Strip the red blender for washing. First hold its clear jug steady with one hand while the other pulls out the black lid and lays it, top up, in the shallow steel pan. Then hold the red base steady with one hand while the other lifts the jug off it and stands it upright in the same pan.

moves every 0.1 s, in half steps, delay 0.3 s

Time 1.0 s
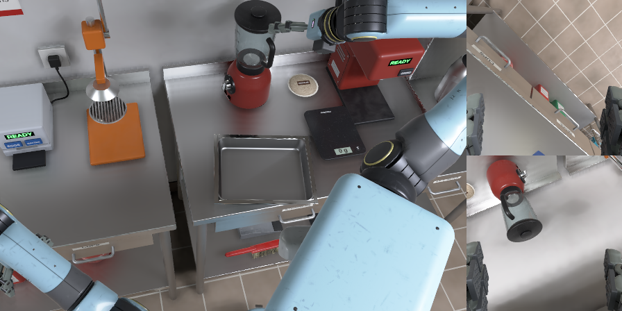C556 R542664443465573559407465488104e641624409 L397753339500600500449500414104e462722301

hold
R500502500 L500502500
R500512500e500514500 L500512500e500514500
R500526500e500528498 L502526500e500528500
R500538498e500540500 L502540500e500542500
R500546498e501550510 L500548500e502544500
R502552500e499554516 L500550498e502546498
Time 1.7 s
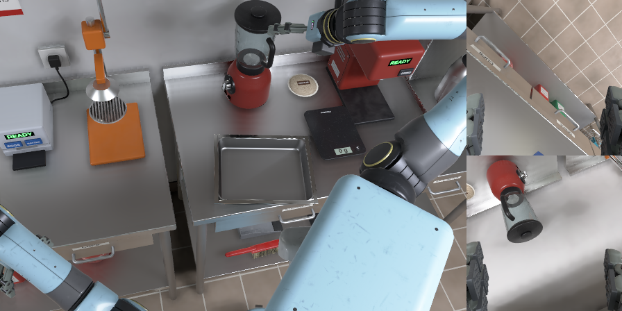C556 R542667443465573559407465488104e641627410 L397757339500600500449500414104e462725301

R502546500e499548508 L500544498e500544500
R500540500e500542500 L500540500e500542500
R500540498e500540500 L500540500e500542500
R500540498e500542502 L500542500e500542500
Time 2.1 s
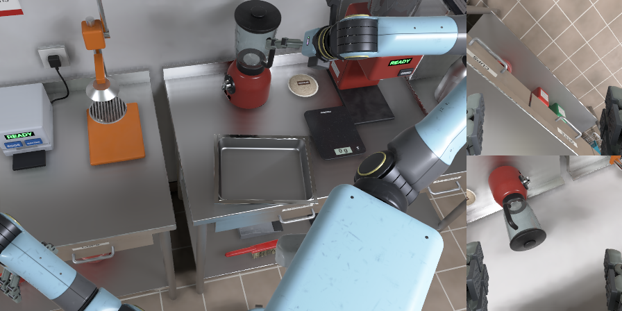C556 R542677444465573559407465488104e641638412 L397767339500600500449500414104e463734301

R500538500e500540498 L500538500e500542500
R502540500e500544500 L502540500e500544500
R502542498e500544500 L502540498e500544500
R500542498e500544502 L500542498e500544500
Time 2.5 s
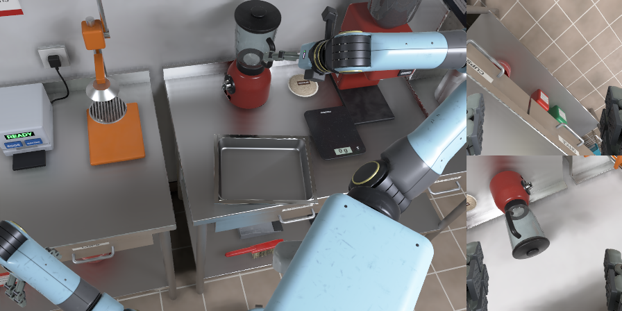C556 R542686443465573559407465488104e641647412 L397776339500600500449500414104e463743301

R500540500e500542500 L500540500e498542500
R500542500e500544502 L500542500e498544500
R502540500e500544500 L500540500e498544500
R502532500e501536490 L500532500e498542502
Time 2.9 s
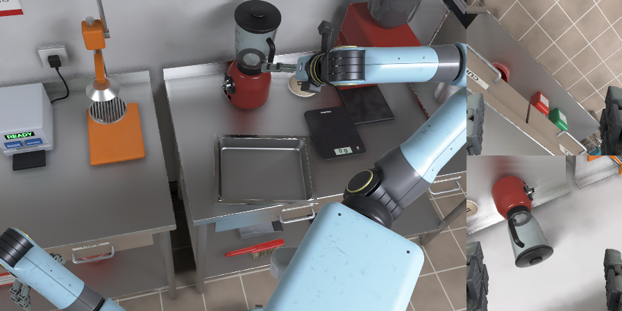C556 R542695443465573559407465488104e641656412 L397785339500600500449500414104e462753301

R502520498e501522484 L500520500e496532502
hold
hold
hold
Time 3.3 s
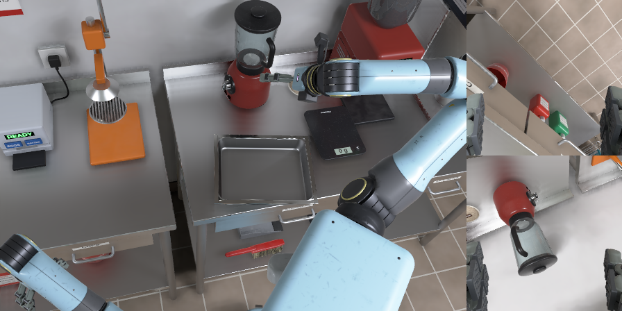C556 R542702443465573559407465488104e641664411 L397792339500600500448500414104e462761301

hold
hold
R481518511494504506500 L509506511503494492500
R460540523485506511500 L518510523503488484500
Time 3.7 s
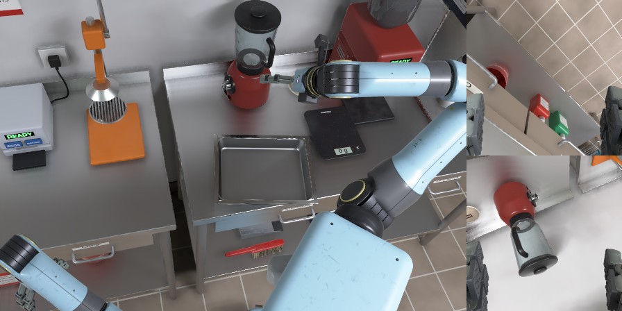C556 R542702443465573559407465488104e641664410 L397792339500600500448500414104e462761301

R443560534481508517500 L524514536506486478500
R439570538478510521500 L531514540506484474500
R439576534476512522500 L537512539506482472500
R442580528474514524500 L539510537506480470500
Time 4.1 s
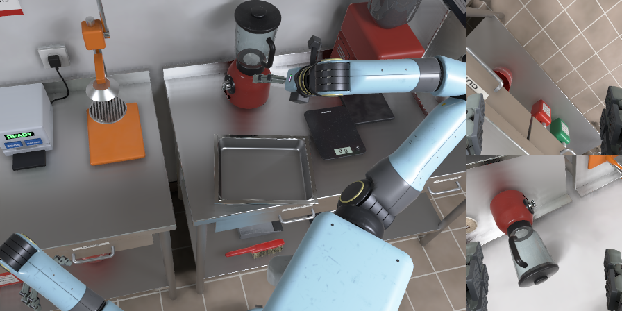C556 R535709448462575554409458495104e635668420 L400794343510599503455507411104e461759303

R444582524476514524500 L542508535506480470500
R446582524476514524500 L544506535506480470500
R448580520476512526500 L546504535506480470500
R453576515478512529500 L546502533506482468500
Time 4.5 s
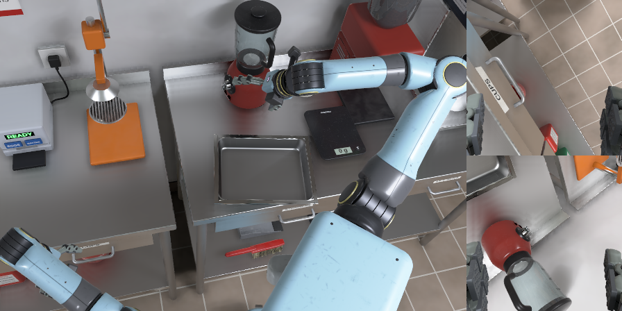C556 R522726455453577544418444512104e627682435 L408796351530595510471519406104e459754305

R455576511478512529500 L548502531506482468500
R457574509478510529500 L546500531504482470500
R461572507478510529500 L546500531504482468500
R468572506478512529500 L546498533504482468500
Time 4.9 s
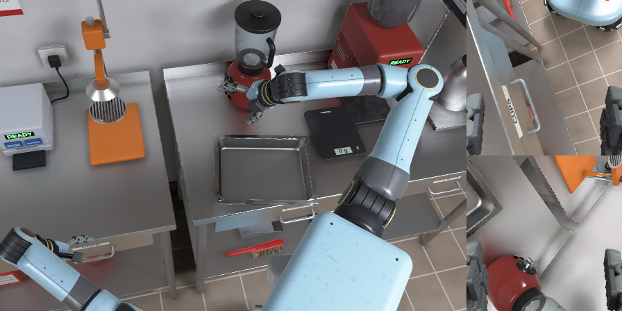C556 R511743459442573535433432530104e624700444 L418797359548586519490527404104e459751306

R472570504478514527500 L546500533504482468500
R476566498476516524500 L544500531504482468500
R480564497476518522500 L542500531504482468500
R484560495476518522500 L542500533504482470500
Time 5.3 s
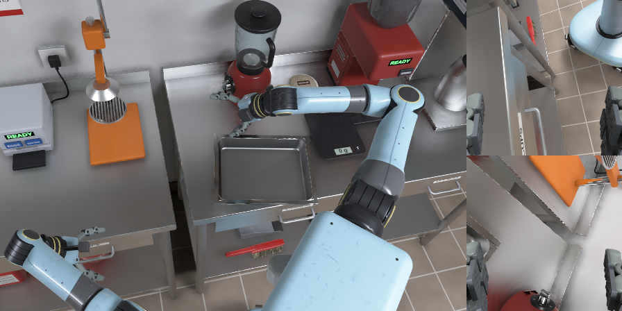C556 R503758460430565529450426546104e623725445 L428797366563572528510529405104e459751307

R488554495475520520500 L542500535504482470500
R492548493473520516500 L542498535504482468500
R491542489471520512500 L540498533504482468500
R491536489471520510500 L538498533504484468500
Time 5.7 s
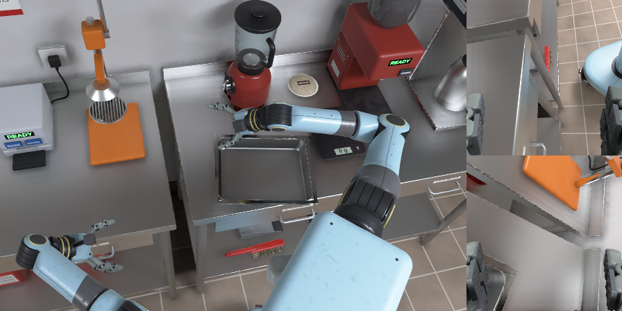C556 R499771460424558528470430565104e622746439 L437797373573556539529527408104e461754308

R491532487470520506500 L538500533504484468500
R491530485468518504500 L538498535504484468500
R491526481468518502500 L536500535502484468500
R489524479468518498500 L534498536502484468500
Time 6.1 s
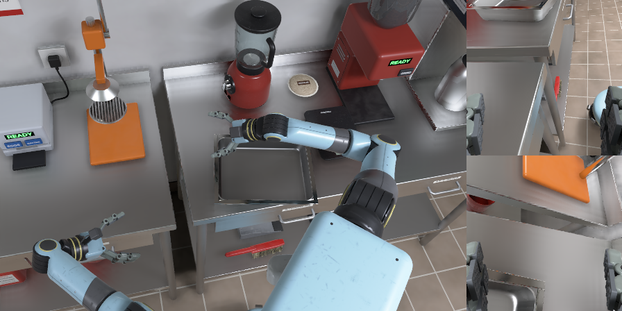C556 R497779458423558526486445582104e619760432 L445797381579536550546520413104e464757308

R490524477466514494500 L534500534502484468500
R490524475467512492500 L532500532504484470500
R492524475467512488500 L528498530504486474500
R492524473467510484500 L522498524504490478500
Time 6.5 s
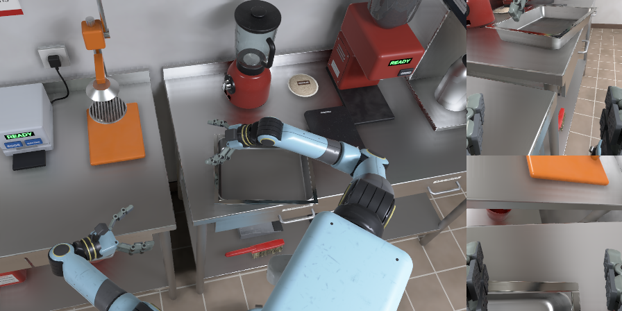C556 R495785454426565520496467594104e612771427 L452797388579517559559508420104e468762309

R490524471469508482500 L511500513501494486500
R492524469469506482500
R494520472473506484500
R496516478481504487500
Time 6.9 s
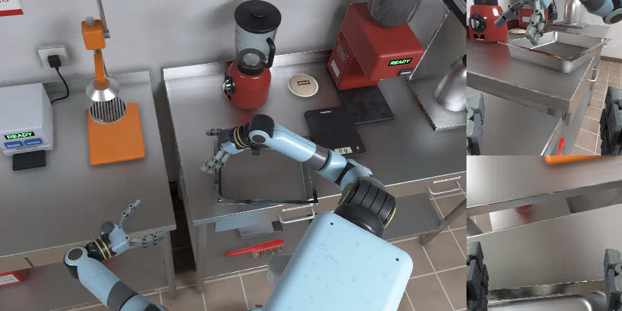C556 R493790448435576508501491600104e601779423 L457797394575503566566500425104e472766310

R497510486489502491500
hold
hold
hold
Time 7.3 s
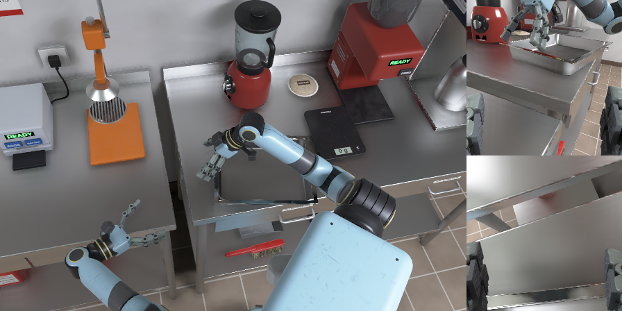C556 R491794443442582498504506600104e593782420 L457797393575503566566499425104e472766310

hold
R496510498
R494524494
R498536494
R504542496
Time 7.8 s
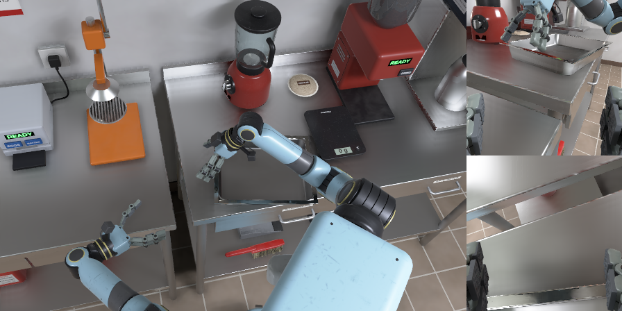C556 R491795443443582498504506600104e592783420 L457797393575503566566499425104e472766310

R516540497
R527532494500498500500
R535516486500492500500
R545510481500488500500
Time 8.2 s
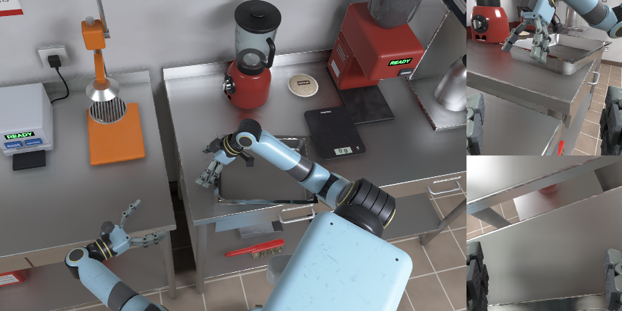C556 R492803443443582497504506600104e594785416 L457797393575503566566499425104e472766310

R548504477502486500500
R548502475502484500500
R546500475502484502500
R546500477500484500500
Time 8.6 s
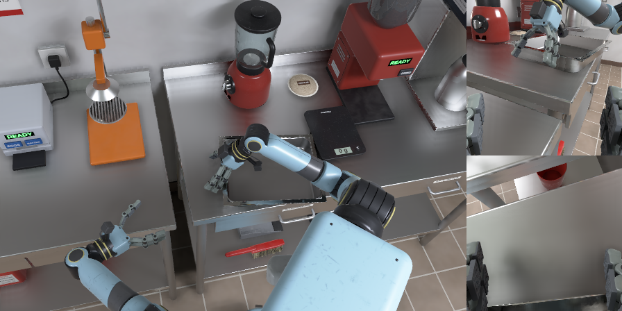C556 R500805439443582493497506600104e606781419 L457797393575503566566499425104e472766310

R539498481500486500500
R531498484500490500500
R519498489500494500500
hold
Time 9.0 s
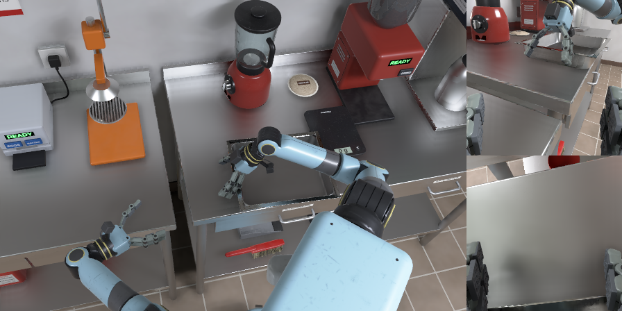C556 R509805434444582488487506599104e618772423 L457797393575503566566499425104e472766310

hold
hold
hold
R498470500
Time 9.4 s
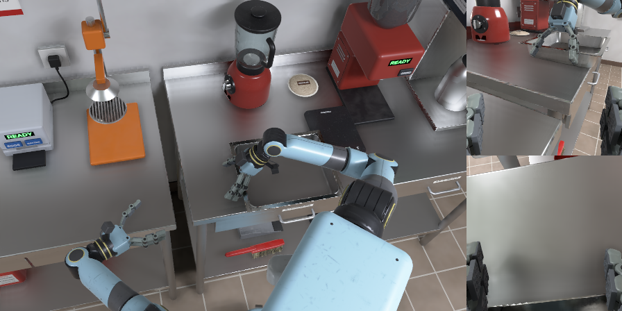C556 R511805433445582487485506599104e621768425 L457797393575503566566499425104e472766310

R496442504500498500500
R504432522500494494500
R517442547499490486500
R531460574501490482500
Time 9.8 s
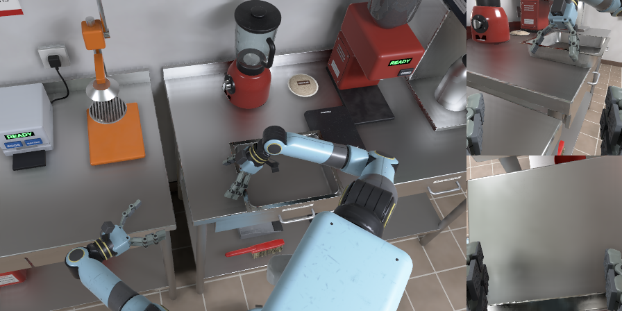C556 R511799433445582487484506599104e621764429 L457797393575503566566499425104e472766310

R542478591503490482500
R551490598503492482500
R555496596505492484500
R557500594505494486500
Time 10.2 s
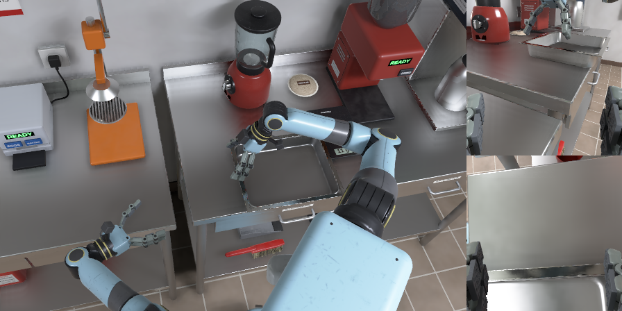C556 R517791447456588484478507597104e620750438 L457797393575503566566499425104e472766310

R557500594507494486500
R560500592507496488500
R564500591509496489500
R568498589509496491500
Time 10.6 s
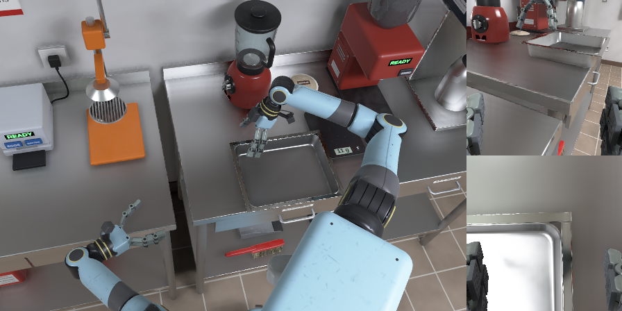C556 R529790467466593484473507596104e620742442 L457797393575503566566499425104e472766310

R570496587509496491500
R572494583509496491500
R572492583511496493500
R570492587514496497500
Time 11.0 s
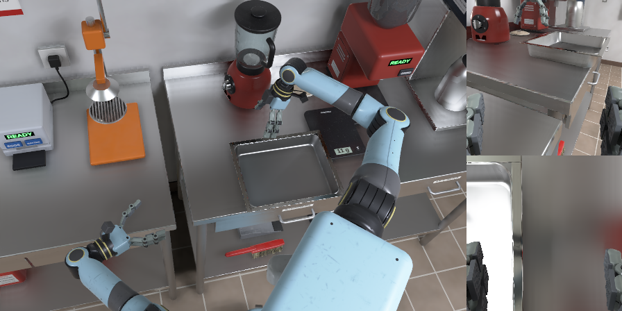C556 R543789487473595487471504595104e621737443 L457797393575503566566499425104e472766310

R564494589516494499500
R555498594520494503500
R543504601526494508500
R527516606529494512500
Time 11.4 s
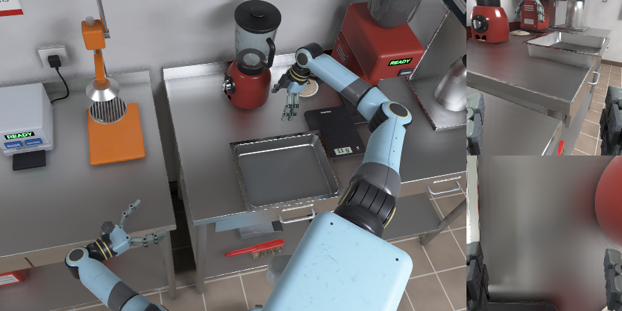C556 R558788505475597494467497594104e620734444 L457797393575503566566499425104e472766310

R508524607531492514500
R485534599533492514500
R468540588531490514500
R455540567527490512500
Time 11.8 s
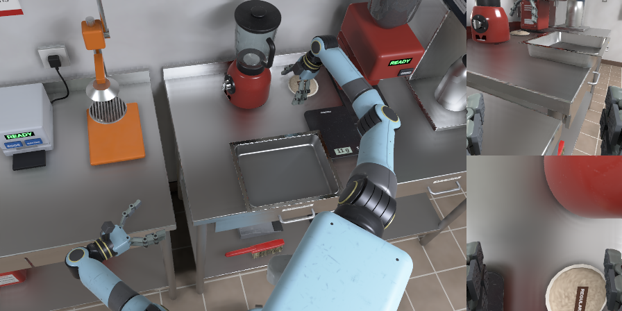C556 R564790527466593510463477590104e610741446 L457797394575504566566499425104e472766310

R451534547523492510500
R468520524516496503500
R487506509
R498502502
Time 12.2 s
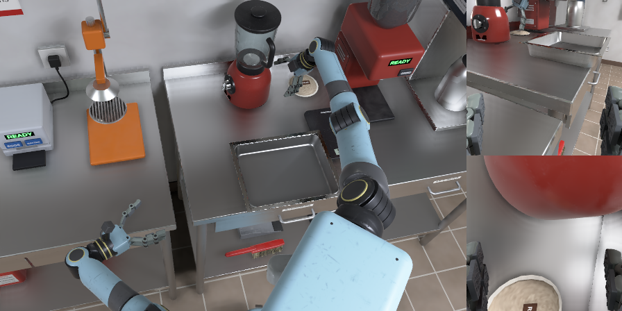C556 R555797542455586523460457581104e592742449 L457797394575503566566499425104e472766310

hold
hold
hold
R490502499
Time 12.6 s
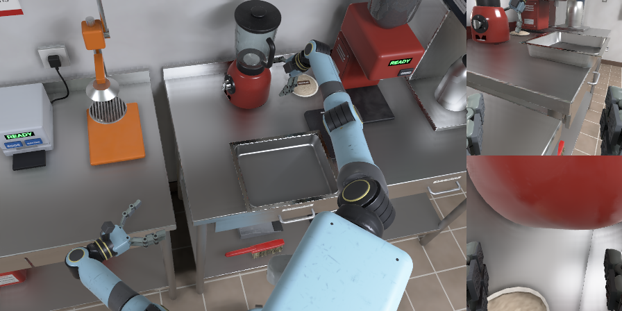C556 R554798543455585526460455580104e591742449 L457797393575503566566499425104e472766310

R480504499500498500500
R474504498
R476504498
R476504498500498500500
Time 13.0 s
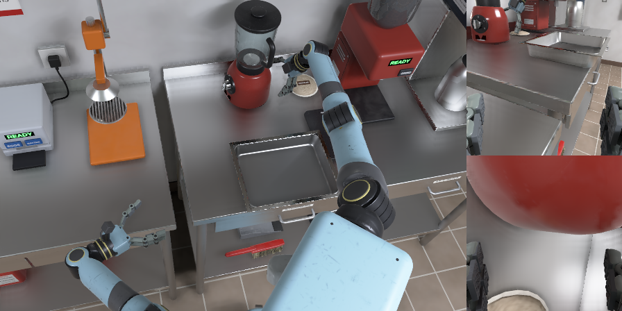C556 R552799543455585526459455579104e588742449 L457797393575503566566499425104e472766310

R474504496
R472500494500496500500
R475500490500492500500
R467498484500488502500
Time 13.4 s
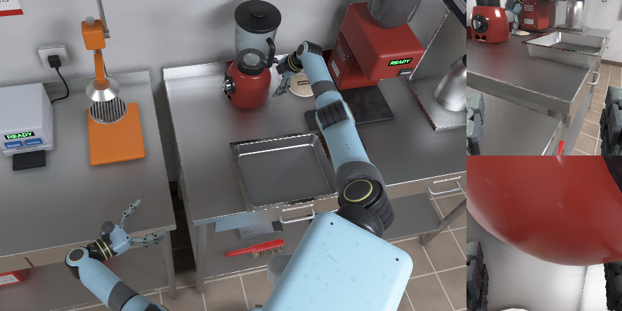C556 R546799543454585525459455579104e584741450 L457797394575503566566499425104e472766310

R454498475500482500500 L500498498
R442498470502478500500 L496498494
R438498470502478500500
R444500468500478500500
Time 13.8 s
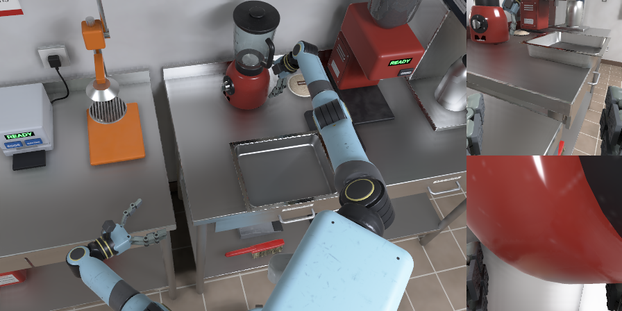C556 R541800541452585522454455576104e581741450 L457797394575504566566499425104e472766310

R448500468500478500500
R448498468500478500500
R446498466500476500500
R446498464502476500500
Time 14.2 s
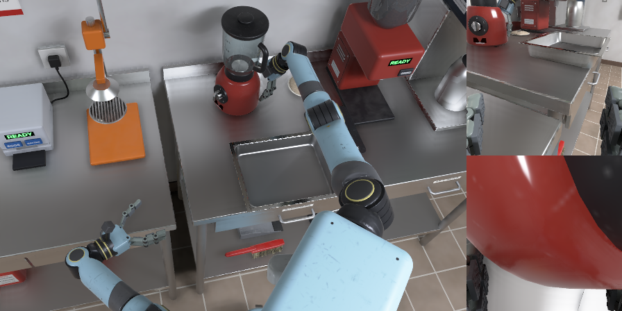C556 R531800536450585516444454569104e576741449 L457797394575504566566499425104e472766310

R447498462502478500500
R451500462500478502500
R449500460500478502500
R451498460500478502500
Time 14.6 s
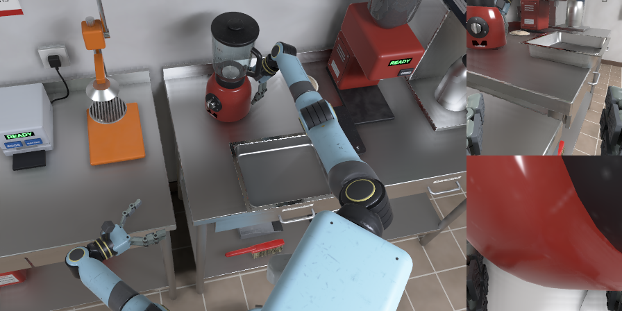C556 R521799530449586508434455560104e572742448 L457797394575503566566499425104e472766310

R453498461500478502500
R459498463500480502500
R466498470502486502500
R479498478502492502500
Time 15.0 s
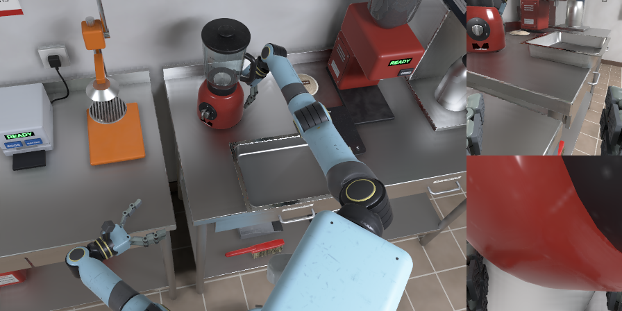C556 R512800523448585500426455549104e567742447 L457797394575504566566499425104e472766310

R491498489500496502500
hold
R494498494
R498498496
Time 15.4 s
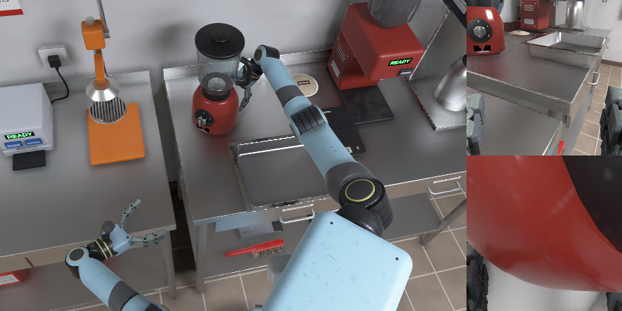C556 R509800520448586497423455545104e566744446 L457797394575504566566499425104e472766310

R516494505
R537486519500502502500
R555460520494512502500
R555436510484518501481
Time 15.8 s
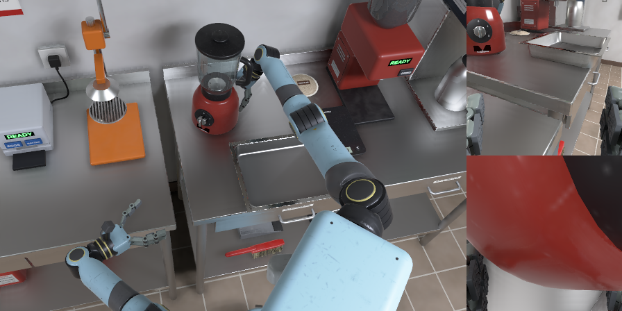C556 R509799520448585496423455544104e566742447 L457797394575503566566499425104e472766310

R543418489478518498500 L502500500
R526406470474518498462
R517406455472516498500
R517406451470514500464
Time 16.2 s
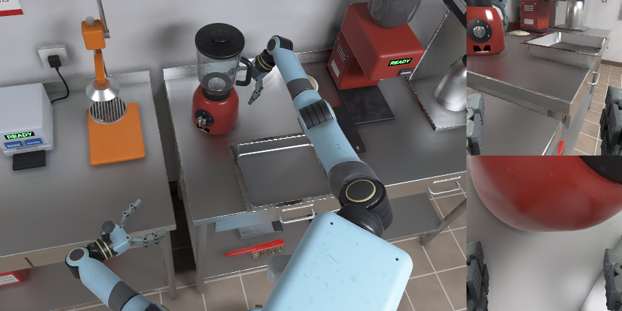C556 R520787522447585494428459557095e574741449 L457797394575503566566499425104e472766310

R519406451470514502500
R521406453470516502481 L500498500
R521406453470518500500
R519406451470518500500
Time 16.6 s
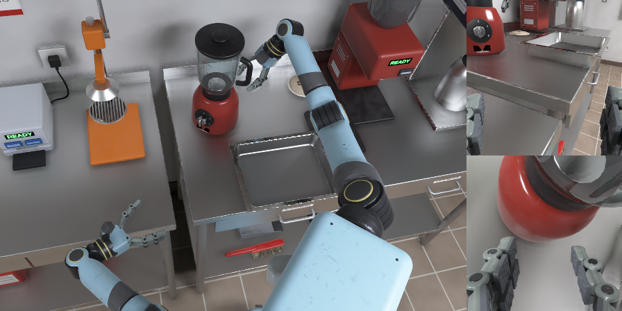C556 R524768512447583483436473572047e583741450 L457797393575503566566499425104e472766310

R514408449472520502500
R508412450474520502500
R499426454476516502500
R493442461480512503500
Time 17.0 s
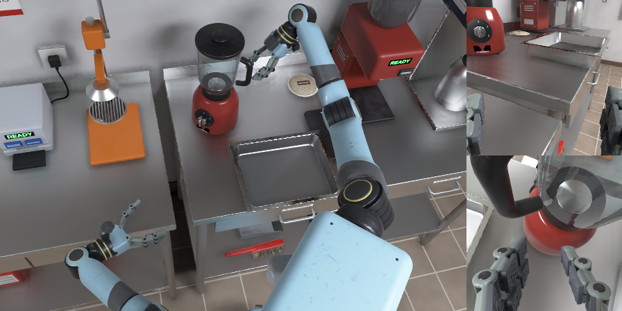C556 R528749502443579475447489584035e591737451 L457797393575503566566499425104e472766310

R492466475488506501500 L500500500
hold
hold
hold
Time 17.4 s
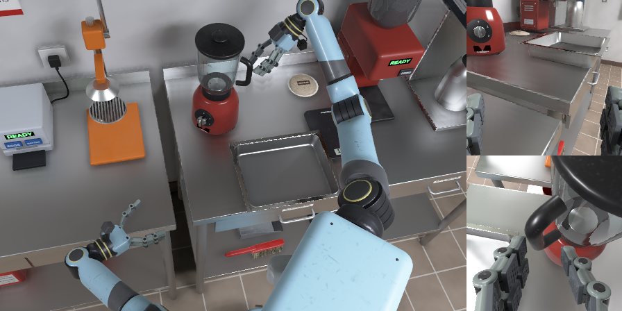C556 R528737495440575471455499589035e595735451 L457797393575503566566499425104e472766310

R497506492
R493514485
R489518485
R487518487
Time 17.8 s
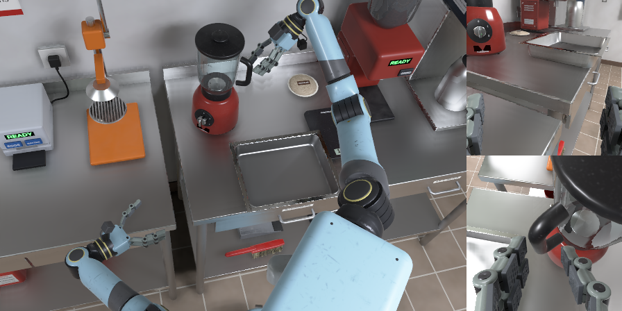C556 R527737494440575470455500589035e595735451 L457797393575503566566499425104e472766310

R485520489
R483520491
R483520491
R485520491
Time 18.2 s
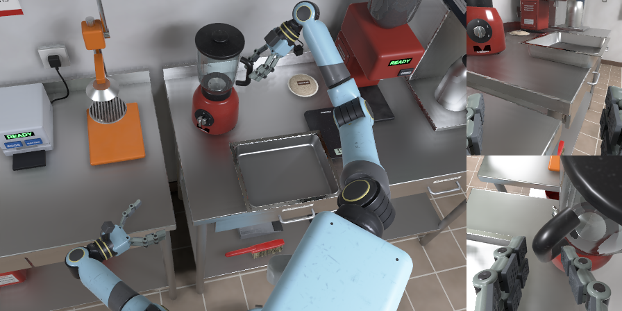C556 R524741491440575470455500589035e597738450 L457797393575503566566499425104e472766310

R492512493
hold
R500498500
hold
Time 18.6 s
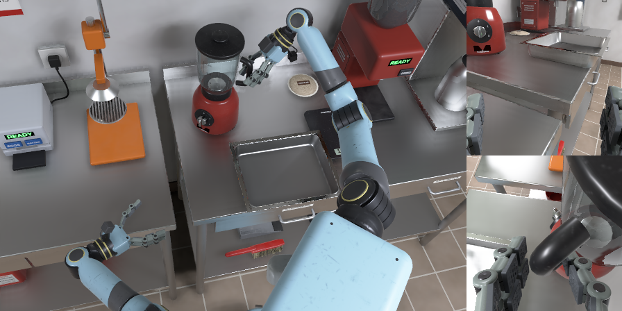C556 R521745490440574470455500589036e597740449 L457797393575503566566499425104e472766310

R500500498500500500465
hold
hold
hold
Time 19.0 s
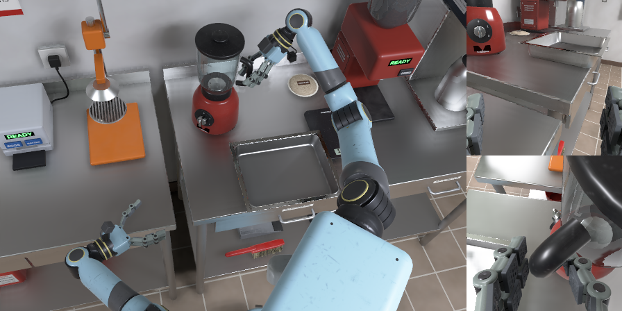C556 R521745490440574470455500589035e597740449 L457797393575503566566499425104e472766310

hold
hold
hold
R500498500
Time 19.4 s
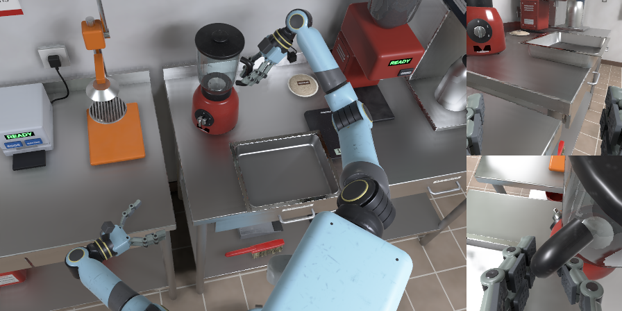C556 R521745489440574470455500589017e597740449 L457797393575503566566499425104e472766310

hold
hold
hold
hold
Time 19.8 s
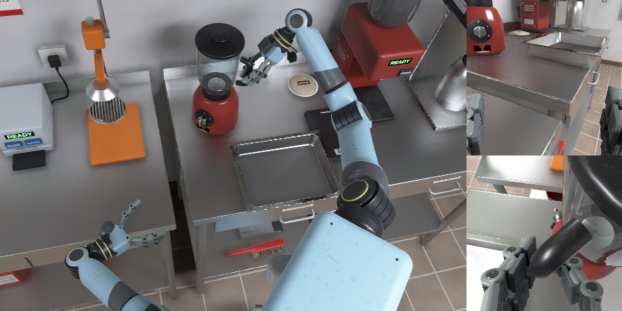C556 R521745489441575469455501589016e596740449 L457797393575503566566499425104e472766310

hold
R500496500
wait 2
R497496492502510502500
R491496485502522502500
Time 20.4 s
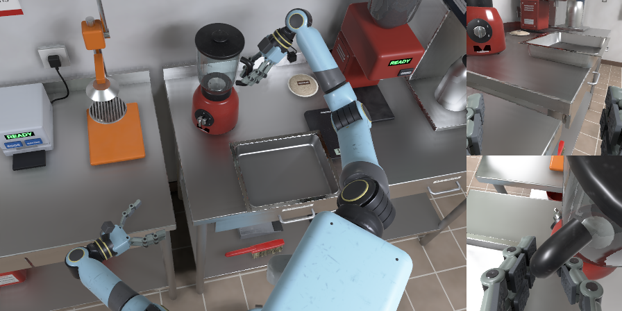C556 R521745489441575469455501589016e596740449 L457797394575503566566499425104e472766310

R485496481504530502500
R482494477504534502500
R478494476504536502500
R476494476502536502500
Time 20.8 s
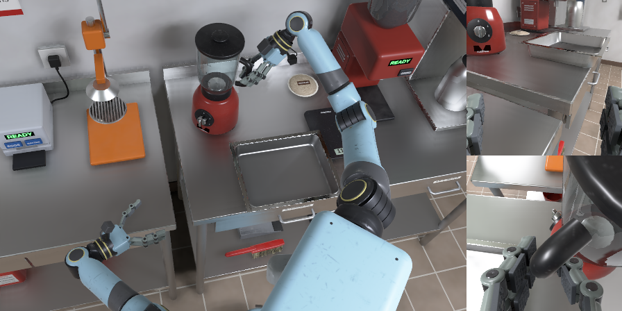C556 R520746488438575476465501594016e605739448 L457797394575503566566499425104e472766310

R473494478502536502500
R471494480502536502500
R469494482502536500500
R469496484504534500500
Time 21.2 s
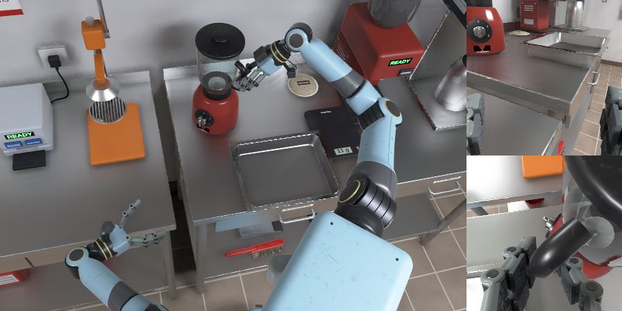C556 R515746482434575494492501600016e617730446 L457797393575503566566499425104e472766310

R469498486504534500500
R469498488502534500500
R473498490502530500500
R476498494504524500500
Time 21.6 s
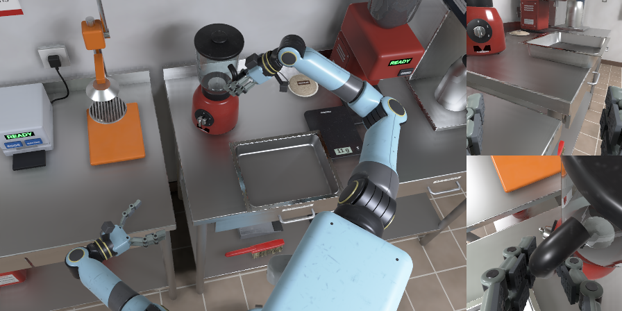C556 R508746479435575512519501598016e614736446 L457797394575503566566499425104e472766310

R486498497504514500500
hold
hold
R502498500502500498500
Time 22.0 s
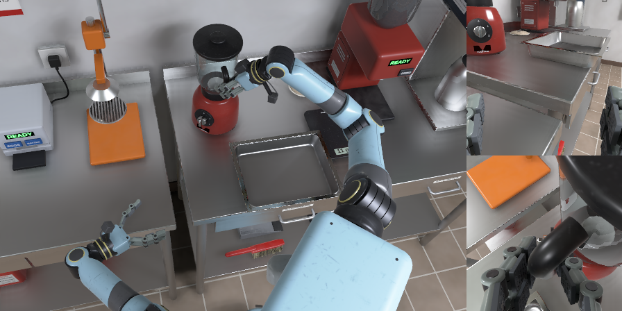C556 R503745477438574525539501592016e603747445 L457797394575503566566499425104e472766310

hold
hold
R492500497504510500500
R482500497504520500500
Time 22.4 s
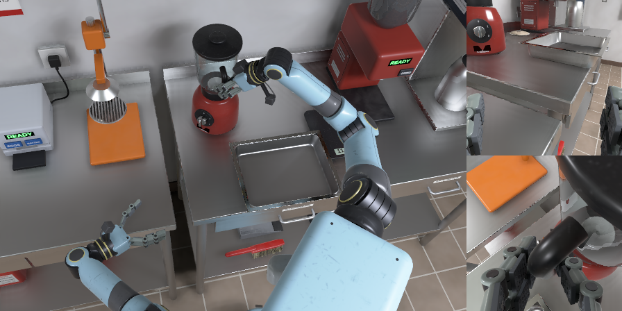C556 R503745478439575526540501592016e602748445 L457797394575503566566499425104e472766310

R472500496502528498500
R468498498502532498500
R468500502504534498500
R468500504504536498500
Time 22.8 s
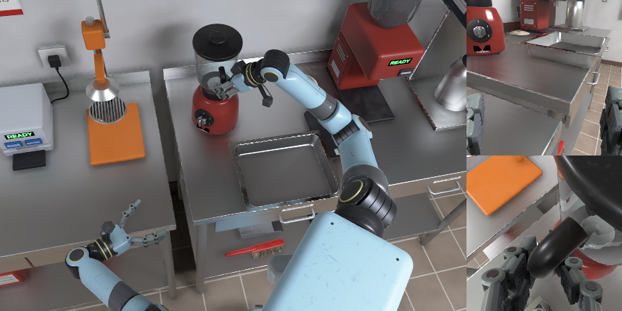C556 R501745477441574532549501587016e592755443 L457797393575503566566499425104e472766310

R468498504502538498500
R468498506502538498500
R467500508502536498500
R469500510502536498500
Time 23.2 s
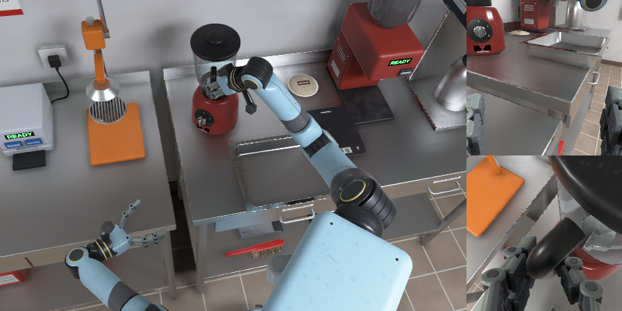C556 R494745478451574546569501572015e569765436 L457797394575503566566499425104e472766310

R471500514502536498500
R473500516502538496500
R473500516502538496500
R475500518502536498500
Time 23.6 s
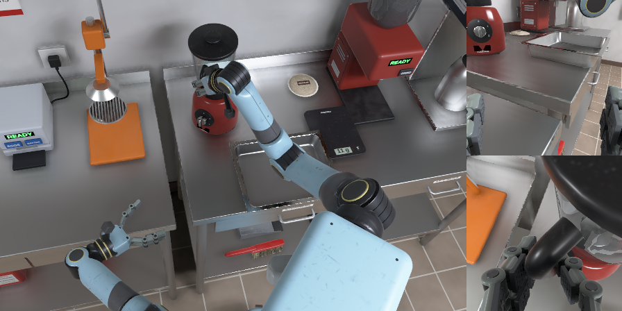C556 R487745480465574557586501551015e549767426 L457797393575503566566499425104e472766310

R477498520504536498500
R478498523502536498500
R478498525502536498500
R480500527504536498500
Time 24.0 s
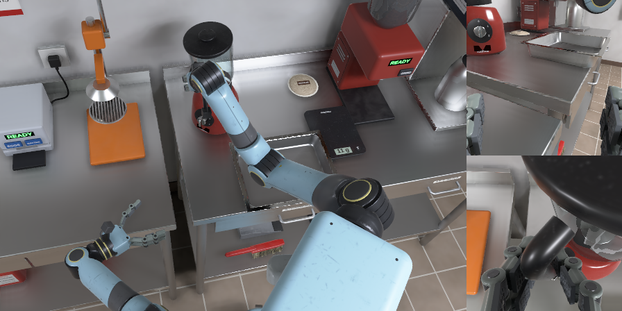C556 R481745485483575564597501525014e535762419 L457797393575503566566499425104e472766310

R482500527504536498500
R484498527502534498500
R488500529502534498500
R490500531502534498500
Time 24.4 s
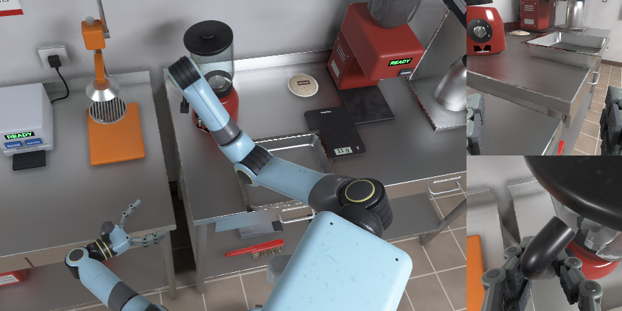C556 R476745490502575566600500497014e526752417 L457797393575503566566499425104e472766310

R492500530502534500500
R494500528502530500500
R496500522502522498500
R501500514500516498500
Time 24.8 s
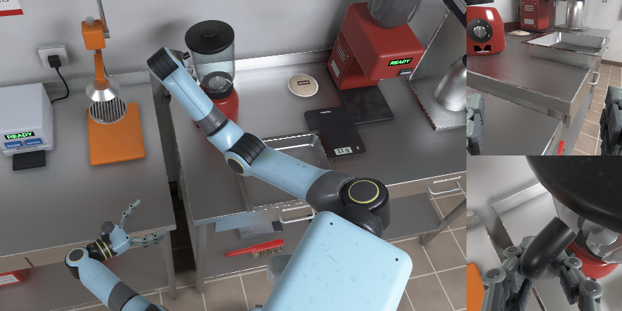C556 R473745497519575563596500471014e520737419 L457797393575503566566499425104e472766310

R502500506500508498500
hold
R504500500
hold
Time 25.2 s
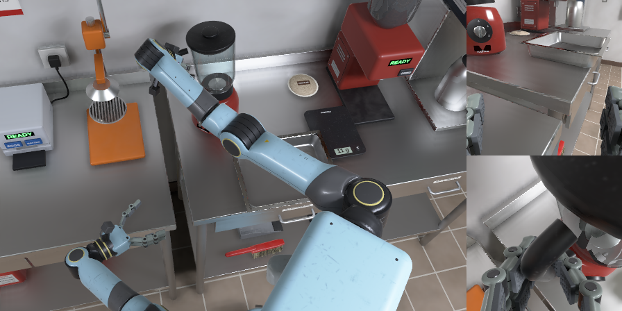C556 R472745501529575560590501456014e518722420 L457797393575503566566499425104e472766310

hold
R506496498504500502500
R508494499508500507500
R512492497511500509500
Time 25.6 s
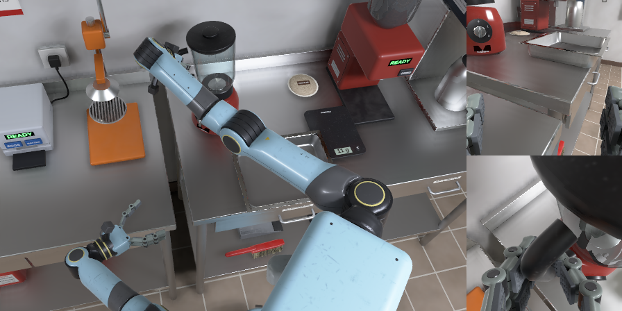C556 R472745501529575560590501456013e518723420 L457797393575503566566499425104e472766310

R514492495511500511500
R514492495511500511500
R512494495510500507500
hold
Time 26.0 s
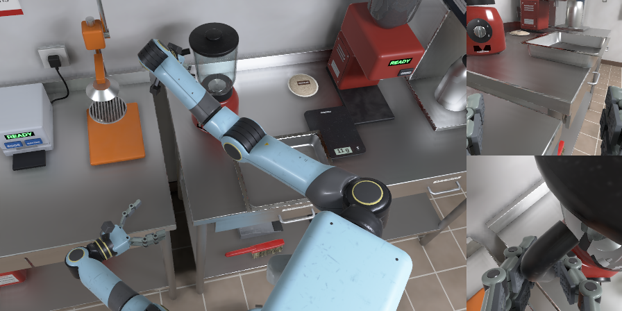C556 R474745500523573564589510456013e520736419 L457797394575503566566499425104e472766310

R504498498502502498500
hold
hold
hold
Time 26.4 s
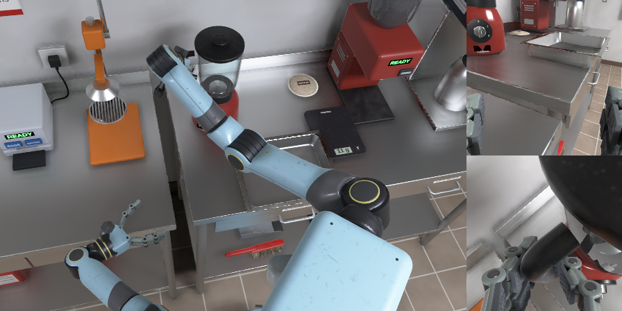C556 R475744500520571567589517457013e522741419 L457797393575503566566499425104e472766310

hold
hold
R502496498
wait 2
R502496498502500500522
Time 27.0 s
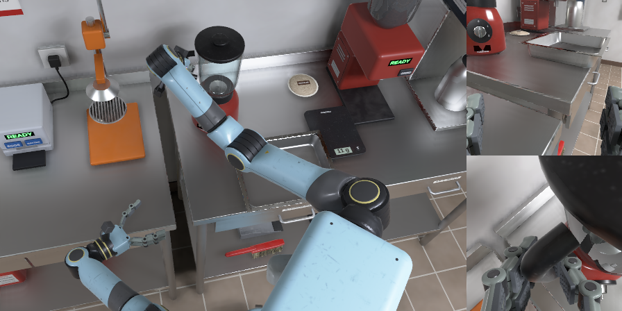C556 R476744500520571567588517456013e522741419 L457797393575503566566499425104e472766310

hold
R500498498500500498500
R500500498
hold
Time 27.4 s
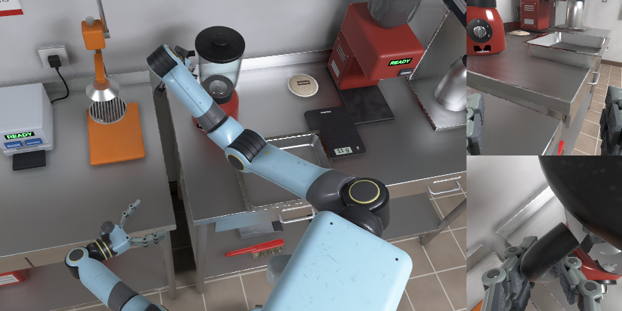C556 R476744500519571568588518456021e522742419 L457797393575503566566499425104e472766310

hold
hold
hold
hold
hold
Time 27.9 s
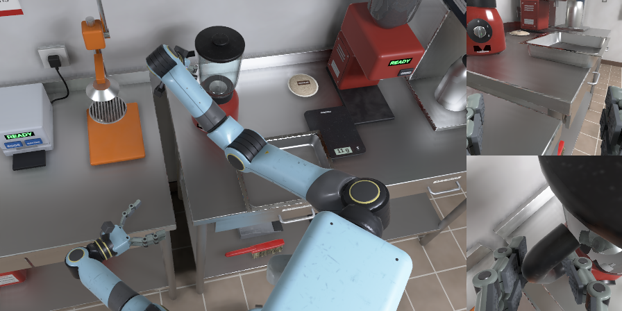C556 R476744499520571568588517456035e522741419 L457797393575503566566499425104e472766310

R500494494
R497486488
R495480482
R493478479
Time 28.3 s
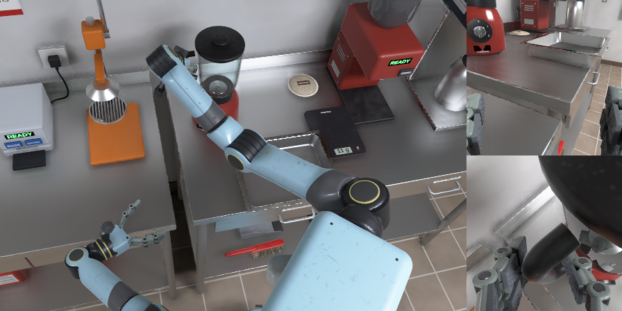C556 R476743499520571567588517456035e522741419 L457797393575503566566499425104e472766310

R494476475500498500500
R492468469502496502500
R495474460502486504500
R503488452499476508500
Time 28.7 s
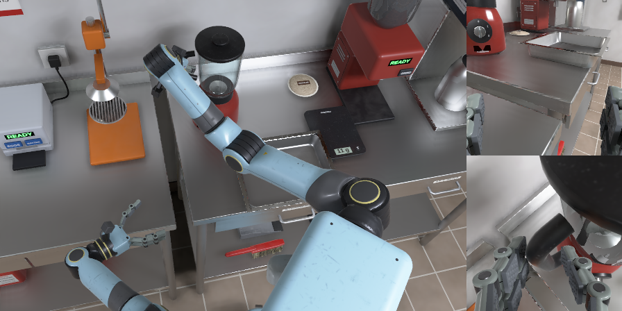C556 R474739495519571568589517457035e520740417 L457797393575503566566499425104e472766310

R521510451499468510500
R539528453499466510500
R555542458499466508500
R563548464500466506500
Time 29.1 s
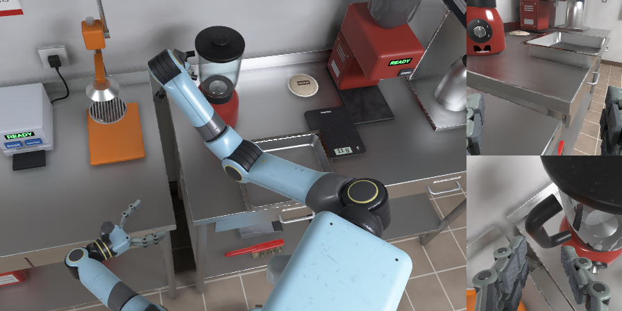C556 R475737485504571570593522472035e523751413 L457797393575503566566499425104e472766310

R566552475500464504500
R567552485502464502500
R567552491502464500500
R564552497500464496500
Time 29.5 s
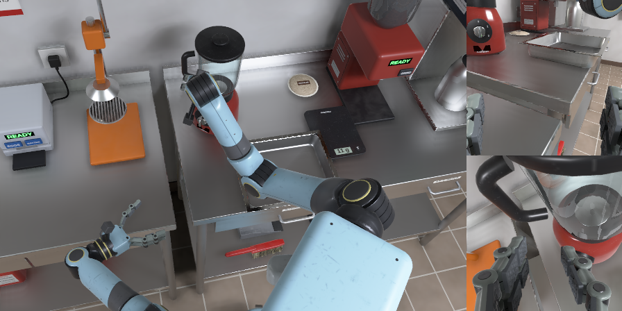C556 R487746477482570569596527498035e541771415 L457797393575503566566499425104e472766310

R562550500503464492500
R556548504505466490500
R548548507505466486500
R543546513505468484500
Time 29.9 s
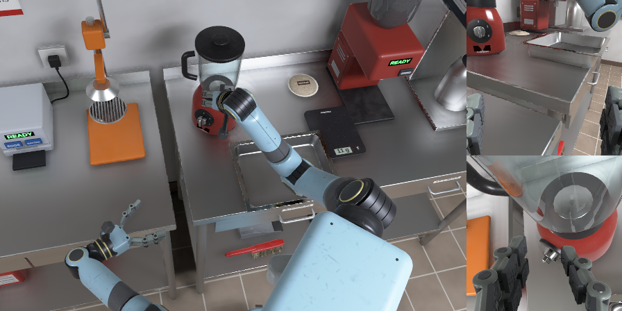C556 R500758476466568565594524524035e574777426 L457797393575503566566499425104e472766310

R539542519507468482500
R533538522507468482500
R522530530507472482500
R509520539507476486500
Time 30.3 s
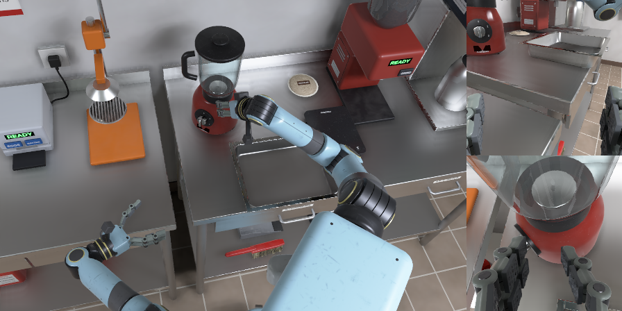C556 R509768479459569560588511547035e602767434 L457797393575503566566499425104e472766310

R499510540505484492500
R496504534
R494500528500498500500
R492498524
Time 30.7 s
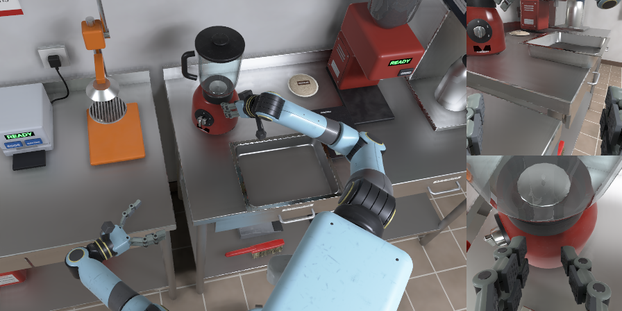C556 R512773486456570556579500561035e611759437 L457797393575503566566499425104e472766310

R493500520
hold
hold
hold
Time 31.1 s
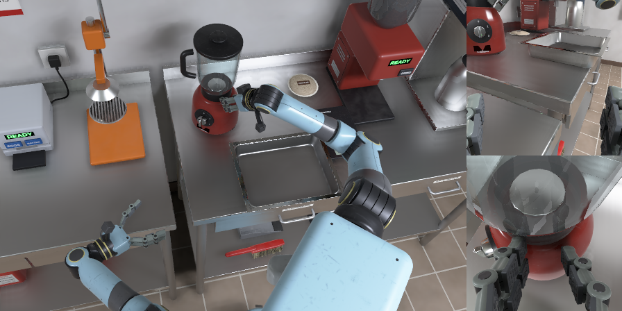C556 R510773491456571555578500562035e607761437 L457797393575503566566499425104e472766310

hold
hold
R500500500
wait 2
R510494479
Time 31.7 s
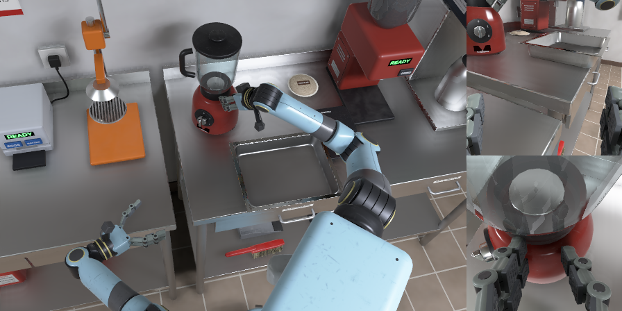C556 R510773492456571555578500562035e607761437 L457797393575503566566499425104e472766310

R515492459500498498506
R515492461499488492500
R510496479497476486517
R508498499497470482500
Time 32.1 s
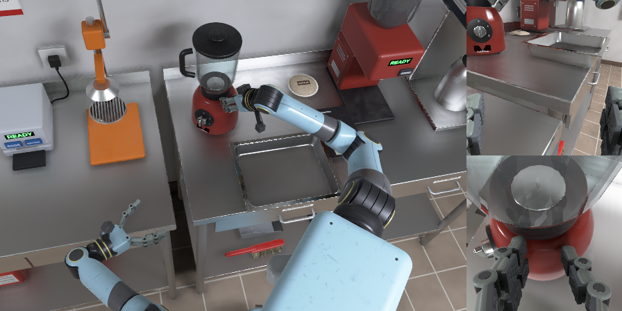C556 R511772488456571556578500562035e610758438 L457797393575503566566499425104e472766310

R511498509499468482516
R515498515499466482500
R517498519499466484517
R517500521501468486500
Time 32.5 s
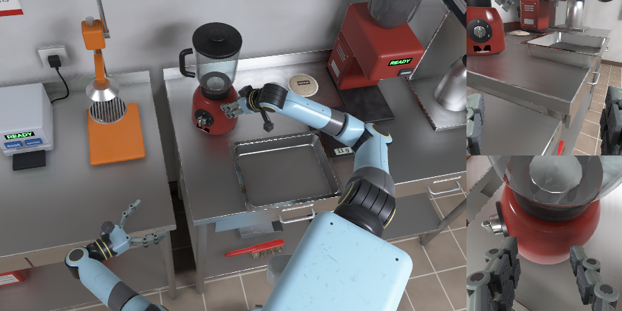C556 R513772486455576546564492577059e614751441 L457797393575503566566499425104e472766310

R519502521503468486517
R518506523503466486500
R518510525505466486517
R516514529507466488500
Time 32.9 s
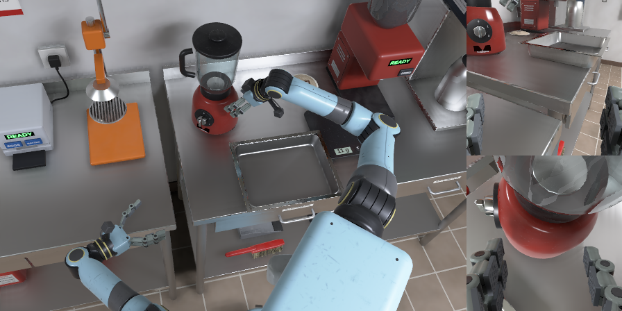C556 R517772490454582535541485590081e617743443 L457797393575503566566499425104e472766310

R516516533509466491511
R514520535509466491500
R513522537509466493500
R511524537509466493500
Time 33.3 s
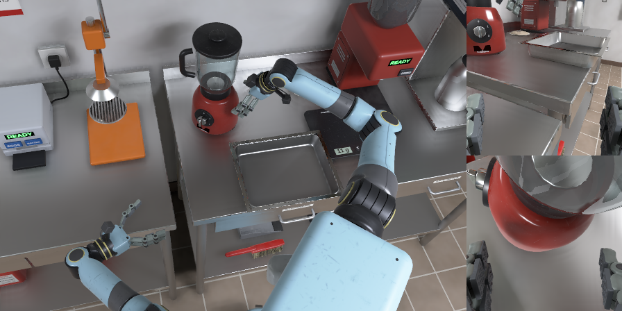C556 R521775496453584527515478596104e616742443 L457797393575503566566499425104e472766310

R513526537511466493500
R511526537512464495500
R511526537512466495500
R507528537512466495500
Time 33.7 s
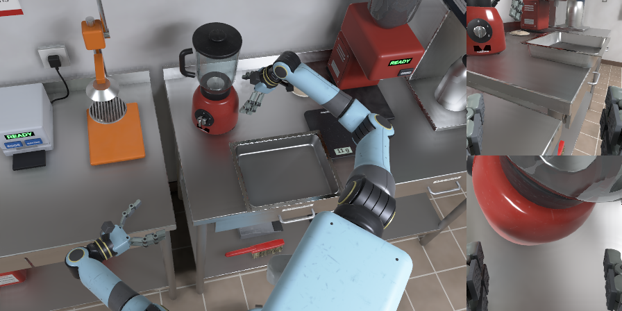C556 R523781504452586520489472595104e611748443 L457797393575503566566499425104e472766310

R503528536512466495500
R500530534512466497500
R496530532512466497500
R492528530512466497500
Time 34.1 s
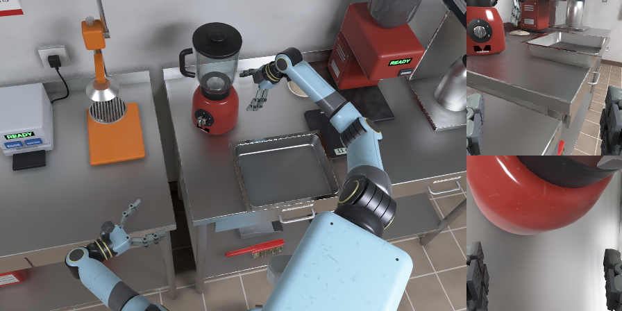C556 R525786513450586514463465586104e603752443 L457797393575503566566499425104e472766310

R484526527512466497500
R477526520512466499500
R469526516510468499500
R465522510510472499500
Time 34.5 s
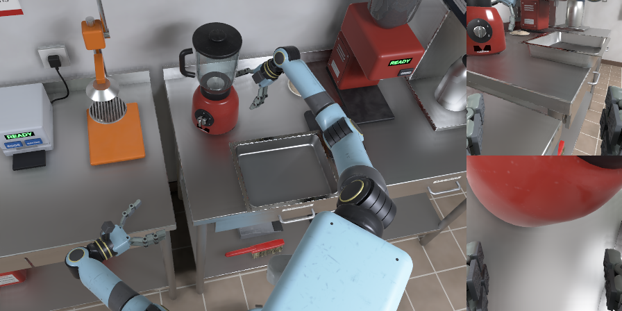C556 R523793519448585507442459570104e590753445 L457797394575503566566499425104e472766310

R466518502510478499500
R480510501506488498500
hold
hold
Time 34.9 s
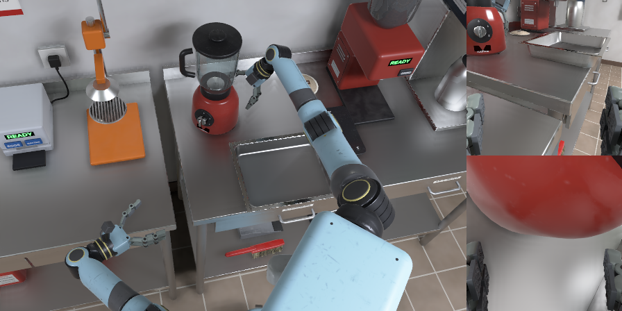C556 R515798521447585502428454553104e575749446 L457797394575503566566499425104e472766310

hold
R492500493500498500500
R483504489500494500500
R477506484500492500500
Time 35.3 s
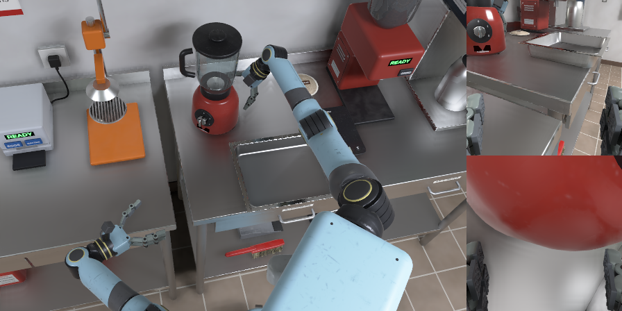C556 R515798522448585502427454552104e574749446 L457797393575503566566499425104e472766310

R479504482500490500500
R481502481500490500500
R482500477500490500500
R470498464500484500500
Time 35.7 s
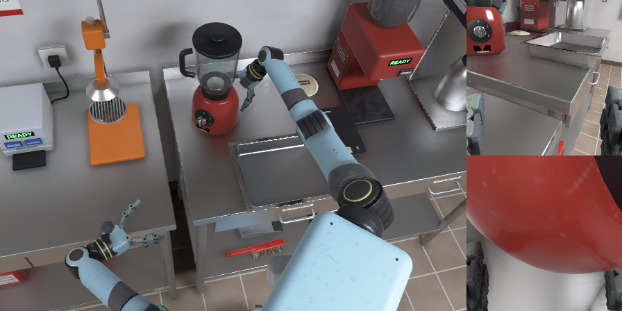C556 R510799519448585499425454547104e571749445 L457797393575503566566499425104e472766310

R463498453500478500500 L498498496
R460498447500476500500 L498498494
R465498449500476500500 L502498498
R467498450500478502500
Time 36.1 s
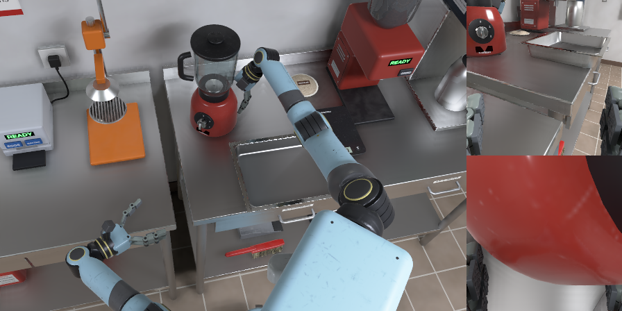C556 R506799514448585495421454541104e569750444 L457797394575504566566499425104e472766310

R465498449500478502500 L500498498
R466498447500478502500
R466498445500478502500
R470498446500480502500
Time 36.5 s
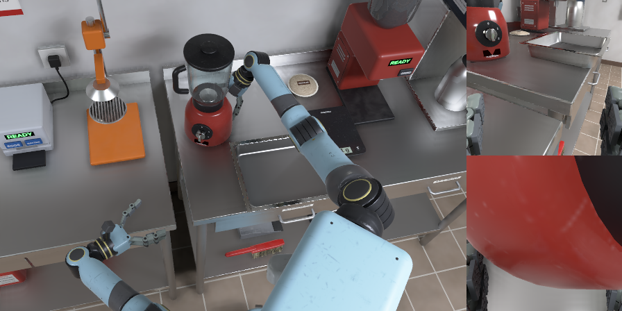C556 R499799506450585487416455529104e567754442 L457797394575503566566499425104e472766310

R470498444500478502500
R472498442498478502500
R474498442498480502500
R478498442498482502500
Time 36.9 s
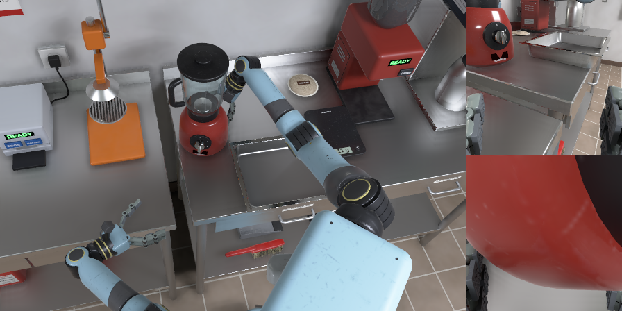C556 R493799496452586481412455516104e565757440 L457797394575503566566499425104e472766310

R482498443498482502500
R486498449498484502500
R489498455500486502500
R494498470500490502500
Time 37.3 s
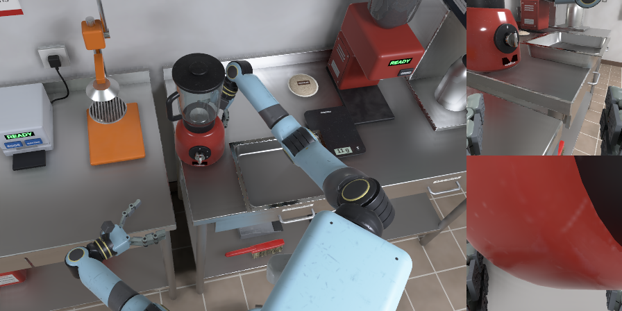C556 R489799486455586474411455505104e563761437 L457797394575503566566499425104e472766310

hold
hold
hold
R499498480498496502500
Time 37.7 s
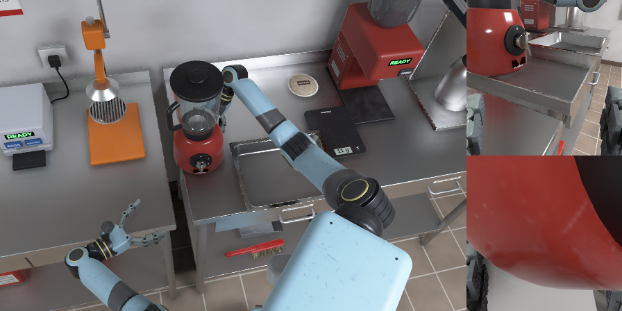C556 R488799481457586472411455500104e563763436 L457797394575503566566499425104e472766310

R500496468498492502500
R501498452500488502500
R502496444500486502500 L502498496
R502496440498484502500
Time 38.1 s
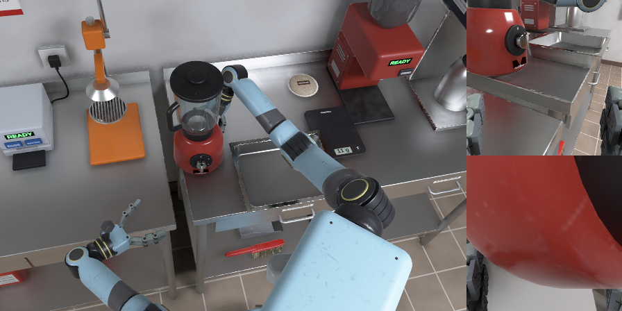C556 R488799479458586470411455498104e563764435 L457797394575503566566499425104e472766310

R502496442498484502500
R504496442500486502500
R506496442500486502500
R506496440498488502500
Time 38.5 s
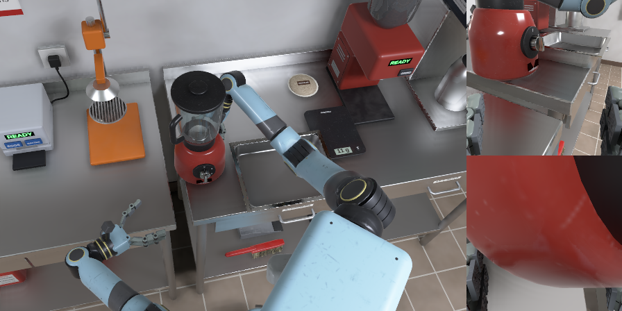C556 R488799469461586467411455490104e566768432 L457797394575503566566499425104e472766310

R508496442498490502500
R508496442498492502500
R510496443
R512496441
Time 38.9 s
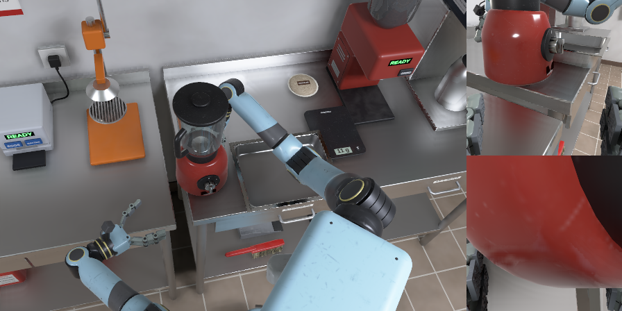C556 R489799459463586465412455484104e569773429 L457797394575503566566499425104e472766310

R512496443
R512496443498500502500
R514496445498504504500
R514494449498506504500
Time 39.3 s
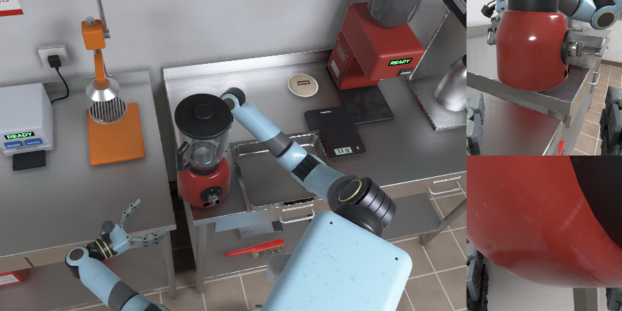C556 R491799448463586464412456483104e574778425 L457797394575503566566499425104e472766310

R511496453498506502500
R509496461498506502500
R506496466498506502500
R504496478
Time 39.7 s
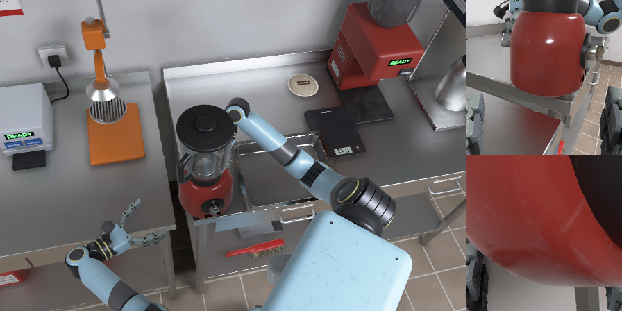C556 R494799440461586466411455488104e581781422 L457797394575503566566499425104e472766310

hold
hold
hold
R499492508
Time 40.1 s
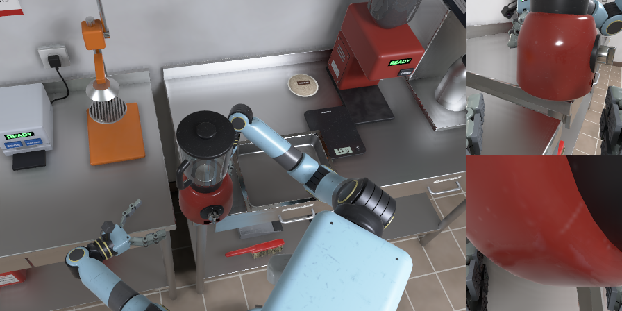C556 R495799436460586467411455491104e583782421 L457797394575503566566499425104e472766310

R498486526
R499482540
R499486540
R500492526 L500500500
hold
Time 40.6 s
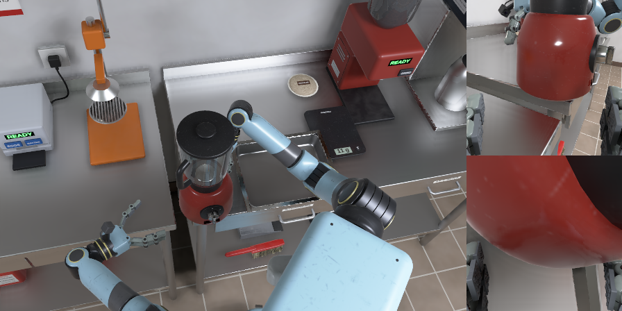C556 R494797441460585466411455490104e582780424 L457797393575503566566499425104e472766310

R500498500
hold
R500498500 L500498500
R500492500e502494500 L502490500e502496498
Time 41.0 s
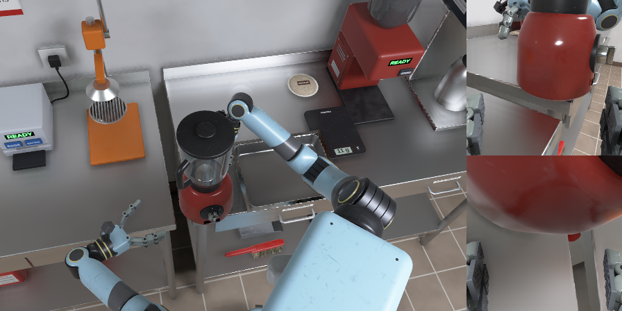C556 R494796444460585466412454490104e582778426 L457797393575503566566499425104e472766310

R500478498e502480500 L502478500e502482500
R500464498e500466498 L502464500e500464500
R502452498e500458500 L500454498e502458498
R502448500e500454502 L500448498e506464496
R500452500e500458500 L502452498e504462498
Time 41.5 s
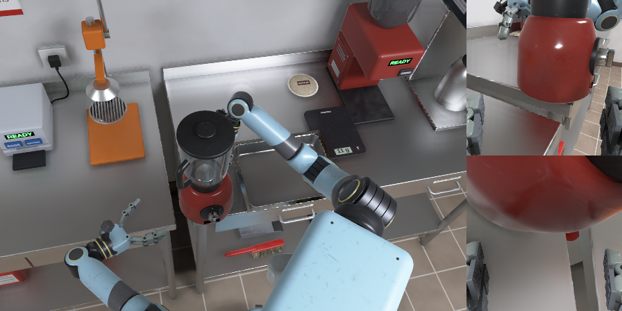C556 R494793444460585466412454490104e581774426 L457794394575503566566499425104e472762310

R500458500e500458498 L502456500e500456500
R500460498e500460498 L500460500e498452502
R500460498e500460498 L500460500e498456500
R500460500e500460498 L500458498e500458500
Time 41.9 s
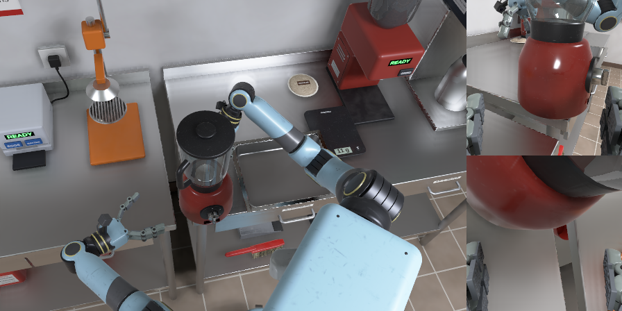C556 R494782444460585467412454490104e581765426 L457783393575503566566499425104e473753310

R502460500e502458498 L500458498e498456500
R502458500e502458500 L500458500e498454500
R500458500e500460498 L502460500e498456500
R500460500e500460498 L502462498e498456500
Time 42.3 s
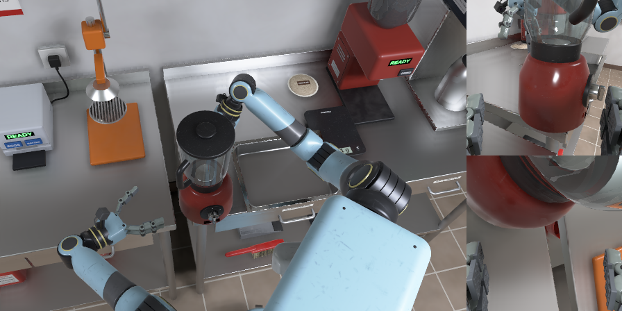C556 R494774444460585466412454490104e581756426 L457775393575503566566499425104e472744310

R500462498e502460498 L500462498e496452502
R502468498e502462496 L500468500e490442505
R500480500e502474496 L500480500e488448505
R500494500 Le494474504
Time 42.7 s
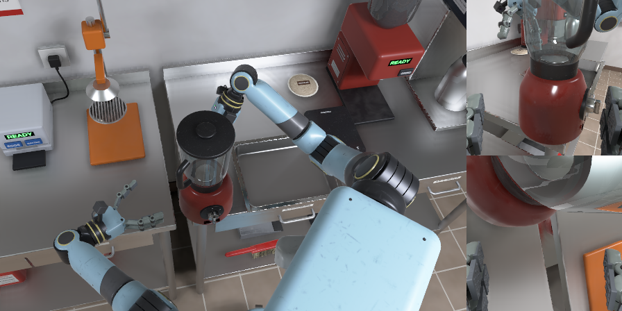C556 R494765444460585466412454490104e581748425 L457766393575503566566499425104e472734310

hold
hold
hold
hold
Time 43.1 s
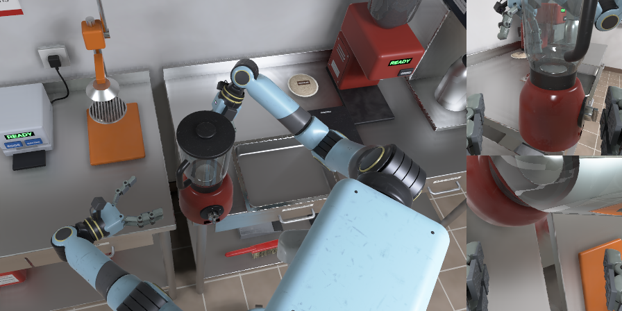C556 R494762444460585466412454490104e581744425 L457763393575503566566499425104e470728311

R510476501496510498500 L506490498502504500486
R520452501492520495500 L514480497502508498471
R528432500490526493500 L520472497502512496500
R532422496489530491500 L522470496502514496470
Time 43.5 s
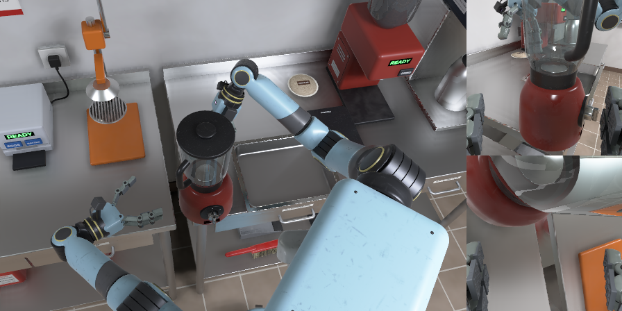C556 R494762444460585466411455491104e582744426 L457763393575503566566500425104e470728311

R531416492485532489500 L522466496504516496500
R529414490483532487500 L522466496504516496484
R527412490483530487500 L522464496502516496500
R529412488483530487497 L524466496502516494489
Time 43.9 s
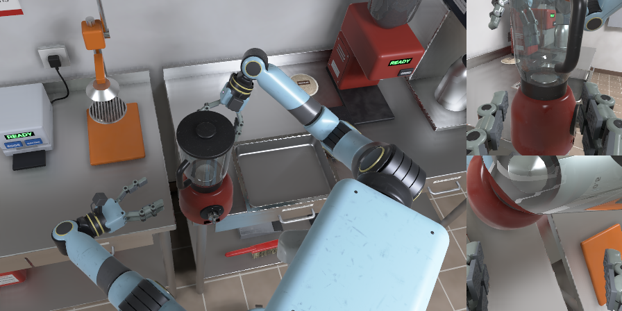C556 R501747444458585469409460513104e590736433 L461757393581500559559500419060e471727313

R529416482483532489500 L524466496504516494500
R528424478483532489490 L523466494504516496500
R524434468483532491500 L519472493502514498500
R517442457482532493492 L514478495502510498500
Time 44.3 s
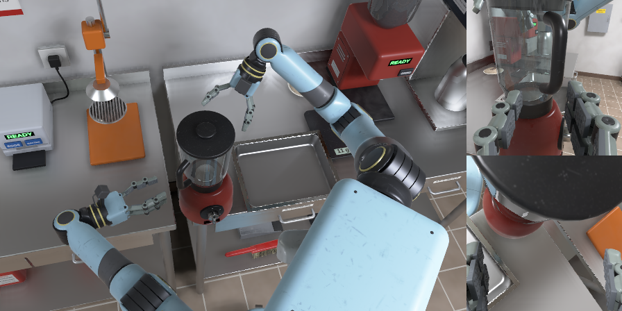C556 R507729441459585469412472539101e594726440 L466750392587496549549500413044e472724315

R508452450484534495500 L508486497500506498500
R498460448484534497493
R490468447482532499500
R481472451478532500494 L500500500
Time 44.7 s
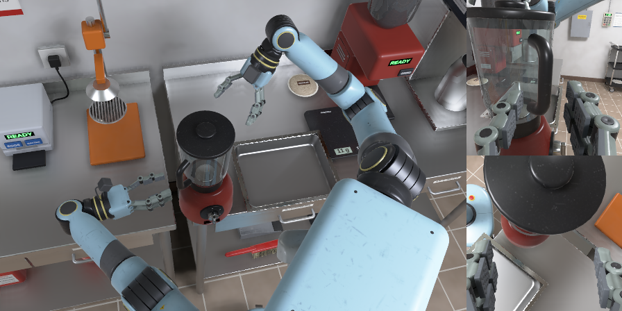C556 R512716434456584469423483562087e599718444 L469745392591494541541501409044e473723317

R473478460476530500500
R464484469476528500500
R450490476476528500500
R439496482476528500500
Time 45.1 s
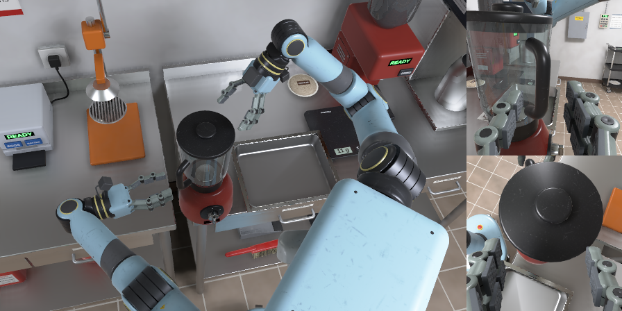C556 R509710424449581470442493581075e595720443 L469744392591494540540500408044e472723317

R439502484480524501500
R447506488484518501500
R469504492490510499500
R490500497
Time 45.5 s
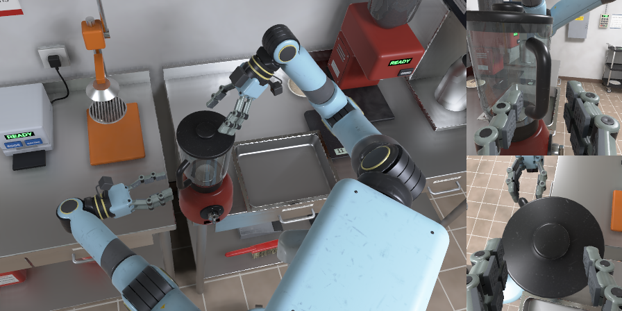C556 R498708419442575468459508591075e578730437 L469744392591494540540500409044e473723317

R500498500
hold
hold
hold
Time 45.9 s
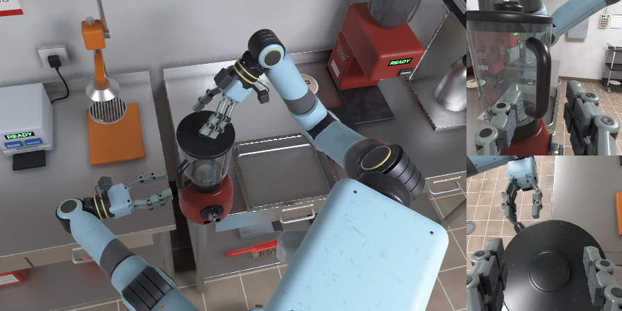C556 R492709418441573467465514593075e572733434 L469744392591494540540500409043e473723317

L516498507502504498500
L531496514502506498500
L537494517500506498500
R502500500 L533498512500506498500
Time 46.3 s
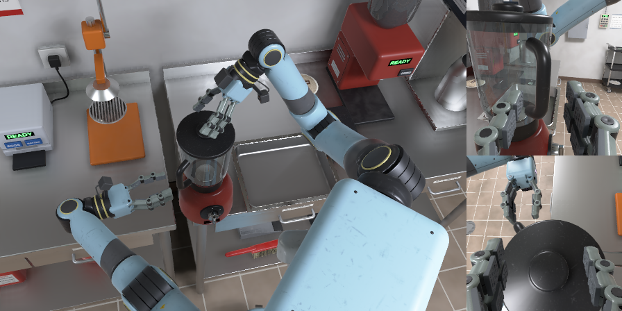C556 R492709418441573467465514593075e572733434 L469745392591493540540500408044e472722318

R502508498 L527496510502506498500
R500518496 L524496508502504498500
R500520496 L524496508500504498500
R502518498 L522498506500504498482
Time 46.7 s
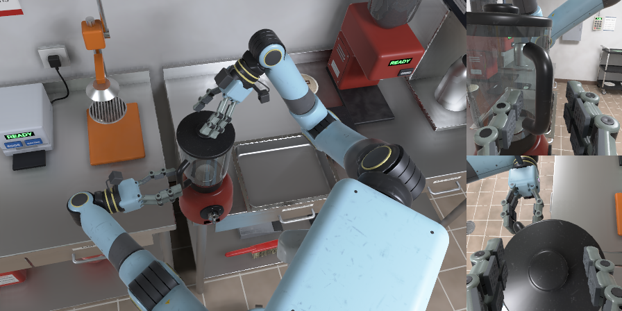C556 R492709418441573467465514593075e573733434 L477744395593492536536500407044e475722321

R502516498 L514498503
R502516498 L506498500500502500475
R500516498
R500514500
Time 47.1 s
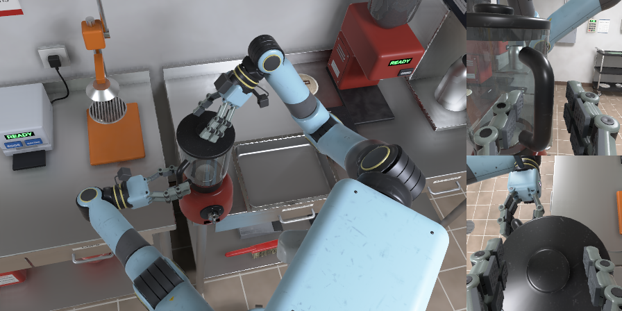C556 R492713418441573467465514593075e575736432 L481743397594490533533501406036e478723322

R500510500
hold
hold
R502500500500500500460 L500500500500500500496
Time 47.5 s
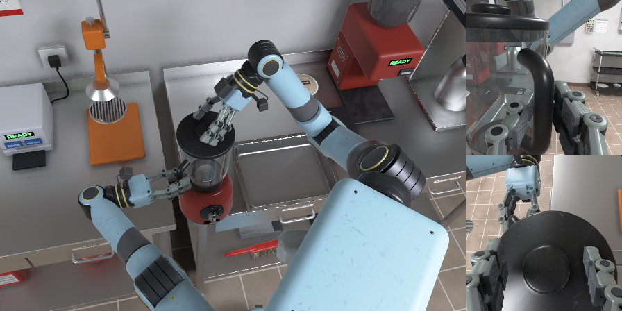C556 R492717418441573467465514593075e577737432 L482743397594490532532501405016e478722322

R502500500500500500460
R502500498500500500460
R500500498500500498460
R500500500500500500460
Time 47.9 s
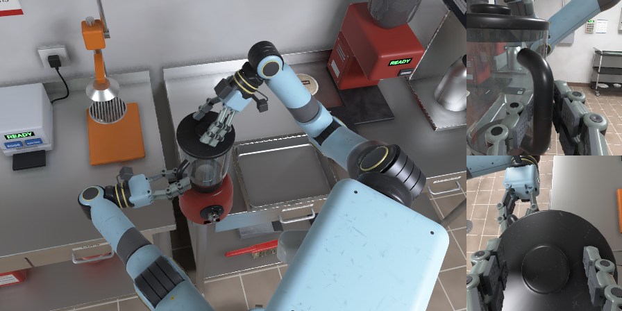C556 R492717418440573467465513593069e578737432 L481743397594490532532501405012e478722322

R500500500500500500490
R500500498500500500490
R500500498500500500490
hold
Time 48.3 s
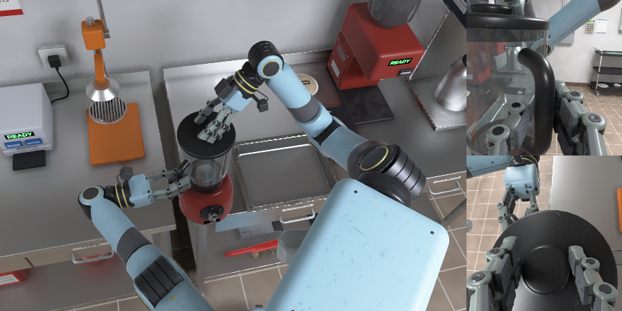C556 R492717418440573467465513593049e578737432 L482743397594490532532501405012e478722322

hold
hold
hold
L500500500500500500496
hold
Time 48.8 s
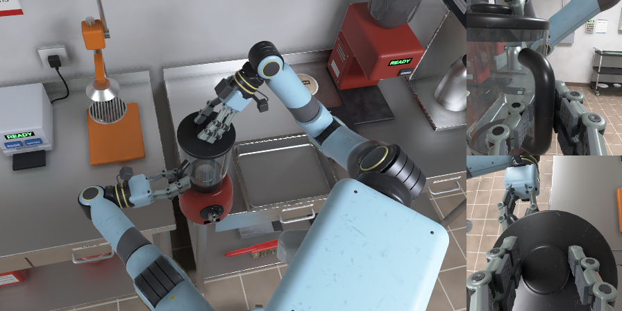C556 R492717418440573467465513593049e578737432 L482743397594490532532501405012e478722322

hold
L500498498500500500492
L500498498500500500504
hold
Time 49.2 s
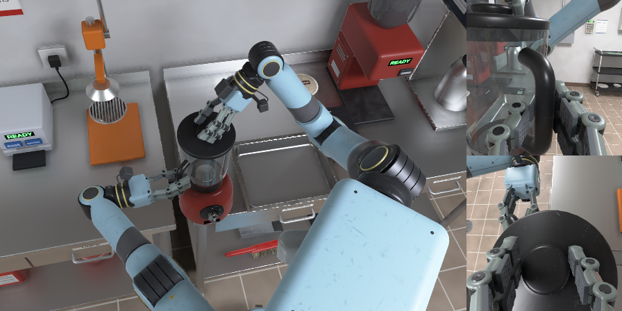C556 R492717418440573467465513593049e578737432 L482743397594490532532501405011e477721323

hold
hold
hold
hold
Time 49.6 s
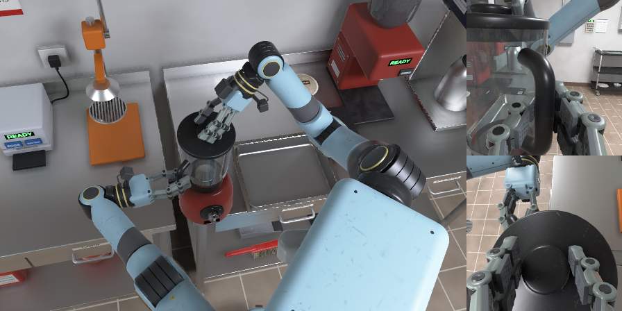C556 R492717418440573467465513593049e578737432 L482743397594490532532501405010e478722322

R500492500 L498498498498500498490
R500484500
R500480498 L498500498498500500500
R500480498 L498500498
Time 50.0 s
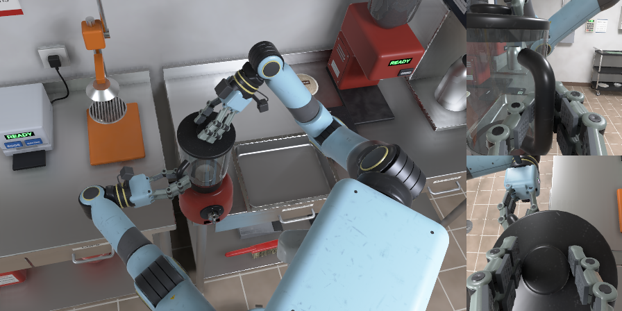C556 R492716418440573467465513593049e577737432 L482743397594490532532501405009e478722322

R500478500
R500478502 L496500496500500500497
R500486498 L498500498
R500492498
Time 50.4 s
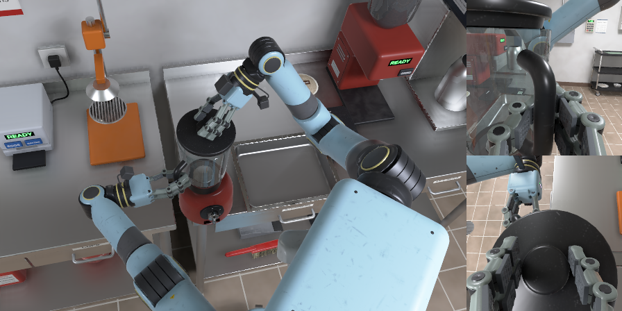C556 R492712418440573467465513593049e575735433 L482743397594490532532501405002e477721323

hold
hold
R500500498
hold
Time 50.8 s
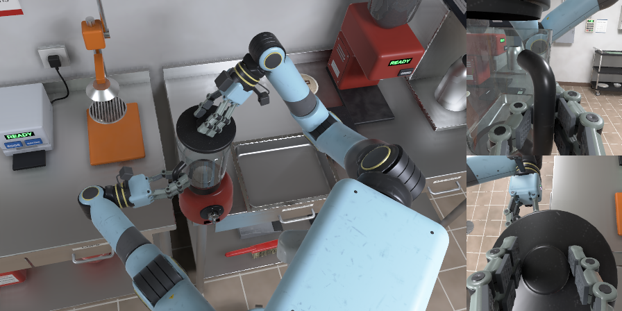C556 R492710418440573467465513593049e573734433 L481743397594490532532501405002e477721323

hold
hold
R517488521500498500500
R533478546500494500500
R549474568498492500500
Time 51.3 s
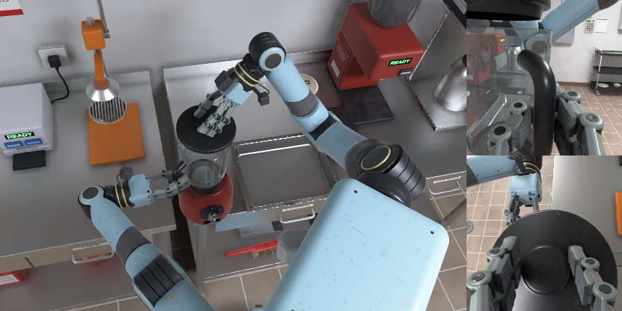C556 R492710418440573467465513593049e573734433 L481743397594490532532501405002e477721323

R557478574498492498500
R563486579500492498500
R566496581500490496500
R569514577498490496500
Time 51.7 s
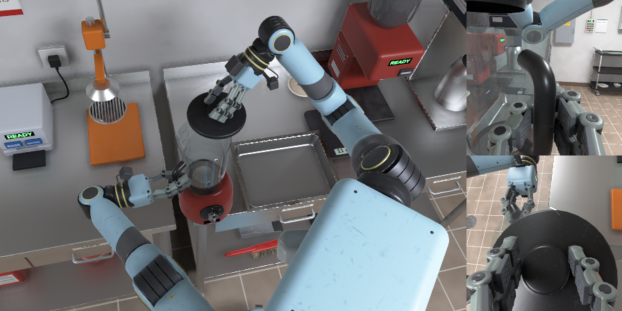C556 R502706430443573463460515591049e590721443 L481743397594490532532501405002e477721323

R567534569498490496500
R557560548500488496500
R546582527500488494500
R537596509498488494500
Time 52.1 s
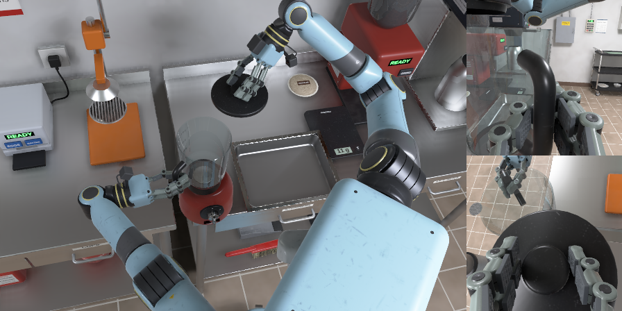C556 R516709446448574457453517587049e612704446 L481743397594490532532501405002e477721323

R532600496498488494500
R531602488500490496500
R531600484500490498500
R533598482500490498500
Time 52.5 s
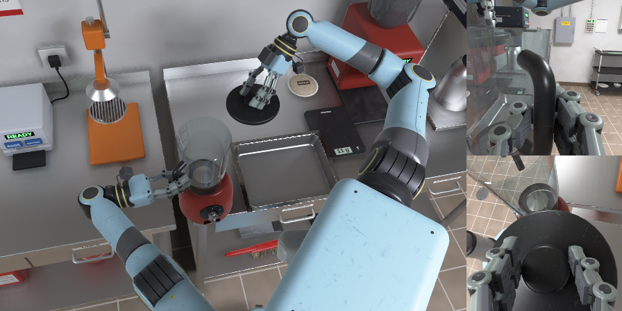C556 R524729449455575451446520582049e621698444 L481743397594490532532501405002e477721323

R535598480500492498500
R538596479500494500500
R542594477502494500500
R544592477502494502500
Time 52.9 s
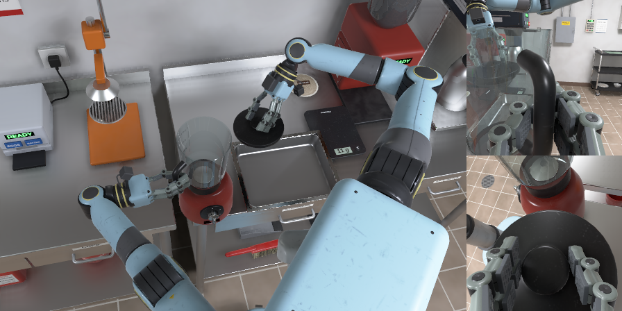C556 R530751446459575448441521578049e626698442 L481743397594490532532501405002e477721323

R546592477502494502500
R546592477504496502500
R544592477504498504500
R533592482506500506500
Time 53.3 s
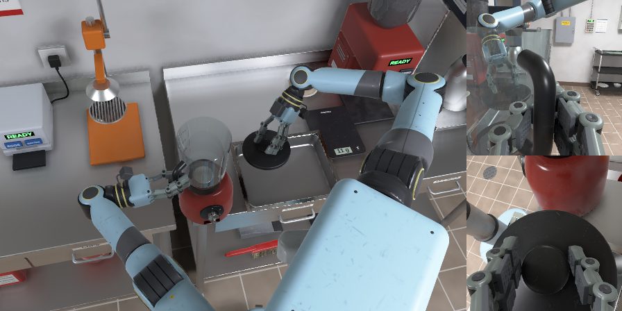C556 R539772441459574446437520575049e630702439 L481743397594490532532501405002e477721323

R521590489506500506500
R510574495
R504556496
R500540498
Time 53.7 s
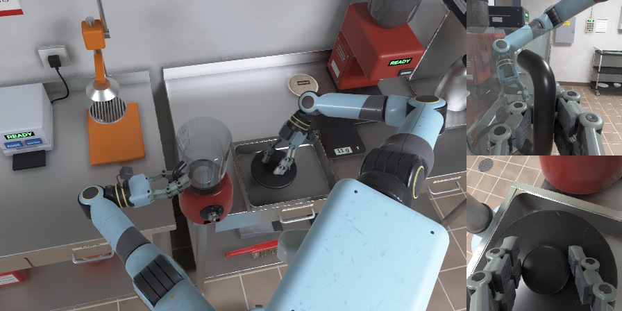C556 R546792438456573448435514575049e634717429 L482743397594490532532501405002e477721323

R500528498
R500514498
R500504500
hold
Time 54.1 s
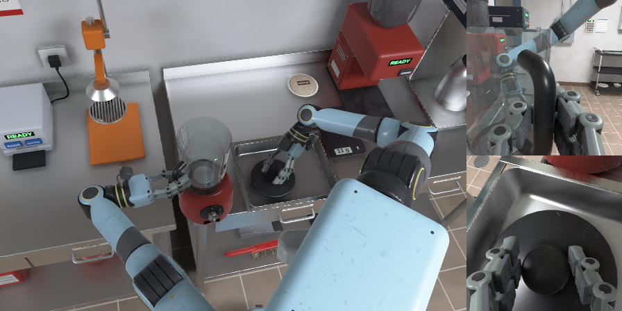C556 R546801437456573448435514575049e631728423 L481743397594490532532501405002e477721323

hold
R500504500500500500521
hold
hold
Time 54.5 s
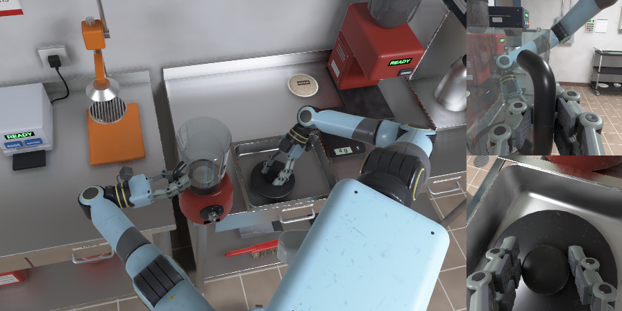C556 R546801437456573448435514575049e631729423 L482743397594490532532501405002e477721323

hold
hold
hold
hold
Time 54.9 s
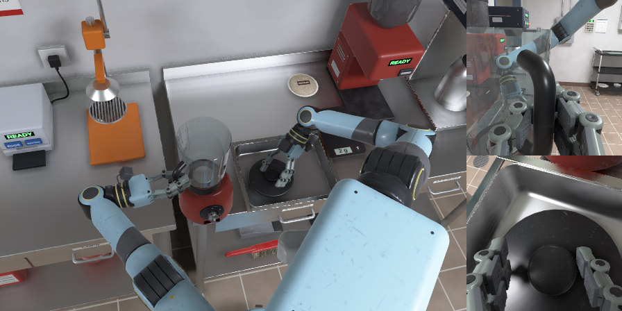C556 R546802437455573448435513575069e631729423 L482743397594490532532501405002e477721323

hold
R500498500
R500496498
R500480500 L500500500500500500525
R500456500
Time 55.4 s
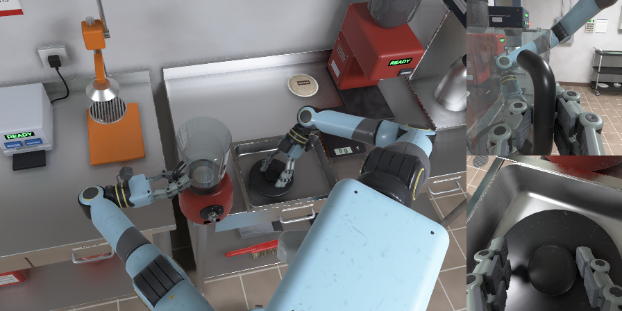C556 R546802437455573448435513575069e631729423 L482743397594490532532501405002e477721323

R490432503500500498500
R472414506498498496500
R455406511498498494500 L490500495500496498516
R443404512498498496500 L475502490500492498500
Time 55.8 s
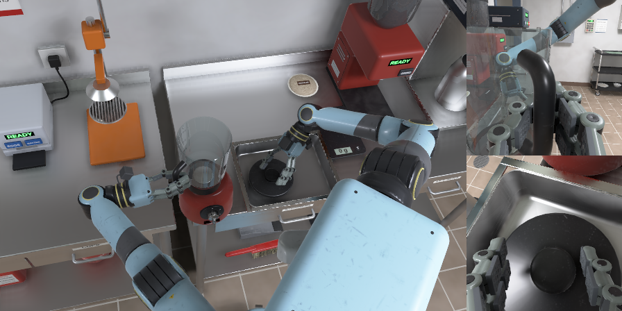C556 R546796437456573449436514575071e633720428 L481743397594490532532501405017e477721323

R439404512500500498494 L469508488500490500514
R439404512 L475516490500490502500
R441404510500502500488 L486526493498490502514
R443404510500504500500 L494536498498490502500
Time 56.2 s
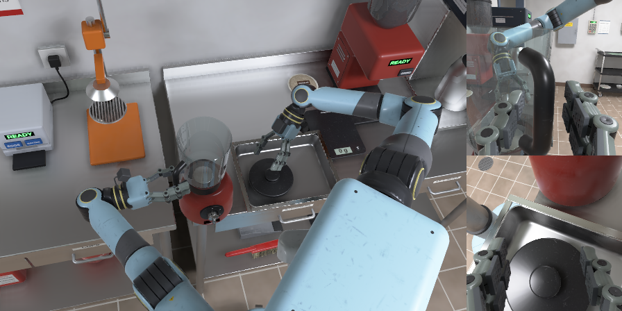C556 R536776440459575448435517574070e628713435 L478744396593490535536501407043e476723320

R445402508502504502489 L500548500498488502514
R447400508502504502500 L504554504500488504500
R448398504502504504489 L508562507498486506514
R450396504504506504500 L509568509495484508500
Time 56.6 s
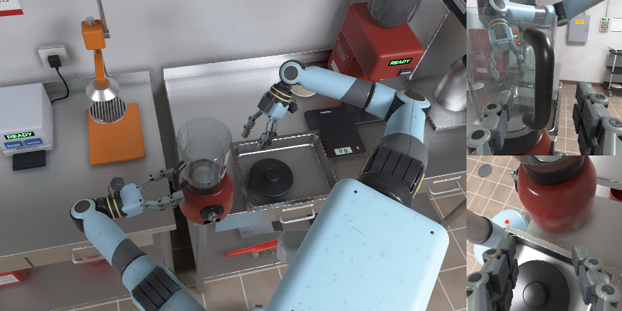C556 R525755442459576450437516576054e620715439 L475750394590491542542500409063e477727317

R448398500504506504492 L511574511495482508500
R444400494504506504500 L511574513495482508500
R437408485504508506500 L511574513495480508500
R426418475504510506500 L507574513493478508500
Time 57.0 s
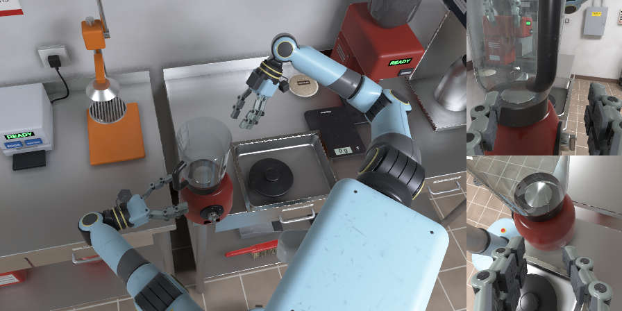C556 R514734444456577454440512579037e606719442 L477764396585496552552500415081e479732315

R419442460506510506500 L507572511493480508500
R409472449508512507500 L503566510493480508500
R415502450510512507500 L499558510493482508500
R431520457508510507500 L500550506493484508500
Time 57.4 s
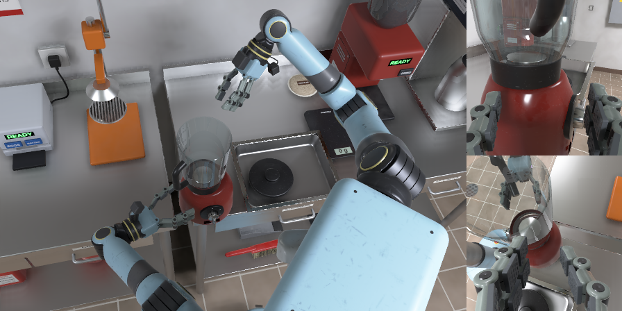C556 R501715440450577459444508583033e582725441 L479780399577503564564500423081e482736314

R456522471506506504500 L498536506496486506500
R483512487 L500526502496490504500
L500514502498494502500e500500498
R502500500 Le496494502
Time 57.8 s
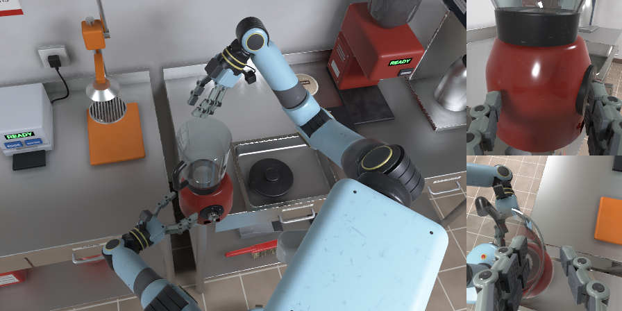C556 R484716431444577468451501587033e564734431 L479792400568509572573501431081e484739312

hold
hold
hold
R502512496 L500510500498500504500
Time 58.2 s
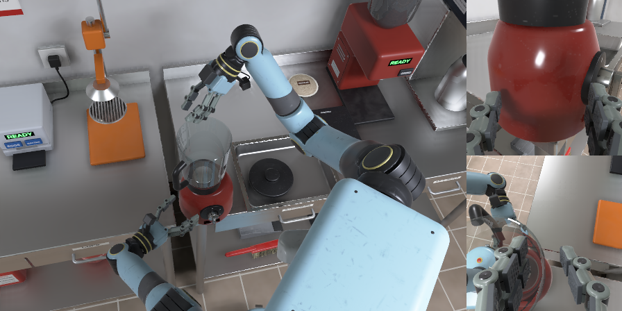C556 R483717430444577469451500587033e564735430 L479795400565511575575501434081e485739312

R504528494 L502520500494500506500
R504544494 L506524500492500505500e489486509
R504552498 L508524503491500507500e491486509
R502550500 L510520505494500506500e502494506
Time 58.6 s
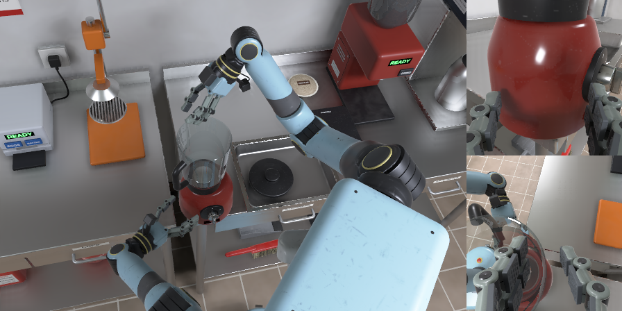C556 R483720429444577469451500587033e566737429 L479797400565514575575501434081e483738312

R502544500 L509514509496498506500e510504505
R502536498 L509508509496498504500e499494508
R502526498 L508502507e489480513
R500514498 Le489484509
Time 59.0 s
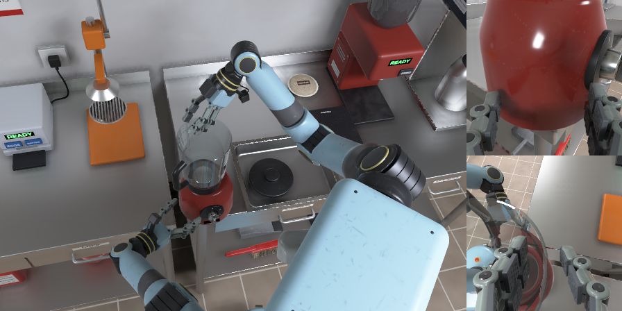C556 R484730429444576469451500587033e571741426 L481802401564520574576501435081e483737314

R500508500
hold
R500504502 L500500502500500500492
Le500500502
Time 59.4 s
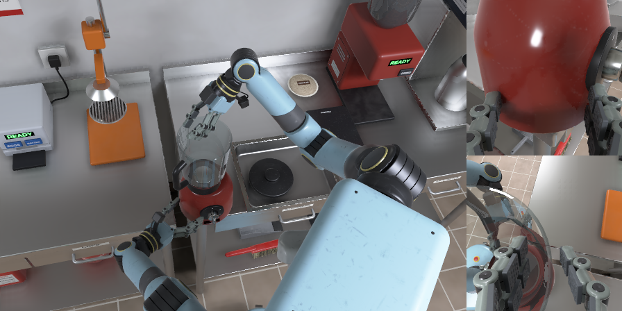C556 R484734429444577469451500587033e572743425 L482802402563521574576501435081e482734315

hold
hold
hold
hold
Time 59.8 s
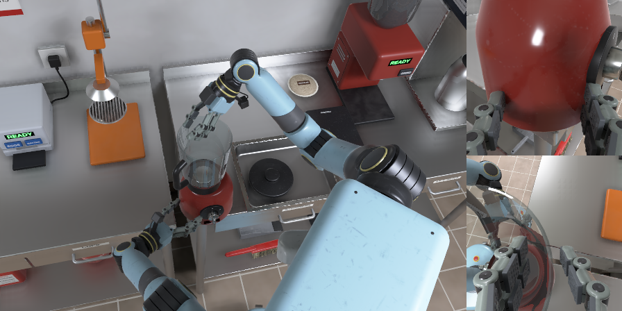C556 R484734429444577469451500587033e572743425 L482802402563521574576501435073e482734315

R502500502500500502467 L504500504498500500493
hold
L504500504500500500495
L506500504
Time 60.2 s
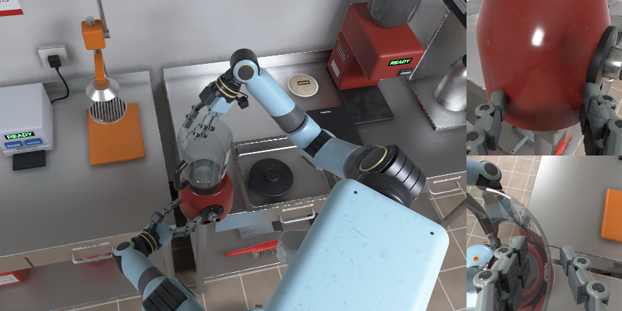C556 R484734429444577469451500587032e573743425 L482802402563521574576500435073e482734315

R500500502
hold
hold
hold
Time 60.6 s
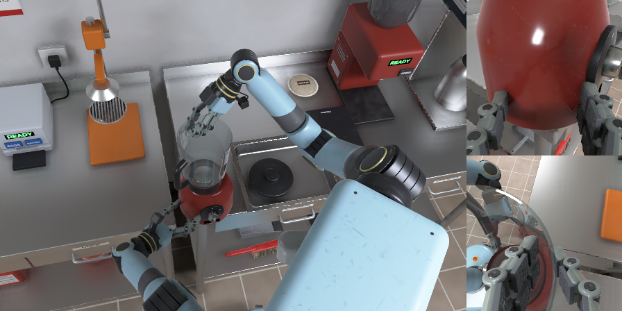C556 R484734429444577470451499587011e573743425 L481802401563521574576501435068e482734315

R500500500496500500500
hold
hold
hold
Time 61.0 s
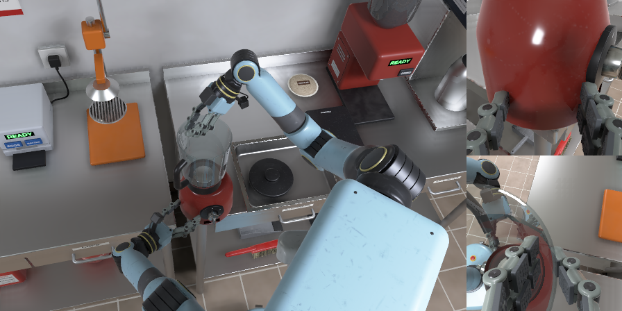C556 R484734429444577470451498587010e573743425 L481802401563521574576501435068e482734315

R502492500
R502486500
R502478498
R502472500
R502470500
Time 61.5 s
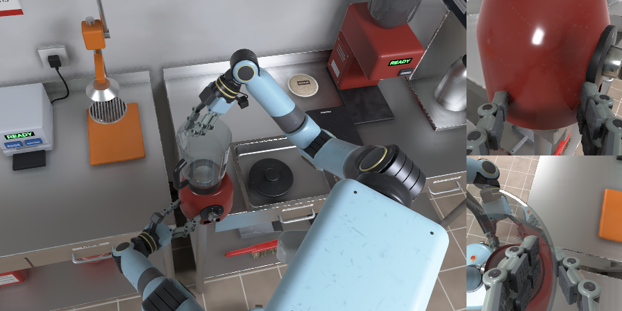C556 R484734429444577470451498587010e572743425 L481802401564521574576501435068e482734315

R502470500
R502478500
hold
hold
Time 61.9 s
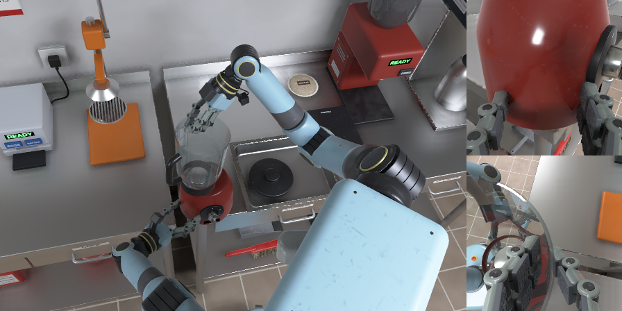C556 R483729429444577470451498587008e570741426 L481802401564521574576501435068e482734315

R521490512500498494500
R544482525507496488500
R562478536507490488500
R571476543507488488500
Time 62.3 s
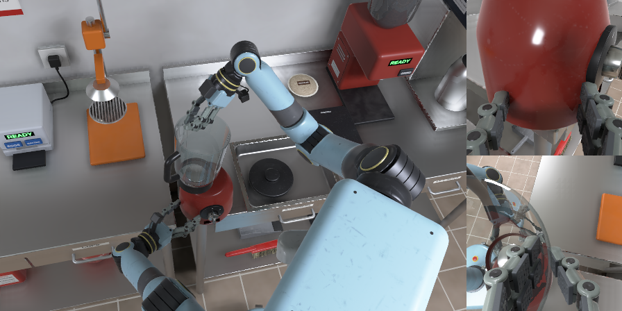C556 R484728429444577470451498587008e570740427 L481802401564521574576501435068e482734315

R577484548503482492500
R577494548496474496500
R577508544494470496500
R575516539496466494500
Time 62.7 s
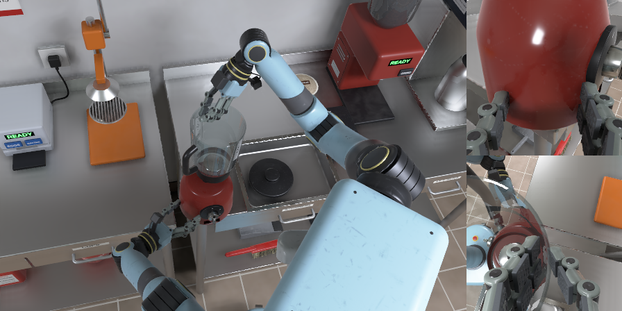C556 R497724437454584473444497583008e581731437 L481802401564521574576501435068e482734315

R574526535496466494500
R576532531496466494500
R578536530496468496500
R578538530496468498500
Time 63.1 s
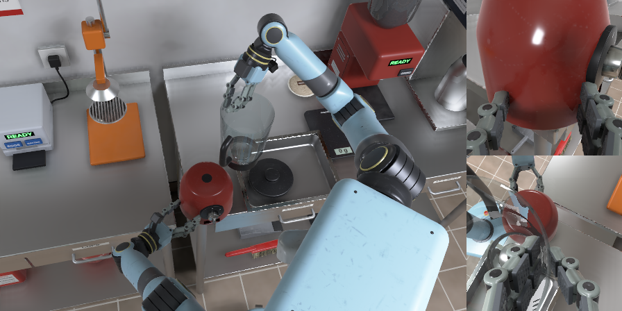C556 R512727446464585461426500567008e596722442 L481802401563521574576501435068e482734315

R576538529496468498500
R578536528496468498500
R578536526496468498500
R580536526496468498500
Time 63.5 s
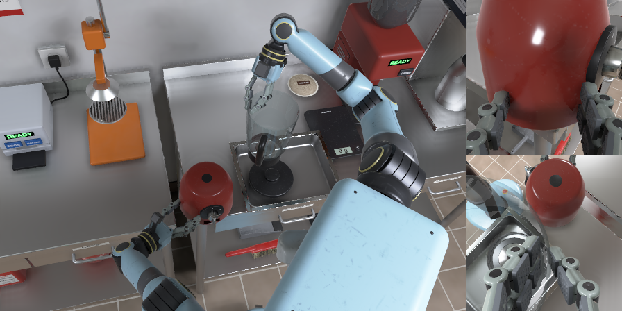C556 R528736452475584452412501547008e608716443 L481802401563521574576501435068e482734315

R581536524496468500500
R581536524498470500500
R575540519500470500500
R565546515500472498500
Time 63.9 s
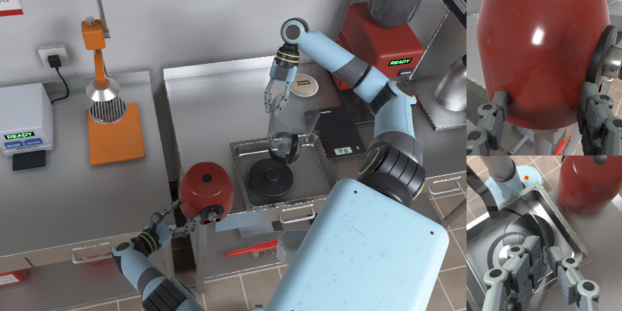C556 R544745458487583446403500524008e617710442 L481802401563521574576501435068e482734315

R542550507500482498500
R520546501
R506528498498498496500
hold
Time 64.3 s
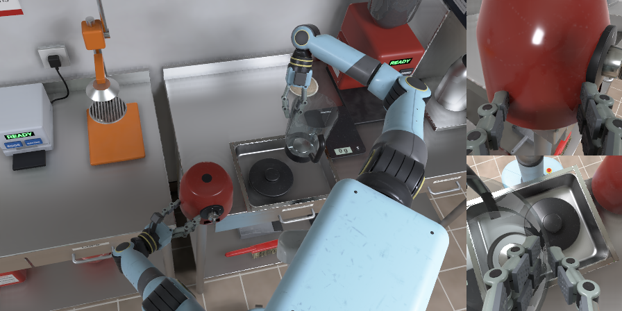C556 R558755462496583445400497503008e621707441 L481802401563521574576501435068e481734315

hold
hold
hold
R504496500498500496500
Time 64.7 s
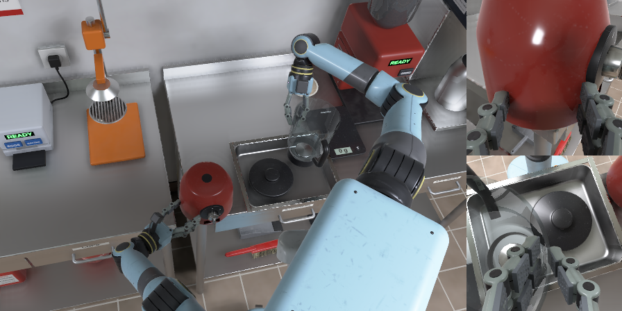C556 R559761462497583445400497501008e620711440 L481802401564521574576500435068e481734315

R504506498
R504522498498500496500
R504530496
R506528496
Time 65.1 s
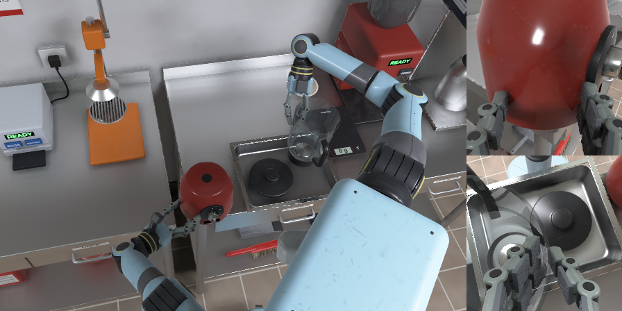C556 R559761462497583445400498501008e620712440 L481802401563521574576501435068e481734315

R506520498
R504514498
R504512498
R504512498
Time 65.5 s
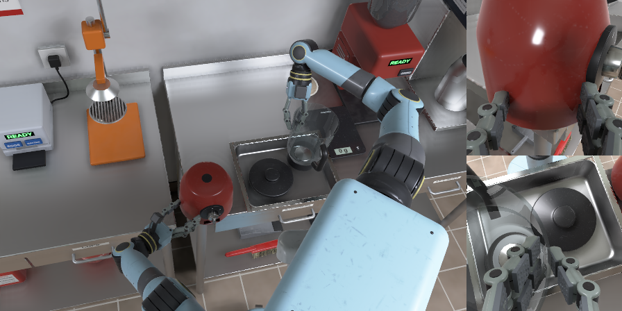C556 R559767461497583445400498501008e619716439 L481802401563521574576500435068e481734315

R504508498
hold
R502502500
hold
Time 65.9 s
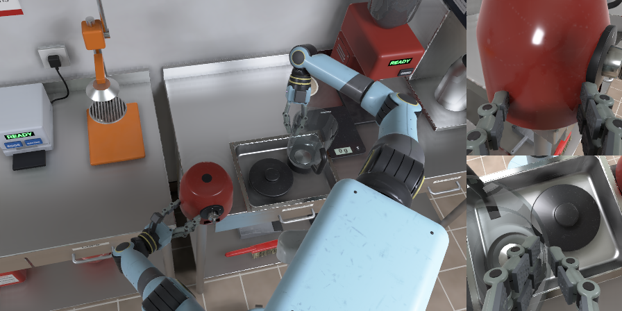C556 R559771461499583445400499501008e619718438 L481802401563521574576501435068e482734315

hold
R502506498498500502525
hold
hold
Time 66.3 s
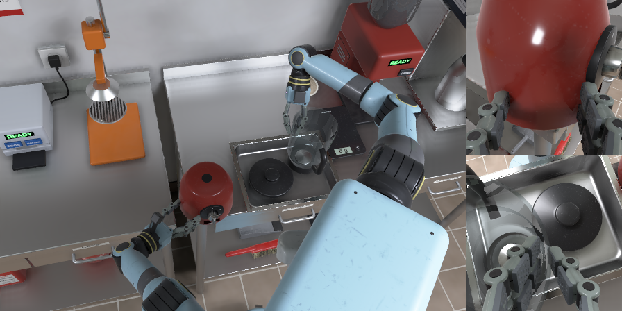C556 R559771461499584445400499501008e618718438 L481802401563521574576501435068e482734315

hold
hold
R502500502
hold
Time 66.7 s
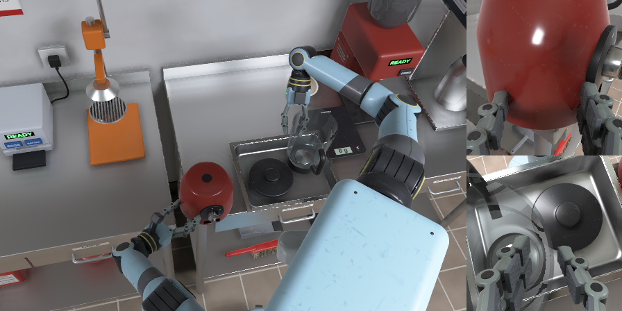C556 R559771461498583445400499501033e619718438 L481802401563521574576501435068e482734315

R502498502
R502496500 L508498507500500502511
R502494500
R500488500 L498500502498500500512e519524489
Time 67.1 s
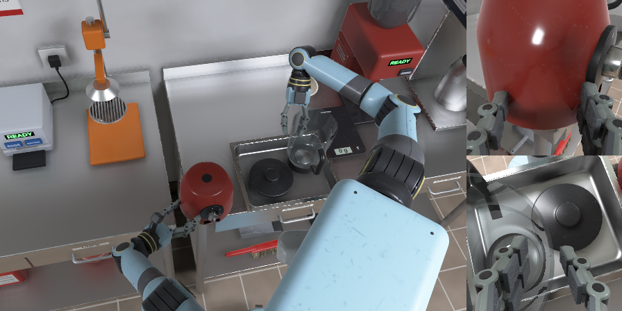C556 R559771461498583445400498501033e619718438 L481802401563521574576501435068e482734315

R500478500 L481504487e532552468
R500468498 L464504471498496502515e529556460
R498460498 L452504467496492504500e525548460
R498450500 L446500466492488503517e525546458
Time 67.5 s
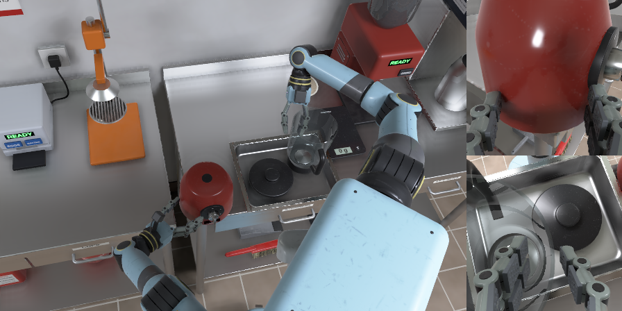C556 R560770461498583444400498501033e619716438 L481802402564522574576500435081e484738313

R500438500 L438496464488484505500
R487432489504498500503 L435486457485482507500
R464436469512494501500 L434478447485480509500
R441452450516492503515 L438474443483478509500
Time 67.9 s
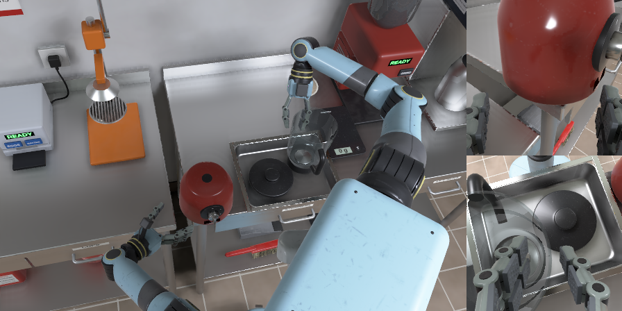C556 R559760461498583445400499501033e622708441 L471803395558527577580499440104e489748304

R430474435518494505500 L444468440483476511500
R429500429517496509524 L454462439483476511500
R431518425515496513500 L462458437483476509500
R433528425515496517525 L472460442485480507500
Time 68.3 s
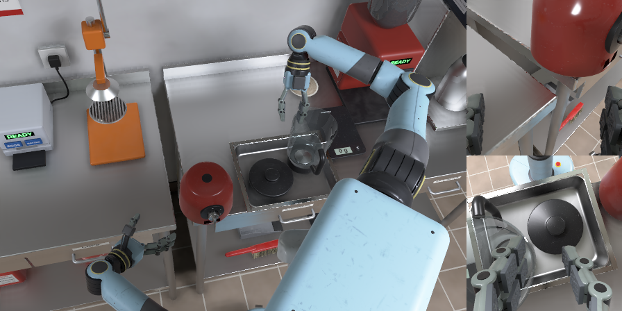C556 R551749454500588453400498497048e621706442 L457798384544540580588498452104e496756293

R435534425517496517500 L479466450487484507500
R439538424517496519525 L487474461490488505500
R441540422517496519500 L492480471494490504500
R446542420519498521517 L497488482496494502500
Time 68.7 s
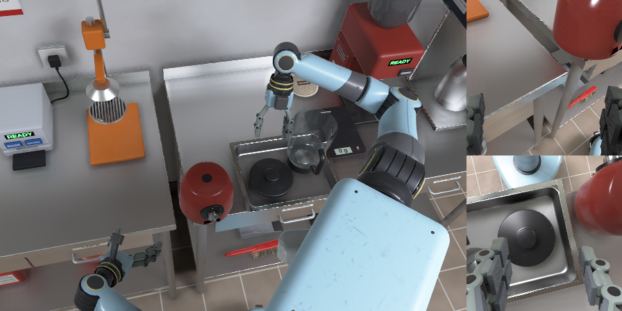C556 R537753438492593465401489493078e615721437 L450789371528553580594500467104e502761283

R446540420518498523500 L499494492
R446536418518498523500
R448532418516500523500
R451532424515502521500
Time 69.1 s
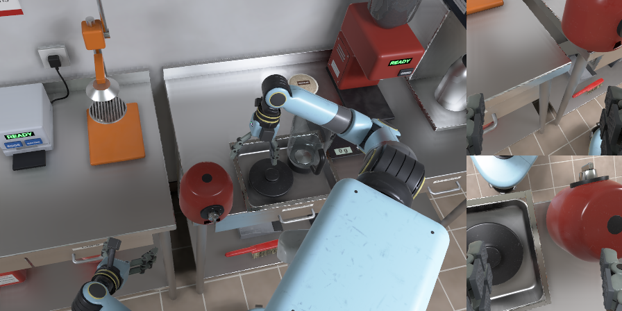C556 R524761422479595478404476488104e607743422 L448785365522557579596501473104e504762280

R457532433515502517500
R462538449514504507500
R464550465512506497500
R469560480511504491500
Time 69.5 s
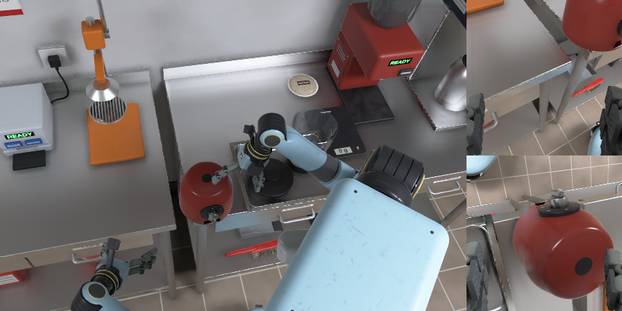C556 R513768406463592489409462485104e596763389 L448786365522557579596500473104e504762280

R475564490
R484550497502500496500
R494524500
R500506500
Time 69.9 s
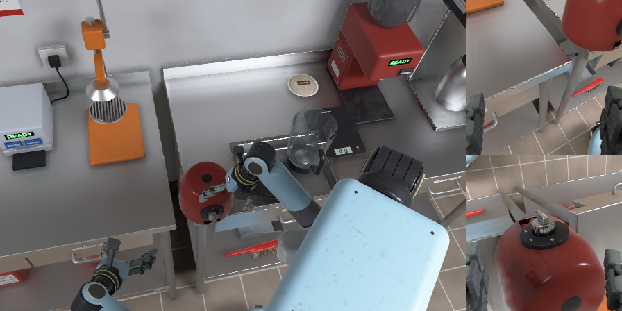C556 R505779399464593497408464485104e584767363 L448786365522557579596500473104e504762280

hold
hold
R496510504
R492518505
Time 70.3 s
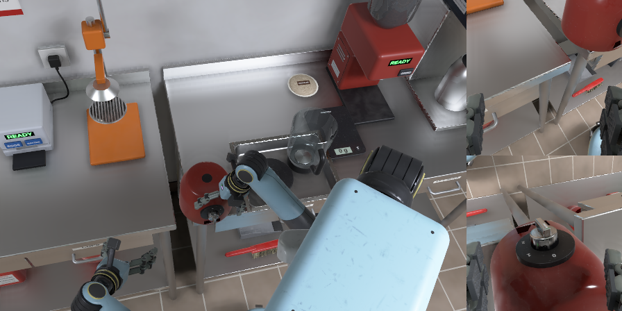C556 R503784399465594497407465485104e584766361 L448786365522557579596500473104e504762280

R490522505
R492520505
R493512512
R495506520500502500500
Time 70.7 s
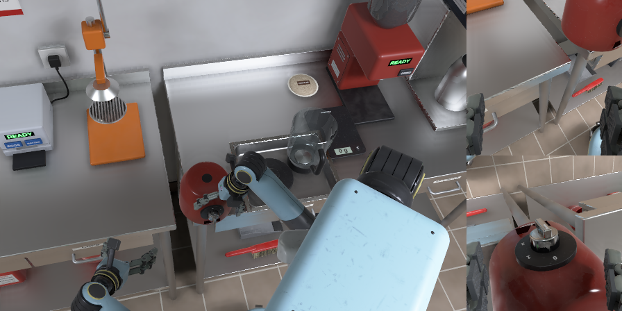C556 R502786400465594497407465485104e584766361 L448786365522557579596500473104e504762280

R496502526500504500500
R496500530
R495500542502510500500
R494500554502514500500 L502500502
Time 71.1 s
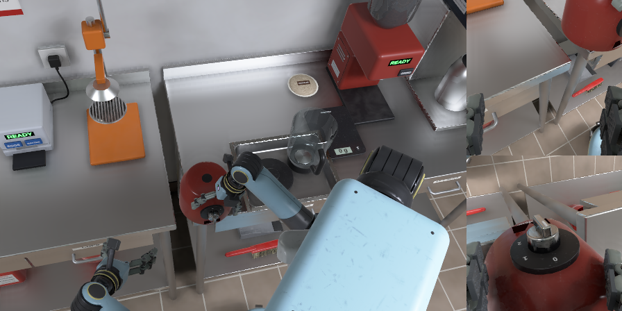C556 R500789402465594497407465485104e584767366 L448785365522557579596500473104e504762280

R490500557500514500500
R488500557500512500500
R486502557502512500500 L500500502
R484500553504512500500
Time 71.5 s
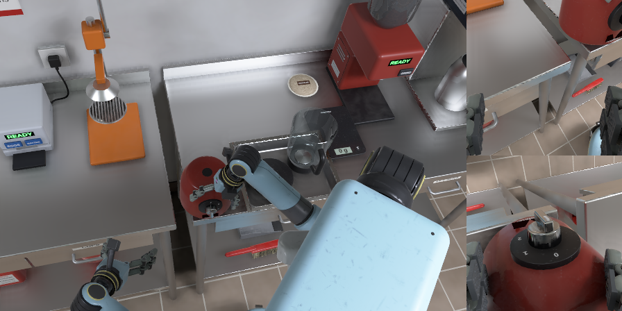C556 R499789410465594499407465490104e584766376 L448785365522557579596501473104e504762280

R486500549504510500500
R491500541504508502500
R496500528
hold
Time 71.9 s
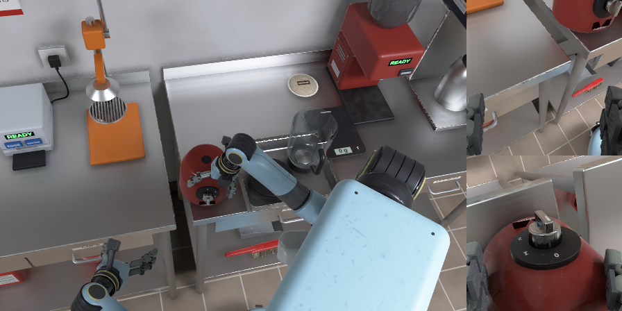C556 R496789420465594502406466497104e582765385 L448786365522557579596501473104e504762280

hold
hold
R495500520504504500500
R490500533506508500500
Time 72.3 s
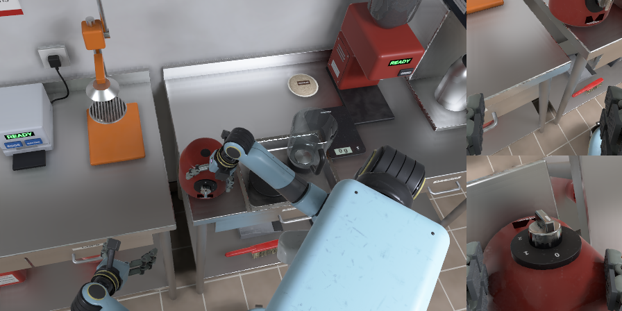C556 R495789424465594503406465499104e582764387 L448785365522557579596500473104e504762280

R484502549508512501500
R482502559508512501500
R481502565510514501500
R481502565512518501500
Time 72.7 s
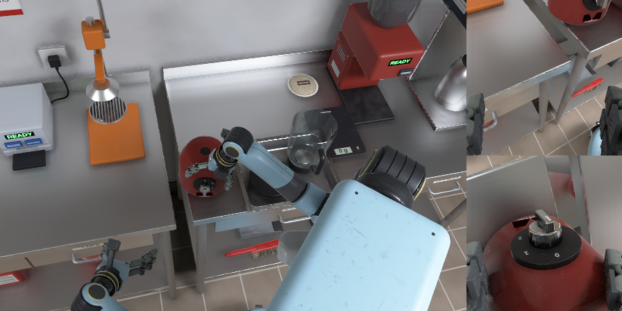C556 R494789427465594506406465502104e580764389 L448785365522557579596501473104e504762280

R479502565516520501500
R481502565516520501500
R483500567516520501500
R487502567518520499500
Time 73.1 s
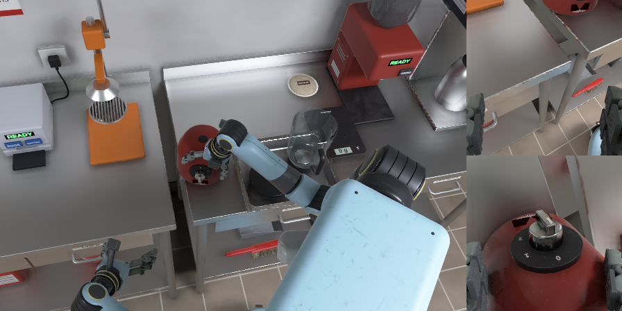C556 R490789439466593516407464510104e576762393 L448785365522557579596501473104e504762280

R491502568518520499500
R495502566518522499500
R499502568518522499500
R501504568520522497500
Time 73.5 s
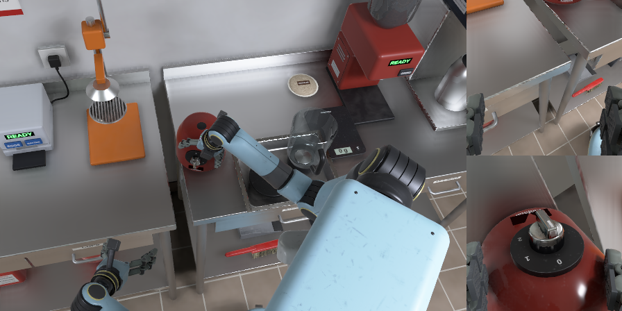C556 R487789452470590531409463520104e570760395 L448786365522557579596500473104e504762280

R507506569520522495500
R511508567520522495500
R515512567518520497500
R519514568516520497500
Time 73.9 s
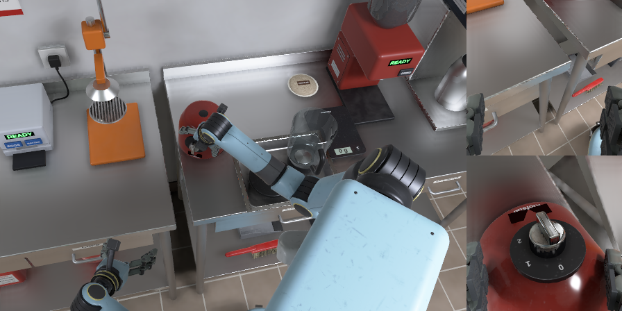C556 R486790465478586546413461530104e565758397 L448786365522557579596500473104e504762280

R523516568516522495500
R527518566514522495500
R530520564512520495500
R535522569511522493500
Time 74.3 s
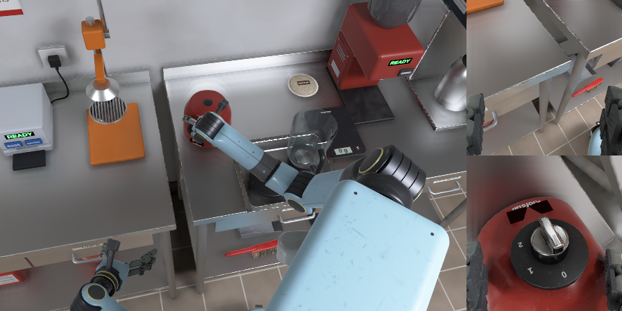C556 R488791477488580559417459538104e562756400 L448786365522557579596500473104e504762280

R539524569511522493500
R543524567508522495500
R547524566506522494500
R547524566502522496500
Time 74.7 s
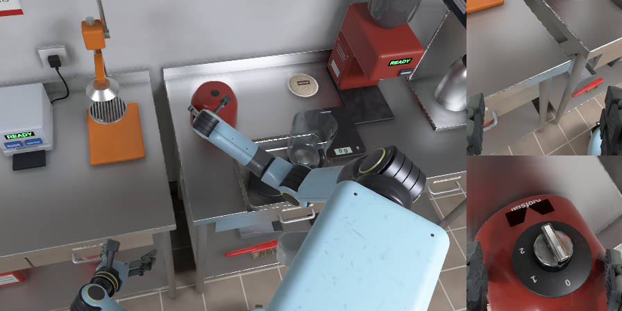C556 R492792488500574567422458546104e558752404 L448785365522557579596500473104e504762280

R548524564500520496500
R550522564500520498500
R552522564498518498500
R554520564498516500500
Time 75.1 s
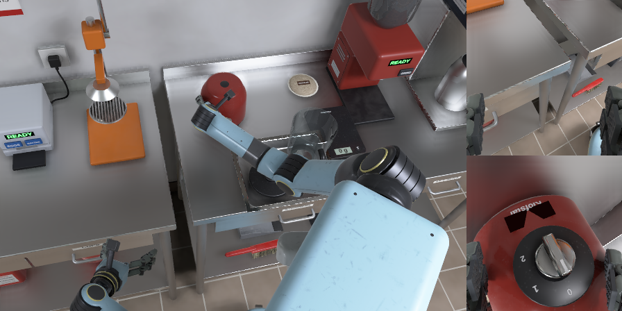C556 R498793500511570571427457553104e554747410 L448786365522557579596500473104e504762280

R552512560500518500500
R546508555500516502500
R541504547500514502500
R535502539500512502500 L502498500
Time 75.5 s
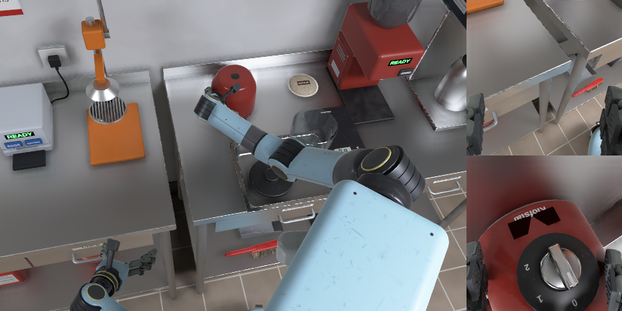C556 R506796511521569569434458562104e550740418 L448786365522557579596500473104e504762280

R522500524
hold
hold
hold
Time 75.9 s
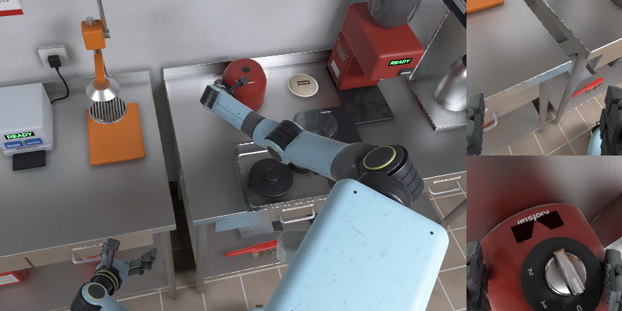C556 R512797519526570566439459568104e547731424 L448786365522557579596500473104e504762280

R501488492
R490476475
R475462452502498500500
R466454437502494498500
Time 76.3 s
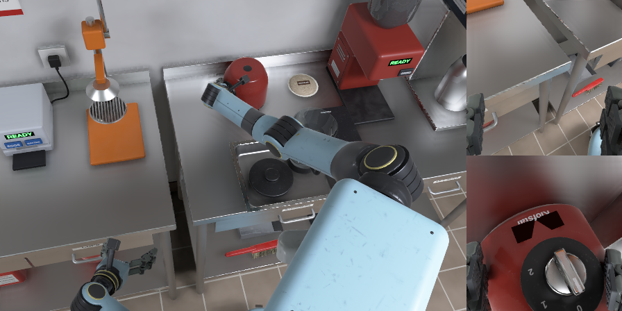C556 R512796519527570566440459568104e548733423 L448786365522557579596500473104e504762280

R473464434502484494500
R484480437503472490492 L500500500
R498492438503466486500
R503498436501466486482
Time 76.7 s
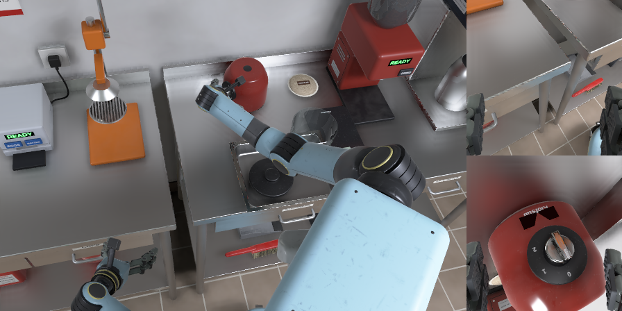C556 R506787507523569569435459564104e554744415 L448785365522557579596500473104e504762280

R505500436499466486500
R505498436497466486482
R507498434495466486500
R511496431495466486483
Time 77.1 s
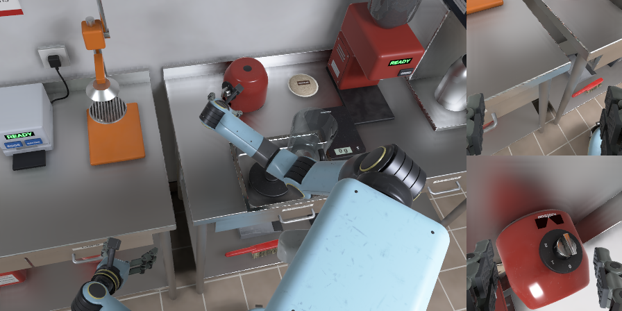C556 R506786494512566574418465545084e565755405 L448786366522557579596500473104e504762280

R515494425493466485500
R518494419493466485482 L500498498
R522498411493466485500
R525502406491466485484 L500500498
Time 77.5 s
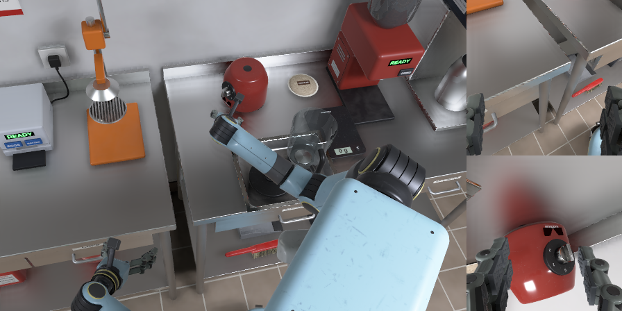C556 R508785479501568573406476524061e576761396 L448786366522557579596500473104e504762280

R527504404491468485500
R527504406491468483500
R524506413491468483500
R521508425491470483500
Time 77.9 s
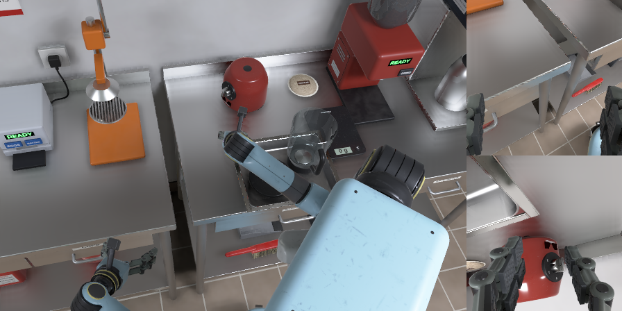C556 R513785460491572568401487500039e588765384 L448786365522557579596500473104e504762280

R516520451493478485500
R508530476495484490500
R503524492496492494500
hold
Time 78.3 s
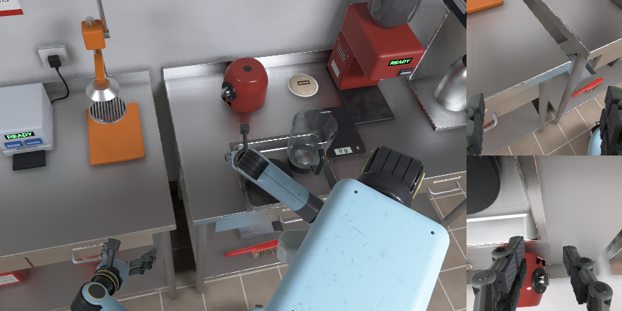C556 R518788445486577562402498480039e594766373 L448785365522557579596500473104e504762280

hold
hold
R498514498
R498528500
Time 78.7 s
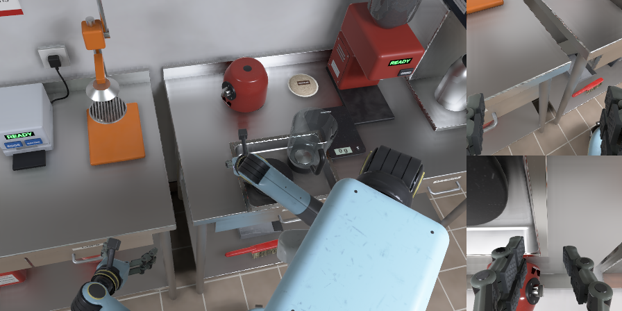C556 R518791444486578560403500477039e595766372 L448786365522557579596500473104e504762280

R500534498
R500532498
R500530498
R498526498
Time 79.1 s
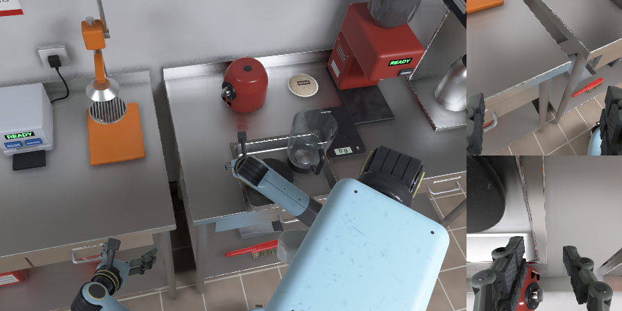C556 R517795444486578560403500477039e595766371 L448786365522557579596500473104e504762280

R492514497
R486504499
R482498499500502500500
R476498500
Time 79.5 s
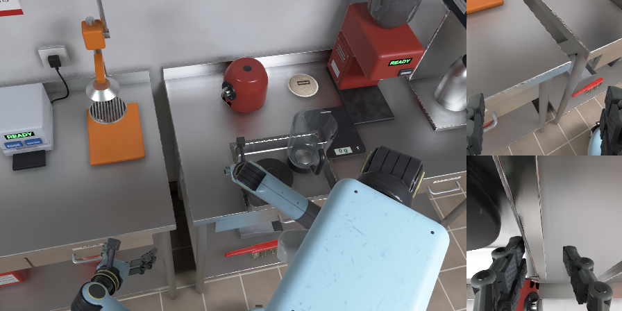C556 R517801444486578560403500477039e595766370 L448786365522557579596500473104e504762280

R472500500500502502500
R470500500500504502500
R468500502500504502500
R466500504500506500500
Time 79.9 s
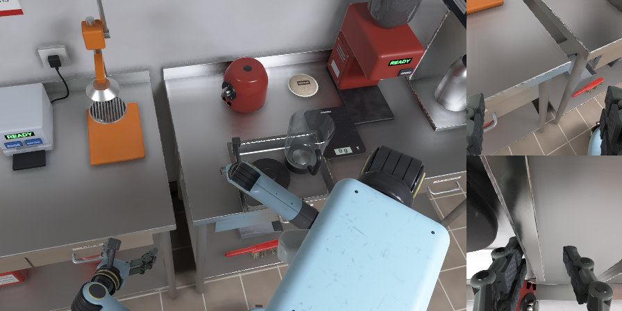C556 R513801444487578561402500478040e589767369 L448785365522557579596500473104e504762280

R464498505500506500500
R464498503500506502500
R466498504500506502500
R468500502
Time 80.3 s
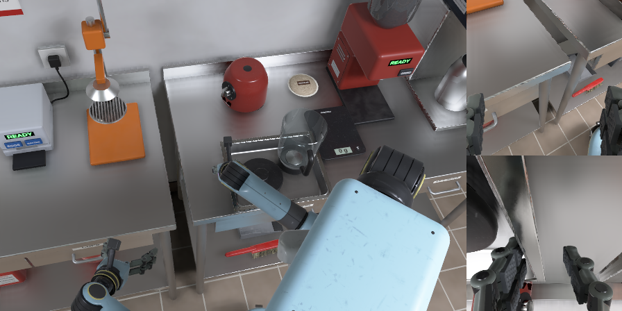C556 R506801445490578561402501482040e581766369 L448786365522557579596501473104e504762280

R472500502500504502500
R476498502
R484498501500502502500
hold
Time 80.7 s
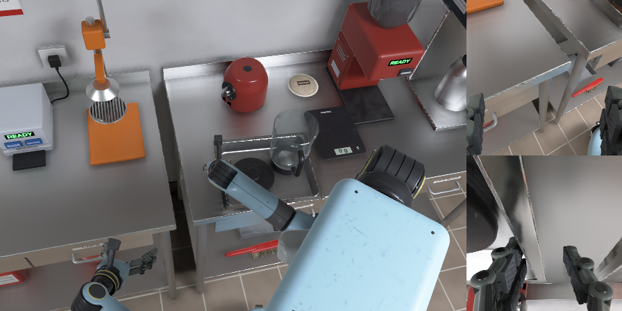C556 R500801446492578562401501486040e574766369 L448785365522557579596501473104e504762280

hold
R502482500
R504462502
R508444503
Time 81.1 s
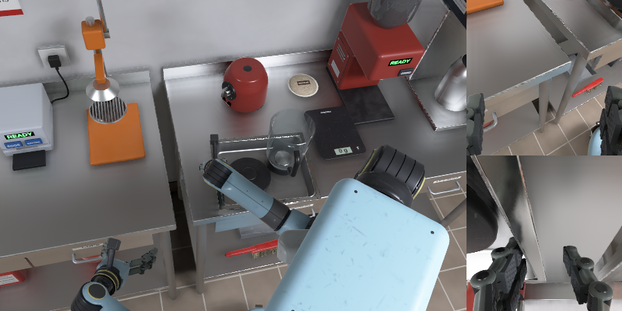C556 R498801446492578562401500487040e572765370 L448786365522557579596500473104e504762280

R510432503498500500518
R506418502496498498500
R498410502492496497540
R492412501490496497532
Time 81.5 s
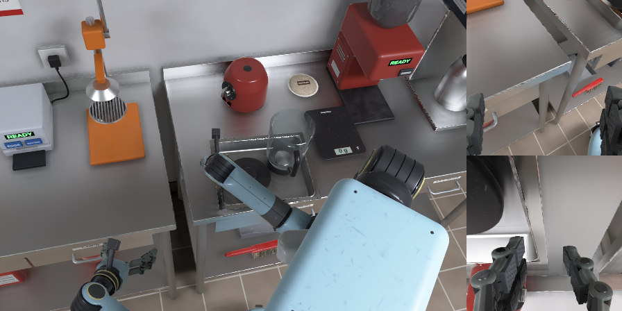C556 R500790446491579561401500486040e572765371 L448786365522557579596500473104e504762280

R488416499490494497540
R490426497490494497529
R492440497492496499500
R496464500
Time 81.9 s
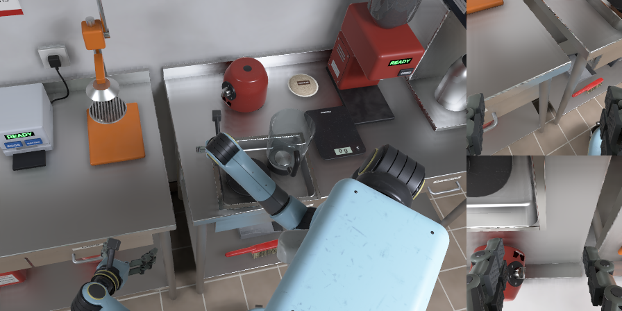C556 R499772446490582556402500483089e565763377 L448786365522557579596500473104e504762280

R500486502498500500500
hold
hold
R500500498
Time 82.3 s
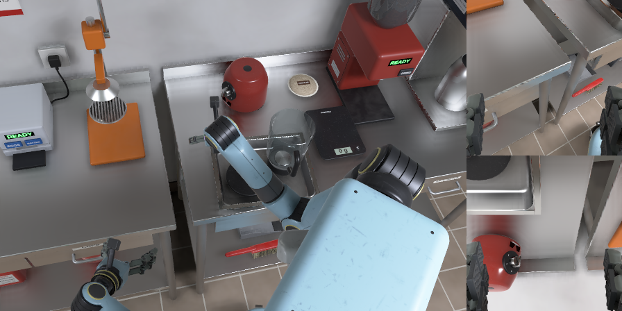C556 R498763445489584552402500481104e561762381 L448786365522557579596500473104e504762280

hold
hold
hold
hold
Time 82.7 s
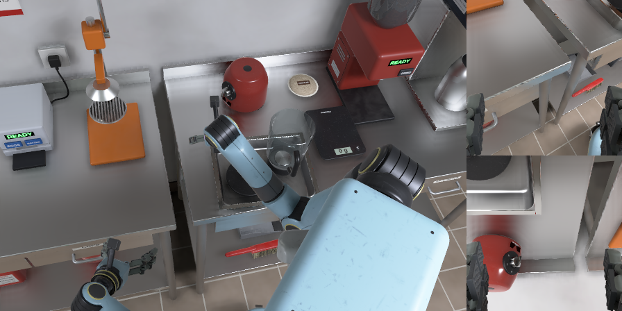C556 R498763445489585552402500481104e561761381 L448786365522557579596500473104e504762280

hold
hold
hold
hold
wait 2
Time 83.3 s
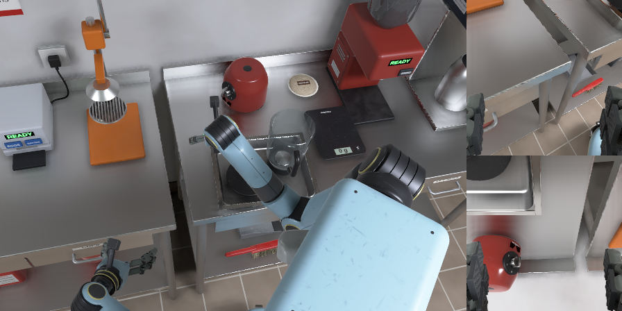C556 R498764445489585552402500481104e561761381 L448786365522557579596500473104e504762280

hold
hold
hold
hold
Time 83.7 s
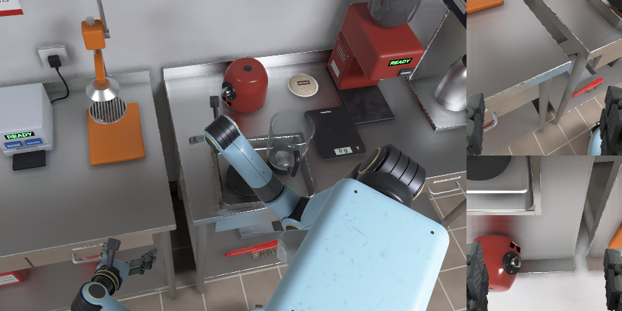C556 R498764445489585552402500481104e561761381 L448786365522557579596500473104e504762280

done
